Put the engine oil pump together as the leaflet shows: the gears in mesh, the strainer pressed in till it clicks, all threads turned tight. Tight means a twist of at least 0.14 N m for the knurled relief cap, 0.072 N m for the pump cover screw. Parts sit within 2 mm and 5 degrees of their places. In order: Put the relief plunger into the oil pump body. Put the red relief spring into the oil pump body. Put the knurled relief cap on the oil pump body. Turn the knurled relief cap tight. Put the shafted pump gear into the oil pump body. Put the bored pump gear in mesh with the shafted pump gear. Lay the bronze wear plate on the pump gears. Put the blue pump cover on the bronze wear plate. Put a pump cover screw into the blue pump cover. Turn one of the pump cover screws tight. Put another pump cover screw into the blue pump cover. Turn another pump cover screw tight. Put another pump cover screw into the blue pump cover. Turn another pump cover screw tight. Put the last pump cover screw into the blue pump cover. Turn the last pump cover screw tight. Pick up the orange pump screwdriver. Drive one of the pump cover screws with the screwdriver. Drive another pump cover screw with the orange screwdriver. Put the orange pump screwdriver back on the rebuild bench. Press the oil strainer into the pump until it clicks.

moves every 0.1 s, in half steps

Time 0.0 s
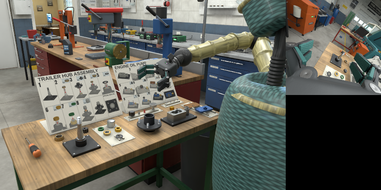C519 R507570502428532438431476568112e656537591

hold
R500496500
R500484500e500484500
R499470499e500468500
R500456497e500458500
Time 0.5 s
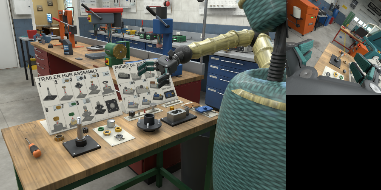C519 R507565502428532438431476568112e656533591

R500448497e501454499
R500448500e501452499
R499454499e500454497
R499462499e500460500
R499460499e500460500
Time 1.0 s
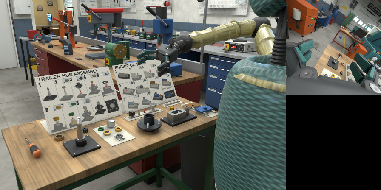C519 R507553502428532438431476568112e656521590

R500458500e500460500
R500460500e500460500
R500460500e500460500
R499462499e499460501
R500466497e497462503
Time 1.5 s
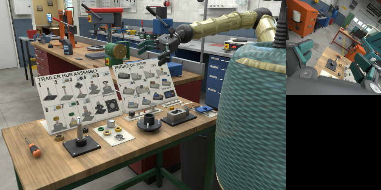C519 R507542502428532438431476568112e656510591

R500478497e497472503
hold
hold
hold
hold
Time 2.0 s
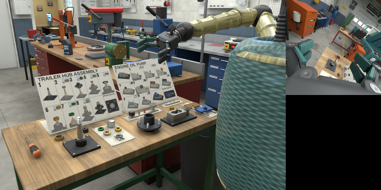C519 R507540502428532438431476568112e656507591

hold
B499500497
B495500486
B488500469
R507496498 B484501457
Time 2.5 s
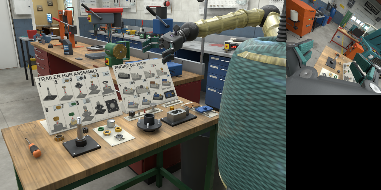C519 R514540506425532442435476572112e665507587

B484501456
B488500468
B494500486
R489504501
hold
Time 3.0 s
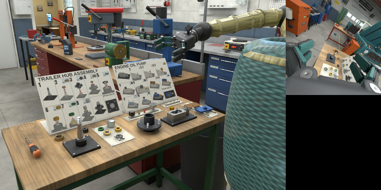C519 R524540510421532449441476577112e684507577

R501498499
hold
hold
hold
hold
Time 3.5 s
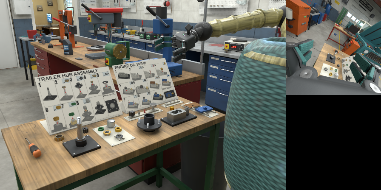C519 R524540510420532449441476577112e684507577

hold
hold
R496500502
R489502503496504499500
R479504508490508499500
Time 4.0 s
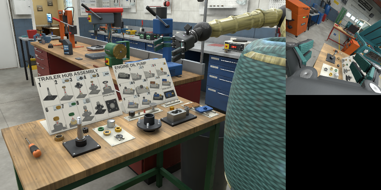C519 R523540511420531449442478579112e683507578

R468508515486512498500e476494503
R459514525484516497500e469488502
R451520531481520497500e462488504
R444528541478526494500
R439540553478530491500
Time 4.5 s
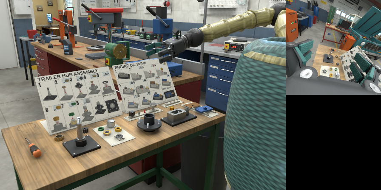C519 R510546519413527460457495590112e674505579

R438552563480536490500
R439566572481540486500e442486502
R444580578482544481500e436490502
R453596586485548478500e433488500
R466604590490548475500e433486497
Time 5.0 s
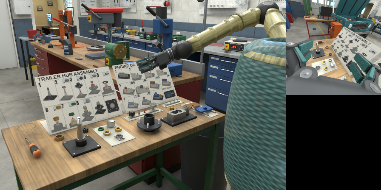C519 R495566540408537489494515599112e658502580

R480610589493548472500e435486495
R494614585494548468500e433488494
R506614580498546466500e434488492
R518610573499542465500e436490491
R528600565501538466500e441492491
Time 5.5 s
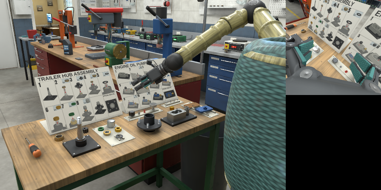C519 R496596562424561522538514592112e642501579

R534588555501534469500e448490489
R535576545503528470500e453490490
R533562535503524473500e458492490
R530546527503518479500e467494492
R522532517501514484500e477494493
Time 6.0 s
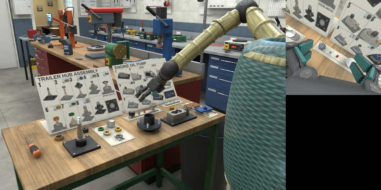C519 R504613572446576537558502581112e631500577

R513518509501508490500
R506508502
hold
hold
hold
R493510499
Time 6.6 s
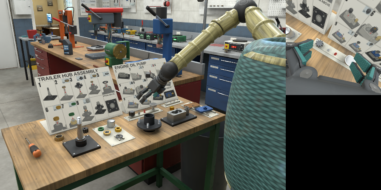C519 R505615573449577538560500580112e629500577

R484522499500500500460
R476532500500500500460
R475534501500500500460
R480532501500500500460
R487526499500500500460
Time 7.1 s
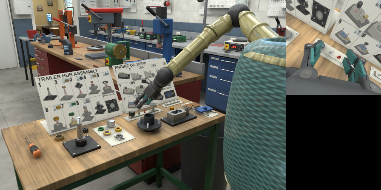C519 R500623573449577538560500580072e622506578

R493518499500500500460
R496512499500500500460
R499504499500500500460
R500500500500500500470
hold
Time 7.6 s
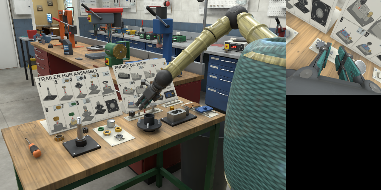C519 R499625573450577538560500580024e620508579

R500500500
hold
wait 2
R488512508
R478524515
R476534518
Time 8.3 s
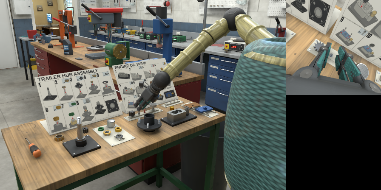C519 R496629575450578538560500580024e618510579

R480534514
R489526509
R499518501
R500508500
hold
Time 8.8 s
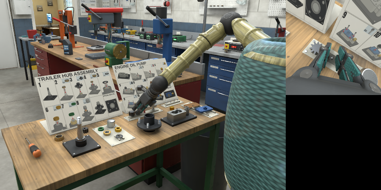C519 R494634577450577538560500580024e615516580

hold
R500498500501500501484
hold
hold
hold
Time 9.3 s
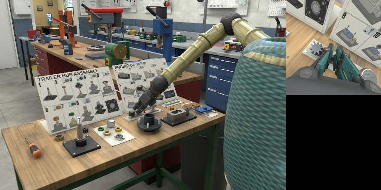C519 R494634577449577539560500580011e615516580

hold
hold
R501486499500500500496
R507472495500502500504
R525460490500504500500
R547456486500504500500
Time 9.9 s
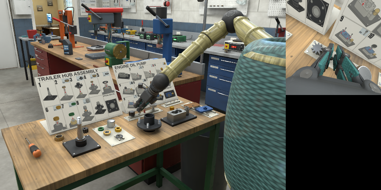C519 R497629576450577539561500579011e618512580

R570456485500508500500
R587456486499510499500
R596460489499512499500
R599466494499514499500
R602474500500516500500
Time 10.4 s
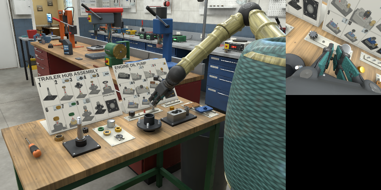C519 R519618573453577543568501573011e639504580

R604480504501514499500e588480495
R604486504500514497500
R601488504499514499500
R595492507500514500500
R587498508501512499500
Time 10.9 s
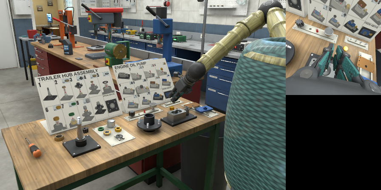C519 R546614575458577549577501564011e664502579

R574502507500508497500
R563504505499506499500
R551506503500506500500
R541508502
R523508502
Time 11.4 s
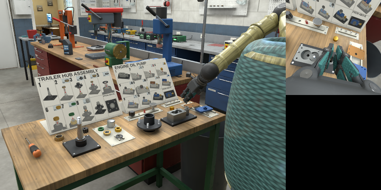C519 R563615576461577551580501560011e681505577

R508508500
R501506499
R499502499
hold
hold
R499502499
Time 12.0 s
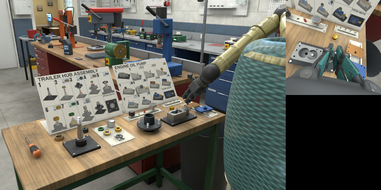C519 R564616576462577551580500560011e682506577

R496506499499502499500
R496508499
R496510499
R499510499
R499510499
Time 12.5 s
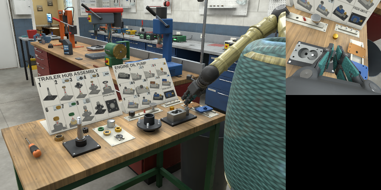C519 R563619576463577551581500559011e679507578

R499508499
R499508499
R501510499
R501510499
R500508500
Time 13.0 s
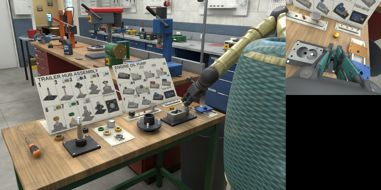C519 R563621576462577551581500559011e678508579

hold
R499500499500498500510
R499500499500500500509
R500500500500500500500
hold
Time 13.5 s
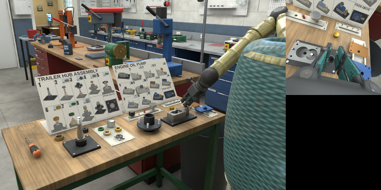C519 R563622576462578551581500559020e678509580

hold
hold
hold
R496486499
R484474499500498500504
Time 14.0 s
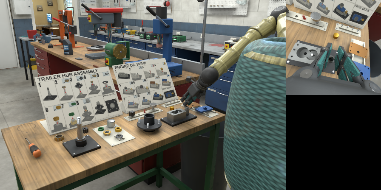C519 R562620576462577551580501560020e679508579

R456476501500496500500
R428484503500494500500
R404492506501490499500
R394496508500486500500
R390500506500484500500
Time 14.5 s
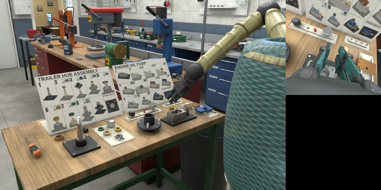C519 R540617577458578547575500566024e660503580

R391504508500482500500
R396508506500482500500
R407512505499486501500
R421514505500488503500
R434516505501490501500
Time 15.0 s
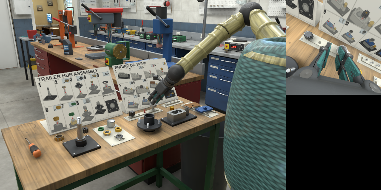C519 R515620579453578541566500576024e638504580

R449518503
R460518502499496501500
R475516501499496501500
R487510502
R494506500
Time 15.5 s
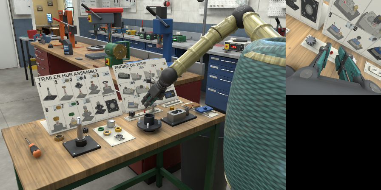C519 R507624579451578539563500578024e629507580

hold
hold
hold
R493508505
R485516511
R481524515
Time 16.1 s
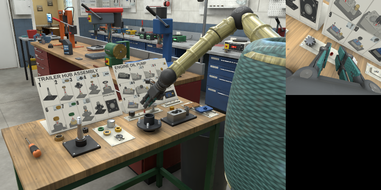C519 R505626580451578539563500577024e627509581

R480526517
R485526511
R492524506
R497516503
R500510500
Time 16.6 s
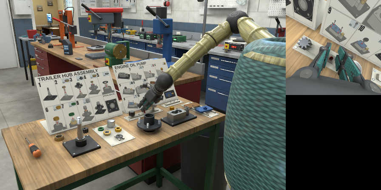C519 R502632583451578539563500578024e624514582

hold
hold
R500500500
R500500500501498501484
hold
R500500500500500500500
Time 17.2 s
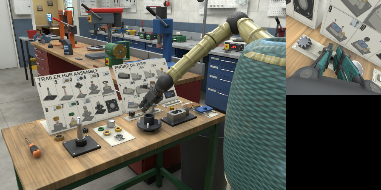C519 R502633583450577539562500578010e624515582

hold
hold
R500498500500500500497
R500498500500500500497
R500500497500500500497
R499500499500500500497
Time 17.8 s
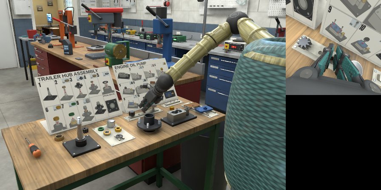C519 R502633583450577539563500578010e624515582

R500500500500500500497
R500496500500500500497
R503484497500500500497
R507470493500502500497e506470490
R524460482
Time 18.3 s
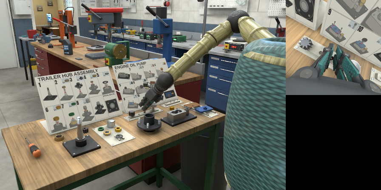C519 R503630583451577540563501578010e625512581

R544454472501504499497
R569452468500508500497
R586452470500512500497
R598460477499512499500
R602468484499512499500
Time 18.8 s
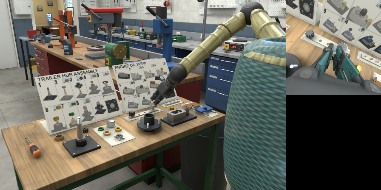C519 R522618576454577543569500573010e642503580

R606476492499514499500
R606484498501514499500
R601490501501512499500
R595496502499510499500
R582500504499508499500
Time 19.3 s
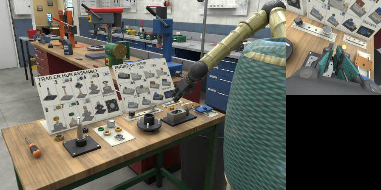C519 R549614575458577548576501565010e668502578

R570504503500508497500
R555508501
R541508499500504500500
R523510499500502500500
R511512499
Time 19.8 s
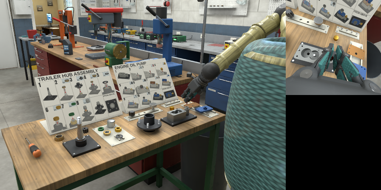C519 R563615575461577549579501562010e682505577

hold
hold
hold
hold
hold
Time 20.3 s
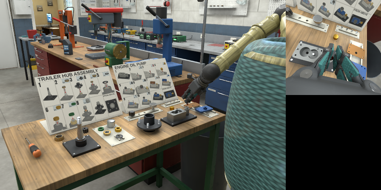C519 R563616575461578549579500562010e682505577

R497504500
R499508499
R499510499
R500510500
R500510500
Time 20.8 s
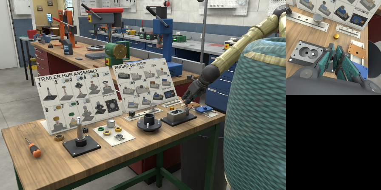C519 R563618576461578549579500562010e681507578

R500510500
R499510499
R499508499
R499508499
R501508499
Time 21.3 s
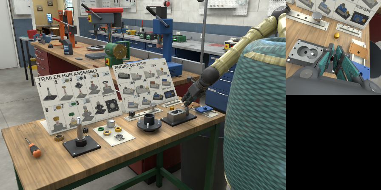C519 R563621576461578549579500562010e680508579

R501506499
R500502500501500499510
hold
R499500499500500500500
hold
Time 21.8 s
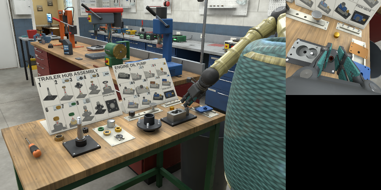C519 R563622576461578550579500562020e679509579

hold
hold
hold
R499484501499496499500
R495472506497488497500
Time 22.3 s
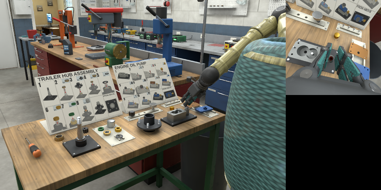C519 R563620576461578548577500563020e680508579

R488474513494468495500
R483484519492448491540e519448469
R480490522491442489500e495428463
R480494520491442489500e458408457
R484494515494452492500e438410458
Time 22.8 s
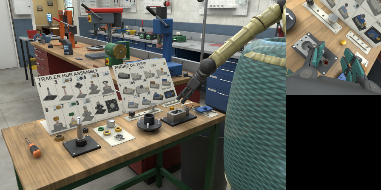C519 R558617581451584522541500591061e680492571

R489494512498466493500e443430468
R495498509498474493500e452452476
R498500509498476493500e469474486
R494498510500476494500e499504504
R492500506500474494500e533544526
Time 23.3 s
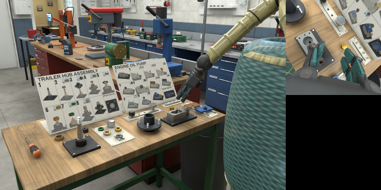C519 R557616584452587509518499598060e671482566

R492502509498468493500e561582543
R494502513498458490500e562600547
R492500515499452489500e545594543
R488500513501446487500e519582539
R487502515504436487500e493568534
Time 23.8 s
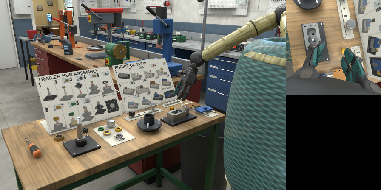C519 R554616587462592490475500597060e682505577

R486504519505428486500
R486506522508424485500
R484506524510420485500
R482506524515416486500
R482508524516414488500
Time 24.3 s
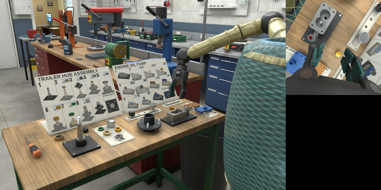C519 R550618593487597480416500554060e669515584

R482512527519412490500
R482518529521410495500e440506508
R480522528521408497500e447506506
R482524527521414500500
R483528522519424503500
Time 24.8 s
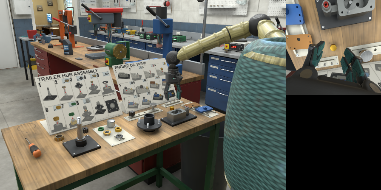C519 R545623601501600494403500476060e654518586

R488524519514442505500
R492518512510464504500
R496512504506482502500
hold
hold
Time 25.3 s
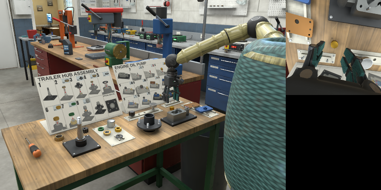C519 R544627603500600500412500453060e653521587

hold
R500500497500500500484
R502510494
R504522490
R505534488
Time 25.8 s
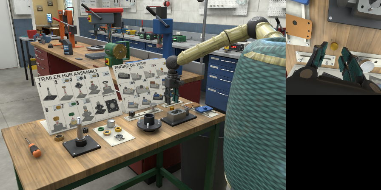C519 R544630602500600500412500453044e653521587

R504538487
R504534490
R504526493
R501518496
R499510499
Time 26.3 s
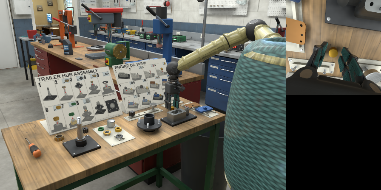C519 R545638600500600500412500453044e652525588

R500504500
hold
R500500500500500500475
hold
R499500499
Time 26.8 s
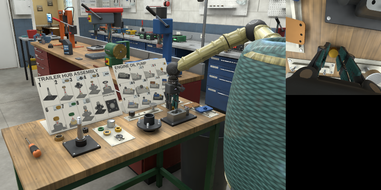C519 R545638600500600500412500453024e652525588

hold
hold
hold
R500498500501500499495
hold
R499500499500500500500
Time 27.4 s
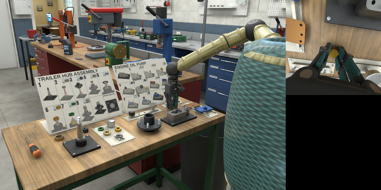C519 R545638600500600500412500453024e651525588

hold
hold
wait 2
R503484497500498500500
R504466493500494500500
R512448481500486500500
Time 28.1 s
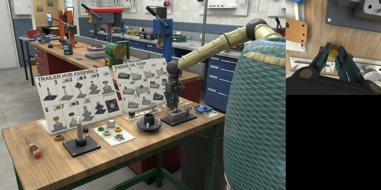C519 R546635600500600500413500451024e653523588

R521438468500476500500
R534438453499466499500
R542444441499460499500
R546458436499460499500
R543470437499464499500
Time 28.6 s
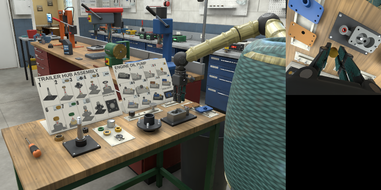C519 R555620587500600500431500427024e666516585

R539484444499470499500
R534492453499476499500
R526500462499484499500
R521504470500490500500
R512508484500494500500
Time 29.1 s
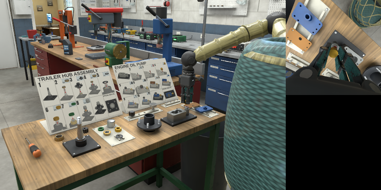C519 R564619575500600500447500415024e675515583

R504510493
hold
hold
hold
hold
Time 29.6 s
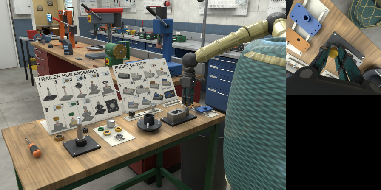C519 R564620574500600500448500415024e675516583

hold
hold
R499504499
R499508499
R499510499
R499510499
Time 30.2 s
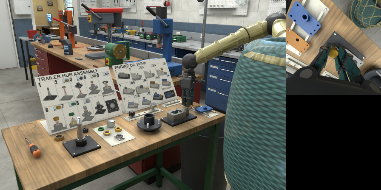C519 R564622574500600500448500415024e674517584

R499508499
R499508499
R499508499
R499510499
R500508500
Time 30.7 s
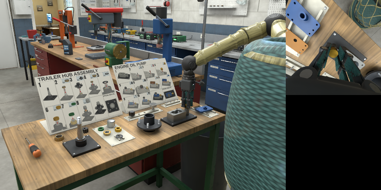C519 R564624574500600500448500415024e673518584

R500500500
hold
hold
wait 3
R501500499500518500504
R501500499500538500500
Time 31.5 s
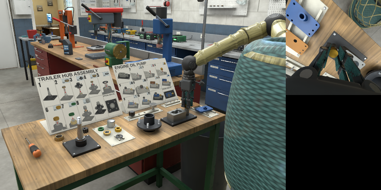C519 R564624574500600500443500418024e673517584

R501500499500566500500
R501500499500590500500
R500500497500600500500
R500500497500602500500
R500500497500604500500
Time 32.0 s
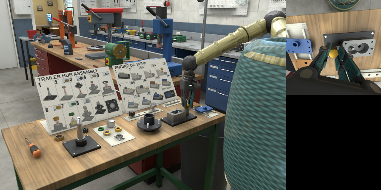C519 R564624574500600500402500482024e672513583

R500500497500604500500
R500500497500602500500
R500500497500604500500
R500500497500606500500
R500500497500606500500
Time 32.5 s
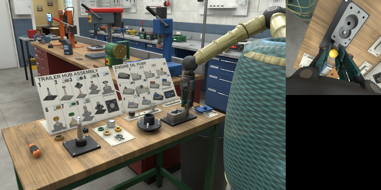C519 R564624574500600500430500571024e669508581

R500500497500608500500
R500500497500608500500
R500500497500606500500
R500500497500606500500
R500500497500608500500
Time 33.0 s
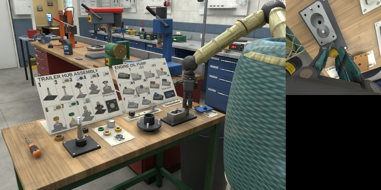C519 R564624574500600500521500598024e665501578

R500500497500608500500
R500500497500606500500
R500500497500606500500
R500500497500606500500
R500500497500608500500
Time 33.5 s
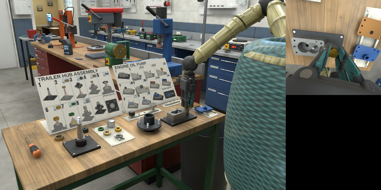C519 R564624574500600500594500535024e658491574

R500500497500610500500e459454471
R500500497500610500500
R500500497500612500500
R500500497500614500500
R500500497500592500500e448458465
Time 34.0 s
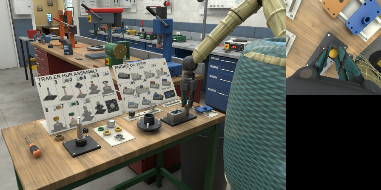C519 R564625574500600500578501437024e646479565

R500500497499560499514
R500500497499514499500
R500500497500468500500
R500500500500428500500
R500500500500402500500
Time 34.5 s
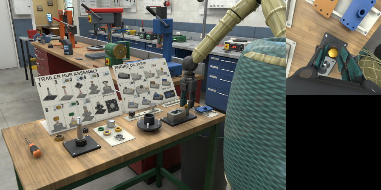C519 R564625574500600500579500438038e646479565

R500500500500390500500
R500500500500386500500
R499500499499388501500
R499500499499390501500
R500500500501392501500
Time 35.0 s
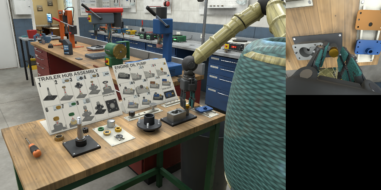C519 R564624574500600500593500536038e658492574

R500500500501392501500
R499500499500392500500
R500500500500394500500
R500500500500396500500
R500500500500396500500
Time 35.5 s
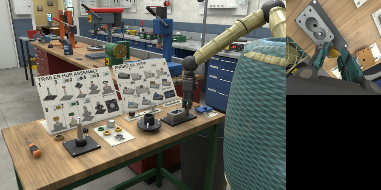C519 R564625574500600500520500598038e665501578

R499500499500396500500
R499500499500396500500
R500500500500398500500
R500500500500398500500
R500500500500396500500
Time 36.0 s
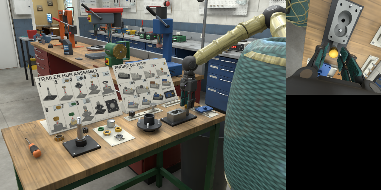C519 R564625574500600500431500573038e669508581

R499498499500396500500
R500500497500396500500
R501500499500396500500
R500500500500398500500
R497500500500398500500
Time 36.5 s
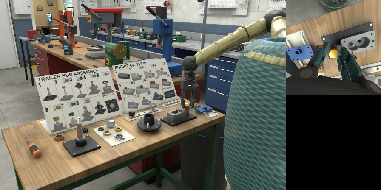C519 R564624574500600500401500484038e672513583

R499500499500396500500
R500500500500396500500
R500500500500400500500e510524506
R500500500500418500500
R500500500500440500500
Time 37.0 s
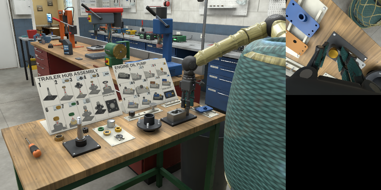C519 R564625574500600499451500413038e674519584

R499498499500468500500
hold
R500500497500498500500
hold
hold
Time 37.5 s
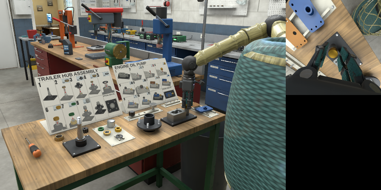C519 R564624574500600499465499406038e674519584

R500500500501524499481
R499500499501552499500
R499498499500578500500
R499498499500594500500
R500498500500602500500
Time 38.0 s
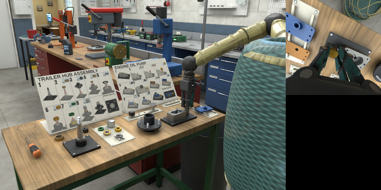C519 R564625574501600500422500437024e673516584

R500498500500604500494
R500498500500604500500
R500498500500604500500
R500498500500604500500
R500498500500602500500
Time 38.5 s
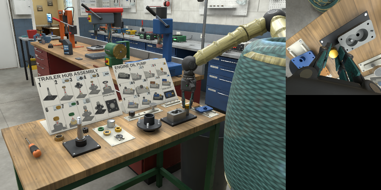C519 R564625574500600499404500528024e670512582

R500498500501604499500
R501498499501604499500
R501498499500604500500
R501498499500604500500
R501498499500604500500
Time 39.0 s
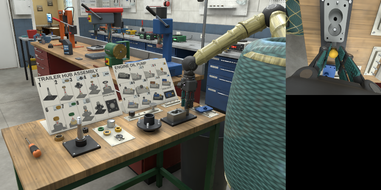C519 R564625574499600499469500595024e667505580

R501498499500604497500
R500498497500604497500
R500498497500602500500
R500498497500604500500
R500498497499608499500
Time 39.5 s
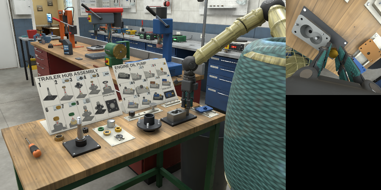C519 R564625574499600500561501579024e662497577

R500498497499608499500
R500498497499608499500
R500498497500608500500
R500498497500608500500
R498498496499610499500
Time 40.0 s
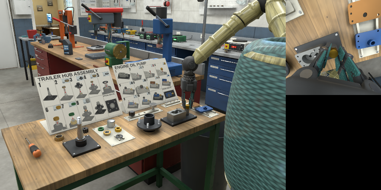C519 R564625575499600500600501491024e654487571

R498498496499612499500
R498498496500606497500
R498498496500584497500
R498498496501552499514
R498498496500502500500
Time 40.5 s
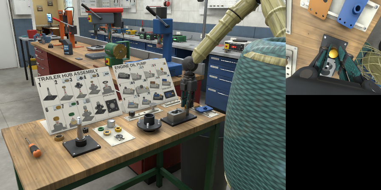C519 R564625574500600500561501420029e643477563

R499498499500456500500
R501500501500418500500
R501500501500396500500
R500500500500390500500
R499500499500390500500
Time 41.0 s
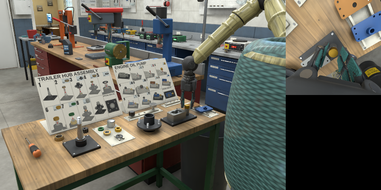C519 R564625574499600500598501482038e653486570

R499502499500392500500
R500500500500392500500
R500500500500392500500
R500500500500392500500
R500500500500392500500
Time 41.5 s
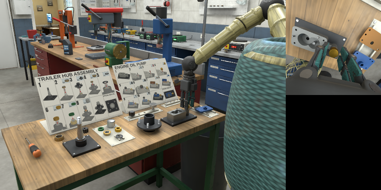C519 R564625574500600500568500574038e662497577

R499500499500394500500
R500500500500396500500
R499500499499398501500
R501500499500398500500
R500500500500396500500
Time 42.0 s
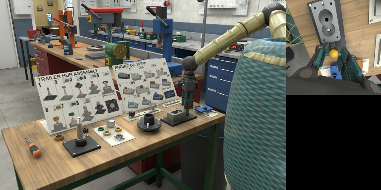C519 R564625574500600500477500597038e667505580

R499500499500396500500
R499500499500396500500
R500500500500396500500
R500500500500398500500
R501500499500398500500
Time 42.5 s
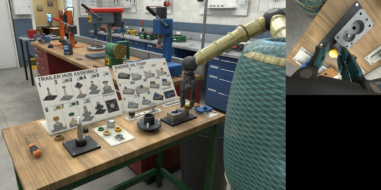C519 R564625574500600500407500536038e670511582

R499498499500396500500
R499500499500396500500
R499500499500396500500
R500500500500396500500e510524506
R500500500500396500500
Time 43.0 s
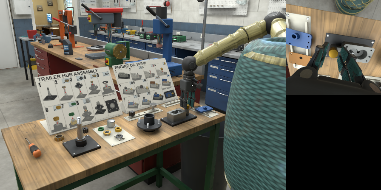C519 R564625574500600500417500444038e673516584

R500500500500406500500
R500500500500424500500
R499498499500450500500
R499500499500476500500
hold
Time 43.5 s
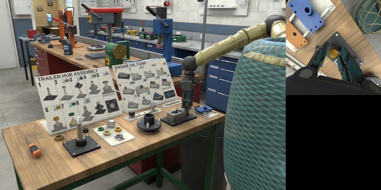C519 R564625574500600500463500407038e674519584

hold
hold
R500498497500524500481
R500498497500550500500
R499498499500576500500
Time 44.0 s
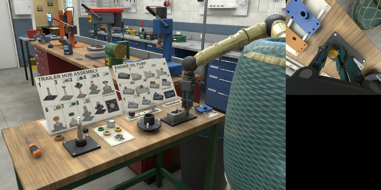C519 R564625574500600500447500415024e674518584

R499500499500594500500
R500500500500602500500
R500500500500602500494
R500500500500604500500
R500500500500604500500
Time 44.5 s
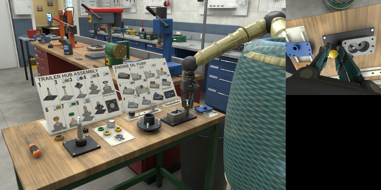C519 R564625574500600500400500491024e672514583

R500500500500604500500
R500500500500604500500e493486496
R500500500499604499500
R500500500499604499500
R501500499500604500500
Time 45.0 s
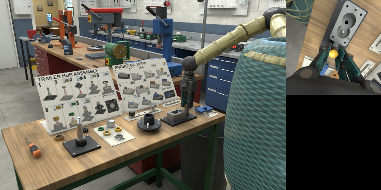C519 R564625574499600499436500577024e669509582

R501498499501604499500
R501498499500602497500
R501498499499602499500
R501498499500604500500
R500498497500604500500
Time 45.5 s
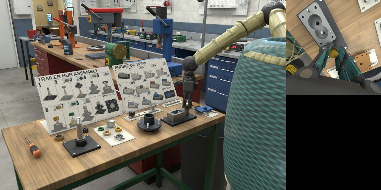C519 R564625574499600500527500596024e665502579

R500498497499606499500
R500498497499608499500
R500498497499608499500
R500498497500608500500
R500498497500608500500
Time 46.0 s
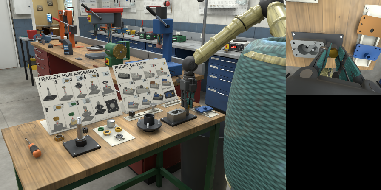C519 R564625575499600500595501530024e659493575

R500498497499608499500
R498498496499610499500
R498498496500612500500
R498498496501604499500
R498498496500584497500
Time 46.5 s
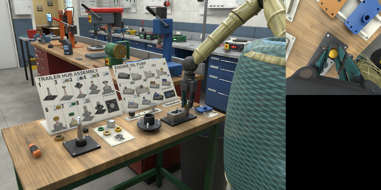C519 R564625574499600500576501435024e648482567

R498498496500552500514
R498498496500504500500
R500498497500458500500
R500500500500420500500
R501502501500396500500
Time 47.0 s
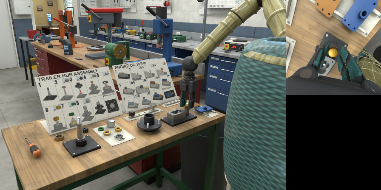C519 R564625574500600500582500442038e649483568

R499500501500390500500
R500500500500390500500
R499500499500392500500
R499500499500392500500
R500500500500392500500
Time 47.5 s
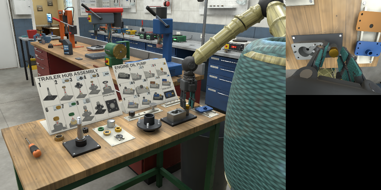C519 R564625574500600500592500539038e660495575

R500500500500392500500
R500500500500392500500
R499500499500394500500
R499500499500396500500
R500500500500398500500
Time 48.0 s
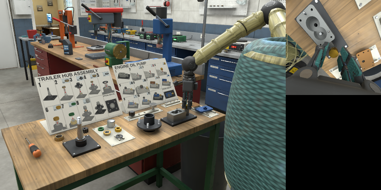C519 R564625574500600500517500599038e665503579

R500500500499398501500
R501500499500396500500
R501500499500396500500
R499500499500396500500
R499500499500396500500
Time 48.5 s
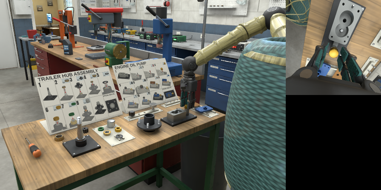C519 R564625574500600500428500570038e670510582

R499500499500396500500
R500500500500398500500
R500500500500398500500
R500500500500396500500e510524506
R499498499500396500500
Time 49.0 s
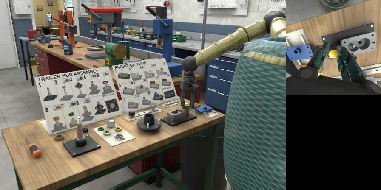C519 R564625574500600500402500481038e672515583

R500500500500396500500
R499500499500396500500
R500500500500406500500
R500500500500426500500
R499500499500452500500
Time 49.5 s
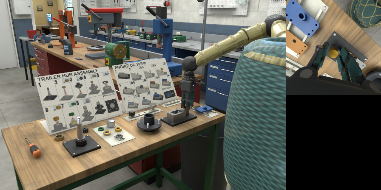C519 R564625574500600500452500412038e674519584

hold
R499498499500496500500
hold
hold
R500500500500518500478
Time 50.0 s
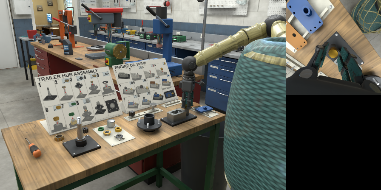C519 R564625574500600500460500408038e674519585

R500500500500538500500
R499500499500566500500
R500500497501590499500e496494499
R500500497501600499500
R501500499500602500500
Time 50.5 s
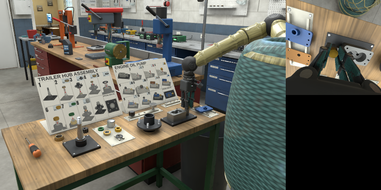C519 R564625574500600500413500451024e673517584

R501500499500602500490
R501500499500602500500
R499500499500602500500
R499500499499602499500
R500500497500602500500
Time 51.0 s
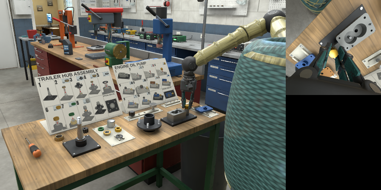C519 R564625574500600500410500543023e671512583

R501500499500602500500
R501500499499602499500
R500500497499604499500
R500500497500606500500
R500500497500606500500
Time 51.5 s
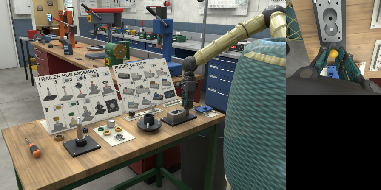C519 R564625574499600500484500599023e668506580

R500500497499608499500
R500500497499608499500
R500500497500606500500
R500498497500606500500
R500498497499608499500
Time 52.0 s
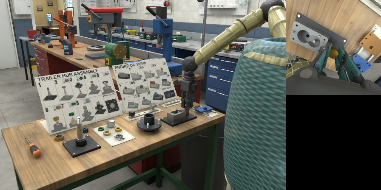C519 R564625574500600500574500568023e662498577

R500498497500608500500
R500498497500608500500
R500498497500612500500
R500500497499612499500e459454474
R500500497499614499500
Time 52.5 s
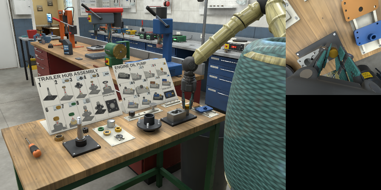C519 R564625574499600500597501476024e655488572

R500498497499602499500
R500498497501574499500
R500498497501554499500
R500498497500538500500
R500498497500530500500
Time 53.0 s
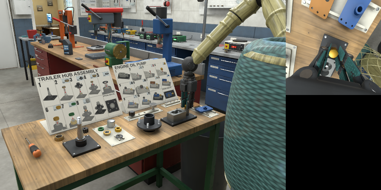C519 R564626574500600501564501423024e647481566

R500498497499520499500
R500498497499512499500
hold
hold
R500498497500502500514
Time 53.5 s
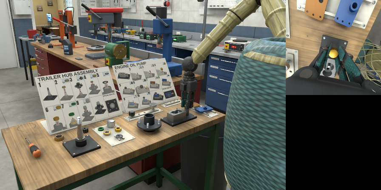C519 R564626574500600500556500417023e645480565

hold
hold
hold
hold
R499486499
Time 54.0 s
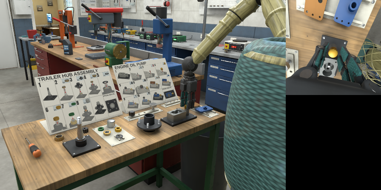C519 R564625574500600500555500417038e645479565

R496470499500498500500
R477464498503488497500
R453470496507474493514
R423478493511456488500
R403482491516440485500
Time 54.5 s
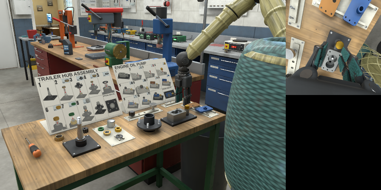C519 R555618573504600505570501429051e638477563

R399486490522428485500
R403490491525424487500
R407494493526424491500
R412498494527424494500
R415498494527426500500
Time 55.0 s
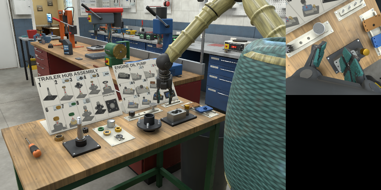C519 R529616571503595530599500490052e612476554

R417498493526430504500
R420500493524432506500
R420502493523434507500
R417506493522436511500
R419508492519438514500
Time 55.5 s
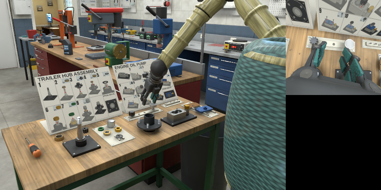C519 R507616569475586544587499550052e599476548

R424510492515444513500
R432512493512454513500
R443512495508464512500
R457514497505474510500
R473512497503484505500
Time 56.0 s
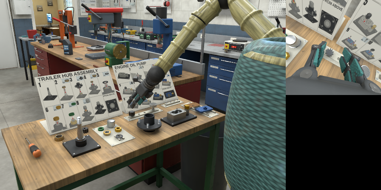C519 R489620567451578538561500579052e597484555

R483508498502490504500
R491504498
hold
hold
hold
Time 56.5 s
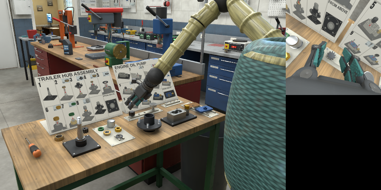C519 R487621567448577536557500582052e597487557

R495514506
R487526512
R487534512
R491534508
R495526503
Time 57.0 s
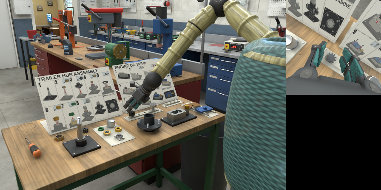C519 R485627569448577536557501582052e594493560

R499516501
hold
hold
hold
R500500500500500500476
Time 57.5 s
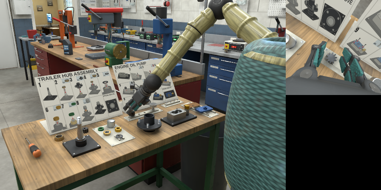C519 R484629570448577536557501582052e594495561

hold
hold
hold
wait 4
R503486497
R510472495e509472487
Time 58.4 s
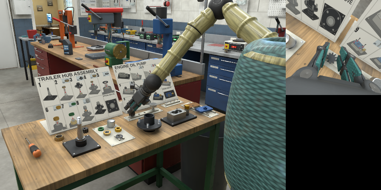C519 R485629569448577536557501582033e594495561

R530466487500494500500e531464493
R554466476500486500500
R573464472500478500500
R588462471500472500500
R596460470500466500500
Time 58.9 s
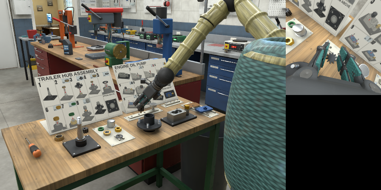C519 R500620564443577529545500589033e612486563

R598462472500464500500
R599468479499462499500
R598474486499464499500
R595482493499468499500
R589490499499472499500
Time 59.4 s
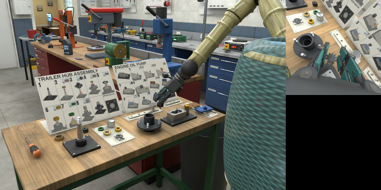C519 R526612559436577509514500599033e644479565

R578500503500476500500
R565510505500482500500
R550516504499488499500
R535516499500492497500
R520514499
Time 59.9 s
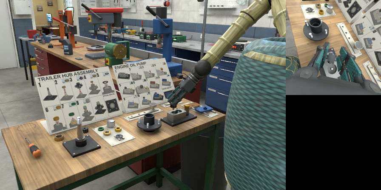C519 R542614560436577499499500600033e660481566

R507512498500498500500
hold
R501502501500500500500
hold
hold
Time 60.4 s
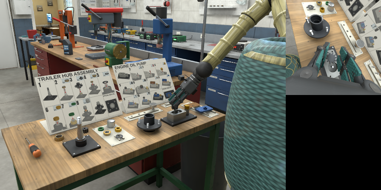C519 R543616560436577499498500600033e661482567

hold
hold
R500502500
R501506499
R500508500
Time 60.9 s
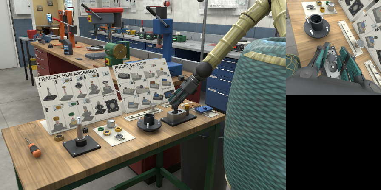C519 R543616560436577499499500600033e661483568

R501510501
R500510500
R500510500
R500510500
R500510497
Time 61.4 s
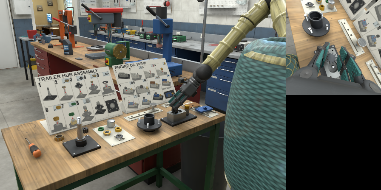C519 R544619560436577499498500600033e661486570

R500510497
R500508500
R500508500
R500510500
R499510499
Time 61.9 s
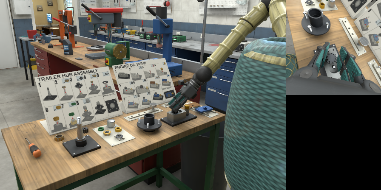C519 R544622560436577499498500600033e661489572

R499510499
R501508499
hold
R500500500500498500510
R499500499501498499508
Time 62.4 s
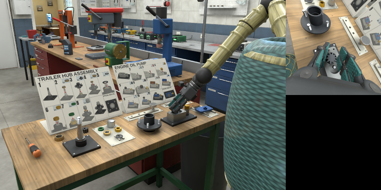C519 R544624560436577498498500600037e661491573

hold
hold
hold
hold
R496484499
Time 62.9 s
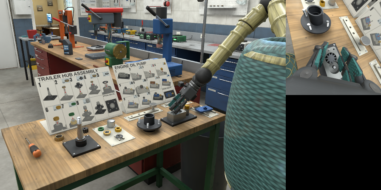C519 R544624560436577499498500600042e660490573

R491470498
R493476496
Re508502500
hold
Re519522512
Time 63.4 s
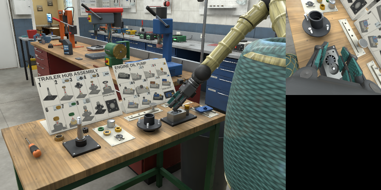C519 R542620560436577499498500600042e660488571

Re525524514
Re525524514
Re523524513
R491494498499502501510e515522510
R462478488e479500503
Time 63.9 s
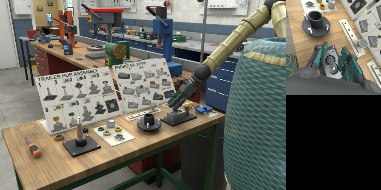C519 R542620560436577499498500600042e666494574

R429466477500502500500e442484496
R405466469501504499500e418482496
R395472468500506500500e409490497
R393476467500506503500
R392482468500506503500
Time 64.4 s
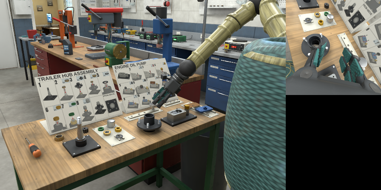C519 R518612552436577501502500600052e644490573

R390486467501506501500
R389490465501506501500
R389494465500506503500
R392498468500506503500
R392500468500506503500
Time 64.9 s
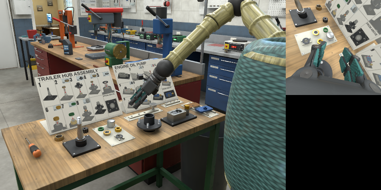C519 R489610543436577505508500600052e616492569

R390504467500508503500
R389508465500508503500
R389512468501506501500e397524462
R392518468501506501500e398526458
R395520468500506503500e404534460
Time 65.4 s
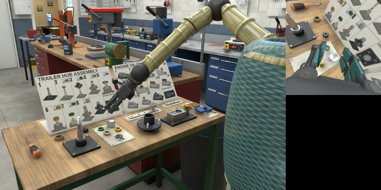C519 R459613534436577509514500599052e588498559

R401524470500506503500
R411530477
R425532479501504501500
R440530484
R454528488
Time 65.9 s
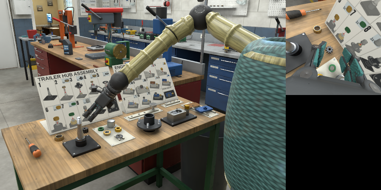C519 R437621526436576511517500598052e568508549

R466526493500502503500
R479520497
R489512498
hold
R500502500
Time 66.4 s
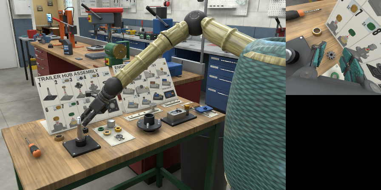C519 R431625525436576512518500598052e563513548

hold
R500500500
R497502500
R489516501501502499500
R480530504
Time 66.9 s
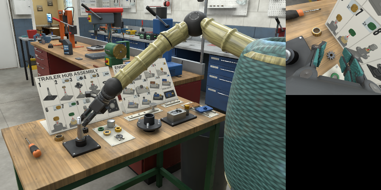C519 R430627525436576512519500598052e562515547

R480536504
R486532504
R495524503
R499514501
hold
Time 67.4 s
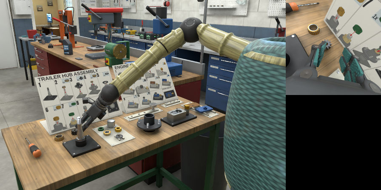C519 R427634526436576513519500598052e559521547

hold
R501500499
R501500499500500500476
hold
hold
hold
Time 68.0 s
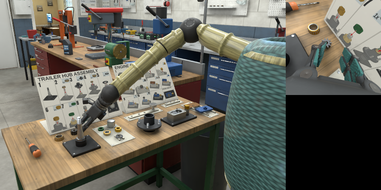C519 R427634526436576513519500598052e559521547

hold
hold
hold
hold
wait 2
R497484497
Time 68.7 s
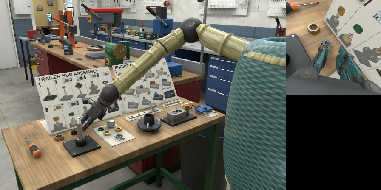C519 R427634526436576513519500598028e559521547

R493468496499502501524
R481460488
R472462480501502501500
R466474478
R470486479500502500500
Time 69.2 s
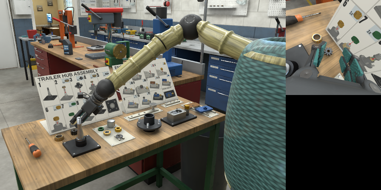C519 R422626522436575514520500598052e556517542

R479498487
R488504492500502500500
R494504495
hold
hold
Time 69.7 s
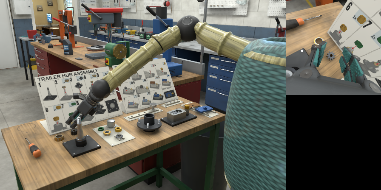C519 R418626520436576514522500598052e554519540

hold
R492514503
R483528504500498500500
R483534504e484526491
R487532502
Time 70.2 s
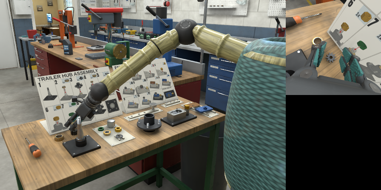C519 R416631521436576514521500598052e552523539

R496524499
R500516500
hold
R500502500
hold
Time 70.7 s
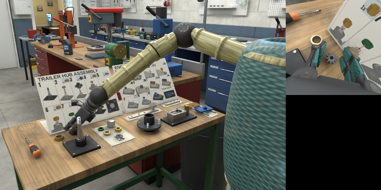C519 R415635521436575514521500598052e550526538

R500500500500500500476
hold
hold
hold
hold
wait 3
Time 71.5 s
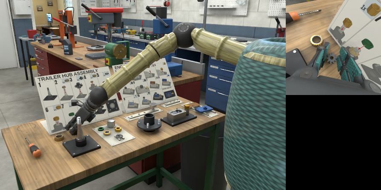C519 R415635521436575514521500598033e550526538

R507484501
R517468505500502500500
R538450512500506500500
R559444518500508500500
R575442524500510500500
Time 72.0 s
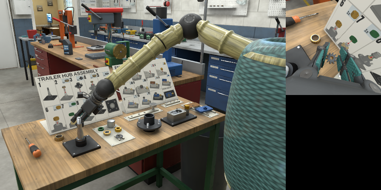C519 R425624524436575517525500597033e557517542

R585446528499512499500
R592454529499514499500
R597460530499514499500
R598466531500514500500e570448530
R600472532501516499500
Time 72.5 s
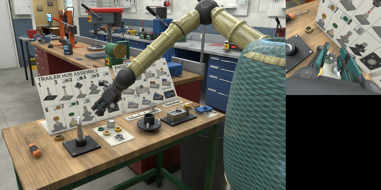C519 R450613533438575524537500593033e576501551

R601478534500518497500
R601480534499518499500
R604484534499518499500
R604488534500518497500
R602492532500518497500
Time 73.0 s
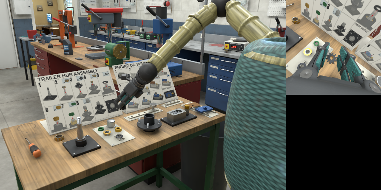C519 R477609542444575534552500586033e596493560

R602492532501520499500e571476520
R604496534500520500500e571480520
R604498534500518500500
R604500534500518497500
R604504534500518497500
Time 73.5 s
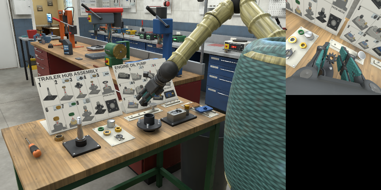C519 R505608551450575543565500576033e616488566

R604508534500518500500
R604510534500518500500
R604514534500516497500
R601516531500516497500
R594520530501514499500e572510513
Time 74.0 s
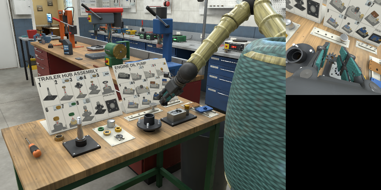C519 R532611560457575549575501566033e638490572

R585522528501512499500e566514513
R574524523499508499500e559520512
R561524519499508499500e547518513
R546524514e536518511
R533522508501504499500e523518510
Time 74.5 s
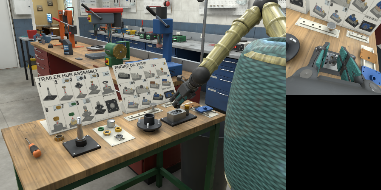C519 R549617565460576552579501561033e653495576

R520518505e509514508
R509512502e500510506
R500506500e497504503
Re497502500
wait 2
R500502500
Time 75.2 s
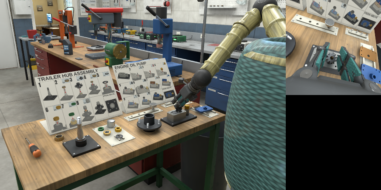C519 R550620566461576553580500560033e654497577

R499506499
R500508497
R500508497
R501510499
R500510500
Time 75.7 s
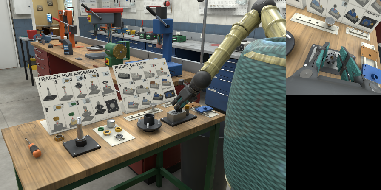C519 R550622566461576552580500560033e653499578

R499510499
R499508499
R500506500
hold
R501502499500498500510
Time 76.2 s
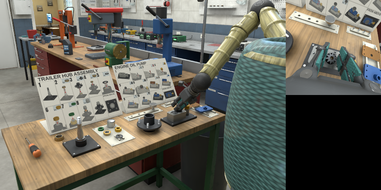C519 R550624566461575552580500560033e652501579

R500500497500498500508
hold
hold
hold
hold
R500484503499498499500
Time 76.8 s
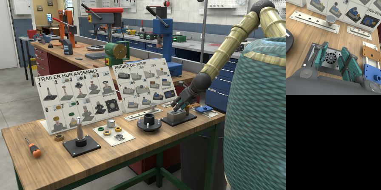C519 R550624566460575552579500561042e652501579

R503466508499494499540
R516450525496480496540
R529448542493462493539
R536456553491452492500e602434443
R537470557491448489500
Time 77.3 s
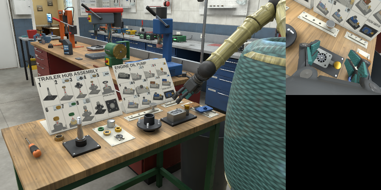C519 R556613574453580538562500578085e672489570

R527480548494454489500
R518488534497468492500
R516496525498476493500e445430451
R516500525497478495500e418428445
R514498523497478495500
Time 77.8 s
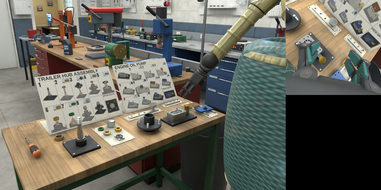C519 R562610584449584519535500594085e664468555

R513496525498476493500
R519498533500468492500
R528506544499458489500e371474458
R536514553498448485500e391500484
R542524561499440483500e414524512
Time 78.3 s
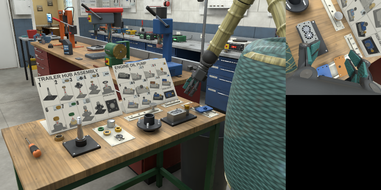C519 R568611594453588500501500600085e633459543

R545534564502438483500e433542534
R537542557503444484500e451548542
R531546546504456487500e467548543
R522544533504468493500e479542535
R514536520504478496500e486534528
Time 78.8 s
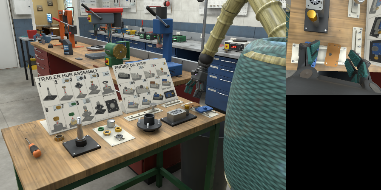C519 R577622608468593483455501590085e621470553

R508526512503486497500e490522518
R503516505503492497500e494512510
hold
hold
hold
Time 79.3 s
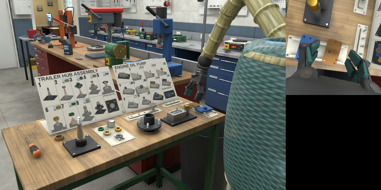C519 R578626610471594483449500586085e620473555

R500500500
R499504499500500500487
R493518496
R487532494
R486540495500502500500
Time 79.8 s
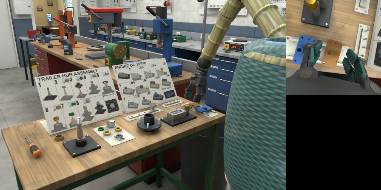C519 R577629609471594483449500586072e619476557

R490538496
R496528496
R499516499500500500500
R499508499
hold
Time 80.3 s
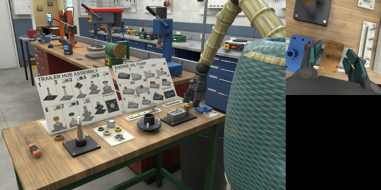C519 R575636609471594482450501586072e618480561

hold
R501498499500500500479
hold
hold
hold
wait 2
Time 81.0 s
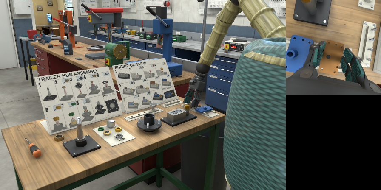C519 R575636609471594482450501586057e618480561

R499484499
R497466495
R489446482500498500500
R480434466
R466430448500496500500
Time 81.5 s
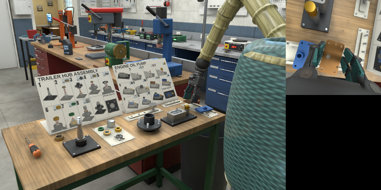C519 R573626605471594482449500586057e617473554

R456434432500494500500
R450448421500494500500
R445462414499492499500
R444476410499492499500
R441488410499494501500
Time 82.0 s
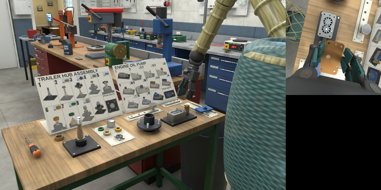C519 R560614584473594481444501583057e611460537

R447500415499494501500
R453510423
R460518437499496501500
R467524447
R476526460500498500500
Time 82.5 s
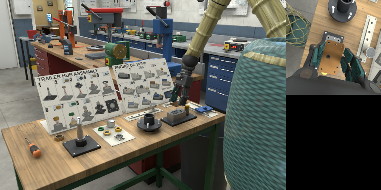C519 R548617565473594479441501581057e604459531

R483526471
R491520484
R497514495
hold
hold
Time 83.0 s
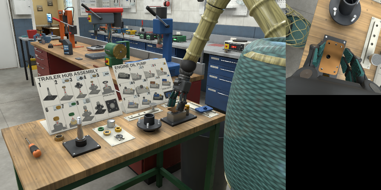C519 R546622561473594479440501580057e602462533

hold
hold
R500502500
R499506501
R497508500
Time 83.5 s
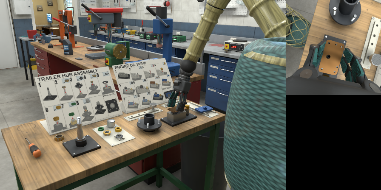C519 R546623561473594479440501580057e601462534

R497508500
R500508500
R500508500
R500508500
R500508500
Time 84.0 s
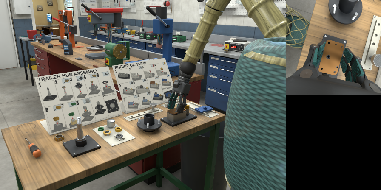C519 R546625561473594479440501580057e601464536

R500508500
R500510500
R500510500
R500500500
hold
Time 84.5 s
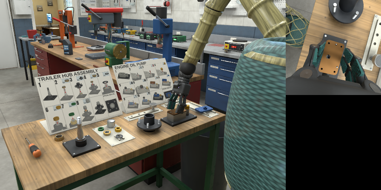C519 R546626561474594480441501580058e600465536

hold
hold
hold
hold
R499500499501500501512
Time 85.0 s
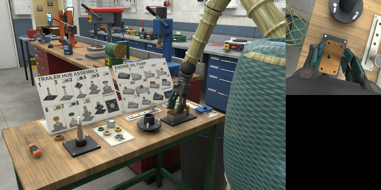C519 R546626561473594479441501580058e601465536

R499498499
R500486500
R503472503
R523474513501502499500
R545484527504502496515
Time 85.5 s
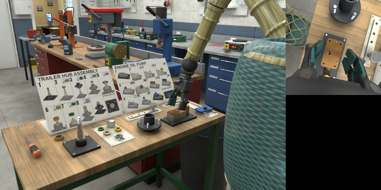C519 R549622563473594481441500581073e603462534

R566494543508502491500
R578496554509504487500
R585498555509506484500
R587500553510506482500
R585502555512506481500
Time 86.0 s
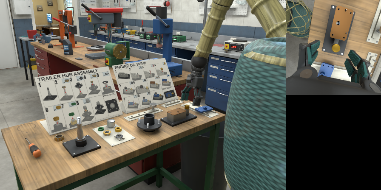C519 R570621577484598490445500583085e603459530

R584504553512506481500
R577506549510506482500
R571508544509504487500
R560510538508504488500
R551510532506504490500
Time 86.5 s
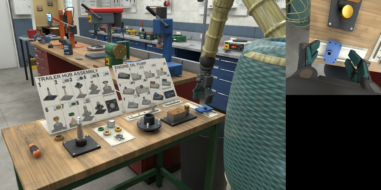C519 R589623589496600498449500586085e599461530

R538510526505502491500
R531510519
R521508513
R513506509501502499500
hold
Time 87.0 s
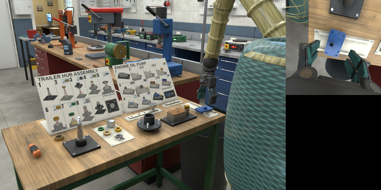C519 R596625594499600500450500586085e599463534

R499500499501500499500
hold
R501500499
hold
hold
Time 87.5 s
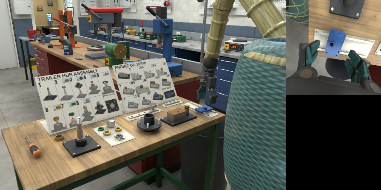C519 R596625593499600500450499586085e598464533

R494510498499500499487
R491524495
R488536495
R488540495
R491534495
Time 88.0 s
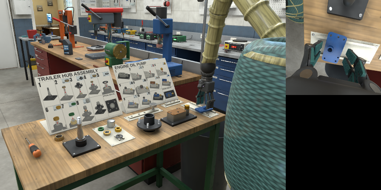C519 R593633592500600499450501586072e596468537

R494526495
R497518497
R499512499
R501506499500502500500
hold
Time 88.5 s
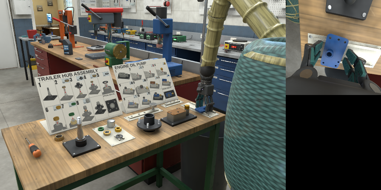C519 R593637592500600499450501587072e595471540

hold
R500500500500500500480
hold
hold
R499498499
hold
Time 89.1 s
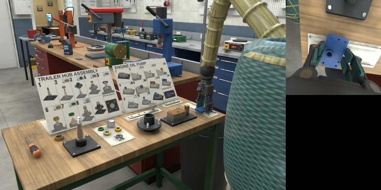C519 R593637592500600499450501587058e595471540

hold
hold
R500498500500500500493
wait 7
R499482499
R496464496
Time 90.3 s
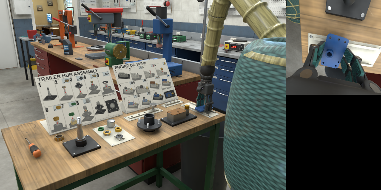C519 R592634592500600499450501587058e595470539

R485446487501498499500
R470436479501496499500
R450432469500496500500
R435436461500494500500
R425446452500494500500
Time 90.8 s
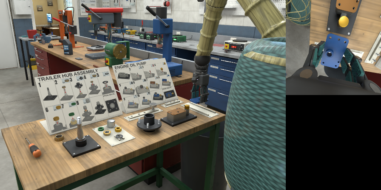C519 R581618584501600501447500585058e589461521

R418460445499494501500
R415476445499494501500
R415488445499494501500e483492458
R419500449500494500500e502492486
R428508455499494501500e501498496
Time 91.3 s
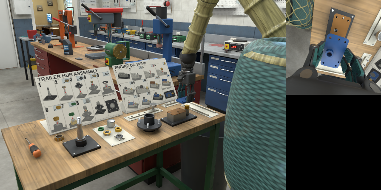C519 R559614570501600501442500582058e582458506

R438516461e498504506
R447522466499498501500e494508510
R462524474e488512511
R475524483500498500500e492512515
R487518491e503508521
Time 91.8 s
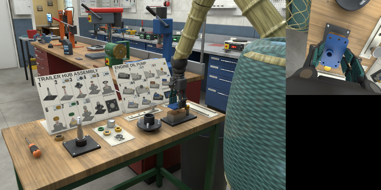C519 R548620563501600500441501580058e579460508

R496514496
hold
R500500500
hold
hold
R500500500
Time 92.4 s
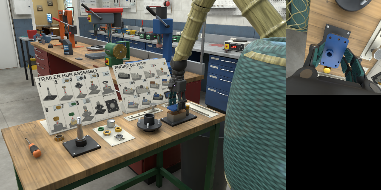C519 R548622563501600500441501580058e580461510

R500504500
R503506500500498503500
R503508500
R503510500500500500500
R500510500
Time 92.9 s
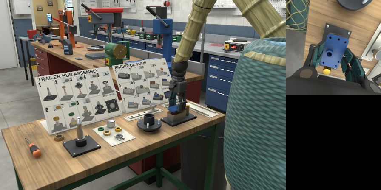C519 R548624563500600500440500580058e580462512

R499510499
R499510499
R500508500
R500508500
R500508500
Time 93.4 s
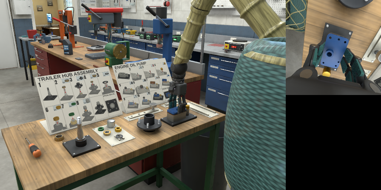C519 R548626563500600500440500580058e579464513

hold
R500498500
hold
hold
hold
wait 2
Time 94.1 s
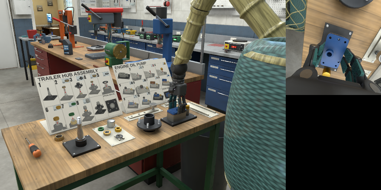C519 R548627563500600500440500580058e579464513

R500500500500500500512
R500498500
R500484500
R499468501500498500460
R495454517500484500460
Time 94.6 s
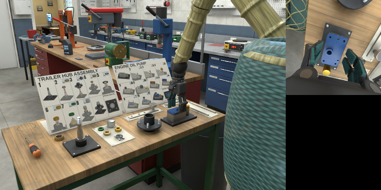C519 R548623563500600500440500580070e580462512

R489450539500468500460
R483454568500450500464
R478466588500432500500
R476488599500420500500
R476510602500414500500
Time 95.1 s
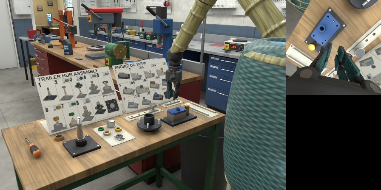C519 R543613581500600500408500539020e590462524

R479524602500412500500
R483530600500412500500
R485534592501420501500
R488534583501432501500
R488530570501446501500e529556569
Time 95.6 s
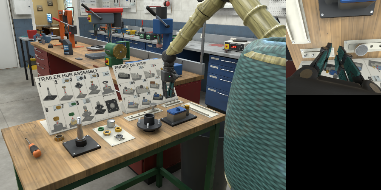C519 R539621607501600499406500465020e600478550

R491524559501458501500
R493520547501470501500
R495516536501478501500
R497512524501486501500
R497506516501492501500
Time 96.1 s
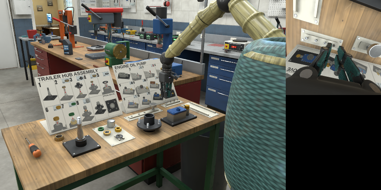C519 R537626619500600499419500441020e604488561

hold
hold
hold
R506506490
R512514481
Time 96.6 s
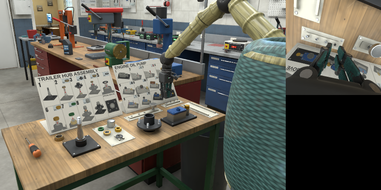C519 R537627619500600500420500440020e604488561

R517520475
R517522475
R513524479
R506522487
R502516494
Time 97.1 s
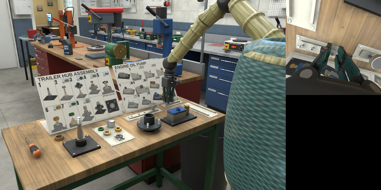C519 R541633614500600500420500440020e604488561

R500512497
hold
hold
R500498500500500500480
hold
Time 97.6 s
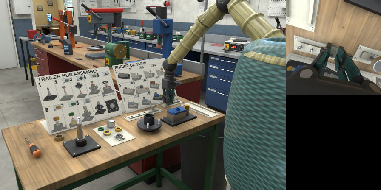C519 R541635614500600500420500440020e603489561

hold
hold
hold
hold
R499484499
R501468496501498499500
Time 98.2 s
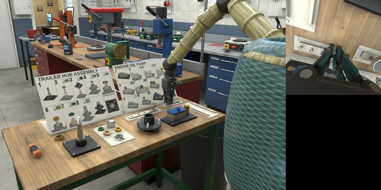C519 R541634614500600500420500440008e604488561

R506452484501488499500
R514446467499478499500
R521442446499464499500
R530444430500454500500e562444478
R533452417500446500500e570448479
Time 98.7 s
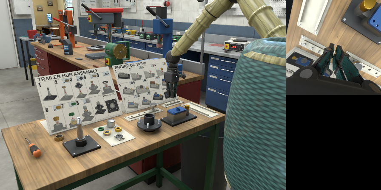C519 R546620603500600501438501422008e613475555

R537464410497440500500e565454481
R539476409497438500500e558462482
R539486409499440499500e554468484
R536494414499446499500
R532500422499454499500
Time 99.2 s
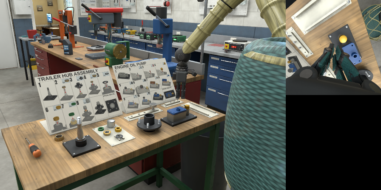C519 R556614580500600501487501401008e628465549

R527506433499464499500
R524510443499474499500
R519514455499482499500
R512514468500486500500
R506514481
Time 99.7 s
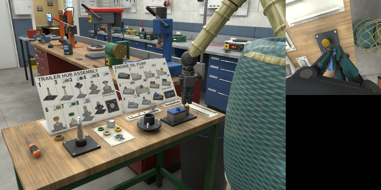C519 R562617566500600501511501401008e630462547

R502512491
hold
R500502500
hold
hold
R500502500
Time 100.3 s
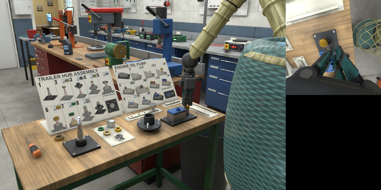C519 R562618565500600501512500401008e629462547

R500506500499498501500
R500508500
R501508501
R500508500
R499508499
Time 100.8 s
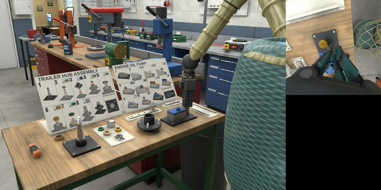C519 R562621565500600500513500401008e628464548

R499510499
R501510499
R501508499
R500508500
R500510500
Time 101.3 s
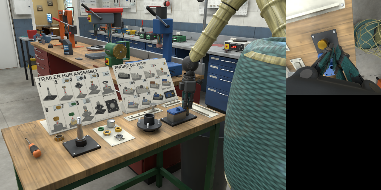C519 R563623565500600500513500401008e626465549

R499510499
R499506499
R500500500
hold
hold
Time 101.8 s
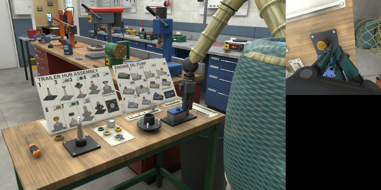C519 R563624565500600500513500401008e626466549

hold
hold
hold
R500500497500528500500
R498500493499558499500
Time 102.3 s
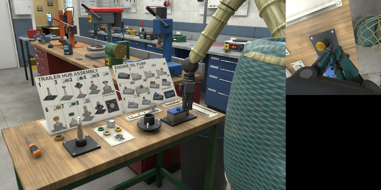C519 R563624564499600500499500400008e624465548

R498500490500586497500
R495500488500608497500
R492500488501618499500
R490500491500618497500
R490500494499618499500
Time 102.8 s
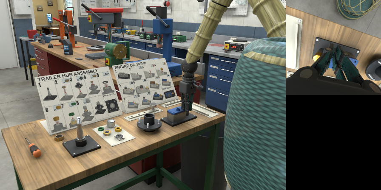C519 R561624562500600499414500449008e606459533

R488500495500614500500
R490500499501594499500e449498458
R493500499501566499510
R499498501500512500508
R504498501501458501500
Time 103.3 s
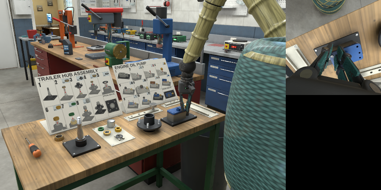C519 R559624561500600500400500498016e596459524

R510500501501416501500
R511500502500392500500
R510498506500382500500
R510500509500382500500
R509500511500382500500
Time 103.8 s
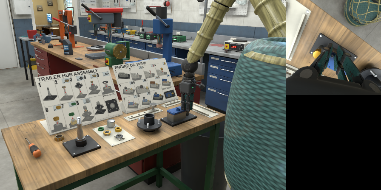C519 R562624563500600500449500414016e610460536

R505500510500386500500e579526568
R502500510500404500500e569526558
R500500508500434500484
R499500501500488500500
R498500493500542500500
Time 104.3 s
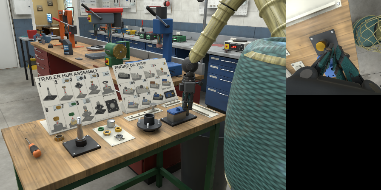C519 R563624564500600500500500400008e624465548

R495500490500584500500
R495500488500610500500
R491500489501620499500
R490500491500622497500
R487500494501620499500
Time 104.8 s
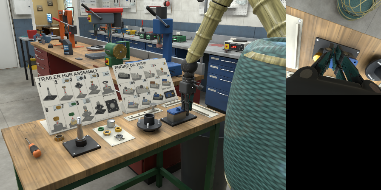C519 R561624562501600499415500448008e606459533

R487500496500616500500
R490500499500598500500e454498462
R493500502500568500510e469500472
R499500501501514501508
R504500501501460501500
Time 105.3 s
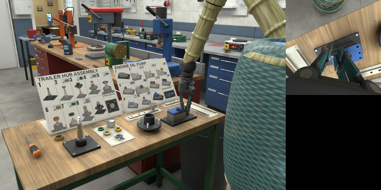C519 R559624561500600500400500499016e596459524

R509500502501416501500
R512500505500392500500e563502553
R510498506500382500500
R509500508500380500500
R508500509500382500500
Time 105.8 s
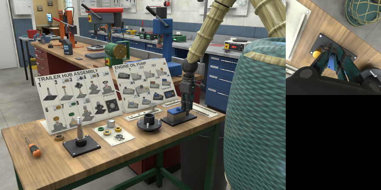C519 R562624563500600500449500414016e611460537

R505500510500386500500
R502500510500404500500
R500500508500434500484
R500500500500488500500e513506512
R498500493500542500500
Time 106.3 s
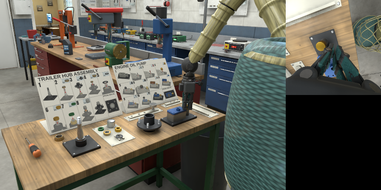C519 R563624564500600500500500400008e624465548

R498500490500584500500
R495500488500610500500
R492500488501620499500
R490500491501620499500
R490500494500618500500
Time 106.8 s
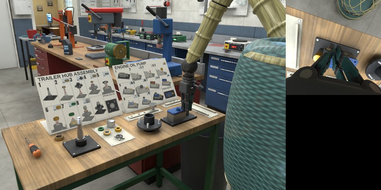C519 R561624562500600500414500449008e606459533

R488500495500614500500
R490500499500596500500
R492500500500568500510
R499498501500512500508e499500499
R504498501500458500500
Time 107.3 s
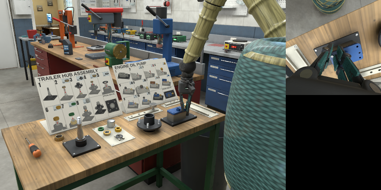C519 R559624561500600500400500499015e596459524

R510498501500416500500
R511500502500392500500
R512500505500382500500
R510502509500380500500
R509502511500382500500e576522568
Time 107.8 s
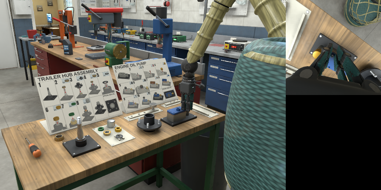C519 R562624563501600500449500414016e611460537

R503504511499386501500e578526569
R502504510499404501500e563526556
R500504508500430500500e543522541
R497504503500462500500
R497504500500488500500
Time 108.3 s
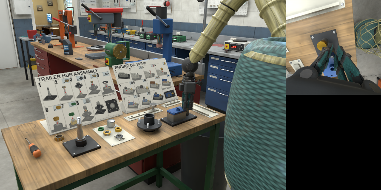C519 R563624565500600500512500401016e625466549

R499504499500498500500
hold
R500504497500506500484
R500502494500528500500
R498498490499556499500
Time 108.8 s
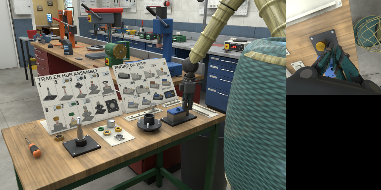C519 R563625564500600500499500400008e623465548

R495498490499586499500
R494498489500608500500
R491498489500620500500
R490498491499622499500
R487498494499622499500e439490445
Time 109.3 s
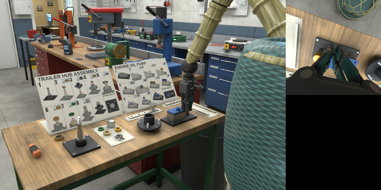C519 R561625562500600500415500448008e606459533

R487498496500618500500e442494451
R489498501501598499500
R492498500501568499510
R499498501500514500508
R506496502500462500500
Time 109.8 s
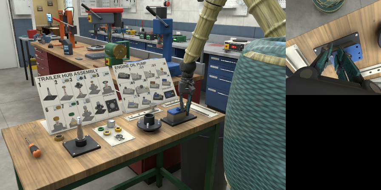C519 R559624561500600500400500498016e597459525

R510500504500418500500
R513500504500392500500
R512500505500382500500
R509500508500382500500
R506500511500382500500e573520562
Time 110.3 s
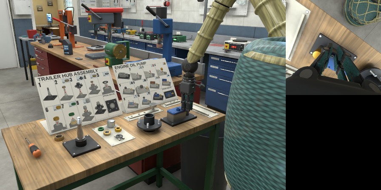C519 R562624563500600499449500414016e611460537

R503500511500386500500e575526564
R502500510500404500500e564524554
R502500507501434501484e545518537
R500500500500488500500
R498500493500540500500
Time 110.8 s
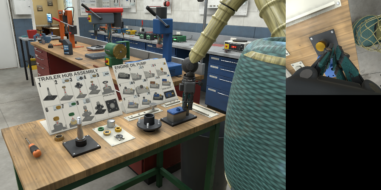C519 R563624564500600499499499400008e625465549

R495500490501584499500
R495500488501610499500
R491500489500618500500
R490500491500620500500
R487500494500620500500
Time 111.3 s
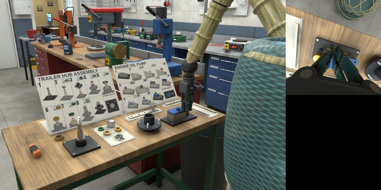C519 R561624562500600500415500448007e607459534

R487498496500618500500
R490498499501598499500
R493498502501568499510
R499498501500512500508e499500499
R504498501501458501500
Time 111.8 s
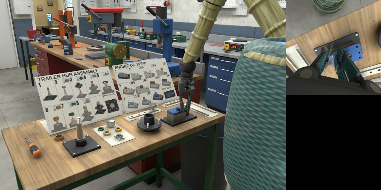C519 R559624561500600500400500498018e596459524

R511502502501418501500
R512500505500392500500
R509498505500382500500
R509500508500382500500
R509502511500382500500e578522566
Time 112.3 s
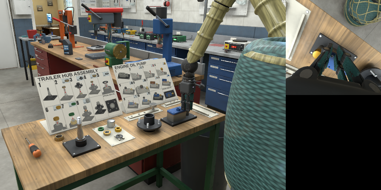C519 R562624563500600500449500414016e611460537

R506500511500384500500
R502500510500404500500
R499500507500434500484
R499500499500488500500
R498500493500542500500
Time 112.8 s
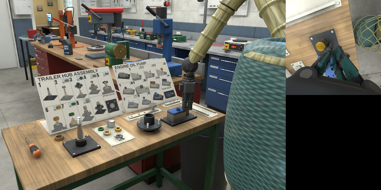C519 R563624564500600500499500400008e624465548

R498500490500584500500
R495498488500608500500
R492498488499618499500
R491498489500620497500
R488498492501620499500e432490444
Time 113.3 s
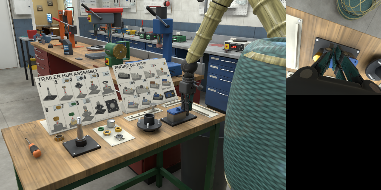C519 R561624562500600500414500449008e607460533

R488498495501614499500e440494450
R490498499500596500500e452498457
R493498499500570500500e463498467
R497498500501538501500
hold
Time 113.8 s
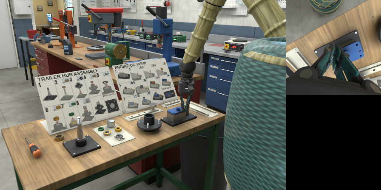C519 R559624561500600500401500512008e595459524

R500498500500502500500
hold
hold
R503498500500472500510
R507498501500442500508
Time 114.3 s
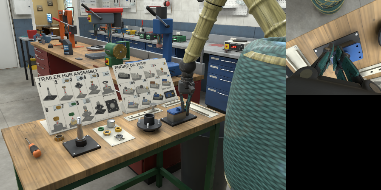C519 R559624561500600499400500499017e597459525

R510500501500414500500
R513500504500392500500
R510500506501382501500
R509500508501382501500
R508500509500382500500e576520565
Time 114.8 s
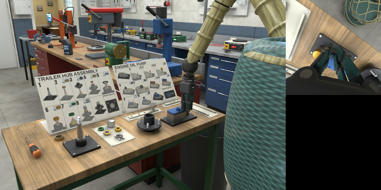C519 R562624563500600500449500414016e611460537

R505500510500384500500
R503500511500404500500
R500500508500434500484
R499500499500488500500
R498500493500542500500
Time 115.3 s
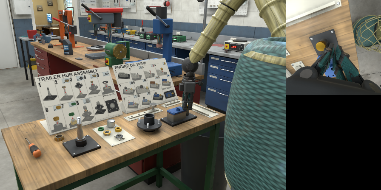C519 R563624564500600500499500400007e625465549

R497500489500584500500
R495500488501608499500
R491500489500618497500
R490500491499620499500e433486443
R488500492500620500500e439490445
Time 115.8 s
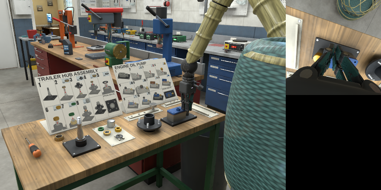C519 R561624562500600499414500448007e607460534

R487500496500616500500e437494447
R490500499501596499500e446496455
R492500500501566499510e461498468
R499498501501512501509
R504498501501460501500
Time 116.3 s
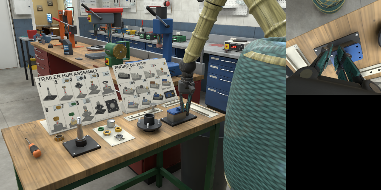C519 R559624561500600500400500499016e597459525

R511500502500416500500
R513500504500392500500
R510500506500382500500
R509500508500380500500
R508500509500382500500e578522566
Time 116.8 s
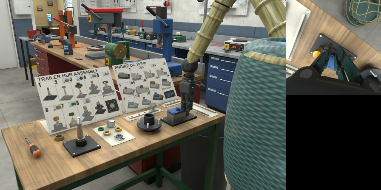C519 R562624563500600500449500414016e611460537

R505500510500386500500
R502500510500404500500
R500500508500434500484
R500500500500488500500
R498500493500542500500
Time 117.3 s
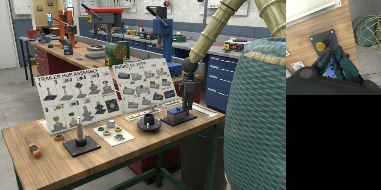C519 R563624564500600500499500400008e625465549

R497500489500584500500
R495500488500608500500
R492500488501618499500
R490500491500620497500
R488500492499620499500e436490446
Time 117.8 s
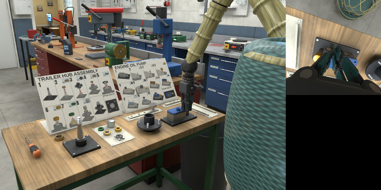C519 R561624562500600500414500449008e607460534

R487500496500614500500e442494451
R490500499500594500500e449496458
R492498500501566499510e463498470
R499498501501514499508
R504498501501460501500
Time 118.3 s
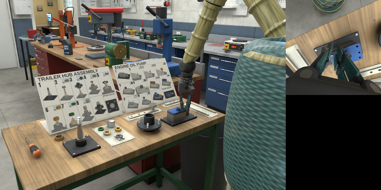C519 R559624561501600500400501499016e597459525

R511500502499416501500
R513500504500390500500
R510500506500382500500
R509500508500382500500
R508500509500382500500
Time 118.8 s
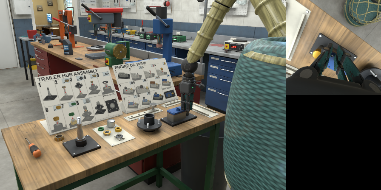C519 R562624563500600500449500414016e612460538

R506500511500384500500
R502500510500404500500e570528557
R499500507500434500484e551524542
R500500500500488500500
R498500493500542500500
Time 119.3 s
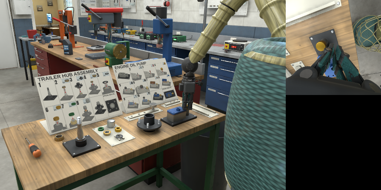C519 R563624565500600500499500400008e625466549

R498500490500584500500
R495500488500610500500
R492500488501620499500
R491500489501620499500
R488500492500618500500
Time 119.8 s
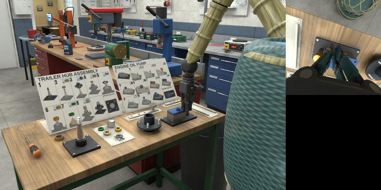C519 R561624562500600500414500449007e607460534

R488500495500614500500
R490500499500596500500
R492500500500572500500
R496500502500538500500
R499500501500512500500
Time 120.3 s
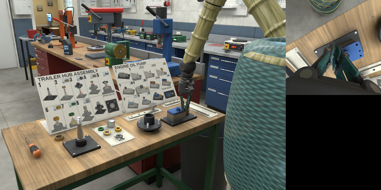C519 R559624561500600500401500512007e595459524

hold
hold
R503498500500472500510e516498515
R507498501500442500508
R510500501500412500500
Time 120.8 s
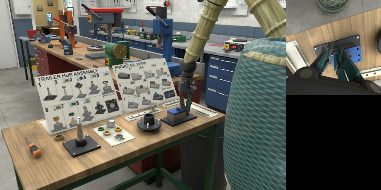C519 R560624561500600500401500484016e599459526

R513500504500392500500e561506552
R510500506500382500500e571510558
R509500508500382500500e572516561
R508500509500382500500
R505500512501386501500
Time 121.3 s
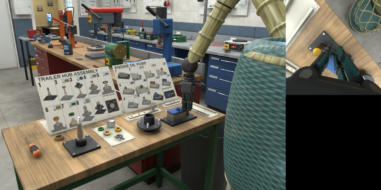C519 R562624564500600500469500405016e616462542

R502500510501404501500
R500500506500434500484
R500500500500488500500
R497500495500542500500
R495500490500584500500
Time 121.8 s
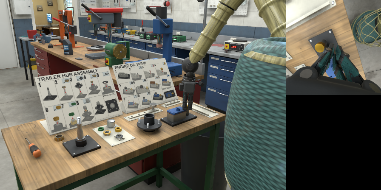C519 R563624564500600500485500401008e623464547

R495500488500608500500e434476444
R492500488500620497500e428478439
R490500491500622497500
R487500494500620500500
R487500496500616500500
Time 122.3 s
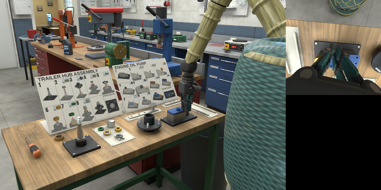C519 R560624561500600499405500468008e605459532

R490500499501596499500
R492500500501568499510
R499498501501514501508
R504498501501460501500
R511500502500416500500
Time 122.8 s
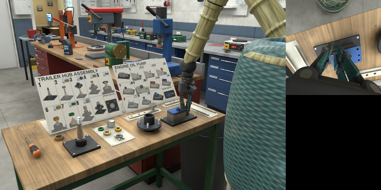C519 R560624561500600500401500484016e599459526

R513500504500392500500
R510500506500382500500e572510561
R509500508500382500500
R508500509500382500500
R506500511500386500500
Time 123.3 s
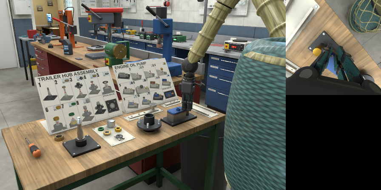C519 R562624563500600500469500405016e616462541

R502500510500404500500
R499500507500434500484
R499500501500488500500
R498500493500542500500
R498500490500584500500e448478456
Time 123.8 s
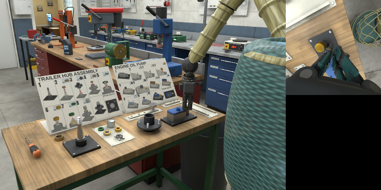C519 R563624564500600500485500401008e623464547

R495500488500610500500e434474444
R492500488500618500500e427476438
R490500491501620499500e427482438
R488500492500620497500e430488440
R488500495500616500500
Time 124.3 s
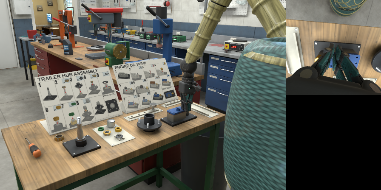C519 R560624561500600499405500469007e605459532

R490500499500596500500
R493500499501566499510
R499500501500512500508
R504500501500458500500
R511500502500416500500
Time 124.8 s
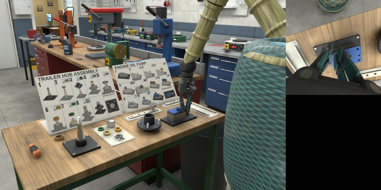C519 R560624561500600500401500484016e599459527

R513500504501392501500
R510500504500382500500
R509500508500380500500e576516565
R506500511500380500500e582522570
R506500514499386501500e578526566
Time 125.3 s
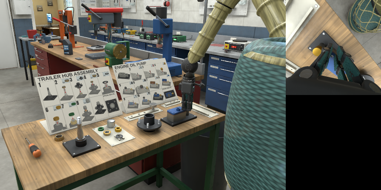C519 R562624564500600500469500405016e617462542

R503500511500404500500e563526553
R500500506500434500484
R499500499500488500500
R498500493500542500500
R497500489501584499500
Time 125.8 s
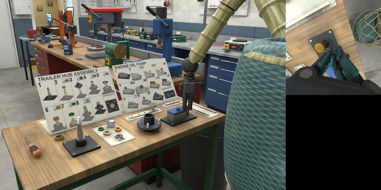C519 R563624564500600499485499401008e624465548

R495500488501610499500
R492500488500620500500
R490500491500620500500
R490500494500618500500
R487500496500614500500e438494450
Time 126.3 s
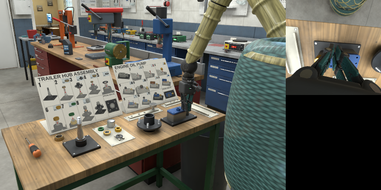C519 R560624561500600500405500468007e604459531

R490500499499596499500e450498460
R492500500500572500500e461500468
R496500502501540499500
hold
hold
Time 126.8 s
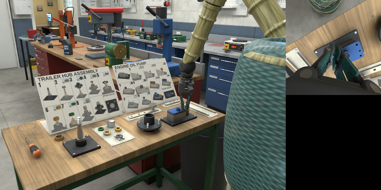C519 R559624561500600500401500513007e596459524

R504498501500472500510
R507498501500442500508
R510498504500412500500
R512500505500392500500e564506554
R512500505499382501500e573510562
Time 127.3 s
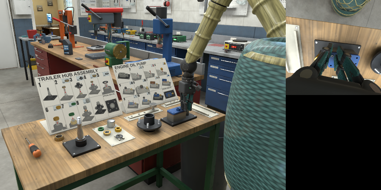C519 R561624562500600500416500445016e605459532

R510500506499380501500e573514562
R506500508501380501500e573522562
R503500511501386501500
R503500511500406500500
R500500508500434500484
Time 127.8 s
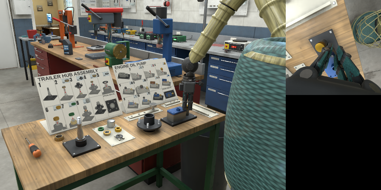C519 R563624565500600500501500400016e624465548

R500502500500488500500
R498500493500542500500
R497500489501584499500
R495500488501608499500
R492498488500620500500
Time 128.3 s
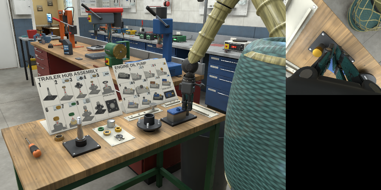C519 R562625563500600500445500416008e616462541

R490498491500620500500
R490498494499618499500e434490444
R488498495499616499500e440494450
R490498499501598499500e449496458
R492498500501568499510e461498468
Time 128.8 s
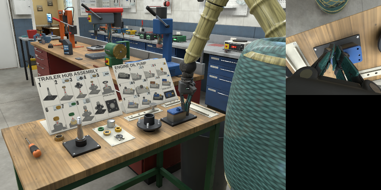C519 R559625561500600500400500501008e599459527

R499498501500512500508
R506498500500458500500
R511500502500416500500
R513500504500392500500
R510500506500382500500
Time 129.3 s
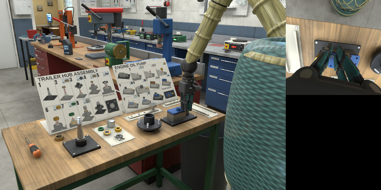C519 R561624562500600500417500445016e606459532

R509500508500380500500
R506500508500382500500e576522565
R506500511500386500500
R503500511501404501500
R499500507500434500484
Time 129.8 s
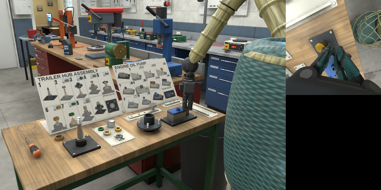C519 R563624565500600500501500400016e624465548

R497500500500488500500
R497500495500542500500
R498500490500584500500
R495500488500610500500
R492500488500620500500
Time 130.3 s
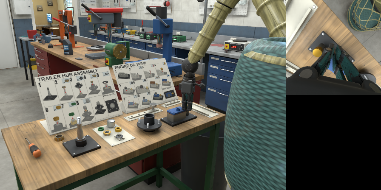C519 R562624563500600500445500416008e616462541

R491500489501620499500e429484442
R490500494500618497500e433490446
R488500495499614499500
R489500498500596500500
R493500499500568500510
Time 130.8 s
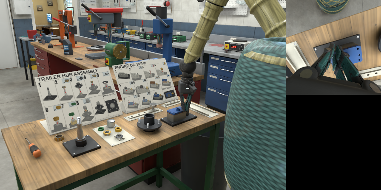C519 R559624561500600499400500501008e599459527

R500500500500512500508
R504498501501458501500
R509502502500416500500
R512500505500392500500
R510500506500382500500
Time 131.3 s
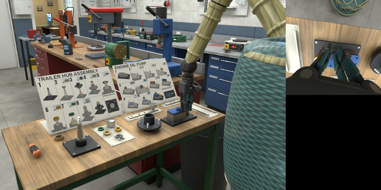C519 R561624562500600500417500445016e605459532

R510500506500382500500e573516562
R508500509500382500500
R505500512500386500500
R503500511500404500500
R500500506500434500484
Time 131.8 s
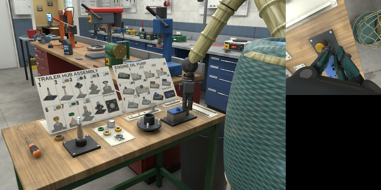C519 R563624565501600500501500400016e624465548

R499500499500488500500
R498500493500540500500
R497500489500584500500
R495500488500610500500e433474443
R492500488500618500500e428476439
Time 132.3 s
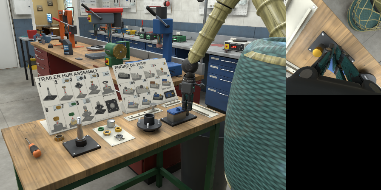C519 R562624563500600500445500417007e616462542

R490500491500620500500e428482439
R488500492501620499500e430488440
R487500496501614499500e436492446
R490498499500594500500e446496455
R492498500500572500500e460498467
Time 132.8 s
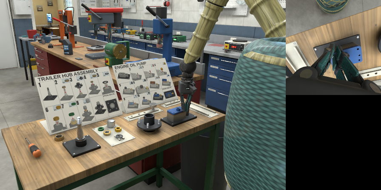C519 R559625561500600500400500501007e599459527

R496498502500540500500
hold
hold
R501498501500482500510
R504498501500460500508
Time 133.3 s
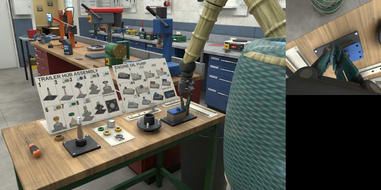C519 R559624561500600499400500503015e598459526

R509498502501428501500
R511500502501402501500
R511500502500390500500
R510500506500388500500
R508500509500388500500
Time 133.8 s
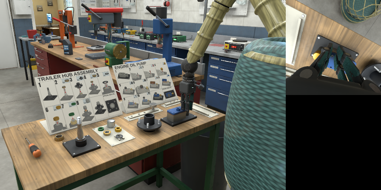C519 R562624563500600500438500422016e611460537

R506500511500394500500e570522560
R505500507500418500500e558522549
R502500504500450500484
R499500499500490500500
R497500495500530500500
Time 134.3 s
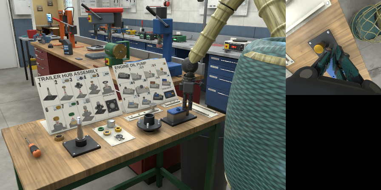C519 R563624564500600499480499402008e623464547

R497500492500570500500
R495500490501598499500
R492500491501610499500
R490500491500612500500
R488500495500614500500
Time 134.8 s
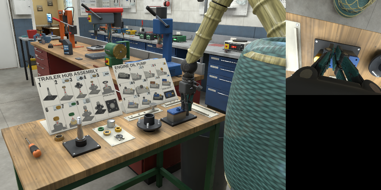C519 R561624562500600500409500458008e607460533

R490498496500608500500e443494452
R491498498501584499500e458498466
R494498500500554500500e473500476
R497498500500526500500
hold
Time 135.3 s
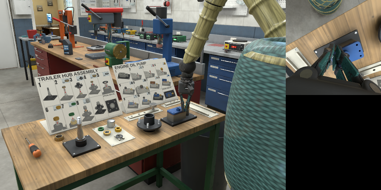C519 R559624561500600500401500512007e597459525

hold
R500498500500500500510
hold
hold
R500500500
R500498500
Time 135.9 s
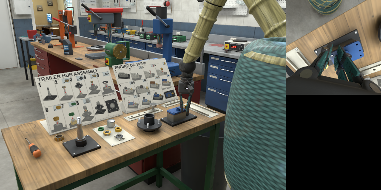C519 R559624561500600500401500512018e596459525

R503484500
R505470507500498500500
R505464534500490500503
R501470565500482500500
R491482594500474500500
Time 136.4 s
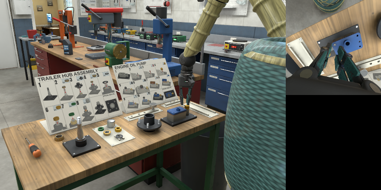C519 R559617571500600500400500502021e603456526

R482492607500468500500e535530569
R475500609500462500500
R474504608500460500500
R471510608503458500500
R468516605503458500500
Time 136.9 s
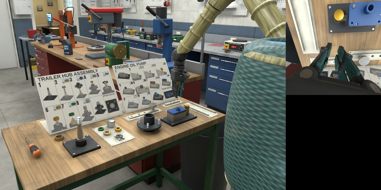C519 R552618600500600500406500467021e610468546

R466520598501462501500
R468522590501468501500
R472524577501474501500
R472522561501480501500e497554543
R476520548501486501500e495546533
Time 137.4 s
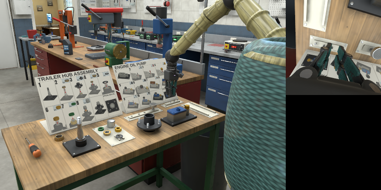C519 R544624622500600499417500444021e611484561

R481518537501490501500e493536523
R487514523503494500500e492524515
R491508513503496500500e495514509
R495502506e497506503
Re499502501
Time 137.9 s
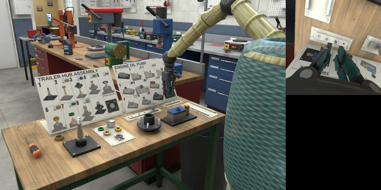C519 R542626627500600500420500440021e609491565

hold
hold
R505514491
R508526485
R508532485
R505530491
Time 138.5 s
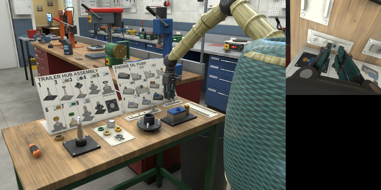C519 R543632624500600500420500440021e609492566

R504524496
R503516497
hold
hold
R500498500500500500479
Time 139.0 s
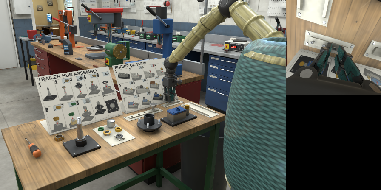C519 R543634624500600500420500440021e608493566

hold
hold
hold
hold
hold
R499484499
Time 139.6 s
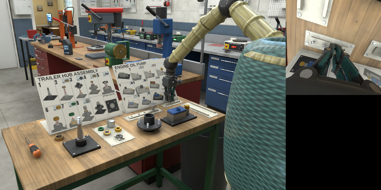C519 R544634624500600500420500440008e608493567

R497468492
R494458471
R493456445499498499500
R488454423499496499500
R486458407500494500500
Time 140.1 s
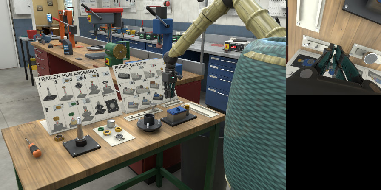C519 R542623611500600500421500439008e608483559

R486466399500494500500
R484472395497494500500
R482478393497494500500
R484482395497494500500
R486488402499494499500e488468457
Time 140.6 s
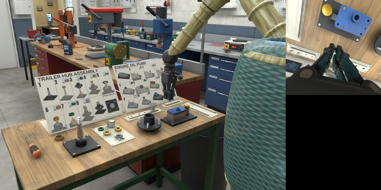C519 R538617583500600500424500434008e605469544

R486492410499494499500
R488496423
R489498434499498501500
R493502445499498501500
R495504458
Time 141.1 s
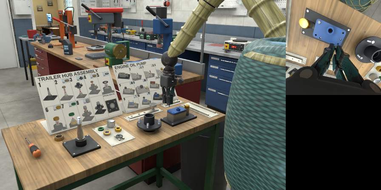C519 R536617565500600500426500432008e601463535

R496508475
R497510492
R499506499
hold
hold
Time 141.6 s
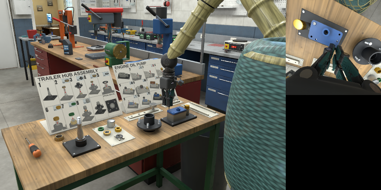C519 R535618563500600500426500432008e599463534

hold
R500504500
R501508499501498499500
R500510497
R499508499
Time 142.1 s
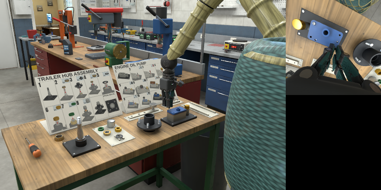C519 R535620563501600500427501432008e598464533

R499508499
R500510500
R500510500
R500510500
R501510499
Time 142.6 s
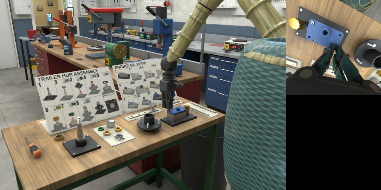C519 R535623563501600500427501432008e596465534

R501510499
R499508499
R499508499
hold
R500500500
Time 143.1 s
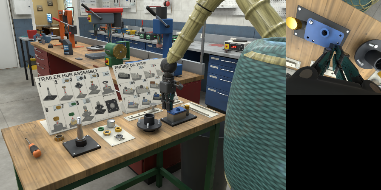C519 R535624563501600500427501432008e595466535

hold
hold
hold
hold
hold
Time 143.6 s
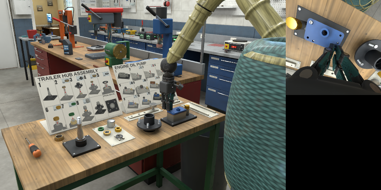C519 R535624563501600500427500432008e595467535

R503500503500534500500
R506500502500570500500
R510500504501596499500
R511500502501610499500
R514500499501616499500
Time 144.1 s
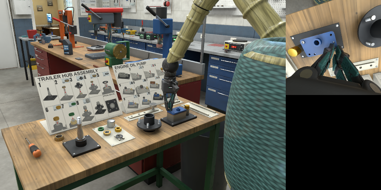C519 R537624564500600499400500502008e588465526

R514500496501616499500
R511500494500602497500e453500442
R508500494500576497510e462502455
R501500499500514497508e488502487
R496500502500452497500
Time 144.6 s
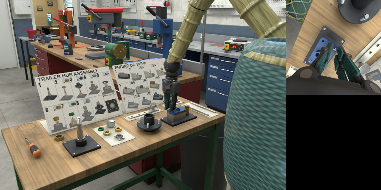C519 R539624563500600500416500554016e579464515

R490502505501408499500
R490500505500388500500
R487498499500382500500e553504566
R487498496500382500500e553508566
R488500495500382500500e550512561
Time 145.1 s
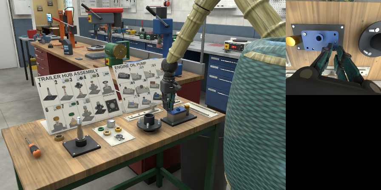C519 R536624563501600500411501454016e590465529

R488500492500380500500e550516561
R490500491499380501500e552518562
R494500489499382501500e552520562
R498500487500382500500e555526562
R499500486500384500500e556530561
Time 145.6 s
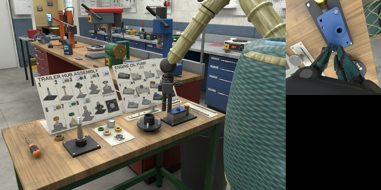C519 R534624560501600500502500400016e604470545

R501500487500400500500e550530555
R502500491500424500484e538524542
R500500497500486500500
R497502503500550500500
R496500507500592500500
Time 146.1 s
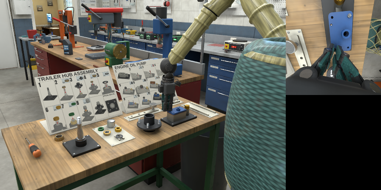C519 R534624560501600500518500402008e609473551

R498500511500612500500
R501500511500618500500
R503500511501620499500
R506500511501620499500e445478435
R509498508501620499500e447482437
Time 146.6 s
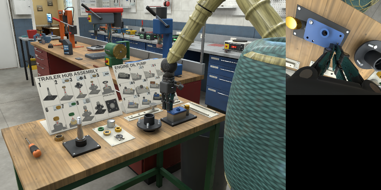C519 R535624563500600499420499439008e596467536

R510498506503620497500e445484435
R513498504503618497500e445488432
R513498501503618497500
R513498498501616499500
R511498497501602499500
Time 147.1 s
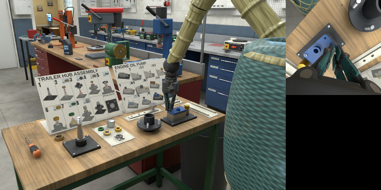C519 R538624563499600500410500543008e583464520

R508498497500576497510
R503498500500514497508
R496498502501450499500
R492500503500408500500
R489500503500388500500e549502562
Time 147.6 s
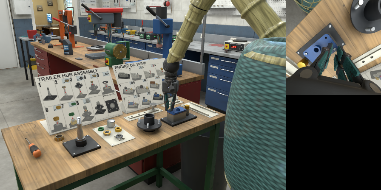C519 R538624563500600500402500519016e582464519

R486500501500380500500e552506565
R486500498500380500500e550510561
R488500495500382500500e550512561
R491500492500382500500
R491500489500382500500
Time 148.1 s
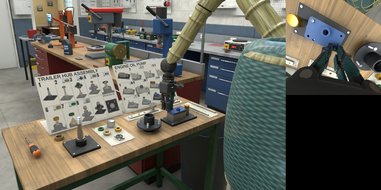C519 R535624562501600500440501420016e596467536

R492500488500382500500
R496502486499382501500
R501504487499384501500e558532567
R501504490500398500500e552532559
R502504491500418500500
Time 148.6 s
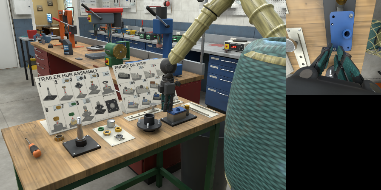C519 R534624559500600500537500407016e610474552

R501504493500454500500
R500504497500484500500
R500504500
hold
R501504501499508501484
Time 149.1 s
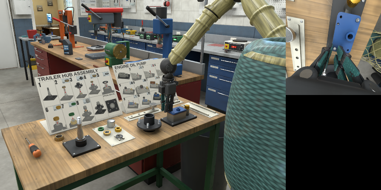C519 R534624559501600500550500413015e613476555

R500502503500536500500
R496500507500568500500
R498498509500596500500
R501498511500612500500
R503498511501620499500e445472438
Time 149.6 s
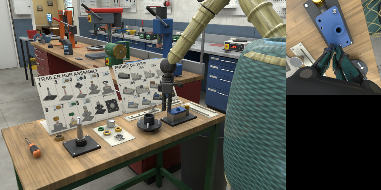C519 R534625561500600500477500403008e604471545

R506498511501622499500e445476438
R508498509501622499500
R510498506501620499500
R513498504501622499500
R514498502500622500500
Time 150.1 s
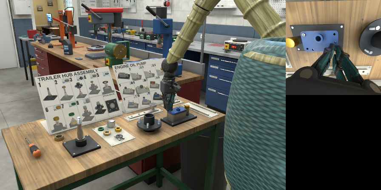C519 R536625564500600500402500479008e590465529

R514498499500620500500
R514498496500618497500
R511498494499606499500e457498446
R508498494500580500510e471500461
R503498497500516500508e495498490
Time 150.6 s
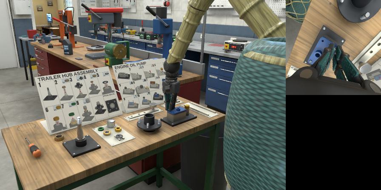C519 R539625563501600500421501561012e579465515

R496496502500452500500
R490500505500410500500
R488502505500390500500
R486500501500382500500e553506566
R487498496500382500500e556508566
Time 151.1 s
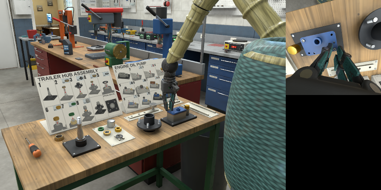C519 R536624564501600500403501475016e588465526

R488498495499382501500e552512562
R490500491499382501500e550516561
R491500489500382500500e552518562
R492500488500382500500e553524561
R495500488500382500500e555528562
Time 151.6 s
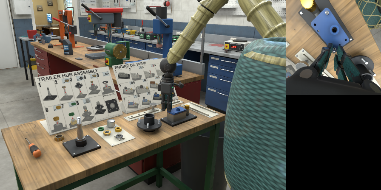C519 R534624561501600500480500402016e602469543

R499500486500384500500e555530562
R502500489499398501500e550528555
R502500491499424501484e536524540
R500500497500486500500e508506509
R497502503500548500500
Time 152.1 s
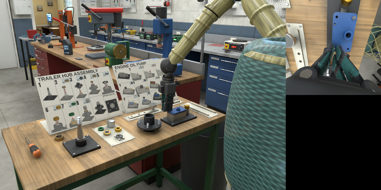C519 R534624559500600500534500406008e612475554

R498502509500592500500
R499502510500612500500
R502502513501620499500
R505502512501620499500
R508500509501620499500
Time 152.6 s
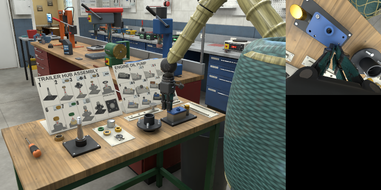C519 R535624562500600499436499423007e599468540

R509500508501620499500e445484435
R512500505503620497500e445488435
R513500504501618496500e444490434
R514500499500618497500e442492433
R514500496501616499500e445496432
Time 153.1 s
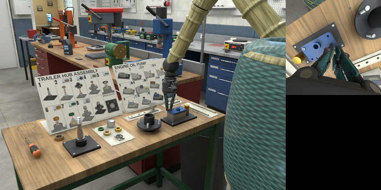C519 R538624564500600499403500524007e586464524

R511500494503602497500e450498439
R508500494500580497500e459502450
R504500496500546497500e474502469
hold
R501500499500502500500
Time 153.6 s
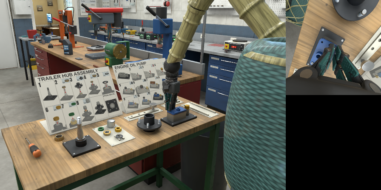C519 R539624563500600500426500567007e578464513

hold
hold
R497500500500466500510
R495500503500430500508
R490500505500402500500
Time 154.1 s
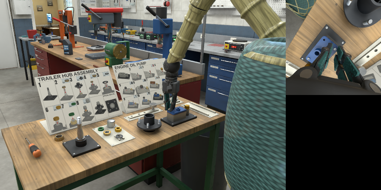C519 R539624563500600500408500539016e581464517

R488500505500388500500
R486500501500382500500
R487500496500382500500
R488500495500382500500
R490500494500382500500
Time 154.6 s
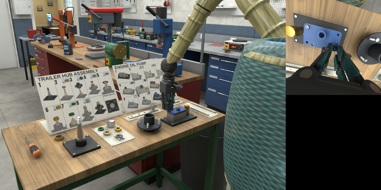C519 R535624563501600500423501436016e593466533

R491498489500382500500e556520566
R492498488500382500500e559524569
R497500489499382501500e558528565
R499500489499384501500e555530562
R501500487500398500500e548530554
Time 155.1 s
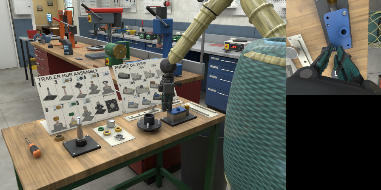C519 R534624560500600500522500402016e608472550

R501500490500424500484
R500502497500486500500
R499500504500550500500
R498500509500592500500
R501500511500612500500
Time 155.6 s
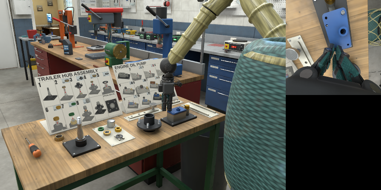C519 R534624561500600500498500400008e608472549

R503500511501620499500e444472439
R506500511501620499500e444476437
R508500509501620499500e441478431
R510500506503620497500e439482430
R512500505501620496500e439484430
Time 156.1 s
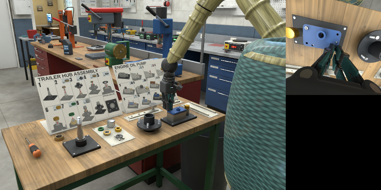C519 R536624563500600500409500458008e595466534

R514500502500620497500e441488431
R514500499501620499500e442492430
R514500496503616497500e444496431
R511500494501602496500
R508500494500576497510
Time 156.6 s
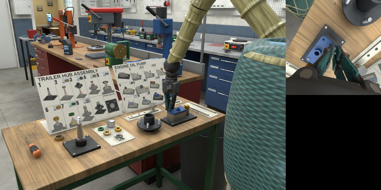C519 R539624563500600500417500556008e582464518

R503500497500514497508
R496498502500450497500
R490500505500408500500
R488500505500388500500
R487500502500382500500
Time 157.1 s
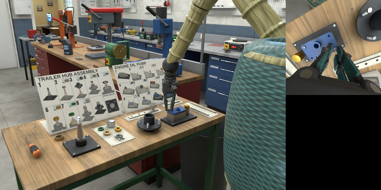C519 R537624564501600500400501497016e586465523

R486500498500382500500
R487500494500382500500e553512566
R490500491500382500500e556516569
R492500491499382501500e555520565
R494500489499382501500e553524561
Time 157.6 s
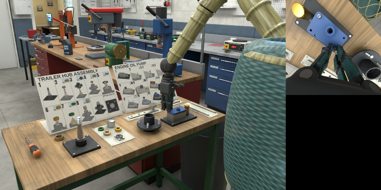C519 R534624562500600500459500409016e599468540

R495500488500382500500e555528562
R498498487500384500500
R502500489500398500500
R502500491500424500484
R498500496500486500500
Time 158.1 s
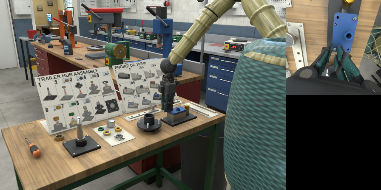C519 R534624559500600500543500410016e612475554

R497500503500550500500
R498500509500592500500
R499500510500610500500e455474449
R503500511500618500500e452474446
R506500511500620500500
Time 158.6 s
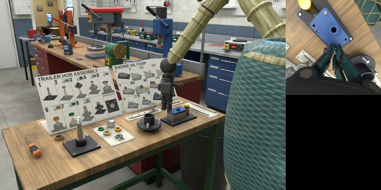C519 R534624562500600499455500411007e602470544

R508498509501620499500
R510498506501618499500
R512498505503618497500
R514498502501618496500
R514498499500618497500
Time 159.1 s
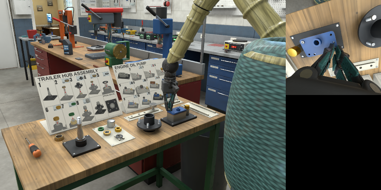C519 R537625564500600499400500501007e588465527

R514498496500616497500e451496438
R511498494500602497500e454498443
R508498494500582497500e460500451
R504498496500548497500e476500470
hold
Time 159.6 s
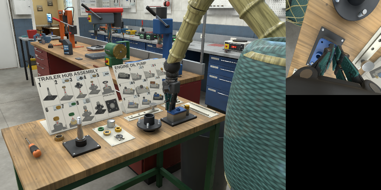C519 R539625563500600500426500567007e579464514

R501498499
hold
R500498500500494500510
R497498500500466500508
R495500503500434500500
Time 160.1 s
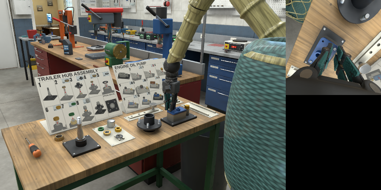C519 R539624563501600500416500554015e580464515

R490500505500406500500
R489500503500390500500
R487498499500382500500
R487498496500382500500
R488500495500382500500e555514568
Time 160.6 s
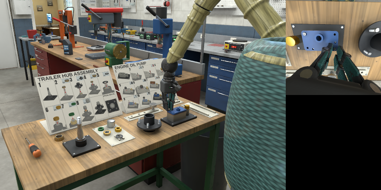C519 R536624563501600501411501454016e591465529

R490502494500382500500e558518570
R491500492499382501500e555522565
R492500488497382500500e555524562
R495500485500380500500e556528563
R498500487500384500500
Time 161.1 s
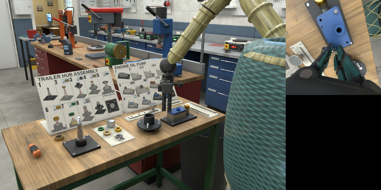C519 R534624560501600500502500400016e606471547

R502500489500398500500
R502500491500424500484
R500500497500486500500
R497500503500550500500
R498500509500592500500e462474458
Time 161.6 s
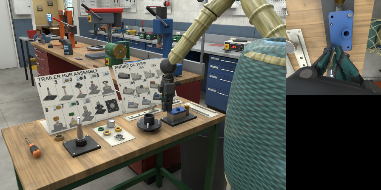C519 R534624560501600500518500402008e610474552

R499500510500612500500
R503500511500618500500
R506500511501620499500
R508500509503620497500
R510500506503618497500
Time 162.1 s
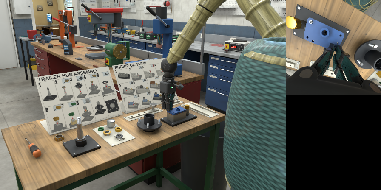C519 R535624563500600499420499439008e597467537

R512498505503618497500e444484434
R513498504501618499500
R514498499500618497500
R514498496500616497500
R511498494501602496500
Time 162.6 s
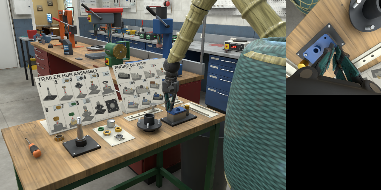C519 R539625563499600499409500543008e584464521

R508498494501576496510
R501498499500514497508
R496498502500452500500
R492500506500410500500
R489500503500388500500e549504560
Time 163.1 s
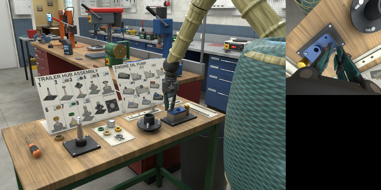C519 R538624564501600500402501520016e583464520

R486500501500380500500e553508566
R486500498500380500500e553510563
R488500495500382500500
R490500491500382500500
R491498489500382500500
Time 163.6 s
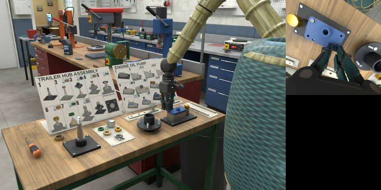C519 R535624562501600500440501420016e597467537

R494500489500382500500
R496502486499382501500e559530569
R499500486499384501500e561534567
R502500489500398500500e551532557
R502500491500424500484
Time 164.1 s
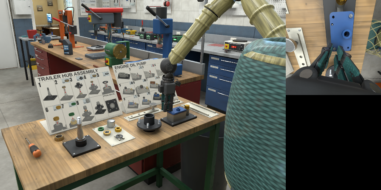C519 R534624559500600500537500407016e611475553

R500500497500486500500
R498500506500550500500
R498500509500592500500
R499500510500612500500
R502500513501620499500
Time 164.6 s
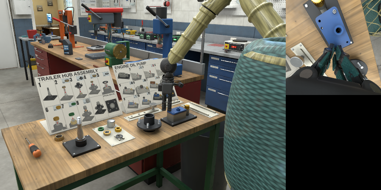C519 R534624561500600500476499403008e606471547

R506500511501620499500e444474437
R508500509501620499500
R510500506501620499500
R512500505501618496500
R511500502501618496500
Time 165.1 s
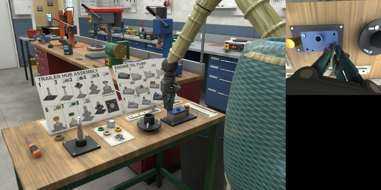C519 R537624564500600499402500480008e592466531

R514500499501618496500
R514500496501616499500e450494436
R511500494501602499500e456498444
R508498494500580497500e460500451
R504498496500546497500e473502468
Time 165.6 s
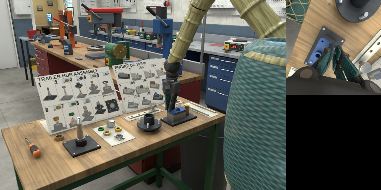C519 R539624563500600500424500565008e580464516

hold
hold
R497500500500466500510
R495500503500430500508
R492500503500404500500
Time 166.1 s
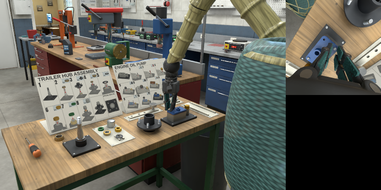C519 R539624563501600500408500539016e581464518

R489500503500388500500
R486500501500382500500e553508566
R486500498500380500500e555512568
R488500495500380500500
R490500494500382500500
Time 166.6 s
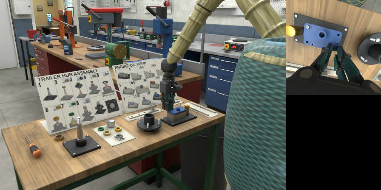C519 R535624563501600500424501435016e595466534

R491500489499382501500
R492500488499382501500
R498500487500382500500
R499500486500384500500e555532562
R501500487500398500500e552534559
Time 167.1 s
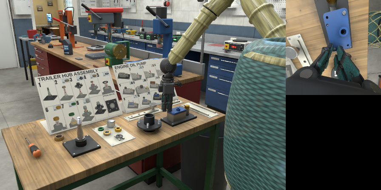C519 R534624559500600500522500402016e609473550

R501500493500424500484
R501500499500486500500
R497500503500550500500
R498500509500592500500
R499500510500612500500e450470445
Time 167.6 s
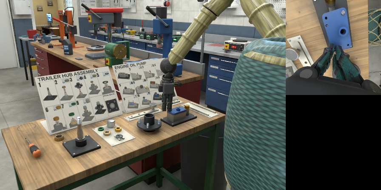C519 R534624561500600500498500400008e608473550

R502500513500620500500
R506500511501620499500
R508500509503620497500
R509500508503620497500
R512500505501618499500
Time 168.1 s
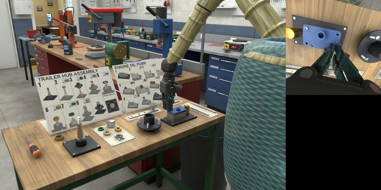C519 R536624563500600500409500458008e594466534

R513500504501618499500e448488438
R514500499500620497500e448492438
R514500496500616497500e447494434
R511500494501602496500e450498439
R508498494500576497510e461500454
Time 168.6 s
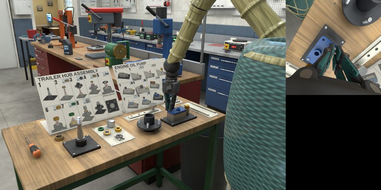C519 R539625563500600500417500556008e582464519

R501498499500514497508e489500488
R496498502501450499500
R492500506500408500500
R489500503500388500500
R486500501500382500500
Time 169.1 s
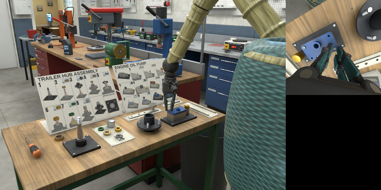C519 R537624564500600500400500497016e587465525

R486500498500380500500
R488500495500380500500
R491500492500382500500
R491500489500382500500e556522566
R492500488500382500500
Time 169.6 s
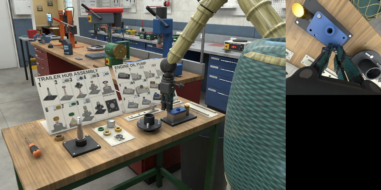C519 R534624562501600501459501409016e600468541

R495500488499382501500
R501500487500384500500
R502502489500398500500
R501500490500424500484
R500500497500486500500e511508512
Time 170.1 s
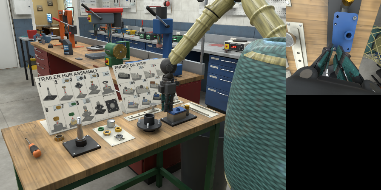C519 R534624559500600500543500410008e613476555

R499500504500550500500
R498500509500592500500
R501500511500612500500
R503500511500620500500
R506500511501622499500
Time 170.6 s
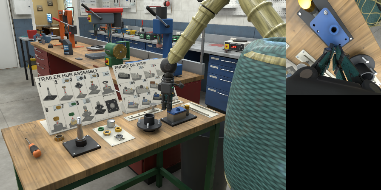C519 R534624562499600499455499411008e604470545

R508500509500620497500e441476434
R510500506501620496500e444482437
R513500504501620496500
R514500502503620497500
R514500499503620497500
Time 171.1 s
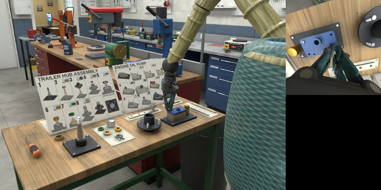C519 R537624564500600500400500501008e590465529

R514500496500618497500
R511500494500604497500
R508500494500582497500
R504500496501548499500
hold
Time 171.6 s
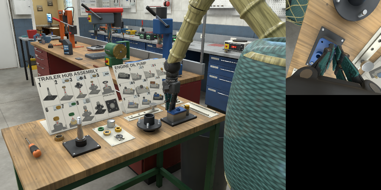C519 R539624563500600500426500567008e580464515

hold
R497500500499474499510
R496498502499444499508e528500535
R492498503500414500500
R489500503500392500500
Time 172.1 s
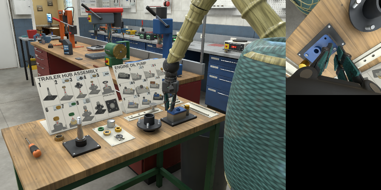C519 R538624563501600500403501525016e584464521

R487500502500382500500
R486500498499384501500
R489500498499404501500e546510557
R494500498500432500484e532510539
R499500499500488500500
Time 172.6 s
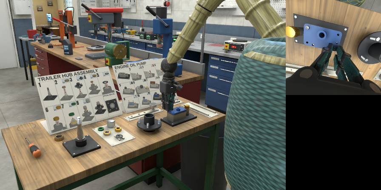C519 R536624563501600500417500445009e595467535

R503500500500542500500
R509500502500584500500
R511500502501608499500
R514498499501618499500
R514498496501616499500
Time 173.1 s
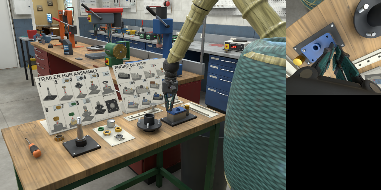C519 R538625563499600500404500528008e587465524

R511498497501598499500e456498444
R507498495500574497500e466500459
R505498497500540497500
hold
R501498499500502500500
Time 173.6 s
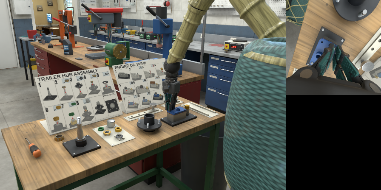C519 R539625563500600500425500567008e579464515

hold
R501498499500502500510
hold
hold
hold
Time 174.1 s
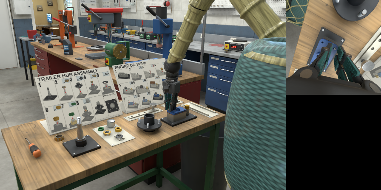C519 R539624563500600500426500567018e579464515

R500498503
R500488506500498500500
R502478513500494500500
R507478541500482500503
R508486572500468500500
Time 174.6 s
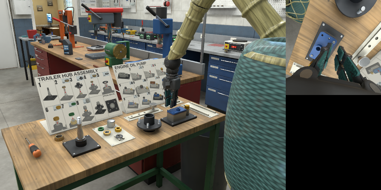C519 R540620569500600500420500560021e582463517

R511494596499452499500
R515498607499440499500
R515500610500432500500
R516502608501428501500
R515504610501424501500
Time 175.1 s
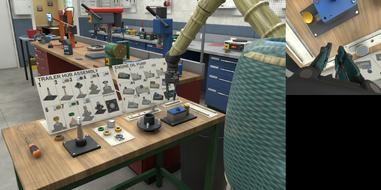C519 R544620597501600499400501504021e597470540

R515508610501426501500
R514510601500432500500e562552584
R512512591501442499500e552554573
R510514579503454500500e540550557
R508514566501464501500e528544544
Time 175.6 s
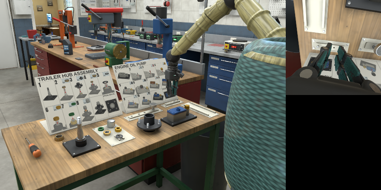C519 R547623623501600500413501451021e612484561

R506514553501474501500
R505514539501482501500
R503512527501488501500
R501508514500494500500
R500502506
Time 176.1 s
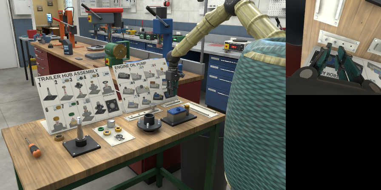C519 R548626631501600499420500440021e615492568

hold
hold
hold
R504514493
R506526487503498500500
R509532487
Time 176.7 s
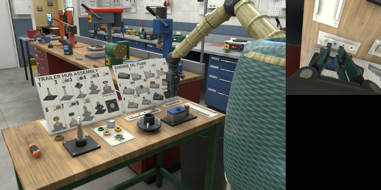C519 R549629630500600500420501440021e614492568

R506530490500500500500
R502524494
R501516499
R500506500
hold
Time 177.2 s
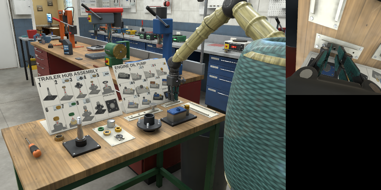C519 R550635629501600500420500440021e613494569

R499498499500500500479
hold
hold
hold
hold
hold
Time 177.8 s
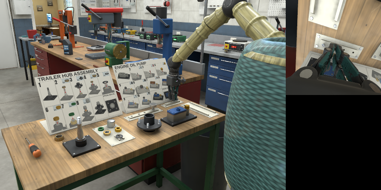C519 R550634629500600500420500440008e613494569

R500484497
R499468489500498500500
R501460463500492500500
R499460435500486500500
R498460412500478500500
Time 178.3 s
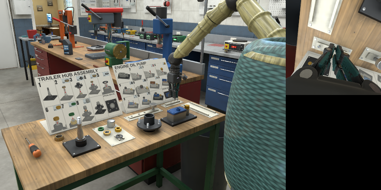C519 R550626619500600501425501434008e615486564

R500462398500472500500e519442461
R501466391499468499500e520444462
R498468391499468499500e518450462
R498474397499468499500e512456462
R499480402497472500500
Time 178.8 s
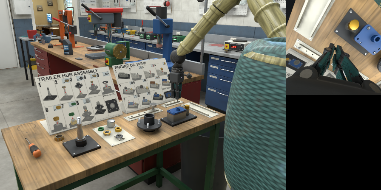C519 R550618591500600501447501416008e619471553

R499486414497478500500
R500492425499482499500
R499498441499488499500
R499502453497492500500
R500506473499496501500
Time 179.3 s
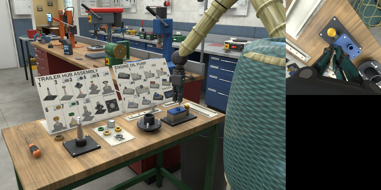C519 R550617574500600500458500409008e619465546

R499508489500498500500
R500506497
hold
hold
hold
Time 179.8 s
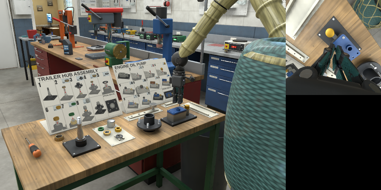C519 R550618574501600500458501409008e617465546

R500502500
R500506500499500501500
R500510500
R500510500
R499510499
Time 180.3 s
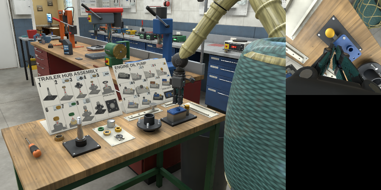C519 R550620574500600500458500409008e617466547

R499510499
R500510500
R500508500
R501508499
R501508499
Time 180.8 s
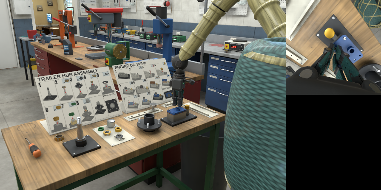C519 R550623574500600500458500409008e616467548

R500510500
R500510500
R500508500
hold
hold
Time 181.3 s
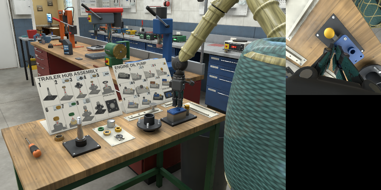C519 R550624574500600500458500409008e615468548

R503504503500534500500
R506506505500570500500
R507506507501594499500e448486459
R510506506500610497500
R513506504500618497500
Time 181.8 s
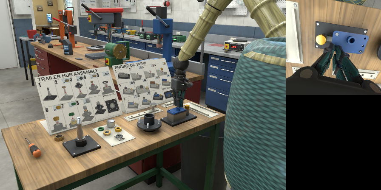C519 R552624575499600499407499463008e607465541

R514506502503618497500
R513504498503604497500
R510504498500578497510
R504502498500516497508
R496502499501454499500
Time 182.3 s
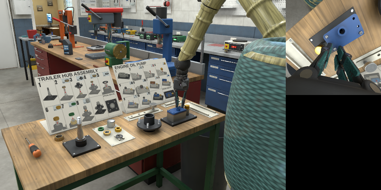C519 R554624575500600500402500518018e596463531

R490500499501410499500e540506539
R487500499500388500500
R487500496500382500500
R490500494500382500500
R491500489500382500500
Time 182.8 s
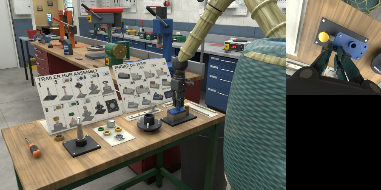C519 R551624574501600500435500424016e609466543

R492500488500382503500
R495500488500382503500e569530558
R498500487500384500500e569534558
R499500489500398500500
R500500492500424500484
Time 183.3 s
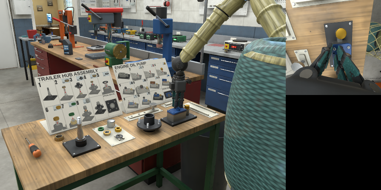C519 R550624572500600500531500405016e625474558

R500500497500486500500
R499500504500548500500
R498500509500592500500
R501500511500612500500
R503500511500618500500e440470447
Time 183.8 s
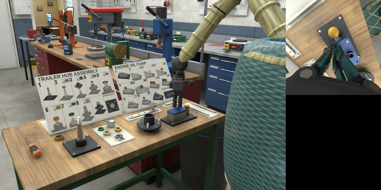C519 R550624573499600499470499404008e619470552

R506500511501620499500e439474445
R509500508500620497500
R512498508500620497500
R513498504501620496500
R514498502501616496500
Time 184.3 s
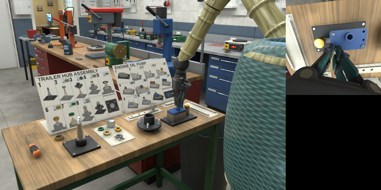C519 R553624576500600499401500485008e603465538

R511498499501602499500
R510498498501576499510
R503498500500514497508
R496498499501452499500
R492500500500410500500e546506544
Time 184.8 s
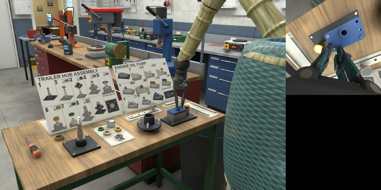C519 R553624575500600500400500502016e597464532

R490500499500388500500
R487500496500380500500
R487500491500380500500
R489500488499382501500
R492500491499382501500e567528560
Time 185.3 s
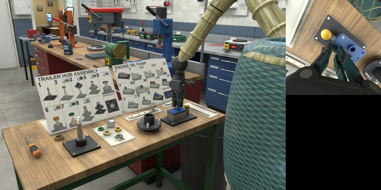C519 R550624574500600500454500411016e612467546

R497502489500382500500e567532560
R498504487500384500500e563534556
R501504487499398501500e554534548
R502504489499418501500e543530539
R502506494500454500500e525518523
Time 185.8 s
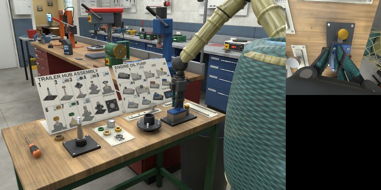C519 R550624571500600500542500409016e628476560

R501506499500484500500
hold
hold
R499502504501534501492
R498500509500570500492
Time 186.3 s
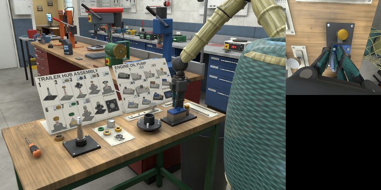C519 R550624572500600500530500405009e628476560

R496500510500598500486
R499498510500614500500
R503498511501620499500e436466443
R506498511501620499500e436470443
R508498509501620499500e434474441
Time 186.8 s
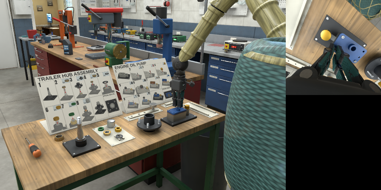C519 R551624575499600499431499427008e613468547

R509498508503618497500e433478440
R512498505501618496500e434482439
R513498504500616497500e437486441
R513498501501602499500e445490448
R508498500501576499510e458494460
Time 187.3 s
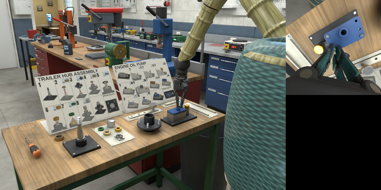C519 R554624575500600500402500521008e598464533

R503498500501514499508
R496498502501452499500
R492498500500408500500
R489500498500388500500e557510553
R488500495500382500500
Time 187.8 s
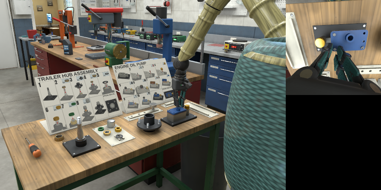C519 R552624575500600500409500460016e603465538

R488500492500380500500
R490500491500380500500
R491500489499382501500
R495500488499382501500e570530560
R499500486501384501500e567534557
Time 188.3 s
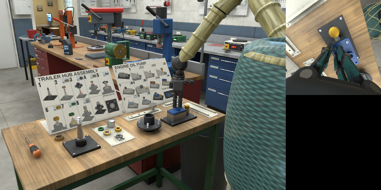C519 R550624573500600500496500400016e620471553

R502500489501398501500e557532548
R500500492500424500484e543526536
R499500499500486500500
R499500504500550500500
R499500510500592500500
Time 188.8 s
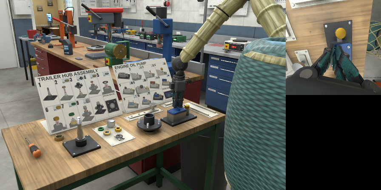C519 R550624572500600500513500401008e626474558

R501500511499614499500
R503500511499620499500
R506500511501620499500
R509500508503620497500e433474440
R512500508501620496500e436480443
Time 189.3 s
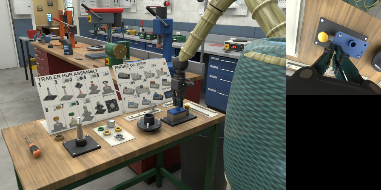C519 R551624575499600500417499444008e610467544

R513500504500620497500e434482441
R514500502500618497500e434486441
R513500498501604496500e440490447
R510500498501576496510
R501498499501514499508
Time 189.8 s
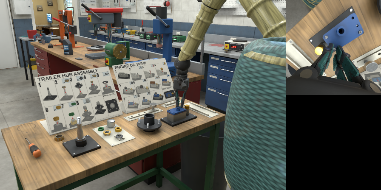C519 R554624575500600500404500527018e597463532

R496500499501452499500
R492500500501410499500
R487500499500388500500
R487498496500382500500
R490500494500382500500e563520556
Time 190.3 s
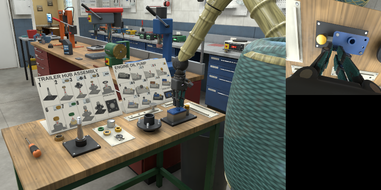C519 R551624575500600500420500440016e606465541

R491500489500382500500
R491500489499382501500
R495500488499380501500
R498500487500384500500
R502500489500398500500e558532549
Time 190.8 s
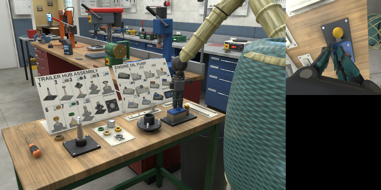C519 R550624572500600500516500401016e623473556

R502500491500424500484e548528540
R500502497499486501500
R496500504499550501500
R498500509500592500500
R499500510501612499500
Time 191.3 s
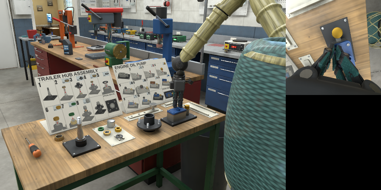C519 R550624573500600499492499400007e624473556

R502500513501620499500
R503500511501620499500e433470443
R508500509501620499500e434476441
R509500508503620497500e433478440
R512500505501618496500e431482439
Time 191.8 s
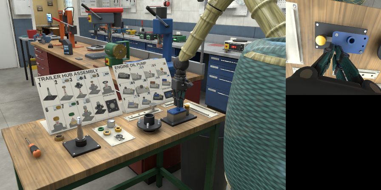C519 R552624575499600499407499464007e608466542

R513500504501614496500e433486440
R513500501500602497500
R511500499501582499500
R506500500501548499500
hold
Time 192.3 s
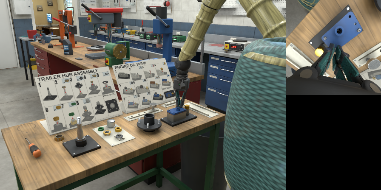C519 R554624575499600500406500535007e596463531

hold
R499500501501466499510
R493498502501430499509
R490500499500404500500
R489500498500388500500
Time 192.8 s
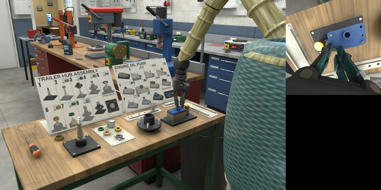C519 R553624575500600500402500481016e601464535

R487500496500382500500
R487500494500380500500e564520560
R490500491500380500500
R494500489499382501500
R495500488499382501500
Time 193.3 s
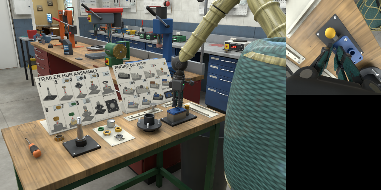C519 R550624573500600500474500403016e617469550

R499500486500386500500
R502500489500398500500e557532548
R502500491499424501484e548528540
R501502499499486501500e512508511
R496500504500550500500
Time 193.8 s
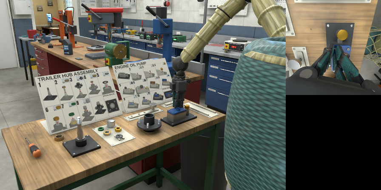C519 R551624572500600499529499404008e628476560

R496498507501592499500e451470459
R496498510501612499500
R501498511500620500500
R503498511501620499500
R506498511501620499500
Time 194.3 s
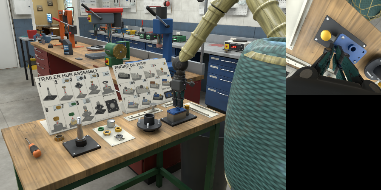C519 R551624574500600499432499427008e614468548

R508498509503620497500e436476440
R510498506503620497500
R512498505501618499500
R511498502501604499500
R510498501503578497510
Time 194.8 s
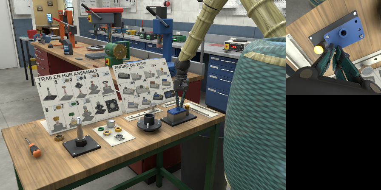C519 R554624575499600499402499520008e600464534

R503498503503516497508
R497498503501452499500
R493498502500410500500
R490500499500388500500e554512551
R487500494500382500500e558516555
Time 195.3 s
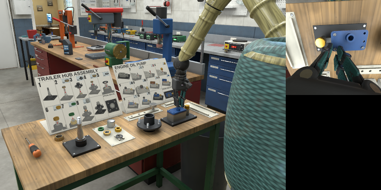C519 R552624575500600500409500459016e605465539

R487500491500382500500e560520556
R490500491500382500500e561524555
R492500491501380501500e563528556
R497500489501382501500
R499500486500384500500
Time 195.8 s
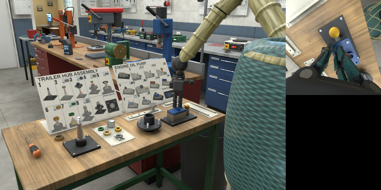C519 R550624573500600500496500400016e621471554

R501500487500398500500
R501500493499424501484
R500500497499486501500e513510512
R499500504500550500500
R498500509501592499500
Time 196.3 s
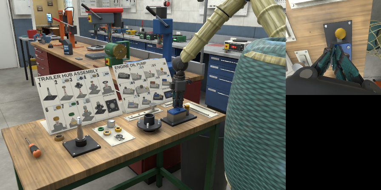C519 R550624572500600500513500401007e627475559

R499500510500612497500e442468451
R503500511500620500500
R506500511501620499500
R508500509501620499500
R510500506501620496500
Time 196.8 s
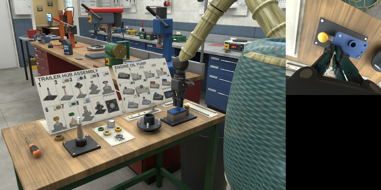C519 R552624575499600499417499444007e612467545

R512500505501620496500e433480440
R513498504501616496500
R513498501501602499500
R511498499501582499500
R506498500501548499500
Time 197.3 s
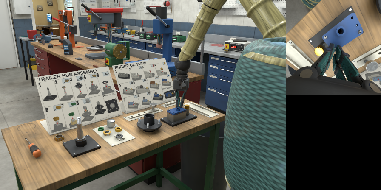C519 R554624575499600500405499532007e598464533

R503498500
hold
hold
R499498501500466497510
R493498502501430499509
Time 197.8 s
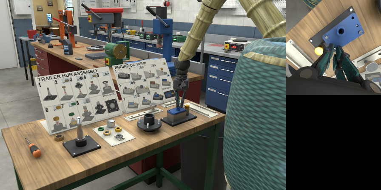C519 R554624575501600500402501519016e597463532

R490498499500404500500
R489500498500388500500e558512555
R487500496500382500500
R488500495500380500500
R491500489499382501500
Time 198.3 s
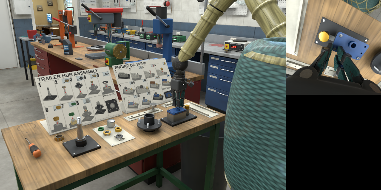C519 R551624575501600500435500424017e611467545

R492500488499382501500
R495500488500382500500e567532557
R498500487500384500500
R499500489499398501500
R502500491499424501483
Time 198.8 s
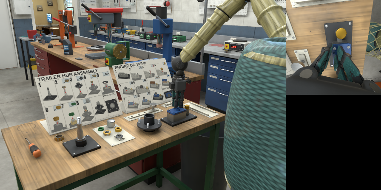C519 R550624571500600499531499405016e628476559

R500500497500486500500
R497500503500548500500
R496500507500592500500e452470460
R498500511500614500500e442466451
R502500513501620499500e434466444
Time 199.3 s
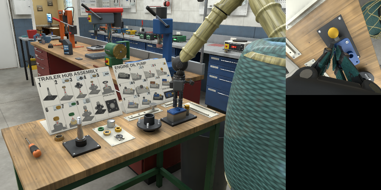C519 R550624573499600499470499405007e622472554

R503500511501620499500e431468442
R508500509501620499500e430470440
R509500508503620497500e431476439
R512500505501618496500e433480440
R513500504500616497500
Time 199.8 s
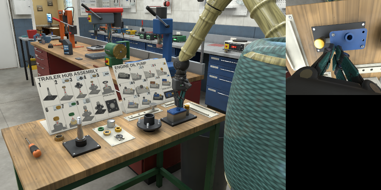C519 R553624575499600499401499485007e606465540

R511498502501602499500
R510498501503576497510
R503498500501514496508
R496500502500450497500
R490500502500408500500
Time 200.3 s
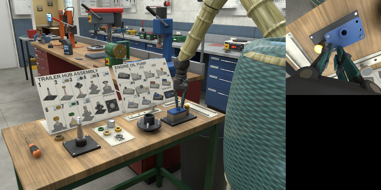C519 R553624576500600500400500502016e599464534

R489500498500388500500e555512549
R488498495501382501500e561516555
R488500492501382501500e561520555
R490500491500382500500
R494500489500382500500
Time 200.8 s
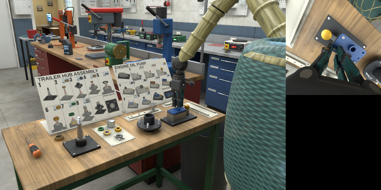C519 R550624574500600500453500412016e615468548

R495500488499382501500
R499500486499384501500
R501500490500398500500e558536549
R500500492500424500484
R498502496500486500500
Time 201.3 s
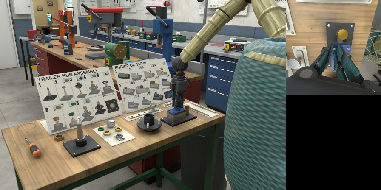C519 R550624571500600500537500407011e630477561

R497500503500548500500
R498500509500590500500
R499500510500612500500e443466452
R503498511501620499500e437466447
R506498511501620499500e434468441
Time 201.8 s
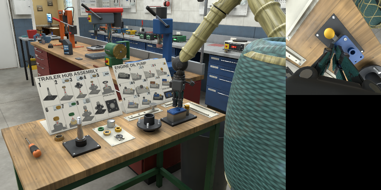C519 R551624574499600499449499414007e619470552

R508498509501618499500
R510498506501618496500
R512498505501618496500
R513498504501616496500
R513498501501602499500
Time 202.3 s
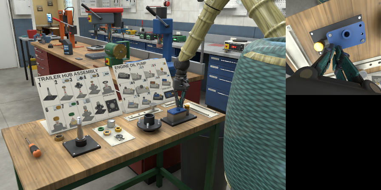C519 R553624576500600499400500505007e602464537

R510498498501582499500e460492461
R507498498500548497500
R503498500500516497500
hold
hold
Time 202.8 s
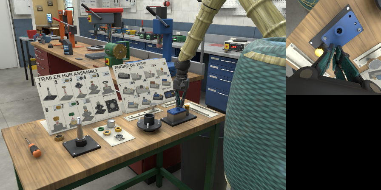C519 R554624575500600500406500535007e597463532

R499498501500466500510
R493498502500430500508
R492498500500404500500
R487500496500388500500
R486500495500382500500e560518556
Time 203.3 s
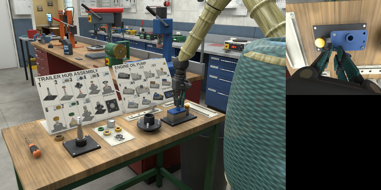C519 R552624575501600500409500459016e605465540

R488500492500382500500
R491500492500382503500
R494500489499380501500
R495500488500382500500e566534559
R496502486500384500500
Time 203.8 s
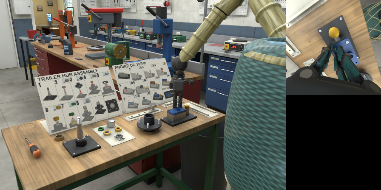C519 R550624573500600500496500400016e622472555

R499500489499398501500
R502500491499424501484
R500500497501486501500
R497500503500548500500e475484480
R498500509500592500500
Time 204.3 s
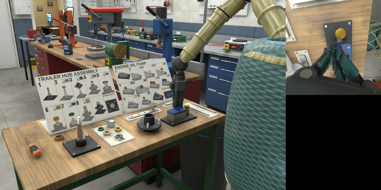C519 R550624572500600499513499401008e628476560

R499500510500614500500e442466451
R502500513501620499500
R505500512500620497500
R508500509500620497500
R509500508503620497500
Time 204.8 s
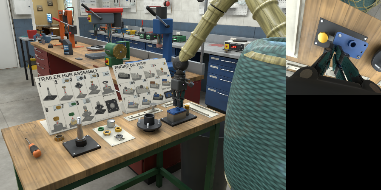C519 R552624575499600499417499444008e613468547

R512500505503618497500e431478439
R513500504503616497500e439484443
R513500501500602497500
R508500500500576497510
R503498500500514497508
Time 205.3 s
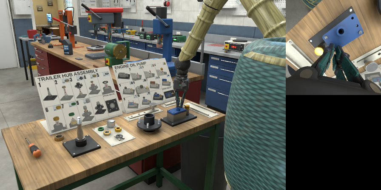C519 R554624575499600499404500527013e599464534

R496498502501450499500
R492500500501408499500
R489500498500388500500
R486500495500382500500e560518556
R488500492501382501500e561522557
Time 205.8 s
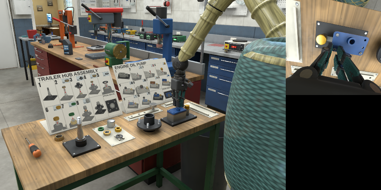C519 R551624575500600500420500440016e609466543

R491500492501382501500
R494500489500382500500
R495500488500382500500
R496500486499384501500e567540557
R499500489499398501500e562538550
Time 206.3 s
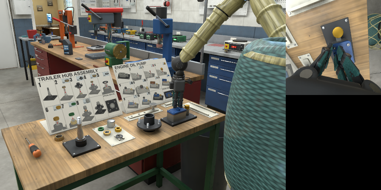C519 R550624572500600500516500401016e625474558

R502500491500424500484e545530537
R500500497500486500500e509506508
R497502503500548500500
R498502509500592500500
R499502510500612500500
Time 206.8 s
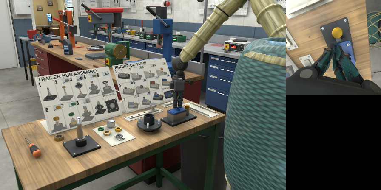C519 R550624573500600499492499400007e625474558

R503502511500620500500e437466447
R506502511501620499500e436470446
R508502509500620497500
R509502508500620497500
R512500505503620497500
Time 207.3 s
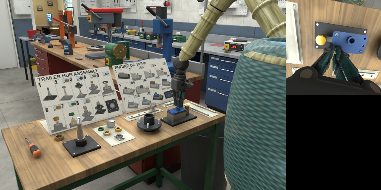C519 R552624575499600499407499463007e610466544

R513500504503616497500
R513500501501602496500
R511500499500582497500e455494460
R506500500500548497500e473496476
R503500500
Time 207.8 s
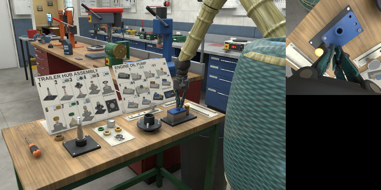C519 R554624575500600499406500534007e598463533

R501500501501502499500
hold
hold
R499500501500466500510
R493500502500430500508
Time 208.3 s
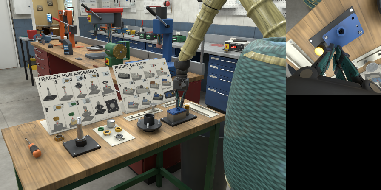C519 R554624576500600500402500518012e599464534

R492500500500404500500
R487500496500390500500e555514549
R486500495501382501500e563518556
R487500494501382501500
R490500491500382500500
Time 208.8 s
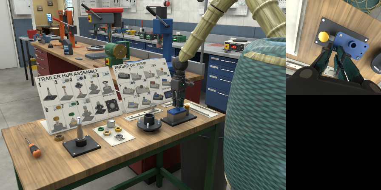C519 R551624574500600500435500424016e612467546

R492500488500382500500
R496500486499382501500e570536560
R499500486499384501500e570540560
R501500490500398500500e558536549
R501500493500424500484
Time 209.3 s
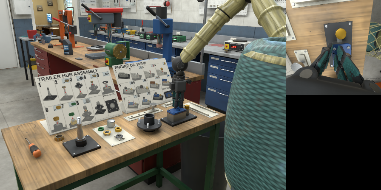C519 R550624572500600500531500405016e629476561

R500500497500486500500
R497502503500548500500
R498500509500592500500
R501500511500612500500
R503500511500620500500e439466445
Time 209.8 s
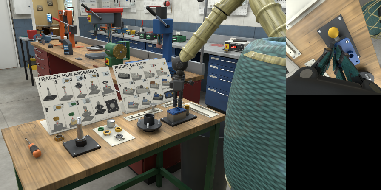C519 R550624573499600499470499405007e622472555

R506500511501620499500e437470444
R508500509503620497500
R510500506501620496500
R512500505501618496500
R513500504500614497500
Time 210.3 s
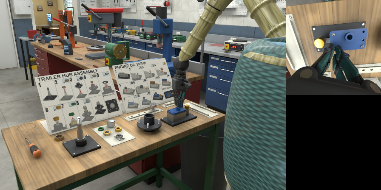C519 R553624576500600499401500485007e607465541

R513500501501602499500e446488452
R510500498503580497510e455492460
R506500500501530496508e479496481
R499498501501480499500
R493500502500438500500
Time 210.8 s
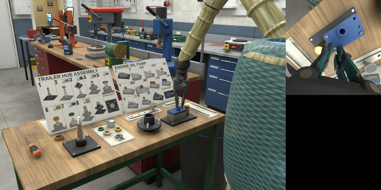C519 R554624576500600500401500516016e600464534

R490500499500412500500
R489500498500402500500
R490500496500404500500
R493500496500424500500
R494500498500452500484
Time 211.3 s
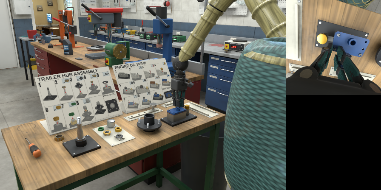C519 R552624575500600500419500441016e610467544

R499500499500492500500
R501500501500530500500
R507500504500564500500e474490475
R510500504500588500500e462488464
R511500502501598499500e452486455
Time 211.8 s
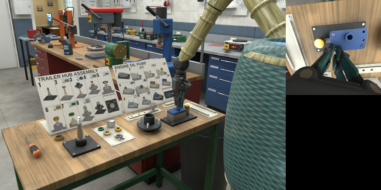C519 R553624576499600499401499484008e607465541

R511498499501596499500
R508498500501576499500
R507498498500554497500
R506498500500528497500
hold
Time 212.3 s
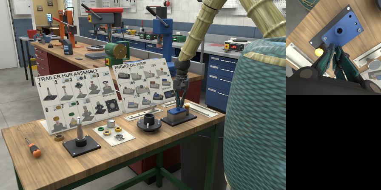C519 R554624575500600500406500534008e598464533

hold
R501498501500500500510
R501498501500500500509
hold
hold
R500498500
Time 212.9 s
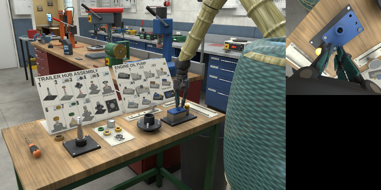C519 R554624576500600500406500534017e598463533

R500488503
R501476514500498500503
R505478545500492500500
R510486576500486500500
R511496599500480500500
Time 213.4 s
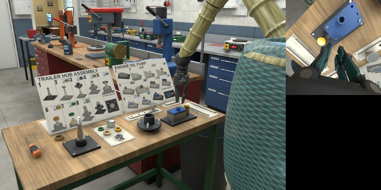C519 R555620585500600500404500529020e603464536

R512500610500474500500
R512504613500472500500
R511508611500472500500e540548573
R509512607503472500500e534552567
R504514600503474500500
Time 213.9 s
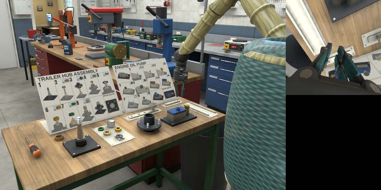C519 R558621614500600499400500504020e613475555

R501516584501480501500
R498516571501484501500
R498514557503488500500
R498512544503492500500
R496508529
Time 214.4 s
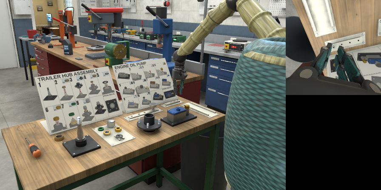C519 R558625633500600500401500489020e616487565

R495506517500498500500
R498502509
hold
R500500497
hold
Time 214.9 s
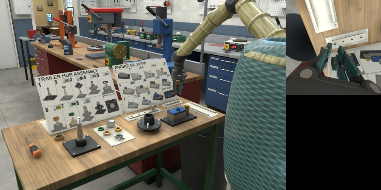C519 R558626635500600500401500489020e616489567

hold
hold
R501506490
R502514477
R503520470
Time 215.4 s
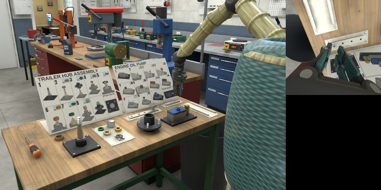C519 R558628633500600500401500489020e615489566

R501522469
R503522476
R502522486
R500518494
R500512497
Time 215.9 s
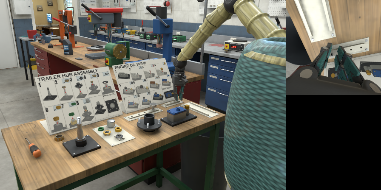C519 R558634628500600500401500489020e613489566

R500506500
hold
hold
R499498499501500501480
hold
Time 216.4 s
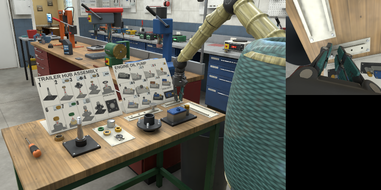C519 R558635628500600500401500489019e613490566

hold
hold
hold
hold
R500486497
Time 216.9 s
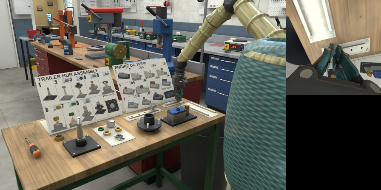C519 R558634628500600500401500489008e613490566

R502470491500498500500
R503460470500490500500e519466482
R504458447499484499500e523456475
R503452428499476499500e523446465
R499448414499468499500e526440459
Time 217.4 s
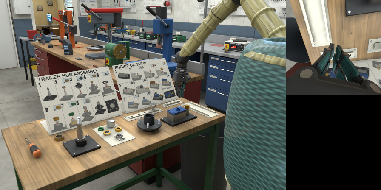C519 R559623616500600500403500475008e618480560

R496448405500462500500e529440456
R493450403500458500500e529446459
R490454403499456499500e527452460
R484460403497454500500
R479468401497454500500
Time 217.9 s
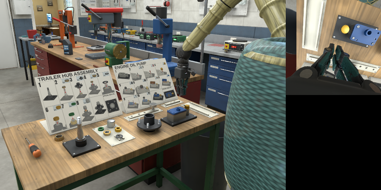C519 R557611590500600501421500439008e625465549

R476474398499454499500
R471482397499454499500
R469492400499458501500
R469506408499464501500
R473516419497468500500e475500492
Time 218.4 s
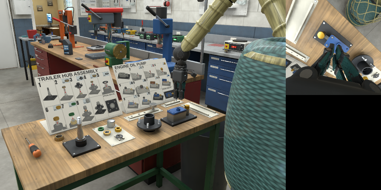C519 R550610564500600501449501414008e623459540

R476524433499474499500e472506499
R480528445500482500500
R486528458499488501500
R493526469499490501500
R496520483
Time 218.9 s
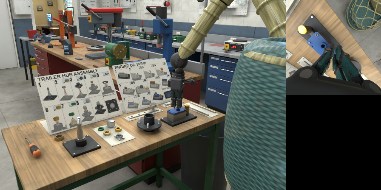C519 R546617552500600500463500407008e614460539

R498516493
hold
hold
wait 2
R500500500
R500504500
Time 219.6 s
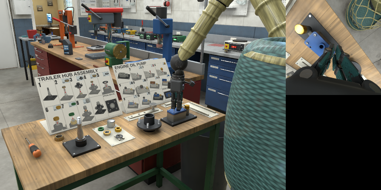C519 R546618551500600500462500407008e613461539

R501508501501500499500
R501510501
R500510500
R500510500
R500510500
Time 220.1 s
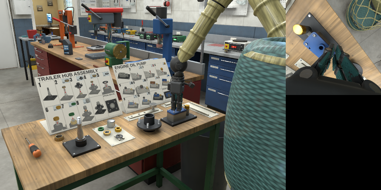C519 R546621551500600500462500407008e610462539

R500510500
R500510500
R500510500
R500510500
R500510500
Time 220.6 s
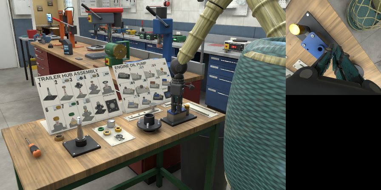C519 R546623551500600500462500407008e608463540

R500510500
hold
R500500500
hold
hold
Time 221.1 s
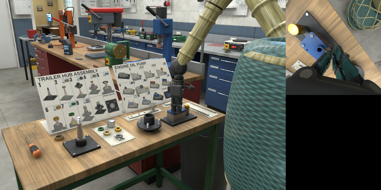C519 R546624551500600500462500407007e607464540

hold
hold
hold
R500500497500532500500
R497500495500568500500
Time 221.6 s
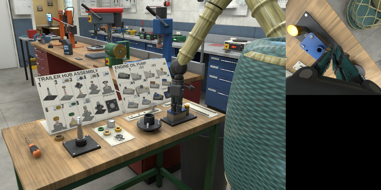C519 R546624551500600500455500411007e606463538

R494500492501596499500
R491500492501612499500
R490500494500618500500
R489500498500618500500e444496439
R489500501500618500500e446500441
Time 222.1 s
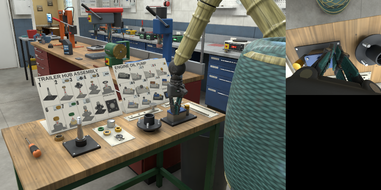C519 R544624549500600500400500490007e591460521

R487500502500620500500e444502439
R489500506501620499500e444506439
R491500508501618499500e449508443
R492500509501608499500e468506469
R495500509501600501500e485504490
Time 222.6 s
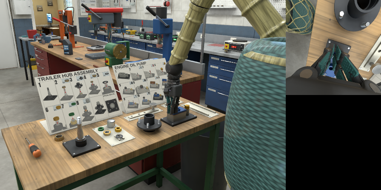C519 R541624551501600500445501584007e579461508

R496500510501592501500e499502501
R499500510501584501500e502504504
R500500506500544500510e509500514
R501500499500480500508
R502500491500428500500e533496538
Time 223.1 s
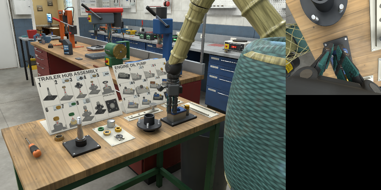C519 R540624552500600499489501599016e580461511

R505502488500398500500e544496550
R506500490501384501500e550498555
R508500491501380501500e551500557
R509500492500380500500e553504558
R511500494500382500500e556508561
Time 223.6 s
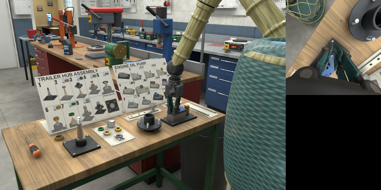C519 R542624550500600500409500540016e593461525

R513500498500382500500e560512564
R514500499500382500500e562516569
R513500504500382500500e567522573
R510500506500382500500e568530574
R509500508500392500500e566534570
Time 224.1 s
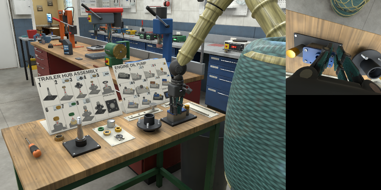C519 R545624550500600500423500436016e611466544

R507500507500406500500e557534559
R502500504500452500484e529518531
R497500497500520500500
R492500491501574499500e453474453
R489500488501604499500
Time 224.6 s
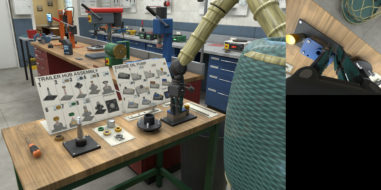C519 R546624551500600500434500424016e613468547

R490500491500616500500
R490500496500618500500
R487500499500618500500e440482436
R487500502500620500500e444488439
R488500505500620500500e443490438
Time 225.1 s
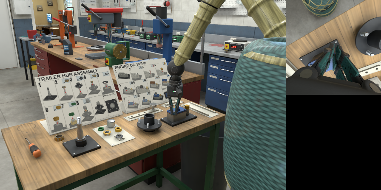C519 R542625549501600500403501524008e596462529

R491500508500620500500e443494438
R492500509503618500500e444496439
R495500512503618500500
R496500513501610499500
R499500510501594499500
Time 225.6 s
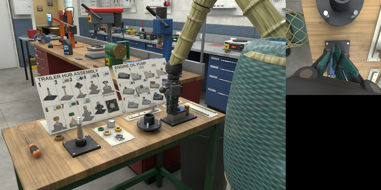C519 R540625552500600499476501597008e583461515

R500498506503548500510
R501498499503480500508
R504498493501426499500
R506502490501396499500e544496547
R506500490500384500500
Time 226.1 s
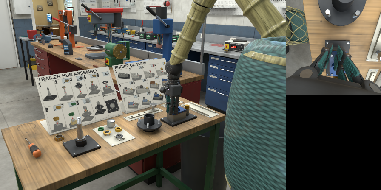C519 R541624551501600500454500589016e585461516

R508500491500380500500
R509500492500380500500
R511500494500382500500e556508563
R513500498500382500500e562512569
R513502501500382500500e564518570
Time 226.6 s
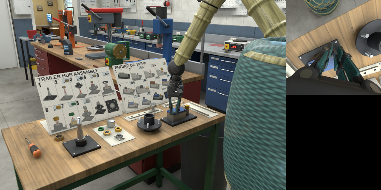C519 R543624550500600501400500497016e600462532

R511502502500382500500e567526573
R512502505500382500500
R509504508500390500500
R508506509500406500500e553536563
R503506505500436500500e537530546
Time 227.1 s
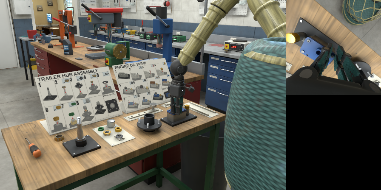C519 R546624551500600501451501413016e617470551

R500506503500470500500
hold
hold
R496502496499534501484
R493500493499570501500
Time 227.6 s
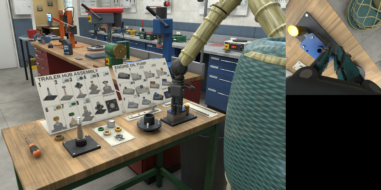C519 R546625551500600501455500410011e618470552

R491498492500598500500e443468441
R490498494500614500500
R488498495500622500500
R486498498500622500500
R486498501501622499500e436482430
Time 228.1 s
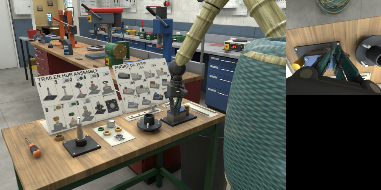C519 R544625549500600500401500490008e601463534

R488498505500622500500
R489498506500622500500
R491498510501622499500
R492498512501622499500
R496498513501618499500e451502443
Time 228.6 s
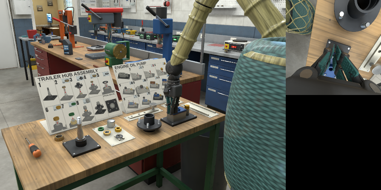C519 R540625551500600499447501585008e586461518

R499498513501604499500
R502498510501580499510
R503498503503518500508
R504498496503454500500
R505500491500410500500
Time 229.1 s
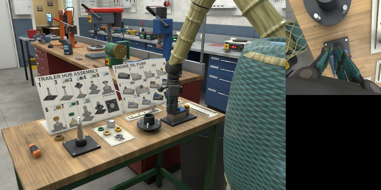C519 R540624552500600500482500598016e582461513

R505500491500390500500e548496554
R505500488500382500500e553498561
R509498490500382500500e553502558
R511498494500382500500e554506559
R511500497500382500500e559510563
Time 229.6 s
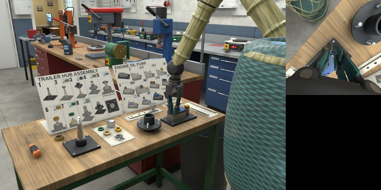C519 R542624550500600500405500530016e595461527

R513500498500380500500e561516567
R514500502500380500500e565520571
R512500505500382500500e568528574
R510500506500386500500e569534572
R509502508500398500500e562536566
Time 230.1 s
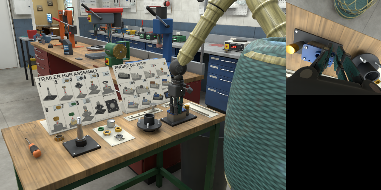C519 R546624550500600500430500428016e613467546

R505500507500424500484e545528548
R500500500500486500500e508506509
R495500493500550500500
R493500493501592499500e443468441
R490500494501614499500e432466429
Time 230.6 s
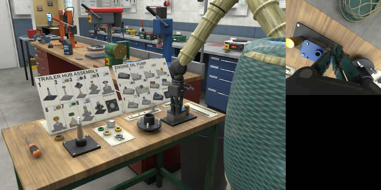C519 R546624550500600500428500431008e612467546

R488500495500620500500
R489500498500620500500
R487500502501620499500
R488500505501622499500e435486432
R489500506503622500500e442490435
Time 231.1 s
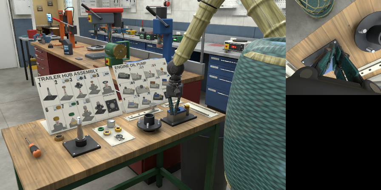C519 R542624549501600499406501534008e595462528

R491500510503622500500
R492500512501620499500
R495500512501618499500
R498500511503604500500
R501498511504584498500e461504454
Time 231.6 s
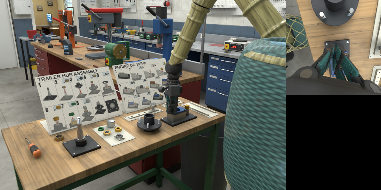C519 R540624552500600499484501599008e582461514

R502498507503548497500e476502473
R503498503501518499500
R501498501
hold
R503498500501494499510
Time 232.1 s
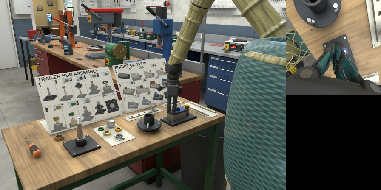C519 R540625553500600499506501600008e579462511

R503498497503466500508
R504498493501434501500
R504500490500406500500
R504500490500388500500
R505500488500382500500e551500557
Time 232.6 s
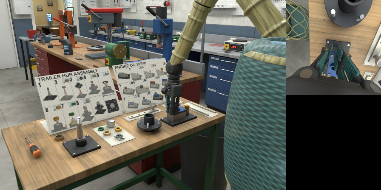C519 R541624551500600500444500583016e587461518

R509500490500382500500e556504561
R512500495500382500500e557506562
R513498498500382500500e559510563
R513498498500382500500e562514566
R513500501501382499500e565522571
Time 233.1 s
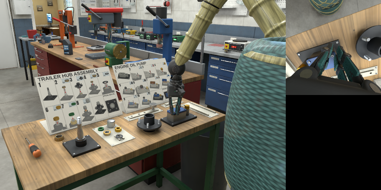C519 R544624549500600500401500486016e602463535

R512502505500382500500e568528574
R509500508500386500500e568534574
R509500508500398500500e562536566
R505500507500424500484e545530548
R500502500500486500500e508508509
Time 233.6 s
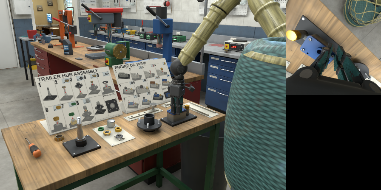C519 R546624551500600500455500411016e619471553

R495500493500550500500
R493498493501592499500
R491498492501612499500e432464429
R488498495500620500500
R489498498500620500500
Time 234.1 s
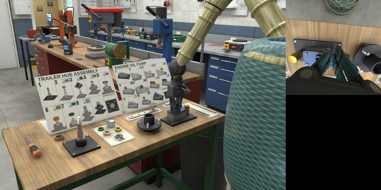C519 R544625549500600500405500468008e606464539

R487498499500620500500
R487498502501622499500e436486430
R489498506501622499500e441490434
R491498508503620500500e442494435
R494498510503618500500
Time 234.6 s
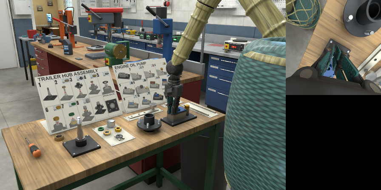C519 R541625550500600499430501572008e590461523

R495498512501616499500
R498498511501604499500
R500498508501578499510
R501498501503514500508
R502498494503450500500e516496515
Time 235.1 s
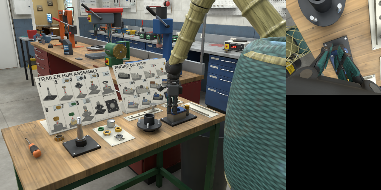C519 R540624552500600499495501600018e581461512

R504500490501408499500
R505500491501390499500e545498551
R506500490500382500500e554500559
R508500491500380500500e556502561
R511500494500380500500e556506561
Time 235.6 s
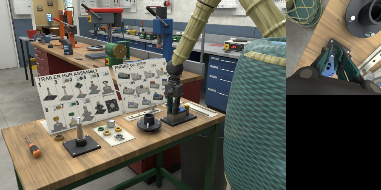C519 R542624550501600500414500550016e593461525

R514500496500382500500e559510563
R514500499500382500500
R511500502500382500500
R512500505500382500500e570528575
R510500506500384500500e574536576
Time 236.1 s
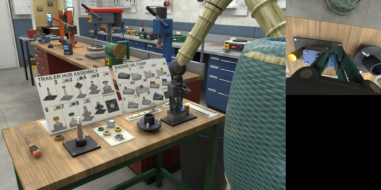C519 R545624550500600501417500445016e610465543

R509500508500400500500e563536567
R505500507500424500484e545530548
R499500499500486500500e508506509
R495500493500550500500
R493500493501592499500
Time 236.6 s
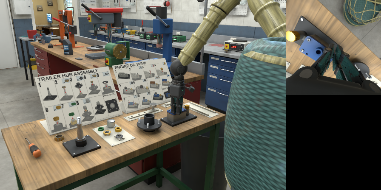C519 R546625551500600500442500418008e616469550

R490498494499612499500e432466429
R488498495500620500500e433470427
R487498496500622500500e433476427
R486498501501622499500e433480427
R488498505501622499500e435484429
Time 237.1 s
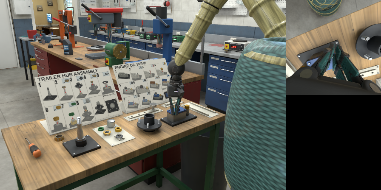C519 R543625549501600499401501512008e599462532

R489498506503620500500e439488433
R492498509503620500500
R492498512503620500500
R495498512501618499500
R498498511501604499500e451502443
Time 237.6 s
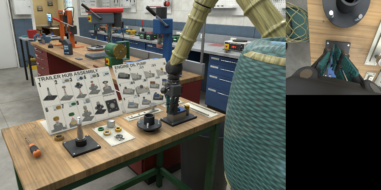C519 R540625551500600499466501594008e585461517

R499498510503584497500e461504454
R502498507503550497500e474502469
hold
R501498501503502500500
hold
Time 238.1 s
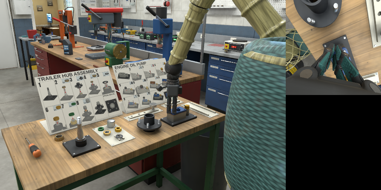C519 R540625553500600500506500600007e580462511

hold
R503498497500466500510
R504498493500430500508
R505498491500404500500
R505500488500390500500e545498548
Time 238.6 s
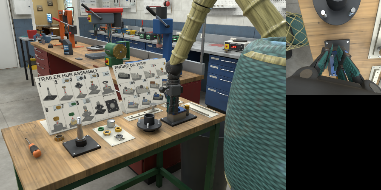C519 R541624552500600500463500593016e585461516

R505500488500382500500e551500557
R508500491500380500500e554502559
R511500494500382500500e556506561
R514500496500382500500e559510563
R513500498500382500500e562516566
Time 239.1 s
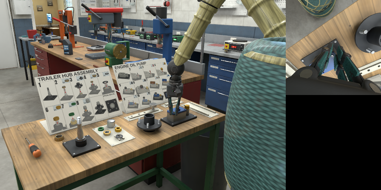C519 R543624549501600500400501508016e599462532

R511500502500382500500e566522570
R512500505500382500500e569528572
R512498508500386500500e571532574
R509500508500398500500e562536566
R505500507500424500484e545530548
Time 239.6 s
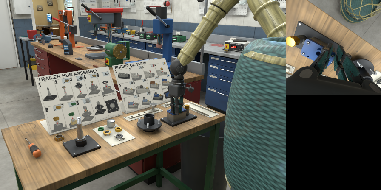C519 R546624551500600500444500417016e617470551

R500502500500486500500e508508509
R495500493500548500500
R493500493501592499500
R490500494501614499500e431464428
R488500495500620500500e431468428
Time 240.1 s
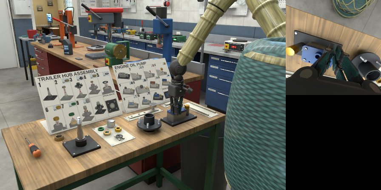C519 R545625550500600500415500448008e610466543

R489498498500620500500e431474428
R487498502501622499500e433480427
R488498505501622499500e435486429
R489498506503620500500e438488431
R491498510503620500500
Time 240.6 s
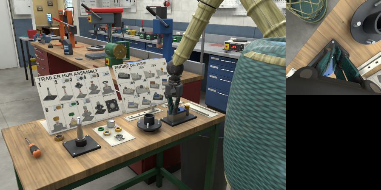C519 R541625550500600499416501554008e594461526

R492498512501620499500
R496498513501618499500
R498498511504604498500
R500498508504578498510e462502453
R503498503501516499508
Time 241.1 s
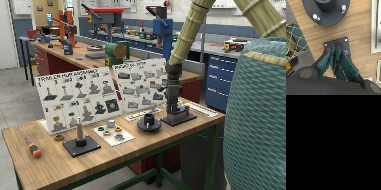C519 R540625552500600499496501600009e581461513

R504498496501454499500
R505500491501410499500
R504502487500388500500
R505500488500382500500e551500557
R509500492500382500500e556504561
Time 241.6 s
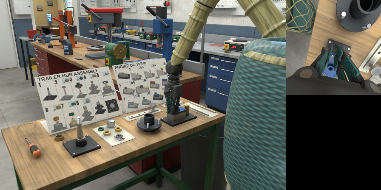C519 R541624550501600500427501568016e590461522

R512500495500382500500e557506562
R512500495500382500500e559510563
R513500498500382500500e563516567
R511500502500382500500
R512500508500382500500
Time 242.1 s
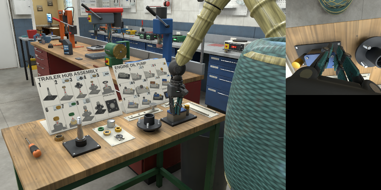C519 R545624550500600501406501465016e606464540

R510500506500384500500e571536577
R507500507500398500500
R505500507500424500484
R500502500500486500500
R495500493500548500500e471484472
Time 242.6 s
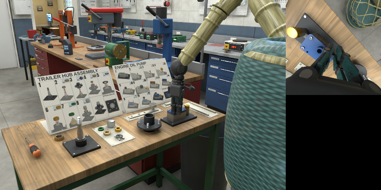C519 R546624551500600500453500412008e618471553

R493500493500592500500e449470446
R490500494500612500500e434466430
R488500495500620500500e429468426
R487500496500622500500
R487500502500622500500
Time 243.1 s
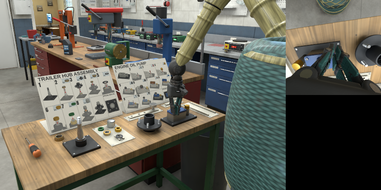C519 R544625549500600500400500490007e603463536

R488500505501620499500
R489500506501620499500e440490436
R489500509501620499500
R492500512501622499500
R496500513503618500500
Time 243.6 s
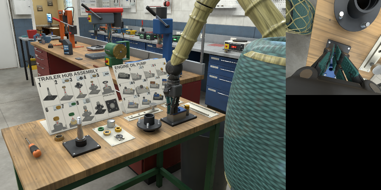C519 R540625551500600499447501585007e588461520

R498500511503604500500e456502447
R499500510501582499500
R502500507501548499500
hold
hold
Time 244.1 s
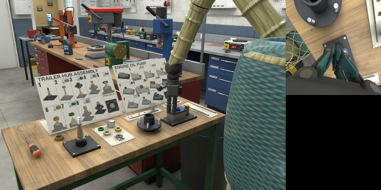C519 R540625553500600499506501600007e580462512

R503498497501468499510
R504498493500432500508
R505498491500404500500e542494546
R505500488500388500500e547498553
R506500490500382500500e550500555
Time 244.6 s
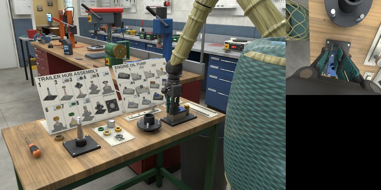C519 R541624551501600500444500583016e588461520

R508500491500382500500e553504558
R511500494500382500500e556508561
R512500495500382500500e559512563
R513500498500382500500
R513500501500382500500
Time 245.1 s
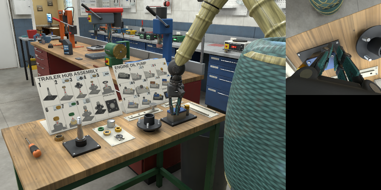C519 R544624549500600501401501486016e603463536

R512500505500382500500e572530575
R510500506500384500500e574538579
R509500508500398500500
R505500507500424500484
R500500500500486500500
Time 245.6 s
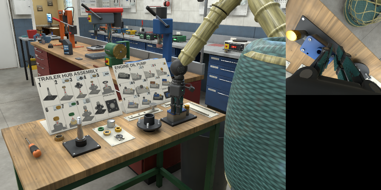C519 R546624551500600501455500411015e619471553

R495500493500548500500e471484472
R493500493500592500500e446470446
R490500494500614500500e434464430
R488500495500620500500
R487500496500620500500
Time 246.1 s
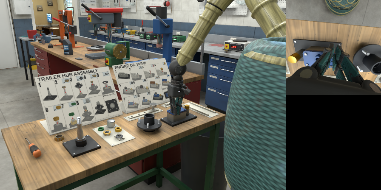C519 R544625549500600500405500468007e607465540

R487500502501620499500e432480429
R488500505501620499500
R489500506500620500500
R491500510500620500500
R492500512501620499500e442496435
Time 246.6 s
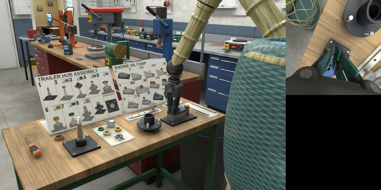C519 R541625550500600499430501571007e591461524

R495500512503618497500e444500437
R498500511503604497500e450502445
R500500508503580500510
R502498504503524500508
R503498497501468499500
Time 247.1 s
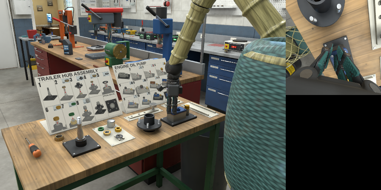C519 R540624552500600500498500600016e582461513

R502500491501422499500
R505502488500394500500
R508500488500382500500e553500558
R508500491500380500500e557502562
R510500495500380500500e556506561
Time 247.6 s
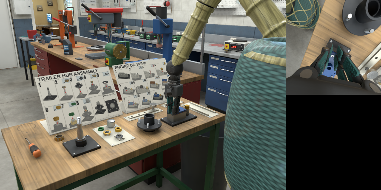C519 R542624550501600500418500558016e593461525

R511500494500382500500e557510562
R511500497500382500500e561514567
R513500501500382500500e565520571
R513500506500382500500
R510500506500386500500
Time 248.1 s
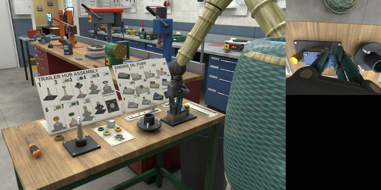C519 R545624550500600501412501452016e609466543

R507500504500408500500e557532559
R504500504500440500484
R501500501500490500500
R496500496500538500500
R493500493501580499500
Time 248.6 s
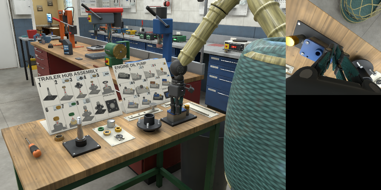C519 R546625550500600500434500425007e615469549

R490500494500608500500e435468434
R488500495500620500500e435472432
R489500498500620500500e434478430
R487500502500620500500e434482430
R488500505501620499500e437486433
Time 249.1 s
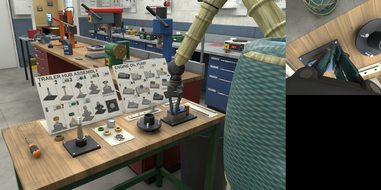C519 R543625549500600500402500521007e599462532

R489500506501620499500e441490434
R492500509501620499500
R494498510501620499500
R495498512503616500500
R499498510503592500500e461502454
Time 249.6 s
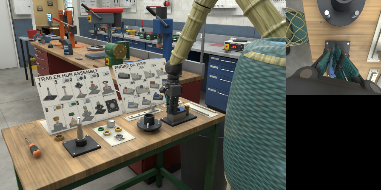C519 R540625552500600499475501597008e584461516

R500498508503566500500
R502498504500536500500
hold
hold
R500498500501500499510
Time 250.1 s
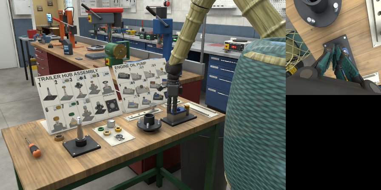C519 R540625553500600500506500600008e581462513

hold
hold
R500500500
R500498500
R500484500
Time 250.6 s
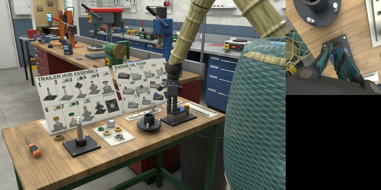C519 R540624553501600500506500600018e581461512

R500464500
R501446499
R501438499
R500444500
R499454499
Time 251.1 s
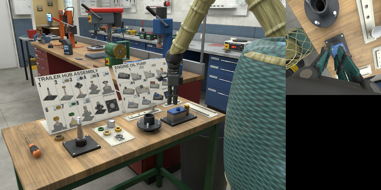C519 R540610553500600500506500600018e587454504

R499470499
R499484501
hold
hold
hold
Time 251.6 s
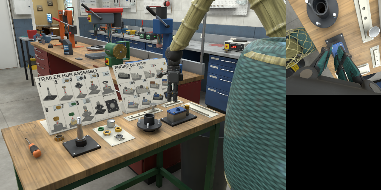C519 R540607553500600500506500600018e589452502

hold
B500500501
B502500508
B505500521
R496500499 B507500536
B510500549
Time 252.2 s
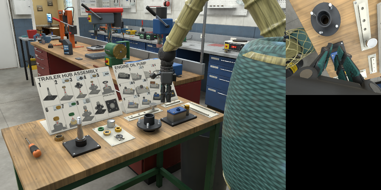C519 R528607548500600500498500600018e583452502

B513501560
R499500499500498500500 B514501568
B515501571
B515501572
B515501570
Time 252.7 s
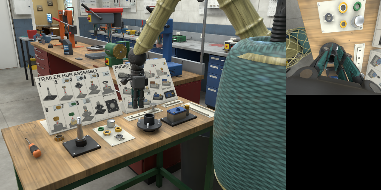C519 R492607527500600500472500596018e557452496

B514501564
B511501554
B509501541
B506500527
R503498503 B503500513
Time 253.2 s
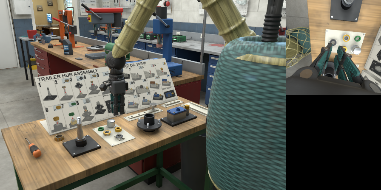C519 R473607510501600500457500590018e540452488

hold
hold
R501500501500502500500
R500500500
hold
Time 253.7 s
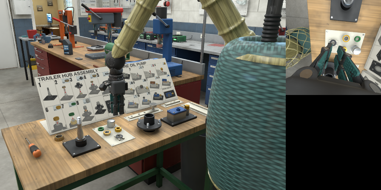C519 R473607510500600500458500591018e540452488

hold
R500484500
R500466500
R500446500
R501432499
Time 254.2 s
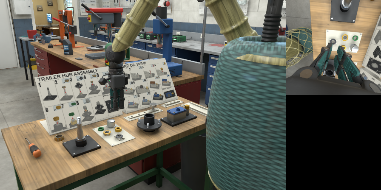C519 R473599510500600500458500591018e544449486

R500426500
R500428500e548474492
R500436500
R500446500
R500456500
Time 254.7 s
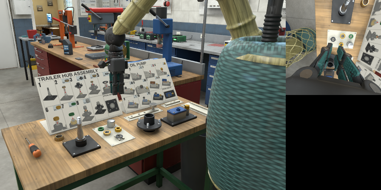C519 R473581510500600500458500591018e556443483

R499466499
R497478500
R500488500
R500494500
hold
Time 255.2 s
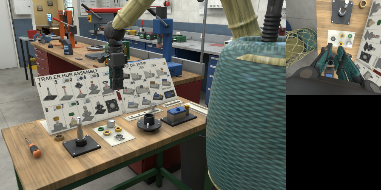C519 R473577510500600500458500591018e559441482

hold
hold
hold
hold
R500502500
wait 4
R499500499
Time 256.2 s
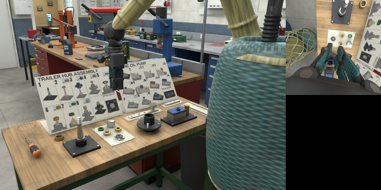C519 R473577510500600500458500591018e559441482

R496502496500498503500
R488502492499496504500
R482502490498492506500
R477504490498490506500e489504506
R469508486496488507500e486506501
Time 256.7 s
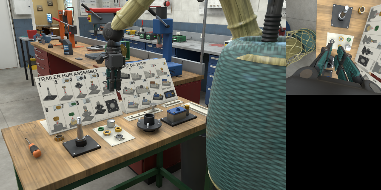C519 R469578508497600499453500588018e558442483

R463508481496486510500e485508505
R459508477496484513500e485508508
R455508479496480513500e484508509
R450508475495478514500e481510512
R443510471495478517500e480510514
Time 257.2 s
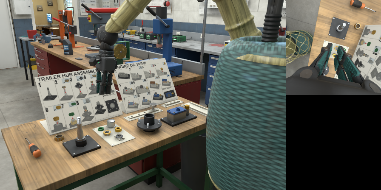C519 R458580502487599494439497580018e553444485

R439510470495478520500e477512514
R436508467497476521500e475514516
R431506466498474523500e475516516
R429506466500474524500e473516519
R427506465501474525500e471518520
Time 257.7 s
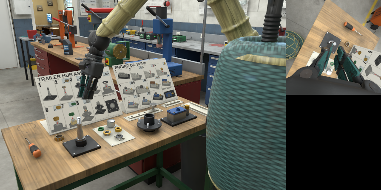C519 R440583493471595487425485564018e546448488

R424506465503474527500e470520519
R423504463504474528500e469522520
R421502462506476529500e469522523
R421502465507476531500e467524525
R422502468510478531500e466526523
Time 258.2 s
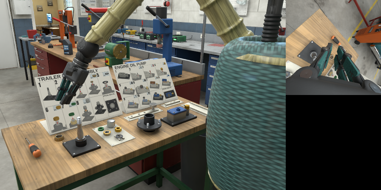C519 R419584484452586482418463544018e537455492

R423500472513480530500e467528525
R425498473516482530500e466530526
R428500476517484529500e465532528
R431502479520486526500e465534528
R434502484521488524500
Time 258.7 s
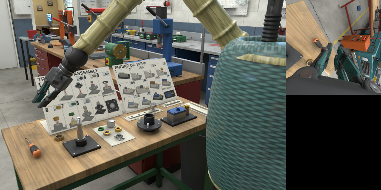C519 R399584477435574485425438523018e527463496

R437502487523488523500e465538528
R441506491525490520500e463538526
R446508495526494515500e465540528
R452512497526496513500e466542529
R458516502529498510500e468542527
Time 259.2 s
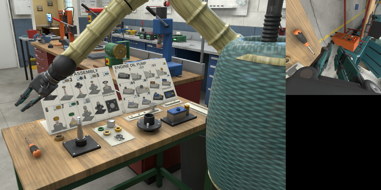C519 R384586474425566495434425501018e518473500

R462516504529498507500e468544527
R468520506528498501500e469544526
R474526509530498497500e470544522
R479528508528500493500e470544519
R485530508526500491500e473542516
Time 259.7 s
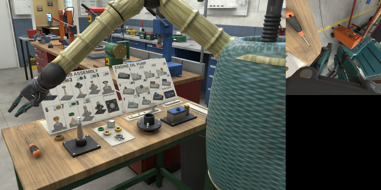C519 R376592476425565511434427480018e509484506

R491532508526498489500e475540513
R496534507525496484500e477540511
R500536506523496480500e478540510
R503536505521496479500e478538510
R507538504519496479500e479538508
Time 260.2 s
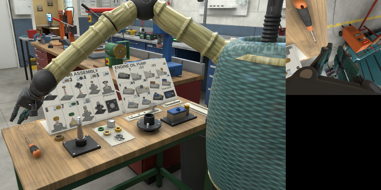C519 R375602478435572524425445463018e503495509

R511538502516494476500e481538510
R514538502514494475500e482536508
R516534501514492475500e483534507
R518534498511492475500
R520532496508492475500
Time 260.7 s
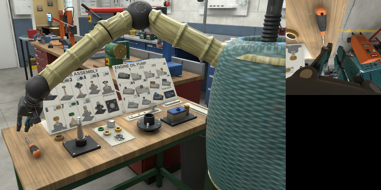C519 R379612478450581530418468452018e498504511

R520530496506492476500
R518528495506490476500
R518526495506490478500
R517522493503492481500
R517518493502492483500
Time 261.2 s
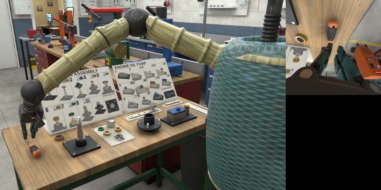C519 R383619477465588531418488444018e496511512

R515518495502492483500
R512514495501492484500
R512512495501494487500
R511510497501496490500
R508508497498496493500
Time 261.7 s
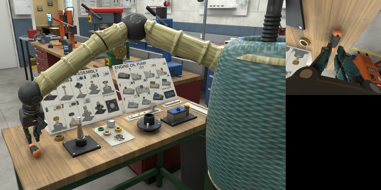C519 R387623476475592530421499438018e494516513

R504504498498498496500
hold
hold
hold
hold
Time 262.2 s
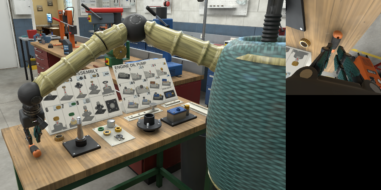C519 R387623475477593529422500438018e494516513

R500500500501500499540
R500500500501500499540
R501500499500500500540
R501500499500500500538
R500498500
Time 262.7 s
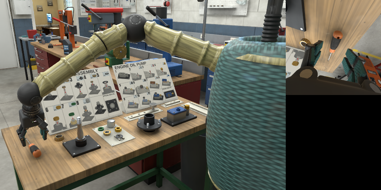C519 R388623475477593530422501438070e494516513

hold
hold
hold
R497514503500500500474
R493532507
R491546510
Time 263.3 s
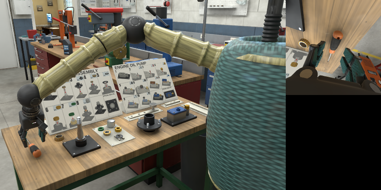C519 R387626476477593530422501438046e493519513

R489548512
R491542510
R495534506
R497524503
R500516500
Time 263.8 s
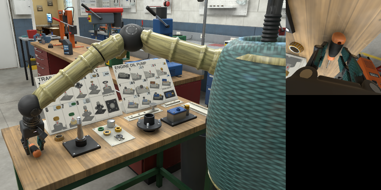C519 R385637479478593530422501438044e491527513

hold
hold
R500498500501500501476
hold
hold
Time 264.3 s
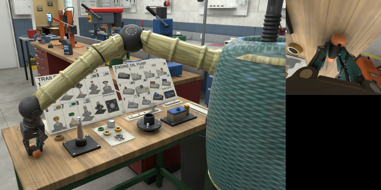C519 R385638478477592530422501438032e490527512

hold
hold
hold
R500484500
R503466500
R517450499
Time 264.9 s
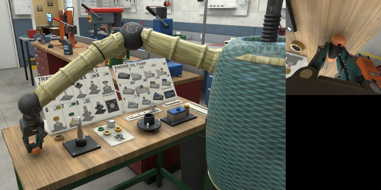C519 R385633479477592530422501438032e491525513

R534440498
R547422502e534422522
R557410502e542412524
R561402501e548412527
R562402499e550418528
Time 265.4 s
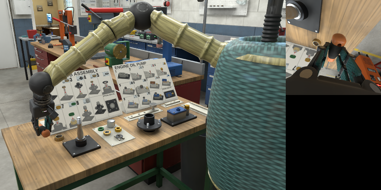C519 R399611479476592530422500438032e501504519

R561402501e554420527
R561402501e555424525
R561406501e557430524
R558414501e555436522
R552428501e548448518
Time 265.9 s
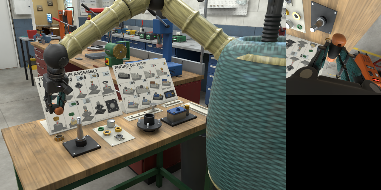C519 R415587479476592530422500438032e515485526

R545438500e542456516
R540454501e535466512
R534466501e530474511
R525480499e520484507
R517490499e512490505
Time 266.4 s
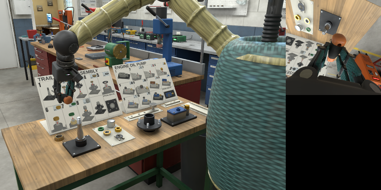C519 R424578479477592530422501438032e524476529

R508498500e506494502
Re501498501
hold
hold
B500500498
B499500492
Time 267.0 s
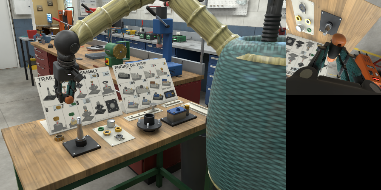C519 R425578480477592530422501438032e525476530

B498500483
R501498501499500501500 B498500473
R503498503 B497500463
B495500455
R503498503 B494500447
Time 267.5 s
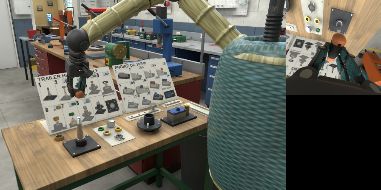C519 R433578499480593532415500447032e539476538

B494500440
B494500433
B493501428
B492501424
R503498500500502500500 B492501421
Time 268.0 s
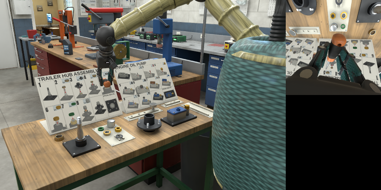C519 R460578538489593536405500470032e572476549

R501498499 B492501419
B492501418
B492501418
B492501419
B492501422
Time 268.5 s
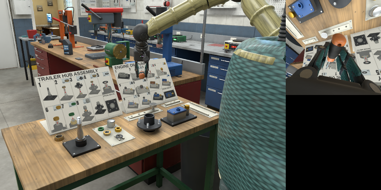C519 R504578574501593537400500501032e614476551

B492501426
B493500430
B494500435
B494500442
B494500449
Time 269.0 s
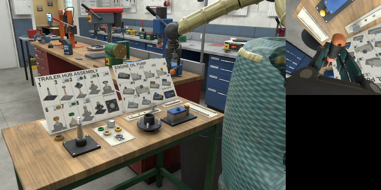C519 R548578592510593536403500526032e649476542

R497498497 B496500457
B497500465
B497500475
R497500500 B498500484
R494498498501498499500
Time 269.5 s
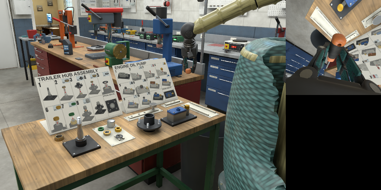C519 R569578597514593535407500537032e663476535

hold
hold
hold
hold
R498500485490512505500
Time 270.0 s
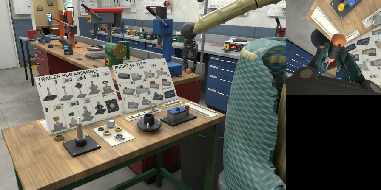C519 R569578597515592535407501537032e663476535

R496502472481524510500
R494504465474534517500
R495504463469542520500
R495502463467546525500
R494502465468546527500
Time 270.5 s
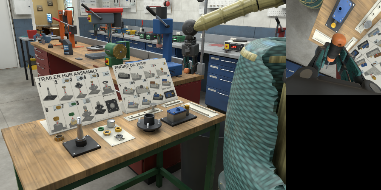C519 R567578588506599509424499565032e669481540

R492504466471544530500e558528516
R494502471474544533500e564524512
R494502471478546534500
R496502472479546535500
R493500472482544538500
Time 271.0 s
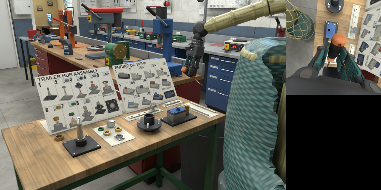C519 R566579580476597490457499590032e686487542

R494500473485542538500
R494500473489542539500
R493502475492542539500e564498479
R493502475496542537500
R493502475498540536500
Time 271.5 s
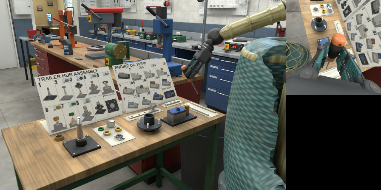C519 R564580574442582498495499600032e703488538

R496500475501540535500
R496502475503538535500
R493502472508538534500
R491502471509536532500e383380420
R491504471509536529500
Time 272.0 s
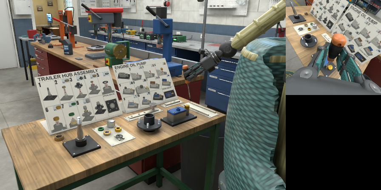C519 R562580567423559524529500596032e692466523

R497508476510534528500
R500512482510528522500
R501518484508522515500
R500518492506512508500
R498516496
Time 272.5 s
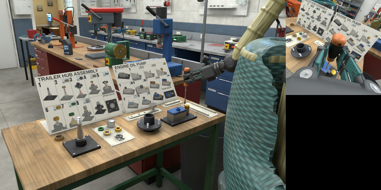C519 R562584562422543545550500587032e666456515

hold
R500502500
hold
hold
R504486493
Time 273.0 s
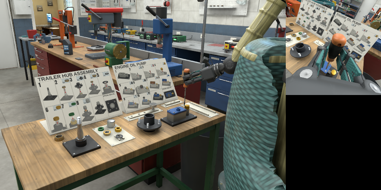C519 R562585562422542545550499587032e665457516

R511468488
R517444478
R520426472e556458434
R524414470e566456422
R525408469e573458415
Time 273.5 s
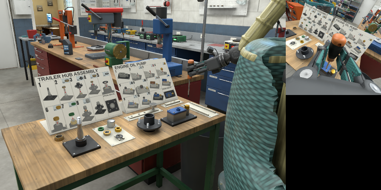C519 R566569557422543546550499587032e676448501

R525404469e578462412
R525406469
R524414470e558470407
R521422473e550478414
R518434476
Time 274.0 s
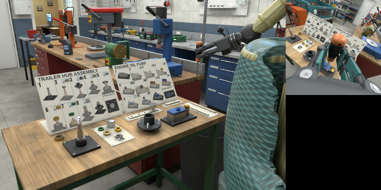C519 R573546548422542545550499587032e693439477

R519444479
R516456482
R513468482e547508480
R508480485e544512496
R505492491e530510503
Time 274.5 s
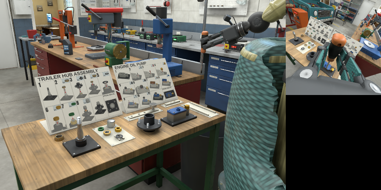C519 R577535543422542545550499587032e706440468

R504498496e516506503
Re506502502
hold
hold
R504524490492496488500
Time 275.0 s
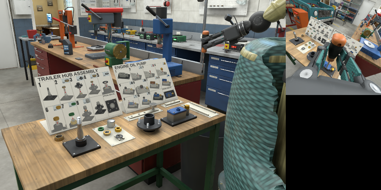C519 R578535543422542545550500587032e708440469

R507550480487492475500e490498505
R514560478484492470500e485498505
R519558482484494470500
R526556491484500470500
R533554500484508470500e472492504
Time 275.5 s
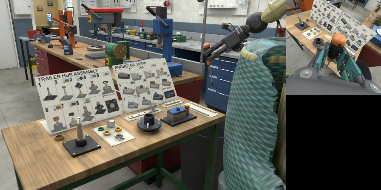C519 R582550538434566534545500589032e705440471

R533546508484516473500e461488495
R533538514487524478500e451482486
R534532516489528482500e452484484
R534528519489530485500e457486488
R531522522491532486500e458490492
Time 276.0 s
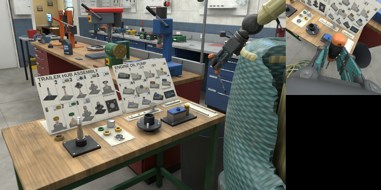C519 R592560542455582536563500578032e695437469

R530520521492534491500e460490494
R525520520494534492500e459492495
R524520518494534495500e456492495
R524518518496536496500e456492495
R521518519496536496500e453492496
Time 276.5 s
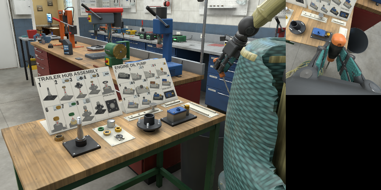C519 R599566548473587542584500554032e684435468

R518518522497534497500e447494496
R516518525500534500500e442494496
R505516537509530502500e422494495
R496514547516524503500e403494491
R484508545519514506500e409498491
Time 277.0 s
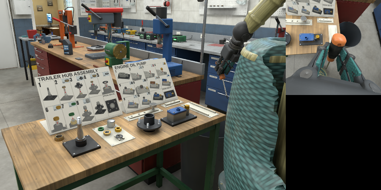C519 R602570557485585551596500528032e667433468

R477502538519502506500e424500492
R476500533517494505500e459506509
R472500531517490505500
R461500535522486506500
R451500537525480508500
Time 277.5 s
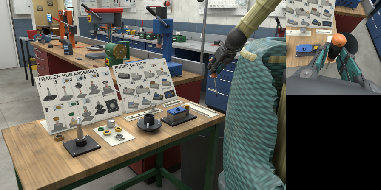C519 R594571566479574564595499532032e664436478

R445498532525476511500
R442498520523474513500e584560613
R442500508522472511500e571562604
R443506500519470512500e565566598
R444514493516468512500e559572596
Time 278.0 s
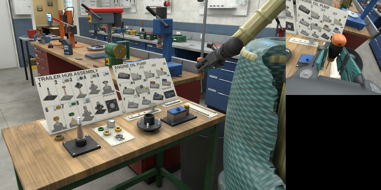C519 R579572571457558569585499553032e682451506

R445520486515468513500e552578592
R448526478513468512500e546582589
R449532473510468509500
R457532473509470508500
R466528475506474508500
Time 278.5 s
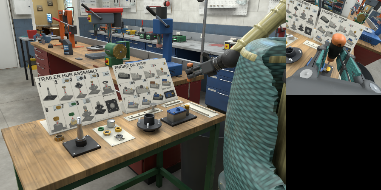C519 R565579565434546560567499574032e691470527

R477522477503480505500
R485514484503486503500
R492508491
hold
hold
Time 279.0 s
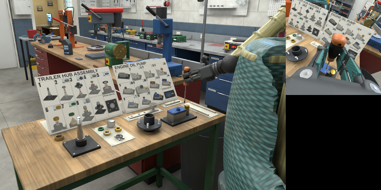C519 R561582562427542553559500581032e695479534

hold
hold
R499510501499496499500
R499520501499490499500
R501524501499488499500
R504524501500488500500
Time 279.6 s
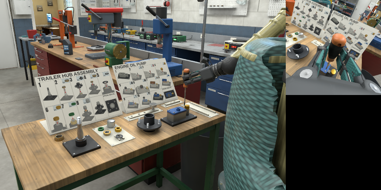C519 R562586562424544549554500584032e697483536

R501518499500490500500
R501510499
R500504500500498500500
hold
hold
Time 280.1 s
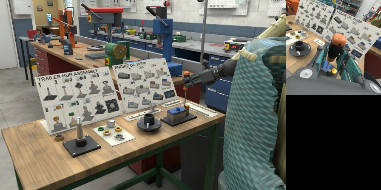C519 R562588562422543545550500587032e700487539

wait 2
R499502499
R499506499
R500508500
R500508500
R499506499500504500500
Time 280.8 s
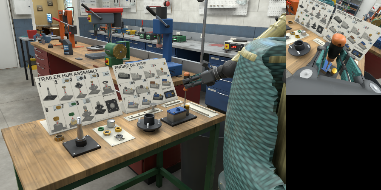C519 R562590562422543545550500587032e700489540

R499504499500512500500
R497504497500522500500
R496504496500530500500
R494504495500536500500
R496504496500540500500
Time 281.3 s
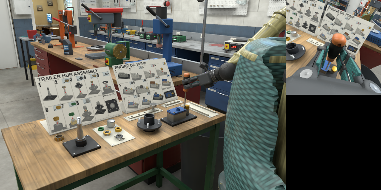C519 R561591562434543561567499574032e686483540

R497504497499540501500
R497504497499538501500
R496504499499538501500
R496504499499540501500
R494504498499540501500
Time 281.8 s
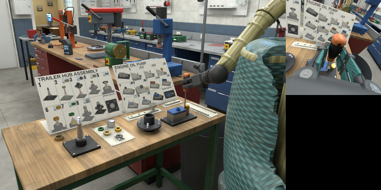C519 R561591561460543581590499544032e664480538

R494504498499538501500
R494504498499538501500
R494504500499538501500
R494506500499538501500
R494506500500538503500
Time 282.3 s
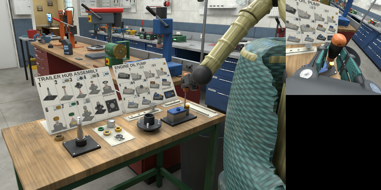C519 R559591561492543590600498510032e645481538

R496504502500538503500
R496504502500538503500
R496504502500538503500
R496504502500538503500
R496504502500538503500
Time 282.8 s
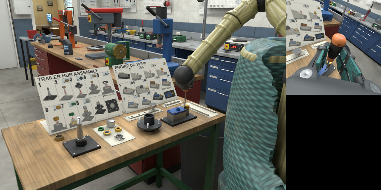C519 R558591561524543587597499474032e631487538

R496504502500538503500
R496502502501538501500
R495504503500538500500
R496504504499538501500
R499504504500540503500
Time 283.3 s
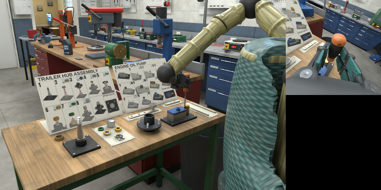C519 R557591561553543573581499442032e621494539

R499504504500540503500
R497504503501540501500
R497504503501530501500
R500502503501516501500
hold
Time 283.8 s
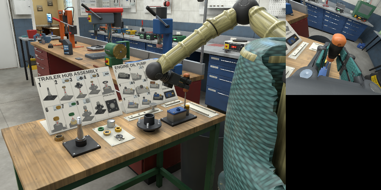C519 R556591562571543556562499422032e616500540

hold
hold
R500494500500500500500e498486490
R501486499501496501500e495470479
R497482497503486503500e494454468
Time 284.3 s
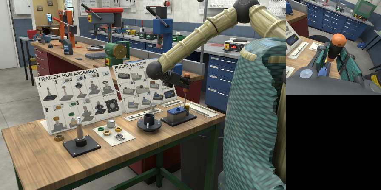C519 R557590562570544556563499422032e616497538

R490480494503474500500e497454470
R485486492500462500500e510462480
R484490494500456500500
R487494494500452500500
R487492494500452500500
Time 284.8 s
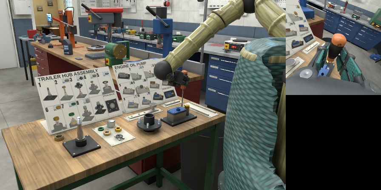C519 R553587560547543577585500448032e619487532

R487494494500452500500
R488498495500452500500e552488514
R490498496499452501500e559494521
R490498499499452501500e560488514
R490498499500452500500
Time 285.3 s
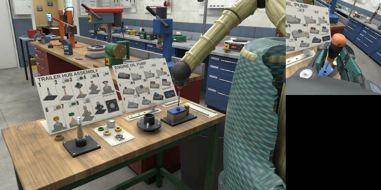C519 R550586560509543590599501490032e632482534

R490498496500452500500
R491498498500452500500
R492500500500452500500
R492502500500452500500
R490502499499452499500
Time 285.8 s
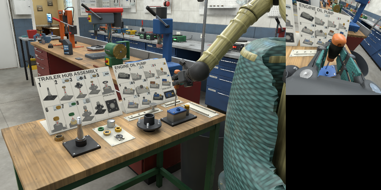C519 R547586559470543585594500534032e649479537

R489502501499450499500e586506515
R490502502499450501500e589512518
R490502502499452501500
R489504503500452500500
R486506504500452500500
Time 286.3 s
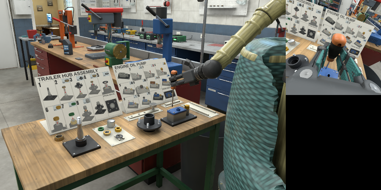C519 R544587559436543564570500571032e670483541

R486506504499454501500
R489506503499460501500
R490508505500468500500
R492508503500478500500
R495506503500486500500
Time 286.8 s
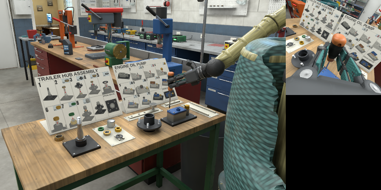C519 R541589559419544539544500590032e685494547

R497502503
hold
hold
R499502501
R497506503
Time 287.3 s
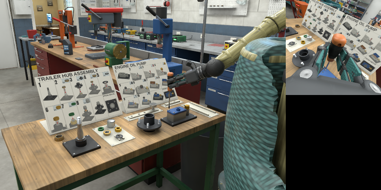C519 R540589559418543537541500591032e686495547

R499506501
R497506500
R499504499500504500500
R499504499500510500500
R500504497500520500500
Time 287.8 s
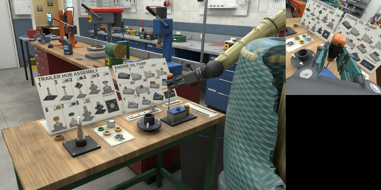C519 R540590560419544540544500590032e684495548

R496504496500532500500
R496504496500538500500
R494502498501540501500
R497504497501538501500
R497504497500538503500
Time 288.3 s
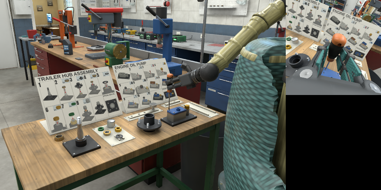C519 R539591558437544564571499571032e666489545

R496504499499540501500
R494504498500540500500
R494504498500538500500
R496504499499538501500
R494504500500538503500
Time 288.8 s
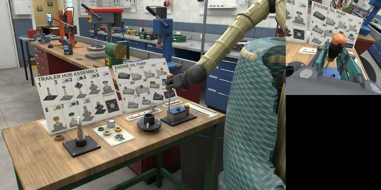C519 R539591558464544582591499541032e646488543

R496504499500538503500
R494502500500538503500
R494502500499540501500
R494504500501540501500
R494504500501538501500
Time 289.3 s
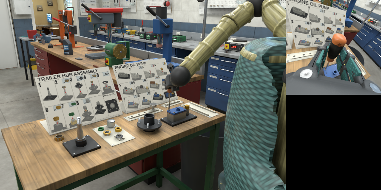C519 R537591557495543590600498506032e629492541

R494504500500538503500
R496504502500540503500
R496504502500540503500
R496504502500540503500
R496504502501534501500
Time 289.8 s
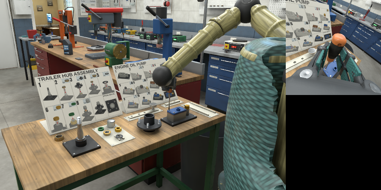C519 R536591557527543586596498471032e616499539

R497504503501524501500
R497502503500518503500
R500504503502516504500
R500500500500496500500
hold
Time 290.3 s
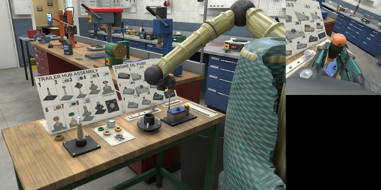C519 R536591557537542583592498460032e612502539

hold
hold
hold
R501492499500498500500
R503486500501494501500
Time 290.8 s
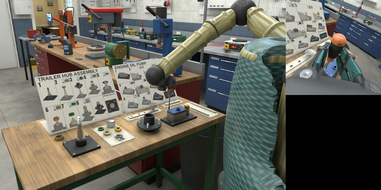C519 R536591557535543583593498462032e613501539

R509482502501486501500
R514484505500476500500
R520486510500464500500
R524488516499458501500
R525492514499454501500
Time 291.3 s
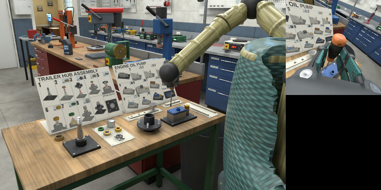C519 R540587559513542590599499486032e626493540

R523494513500454500500
R521496513500454500500
R521498513500454500500
R522498514500454500500
R522500514500454500500
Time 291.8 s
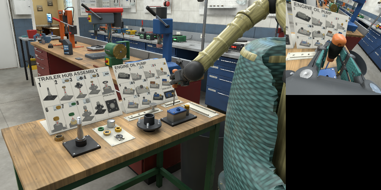C519 R546586563475542587596499529032e651488543

R522500514497454500500
R521502516497454500500e617506507
R522502517500454500500e616512505
R521502516500454500500e616524505
R521504519500454500500e616532505
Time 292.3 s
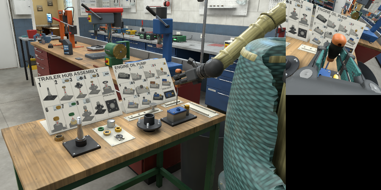C519 R551586567442543569576499565032e680491545

R521506519500456500500e608536502
R519508517499464501500e589538502
R516508515499470501500
R510508509500480500500
R507508507500488500500
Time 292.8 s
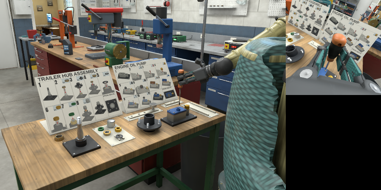C519 R556588570423543548553500585032e701499546

R502504504500494500500
hold
hold
hold
R499502501
R499506504
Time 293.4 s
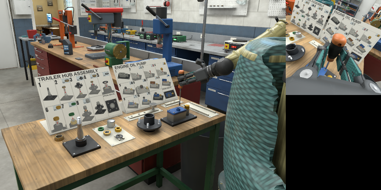C519 R556589571422543546550500586032e703500546

R499508504
R499506501
R499504499500508500500
R498504496500516500500
R497506495500526500500
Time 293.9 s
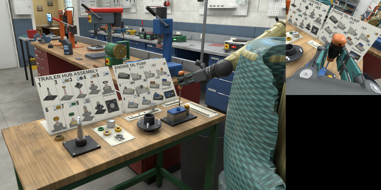C519 R556590571425543550555499583032e700501547

R496506496499536499500
R496504496497540500500
R496504496497540500500
R496506496499540501500
R496504496499540501500
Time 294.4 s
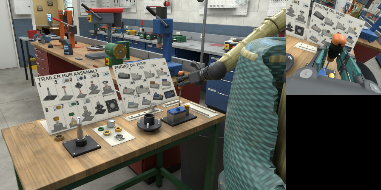C519 R555590571446542573580499560032e682496548

R496504496497540500500
R494504498497540500500
R494504498499540501500
R496504496500538500500
R494504498499538501500
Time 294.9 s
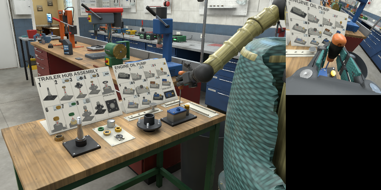C519 R554590570475542587596498528032e662495549

R496504499499540501500
R496504499499540501500
R496504499499540501500
R496506499499540501500
R496506499499540501500
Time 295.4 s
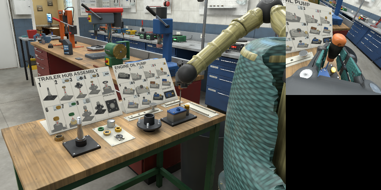C519 R553590569508542590600499492032e644499549

R496504499499540501500
R494504500499540501500
R494504500499540501500
R496504502501538501500
R496504502501538501500
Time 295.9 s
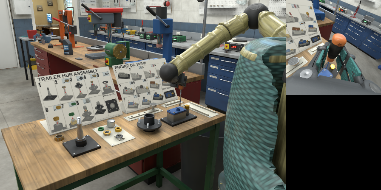C519 R552590569540542582590498457032e631506549

R496504502500538503500
R496504502501538501500
R497504503501538501500
R497502503501540499500
R497502500501536499500
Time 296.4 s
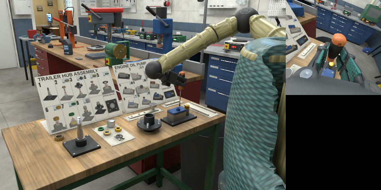C519 R551591570566543562569499427032e619509546

R497502500503522500500
hold
hold
R501494499
R501488499503494500500e501474487
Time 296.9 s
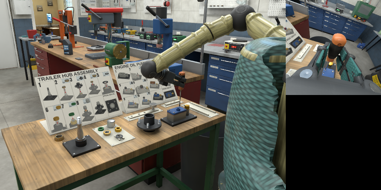C519 R551591570572542555561499421032e614507543

R500486497503482500500e500450473
R502490494500470500500e502438467
R504494496499460501500e518442476
R505496497499454501500
R507498498497452500500
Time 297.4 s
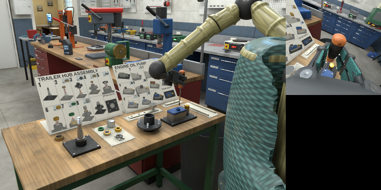C519 R552589569553542574581500442032e618494537

R507496498500450500500
R506496500500450500500
R506496500500450500500
R507498501499452501500
R507498501499452501500
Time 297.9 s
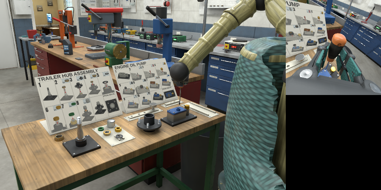C519 R553588569515542590599500484032e633484537

R506496500500450500500
R506496500500450500500
R506496502500450500500
R507498504499450501500
R506500505497450500500
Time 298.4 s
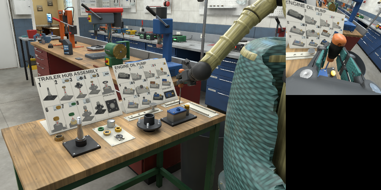C519 R555588569473542587595500530032e655480539

R506502505500450500500e604508510
R506502505500450500500e607516509
R503502505500450500500e610524512
R505502507499450501500
R505502507499452501500
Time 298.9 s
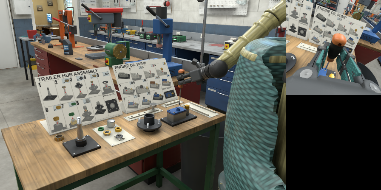C519 R555588570438542566572500569032e682485542

R505502507500458500500
R505502507500466500500
R502502507500476500500
R500502506500484500500
hold
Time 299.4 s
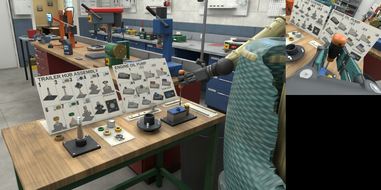C519 R556589571422543546550500586032e699494543

R500498503
hold
hold
hold
R499504501
R496508502
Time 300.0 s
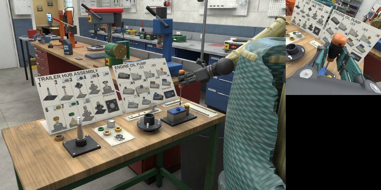C519 R556589572422543545550500587032e700494544

R497508500
R499506499
R500504497500508500500
R499504499500516500500
R497506497500526500500
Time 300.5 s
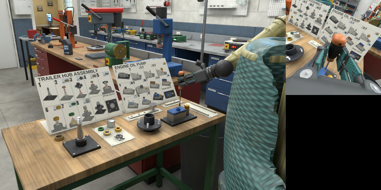C519 R556591571424543549554500584032e697495545

R497506497500536500500
R497504495500540500500
R497506497500538500500
R497506497500538500500
R497504497499540501500
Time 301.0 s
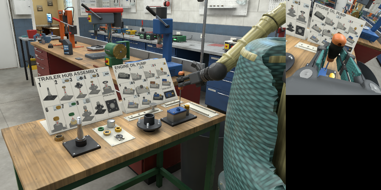C519 R555591570445542572579499561032e677488544

R496504499499540501500
R496504499500538500500
R496504499500540500500
R497504497500540500500
R497504497500540503500
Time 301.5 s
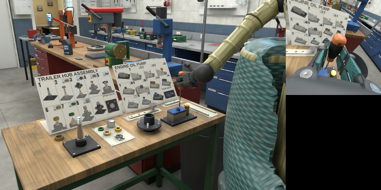C519 R554591570475542587596499529032e657487544

R497504500500540503500
R497504500500540503500
R497504500500538503500
R497504500501530501500
R499504501501520501500
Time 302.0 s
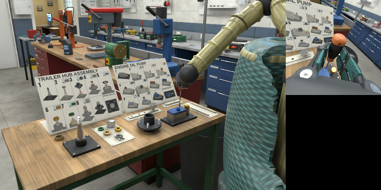C519 R554591569504542591600499497032e642491543

R499504501501516501500
R500500500500500500500
hold
hold
hold
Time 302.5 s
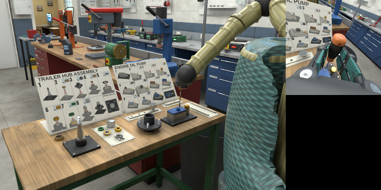C519 R554591569506542591600499494032e640491543

hold
R500498500
R501492499
R501486496501496501500
R497482489501484501500
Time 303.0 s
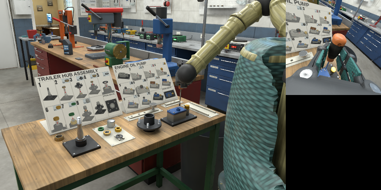C519 R554590569505542591600499495032e641490543

R493482483501472501500
R493484478500460500500
R493488475500452500500
R490492475500450500500
R492496476500450500500e577492501
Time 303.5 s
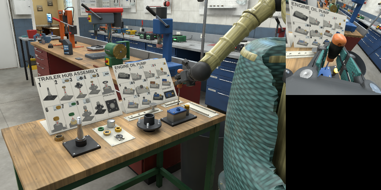C519 R551586563472541587595499531032e656486542

R490498478500448500500e582498504
R492498479500448500500e588506506
R492500479499448501500e591516509
R492502479499448501500
R489504479500448500500
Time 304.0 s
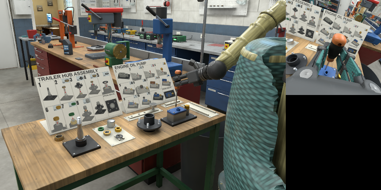C519 R549586557436541565571500570032e677488544

R489506479500450500500
R490508481500456500500
R491510484500464500500
R492510488500474500500
R494508492500484500500
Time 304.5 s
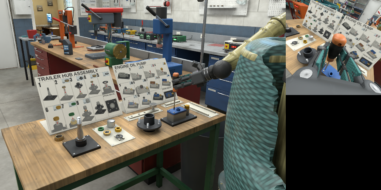C519 R546588553418542539543499591032e692497547

R497506495
R499502499500498500500
hold
R500498500
hold
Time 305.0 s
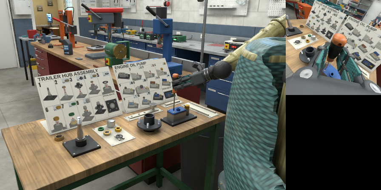C519 R546589552417542536540500592032e693498548

hold
R500502500
R500506500
R501508499
R501506499
R500506500500504500500
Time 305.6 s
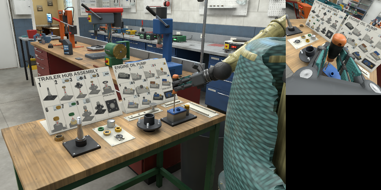C519 R546590552417542536540500592032e693499548

R499506499500510500500
R498504496500522500500
R497504495500532500500
R496504496500536500500
R497504497500538500500
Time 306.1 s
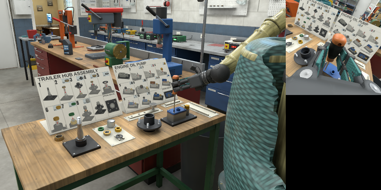C519 R546591551426542553558499581032e682495548

R497504497499540501500
R497504497500540503500
R497504497500538500500
R494504498500538500500
R496504499500540500500
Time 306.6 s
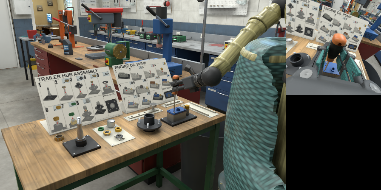C519 R545591550450542576583499555032e660493548

R497504497500540500500
R497504497499540501500
R497506497501538501500
R496504499500538500500
R494504500499540501500
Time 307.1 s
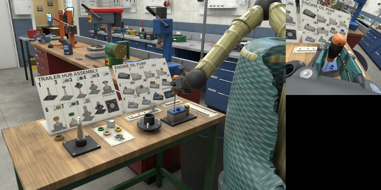C519 R545591549480541589598499522032e641496547

R494504500499540501500
R496506499501538501500
R496504499501538501500
R496504499499538501500
R494504500499538501500
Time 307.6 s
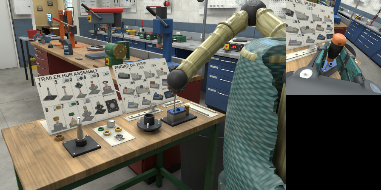C519 R543591549513541590599499486032e626503546

R496504502499538501500
R496504502501538501500
R494502500501538501500
R494502500500540500500
R496502502500538500500
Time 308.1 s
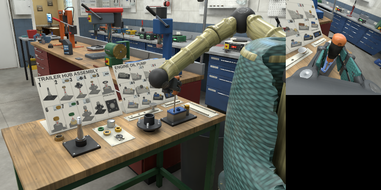C519 R542591549545541579587499451032e614509544

R497502500501530501500
hold
hold
hold
R500492500e501484493
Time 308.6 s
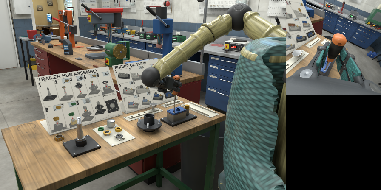C519 R542591549554541573580499441032e609506540

R500486500500496503500e502468483
R501484499500486503500e506448473
R504490496501474501500e505434464
R504494498500464500500e512428462
R504496498499458499500
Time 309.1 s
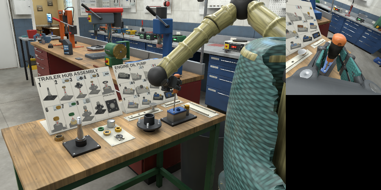C519 R543589549541541582590500455032e610492532

R506496500499454501500
R507498501499454501500e560482516
R507498501500454500500
R504498501500454500500
R504496501500454500500
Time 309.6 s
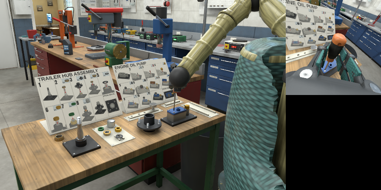C519 R544588549503541591600500496032e625485534

R507496501500454500500
R506496502499454501500
R504498504499454501500
R504498504500454500500
R504498504500452500500
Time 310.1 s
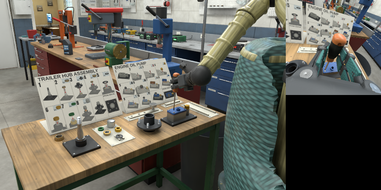C519 R545588550465541584593500538032e645481537

R504498504500452500500
R506500505500454500500
R503502505500454500500
R503502505497454500500
R502502507497454500500e601528515
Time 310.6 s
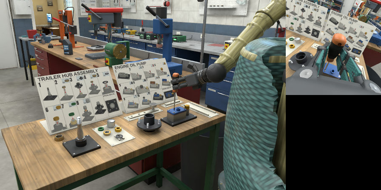C519 R546588551434542562568500573032e671485542

R503502508500456500500
R502502507500462500500
R503504505500470500500
R502502504500480500500
R500500506499488501500
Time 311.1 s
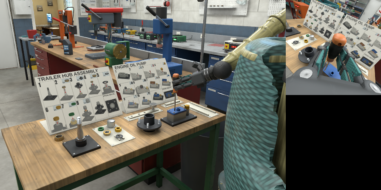C519 R547589552418542539543500590032e689492545

R500500503499494501500
R499500501
hold
hold
hold
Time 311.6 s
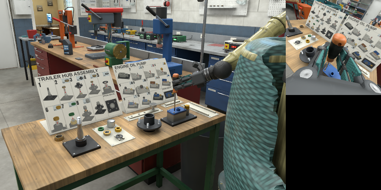C519 R546589552417542536540501592032e691494546

R497504503
R495508503
R496508502
R499506501
R500504500500508500500
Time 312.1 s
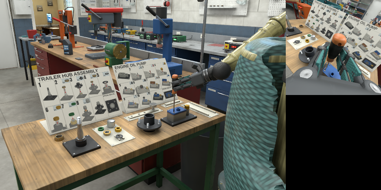C519 R546590553417542536540501592032e690496547

R500504497500516500500
R498504496501526499500
R498504496501534499500
R498506496501528501500
R499504499500518500500
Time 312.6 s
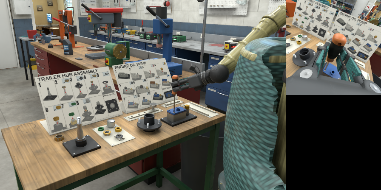C519 R546591552427542554559500581032e678491546

R500504500499514501500
R500504500499514501500
R499504499500514500500
R499504499500516500500
R499504499500516500500
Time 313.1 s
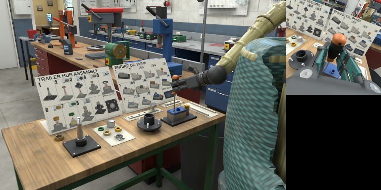C519 R546591551434542562568500573032e671490546

R500504500500514500500
R499504501500514500500
R499504501500514500500
R499504499500516500500
R499504499500516500500
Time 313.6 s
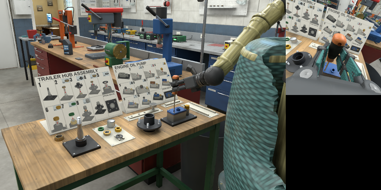C519 R546591551441542570577500564032e664489545

R499500501500494500500
R500500503
hold
hold
hold
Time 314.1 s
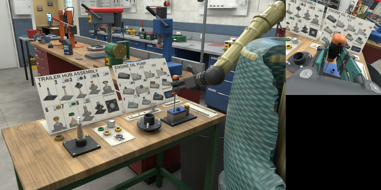C519 R546591551439542568575501566032e667490546

R499482499
R501464501
R501446499e519456469
R500438497e522450463
R499440499e522454466
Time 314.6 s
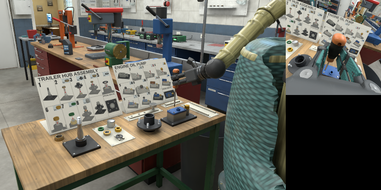C519 R546581551440542568575500566032e670481540

R499452501
R500470503
R500484500
hold
hold
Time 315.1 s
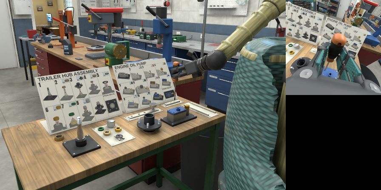C519 R546574551440542568575500566032e673476536

hold
B500500502
B501500508
B502500518
B503500527
R497500500 B503500536
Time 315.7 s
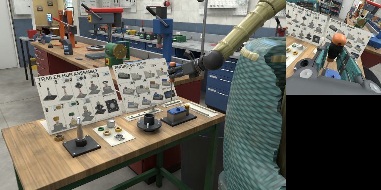C519 R539574549436542565572500570032e667476539

R496498499 B504500545
B505500553
B506500560
B507500566
R499500499 B507500571
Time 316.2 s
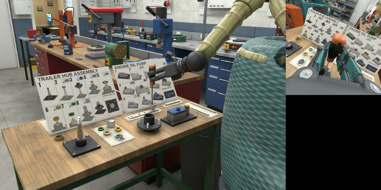C519 R513574534425542551556500583032e640476550

B508501576
B508501579
B508501581
R500500497 B508501582
B509501582
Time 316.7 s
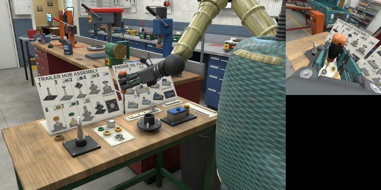C519 R481574503413542527529500596032e597476556

B508501580
B508501578
B508501575
B507501571
B506500565
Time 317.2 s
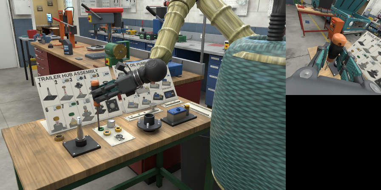C519 R460574466409542501501500600032e556476550

B506500558
R501498501 B505500552
B504500544
B504500535
R503498500 B503500526
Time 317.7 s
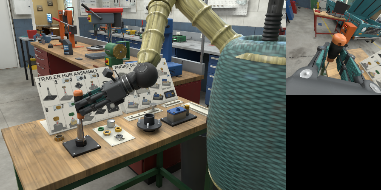C519 R453574440410542484483500599032e533476540

B501500517
R502498504 B501500508
hold
hold
hold
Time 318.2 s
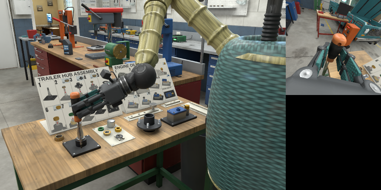C519 R452574436411542481480500598032e529476538

hold
R493508505502498489500
R482516511506496476500
R475520516509494465500
R474520517511492461500
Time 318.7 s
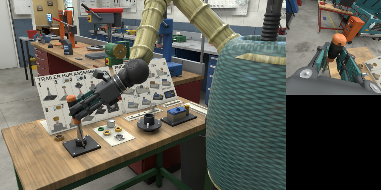C519 R449577438419555481477500597032e532471537

R475516516509492463500
R480512514508492464500
R481510515509494468500
R482504511507494474500e522452412
R482504508507496477500e500490470
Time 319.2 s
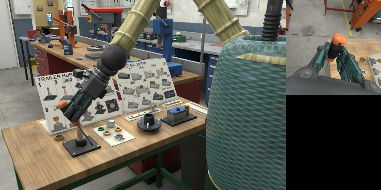C519 R443580442441578481470500596032e541455516

R482506514507496480500e475528531
R480512520510494474500e453564576
R474514523512490465500
R470518522513488458500
R467518522515486459500
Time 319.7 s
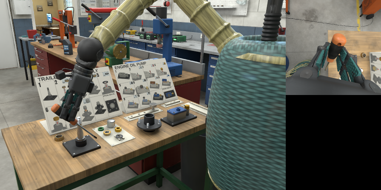C519 R436583446466593487464500593032e528472532

R464518522517484459500
R462516525519484461500
R458520529520482462500e428580479
R452524533522476463500
R444528539523470465500
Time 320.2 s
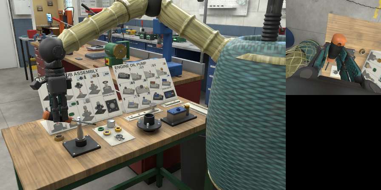C519 R426588454503600500448501585032e510493529

R436532542525464466500
R428540545525454474500
R421548550523444483500
R419554551518434489500
R422558548512424495500
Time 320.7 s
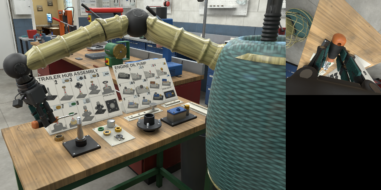C519 R406599466519595524416503553032e495513513

R429562544510418501500
R439564539506416502500e490532502
R445566534503416503500
R452568530502416504500
R460568524502420504500
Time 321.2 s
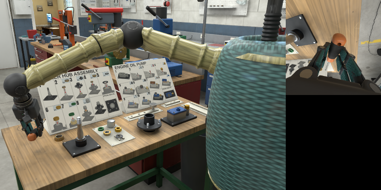C519 R390617475495594533402502480032e491524515

R471564517500428503500
R480554514500442503500
R486544509500458503500
R490532505501472501500
R496522502
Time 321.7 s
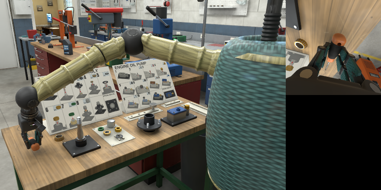C519 R384630479480594527422501437032e491532522

R499514499
hold
hold
hold
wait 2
R501498499
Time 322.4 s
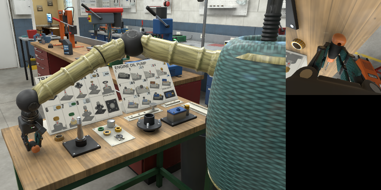C519 R384632479479594527423501436032e491533522

hold
hold
R500498500
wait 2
R501502499
R501508499
R501510499
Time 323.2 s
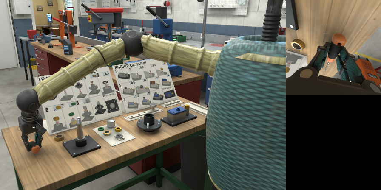C519 R384633478479594527423501436032e491533522

R501508499
R501508499500502500500
R501510499
R501510499
R501508501
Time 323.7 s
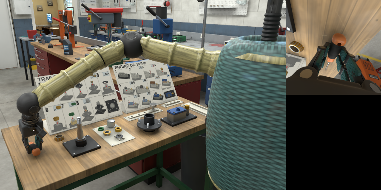C519 R384636478480594527422501437032e490535521

R501508501
R500508500
R501510499
R501510499
R500498500
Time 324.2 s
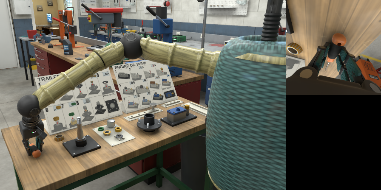C519 R384637478480594527422501437032e490536521

hold
hold
R501500499
hold
hold
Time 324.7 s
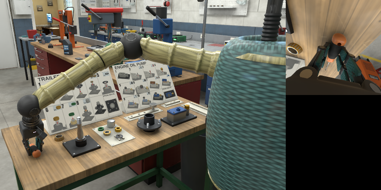C519 R384637478480594527422501437032e490536521

R500498500500500500515
R499500499499498501500
R499498499
R501486499499500501500
R501470499
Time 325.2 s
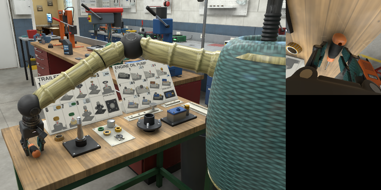C519 R384636478479594526423500437047e491535522

R506458500
R510450501
R521436500
R533424500
R538412502
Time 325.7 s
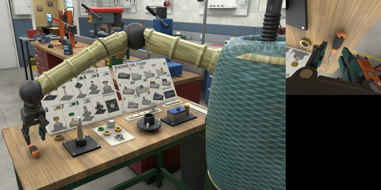C519 R389622478478594526423500437047e495524526

R541408502
R540414501
R535424499
R533434500
R528444501
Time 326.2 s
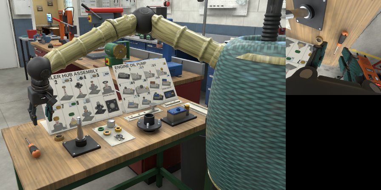C519 R399600478478594526423500436047e503509533

R524456500
R521468500
R517480499
R511492499
R506498500
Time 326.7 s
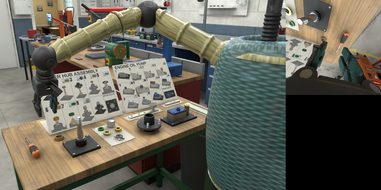C519 R404592479479594526423500437047e507503535

hold
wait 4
R501502501
hold
hold
hold
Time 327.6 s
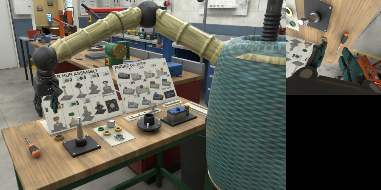C519 R404593479479594526423500437047e507503535

B499500497
B498500487
B495500473
R502498504 B492500459
R504498504 B490500447
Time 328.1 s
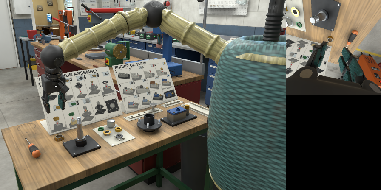C519 R410593492481594528418501443047e517503541

B489501437
R501498501 B487501430
B486501427
R503498500 B486501426
B486501427
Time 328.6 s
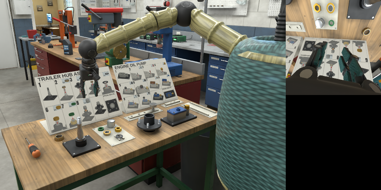C519 R440592537488594532406500465047e556503557

B487501432
B489501441
B491501451
R497500497 B493500463
R496500496 B495500477
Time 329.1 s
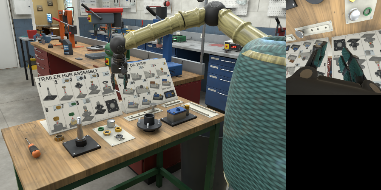C519 R471592565495594533401500485047e588503561

hold
R496502496
R496502499
hold
hold
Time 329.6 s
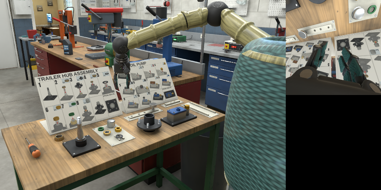C519 R473593566496594533401500487047e590503561

hold
hold
R513510506494514500500
R531522514487532499519
R545530521479550500500
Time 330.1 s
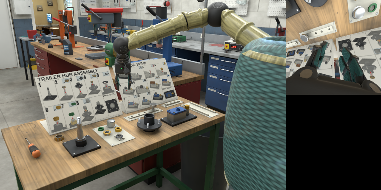C519 R476595568499596530400500498047e591505562

R551534524473564503500
R552532522469572507500
R549530523468574512500
R545528521471574517500
R544528520474576520500
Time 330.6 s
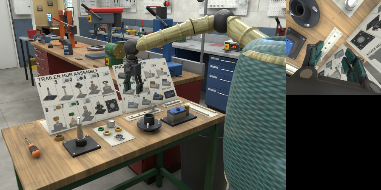C519 R489603574501600502419500559066e605513573

R542524519477574523500e586510536
R539522519482574527500
R539522519485572529500
R538522520489570530500
R537522522493570532500
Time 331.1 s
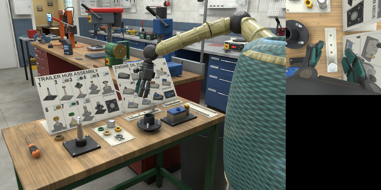C519 R500610580474596494475500597066e628514581

R537520519497566530500
R532516515501556525500
R526514513503546521500e505428467
R523514513502542518500e480416456
R525512514505538515500e476428457
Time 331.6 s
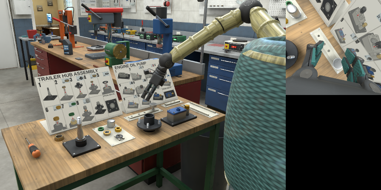C519 R508615585454588512526500597066e635498575

R528514514506534514500e495468482
R526516513505532512500e525520514
R526516515505534512500e544552534
R529518518508534512500e545562537
R525514514509530511500e534550528
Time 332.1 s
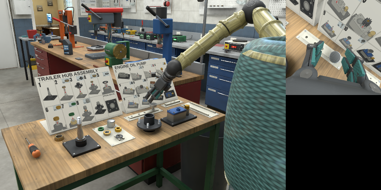C519 R515619589450581532554500584066e641503578

R516512509506520508500
R509508505504512504500
hold
hold
hold
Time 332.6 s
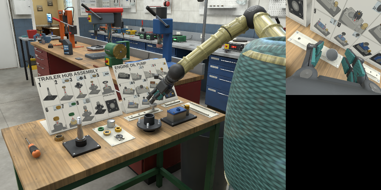C519 R518621590451578540563500578066e644508580

R493512507500500500496
R488524513
R487532512
R491528508
R496522502
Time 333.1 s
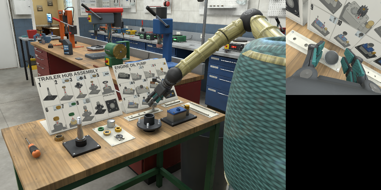C519 R515627593451578540563500578062e641512582

R500514500
R500506500
hold
hold
R500500500500500500474
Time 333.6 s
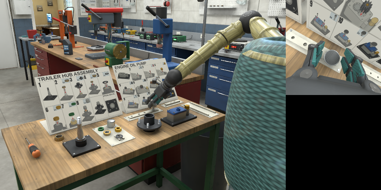C519 R515629593451578540563500578062e640514582

R500500500
hold
hold
hold
hold
R501486499
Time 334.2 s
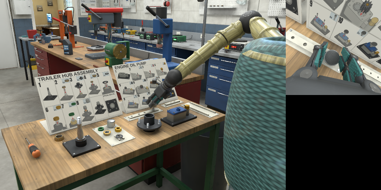C519 R515629593451578540563500578044e641514583

R504470496
R517458481
R533456465
R550454450
R560454441
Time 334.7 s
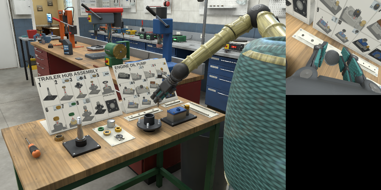C519 R524618584451577540563500578044e649506580

R566456435
R567462434
R564470437
R559476443
R550482450
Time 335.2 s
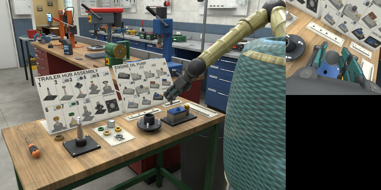C519 R541609568451577540563500578044e665500576

R544490456
R535496464
R527502473
R515506484
R504508493
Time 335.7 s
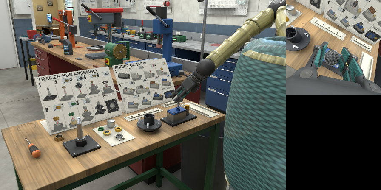C519 R549609561451578540563500578044e671500575

R500508497
hold
R500500500
hold
hold
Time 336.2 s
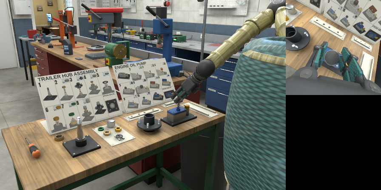C519 R549610561451578540563500578044e671500576

R500504500
R501508499
R501510499
R500508500
R499508499
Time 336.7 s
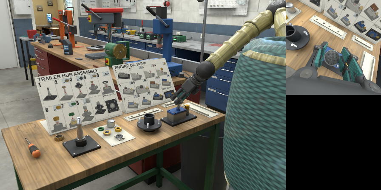C519 R549612561451578540563500578044e671502576

R499510499500498500500
R500510500
R500508500
R500506500
hold
hold
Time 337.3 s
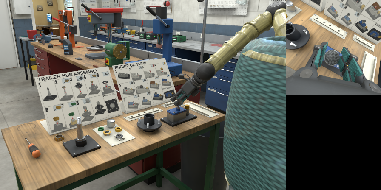C519 R549613561451578539562500579044e670503577

R500506500
R500508500
R500512500
R500516500
R500520500
R500520500
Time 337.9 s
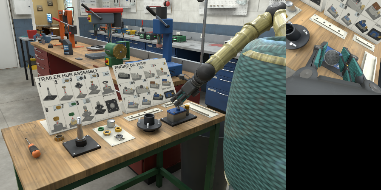C519 R549614561450577539562500579044e670504578

hold
hold
R500514500
R500508500
R500502500
R500496500
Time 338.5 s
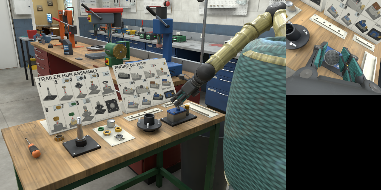C519 R549614561450577539562500579044e670504578

R500494500
hold
hold
R500496500
R500498500500500500520
R500500500
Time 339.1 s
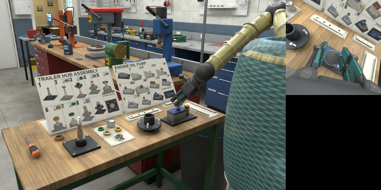C519 R549614561451578539562500579048e670503577

hold
hold
R500498497
R499486499
R500470500
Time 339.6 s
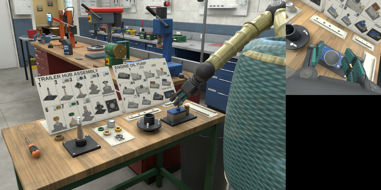C519 R549612561451578539562500578064e671502577

R501456499
R500446497
R500436497
R501428499
R503430497
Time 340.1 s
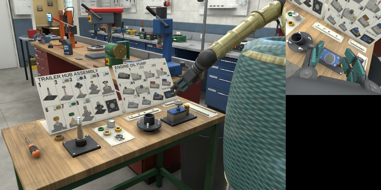C519 R549595561451578539562500579064e677492570

R503440497
R503452497
R504464496
R505482494
R504496496
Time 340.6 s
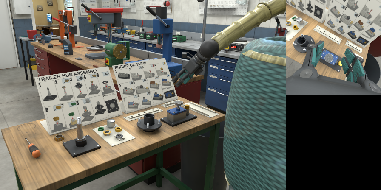C519 R551586559451578539562500579064e682485564

R501502499
R500502500
hold
hold
hold
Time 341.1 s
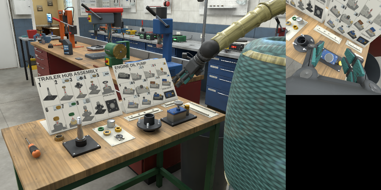C519 R551586559451578539562500578064e682485564

hold
hold
hold
hold
hold
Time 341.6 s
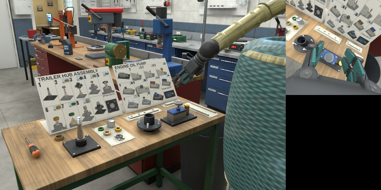C519 R551586559451578539562500578064e682485564

done
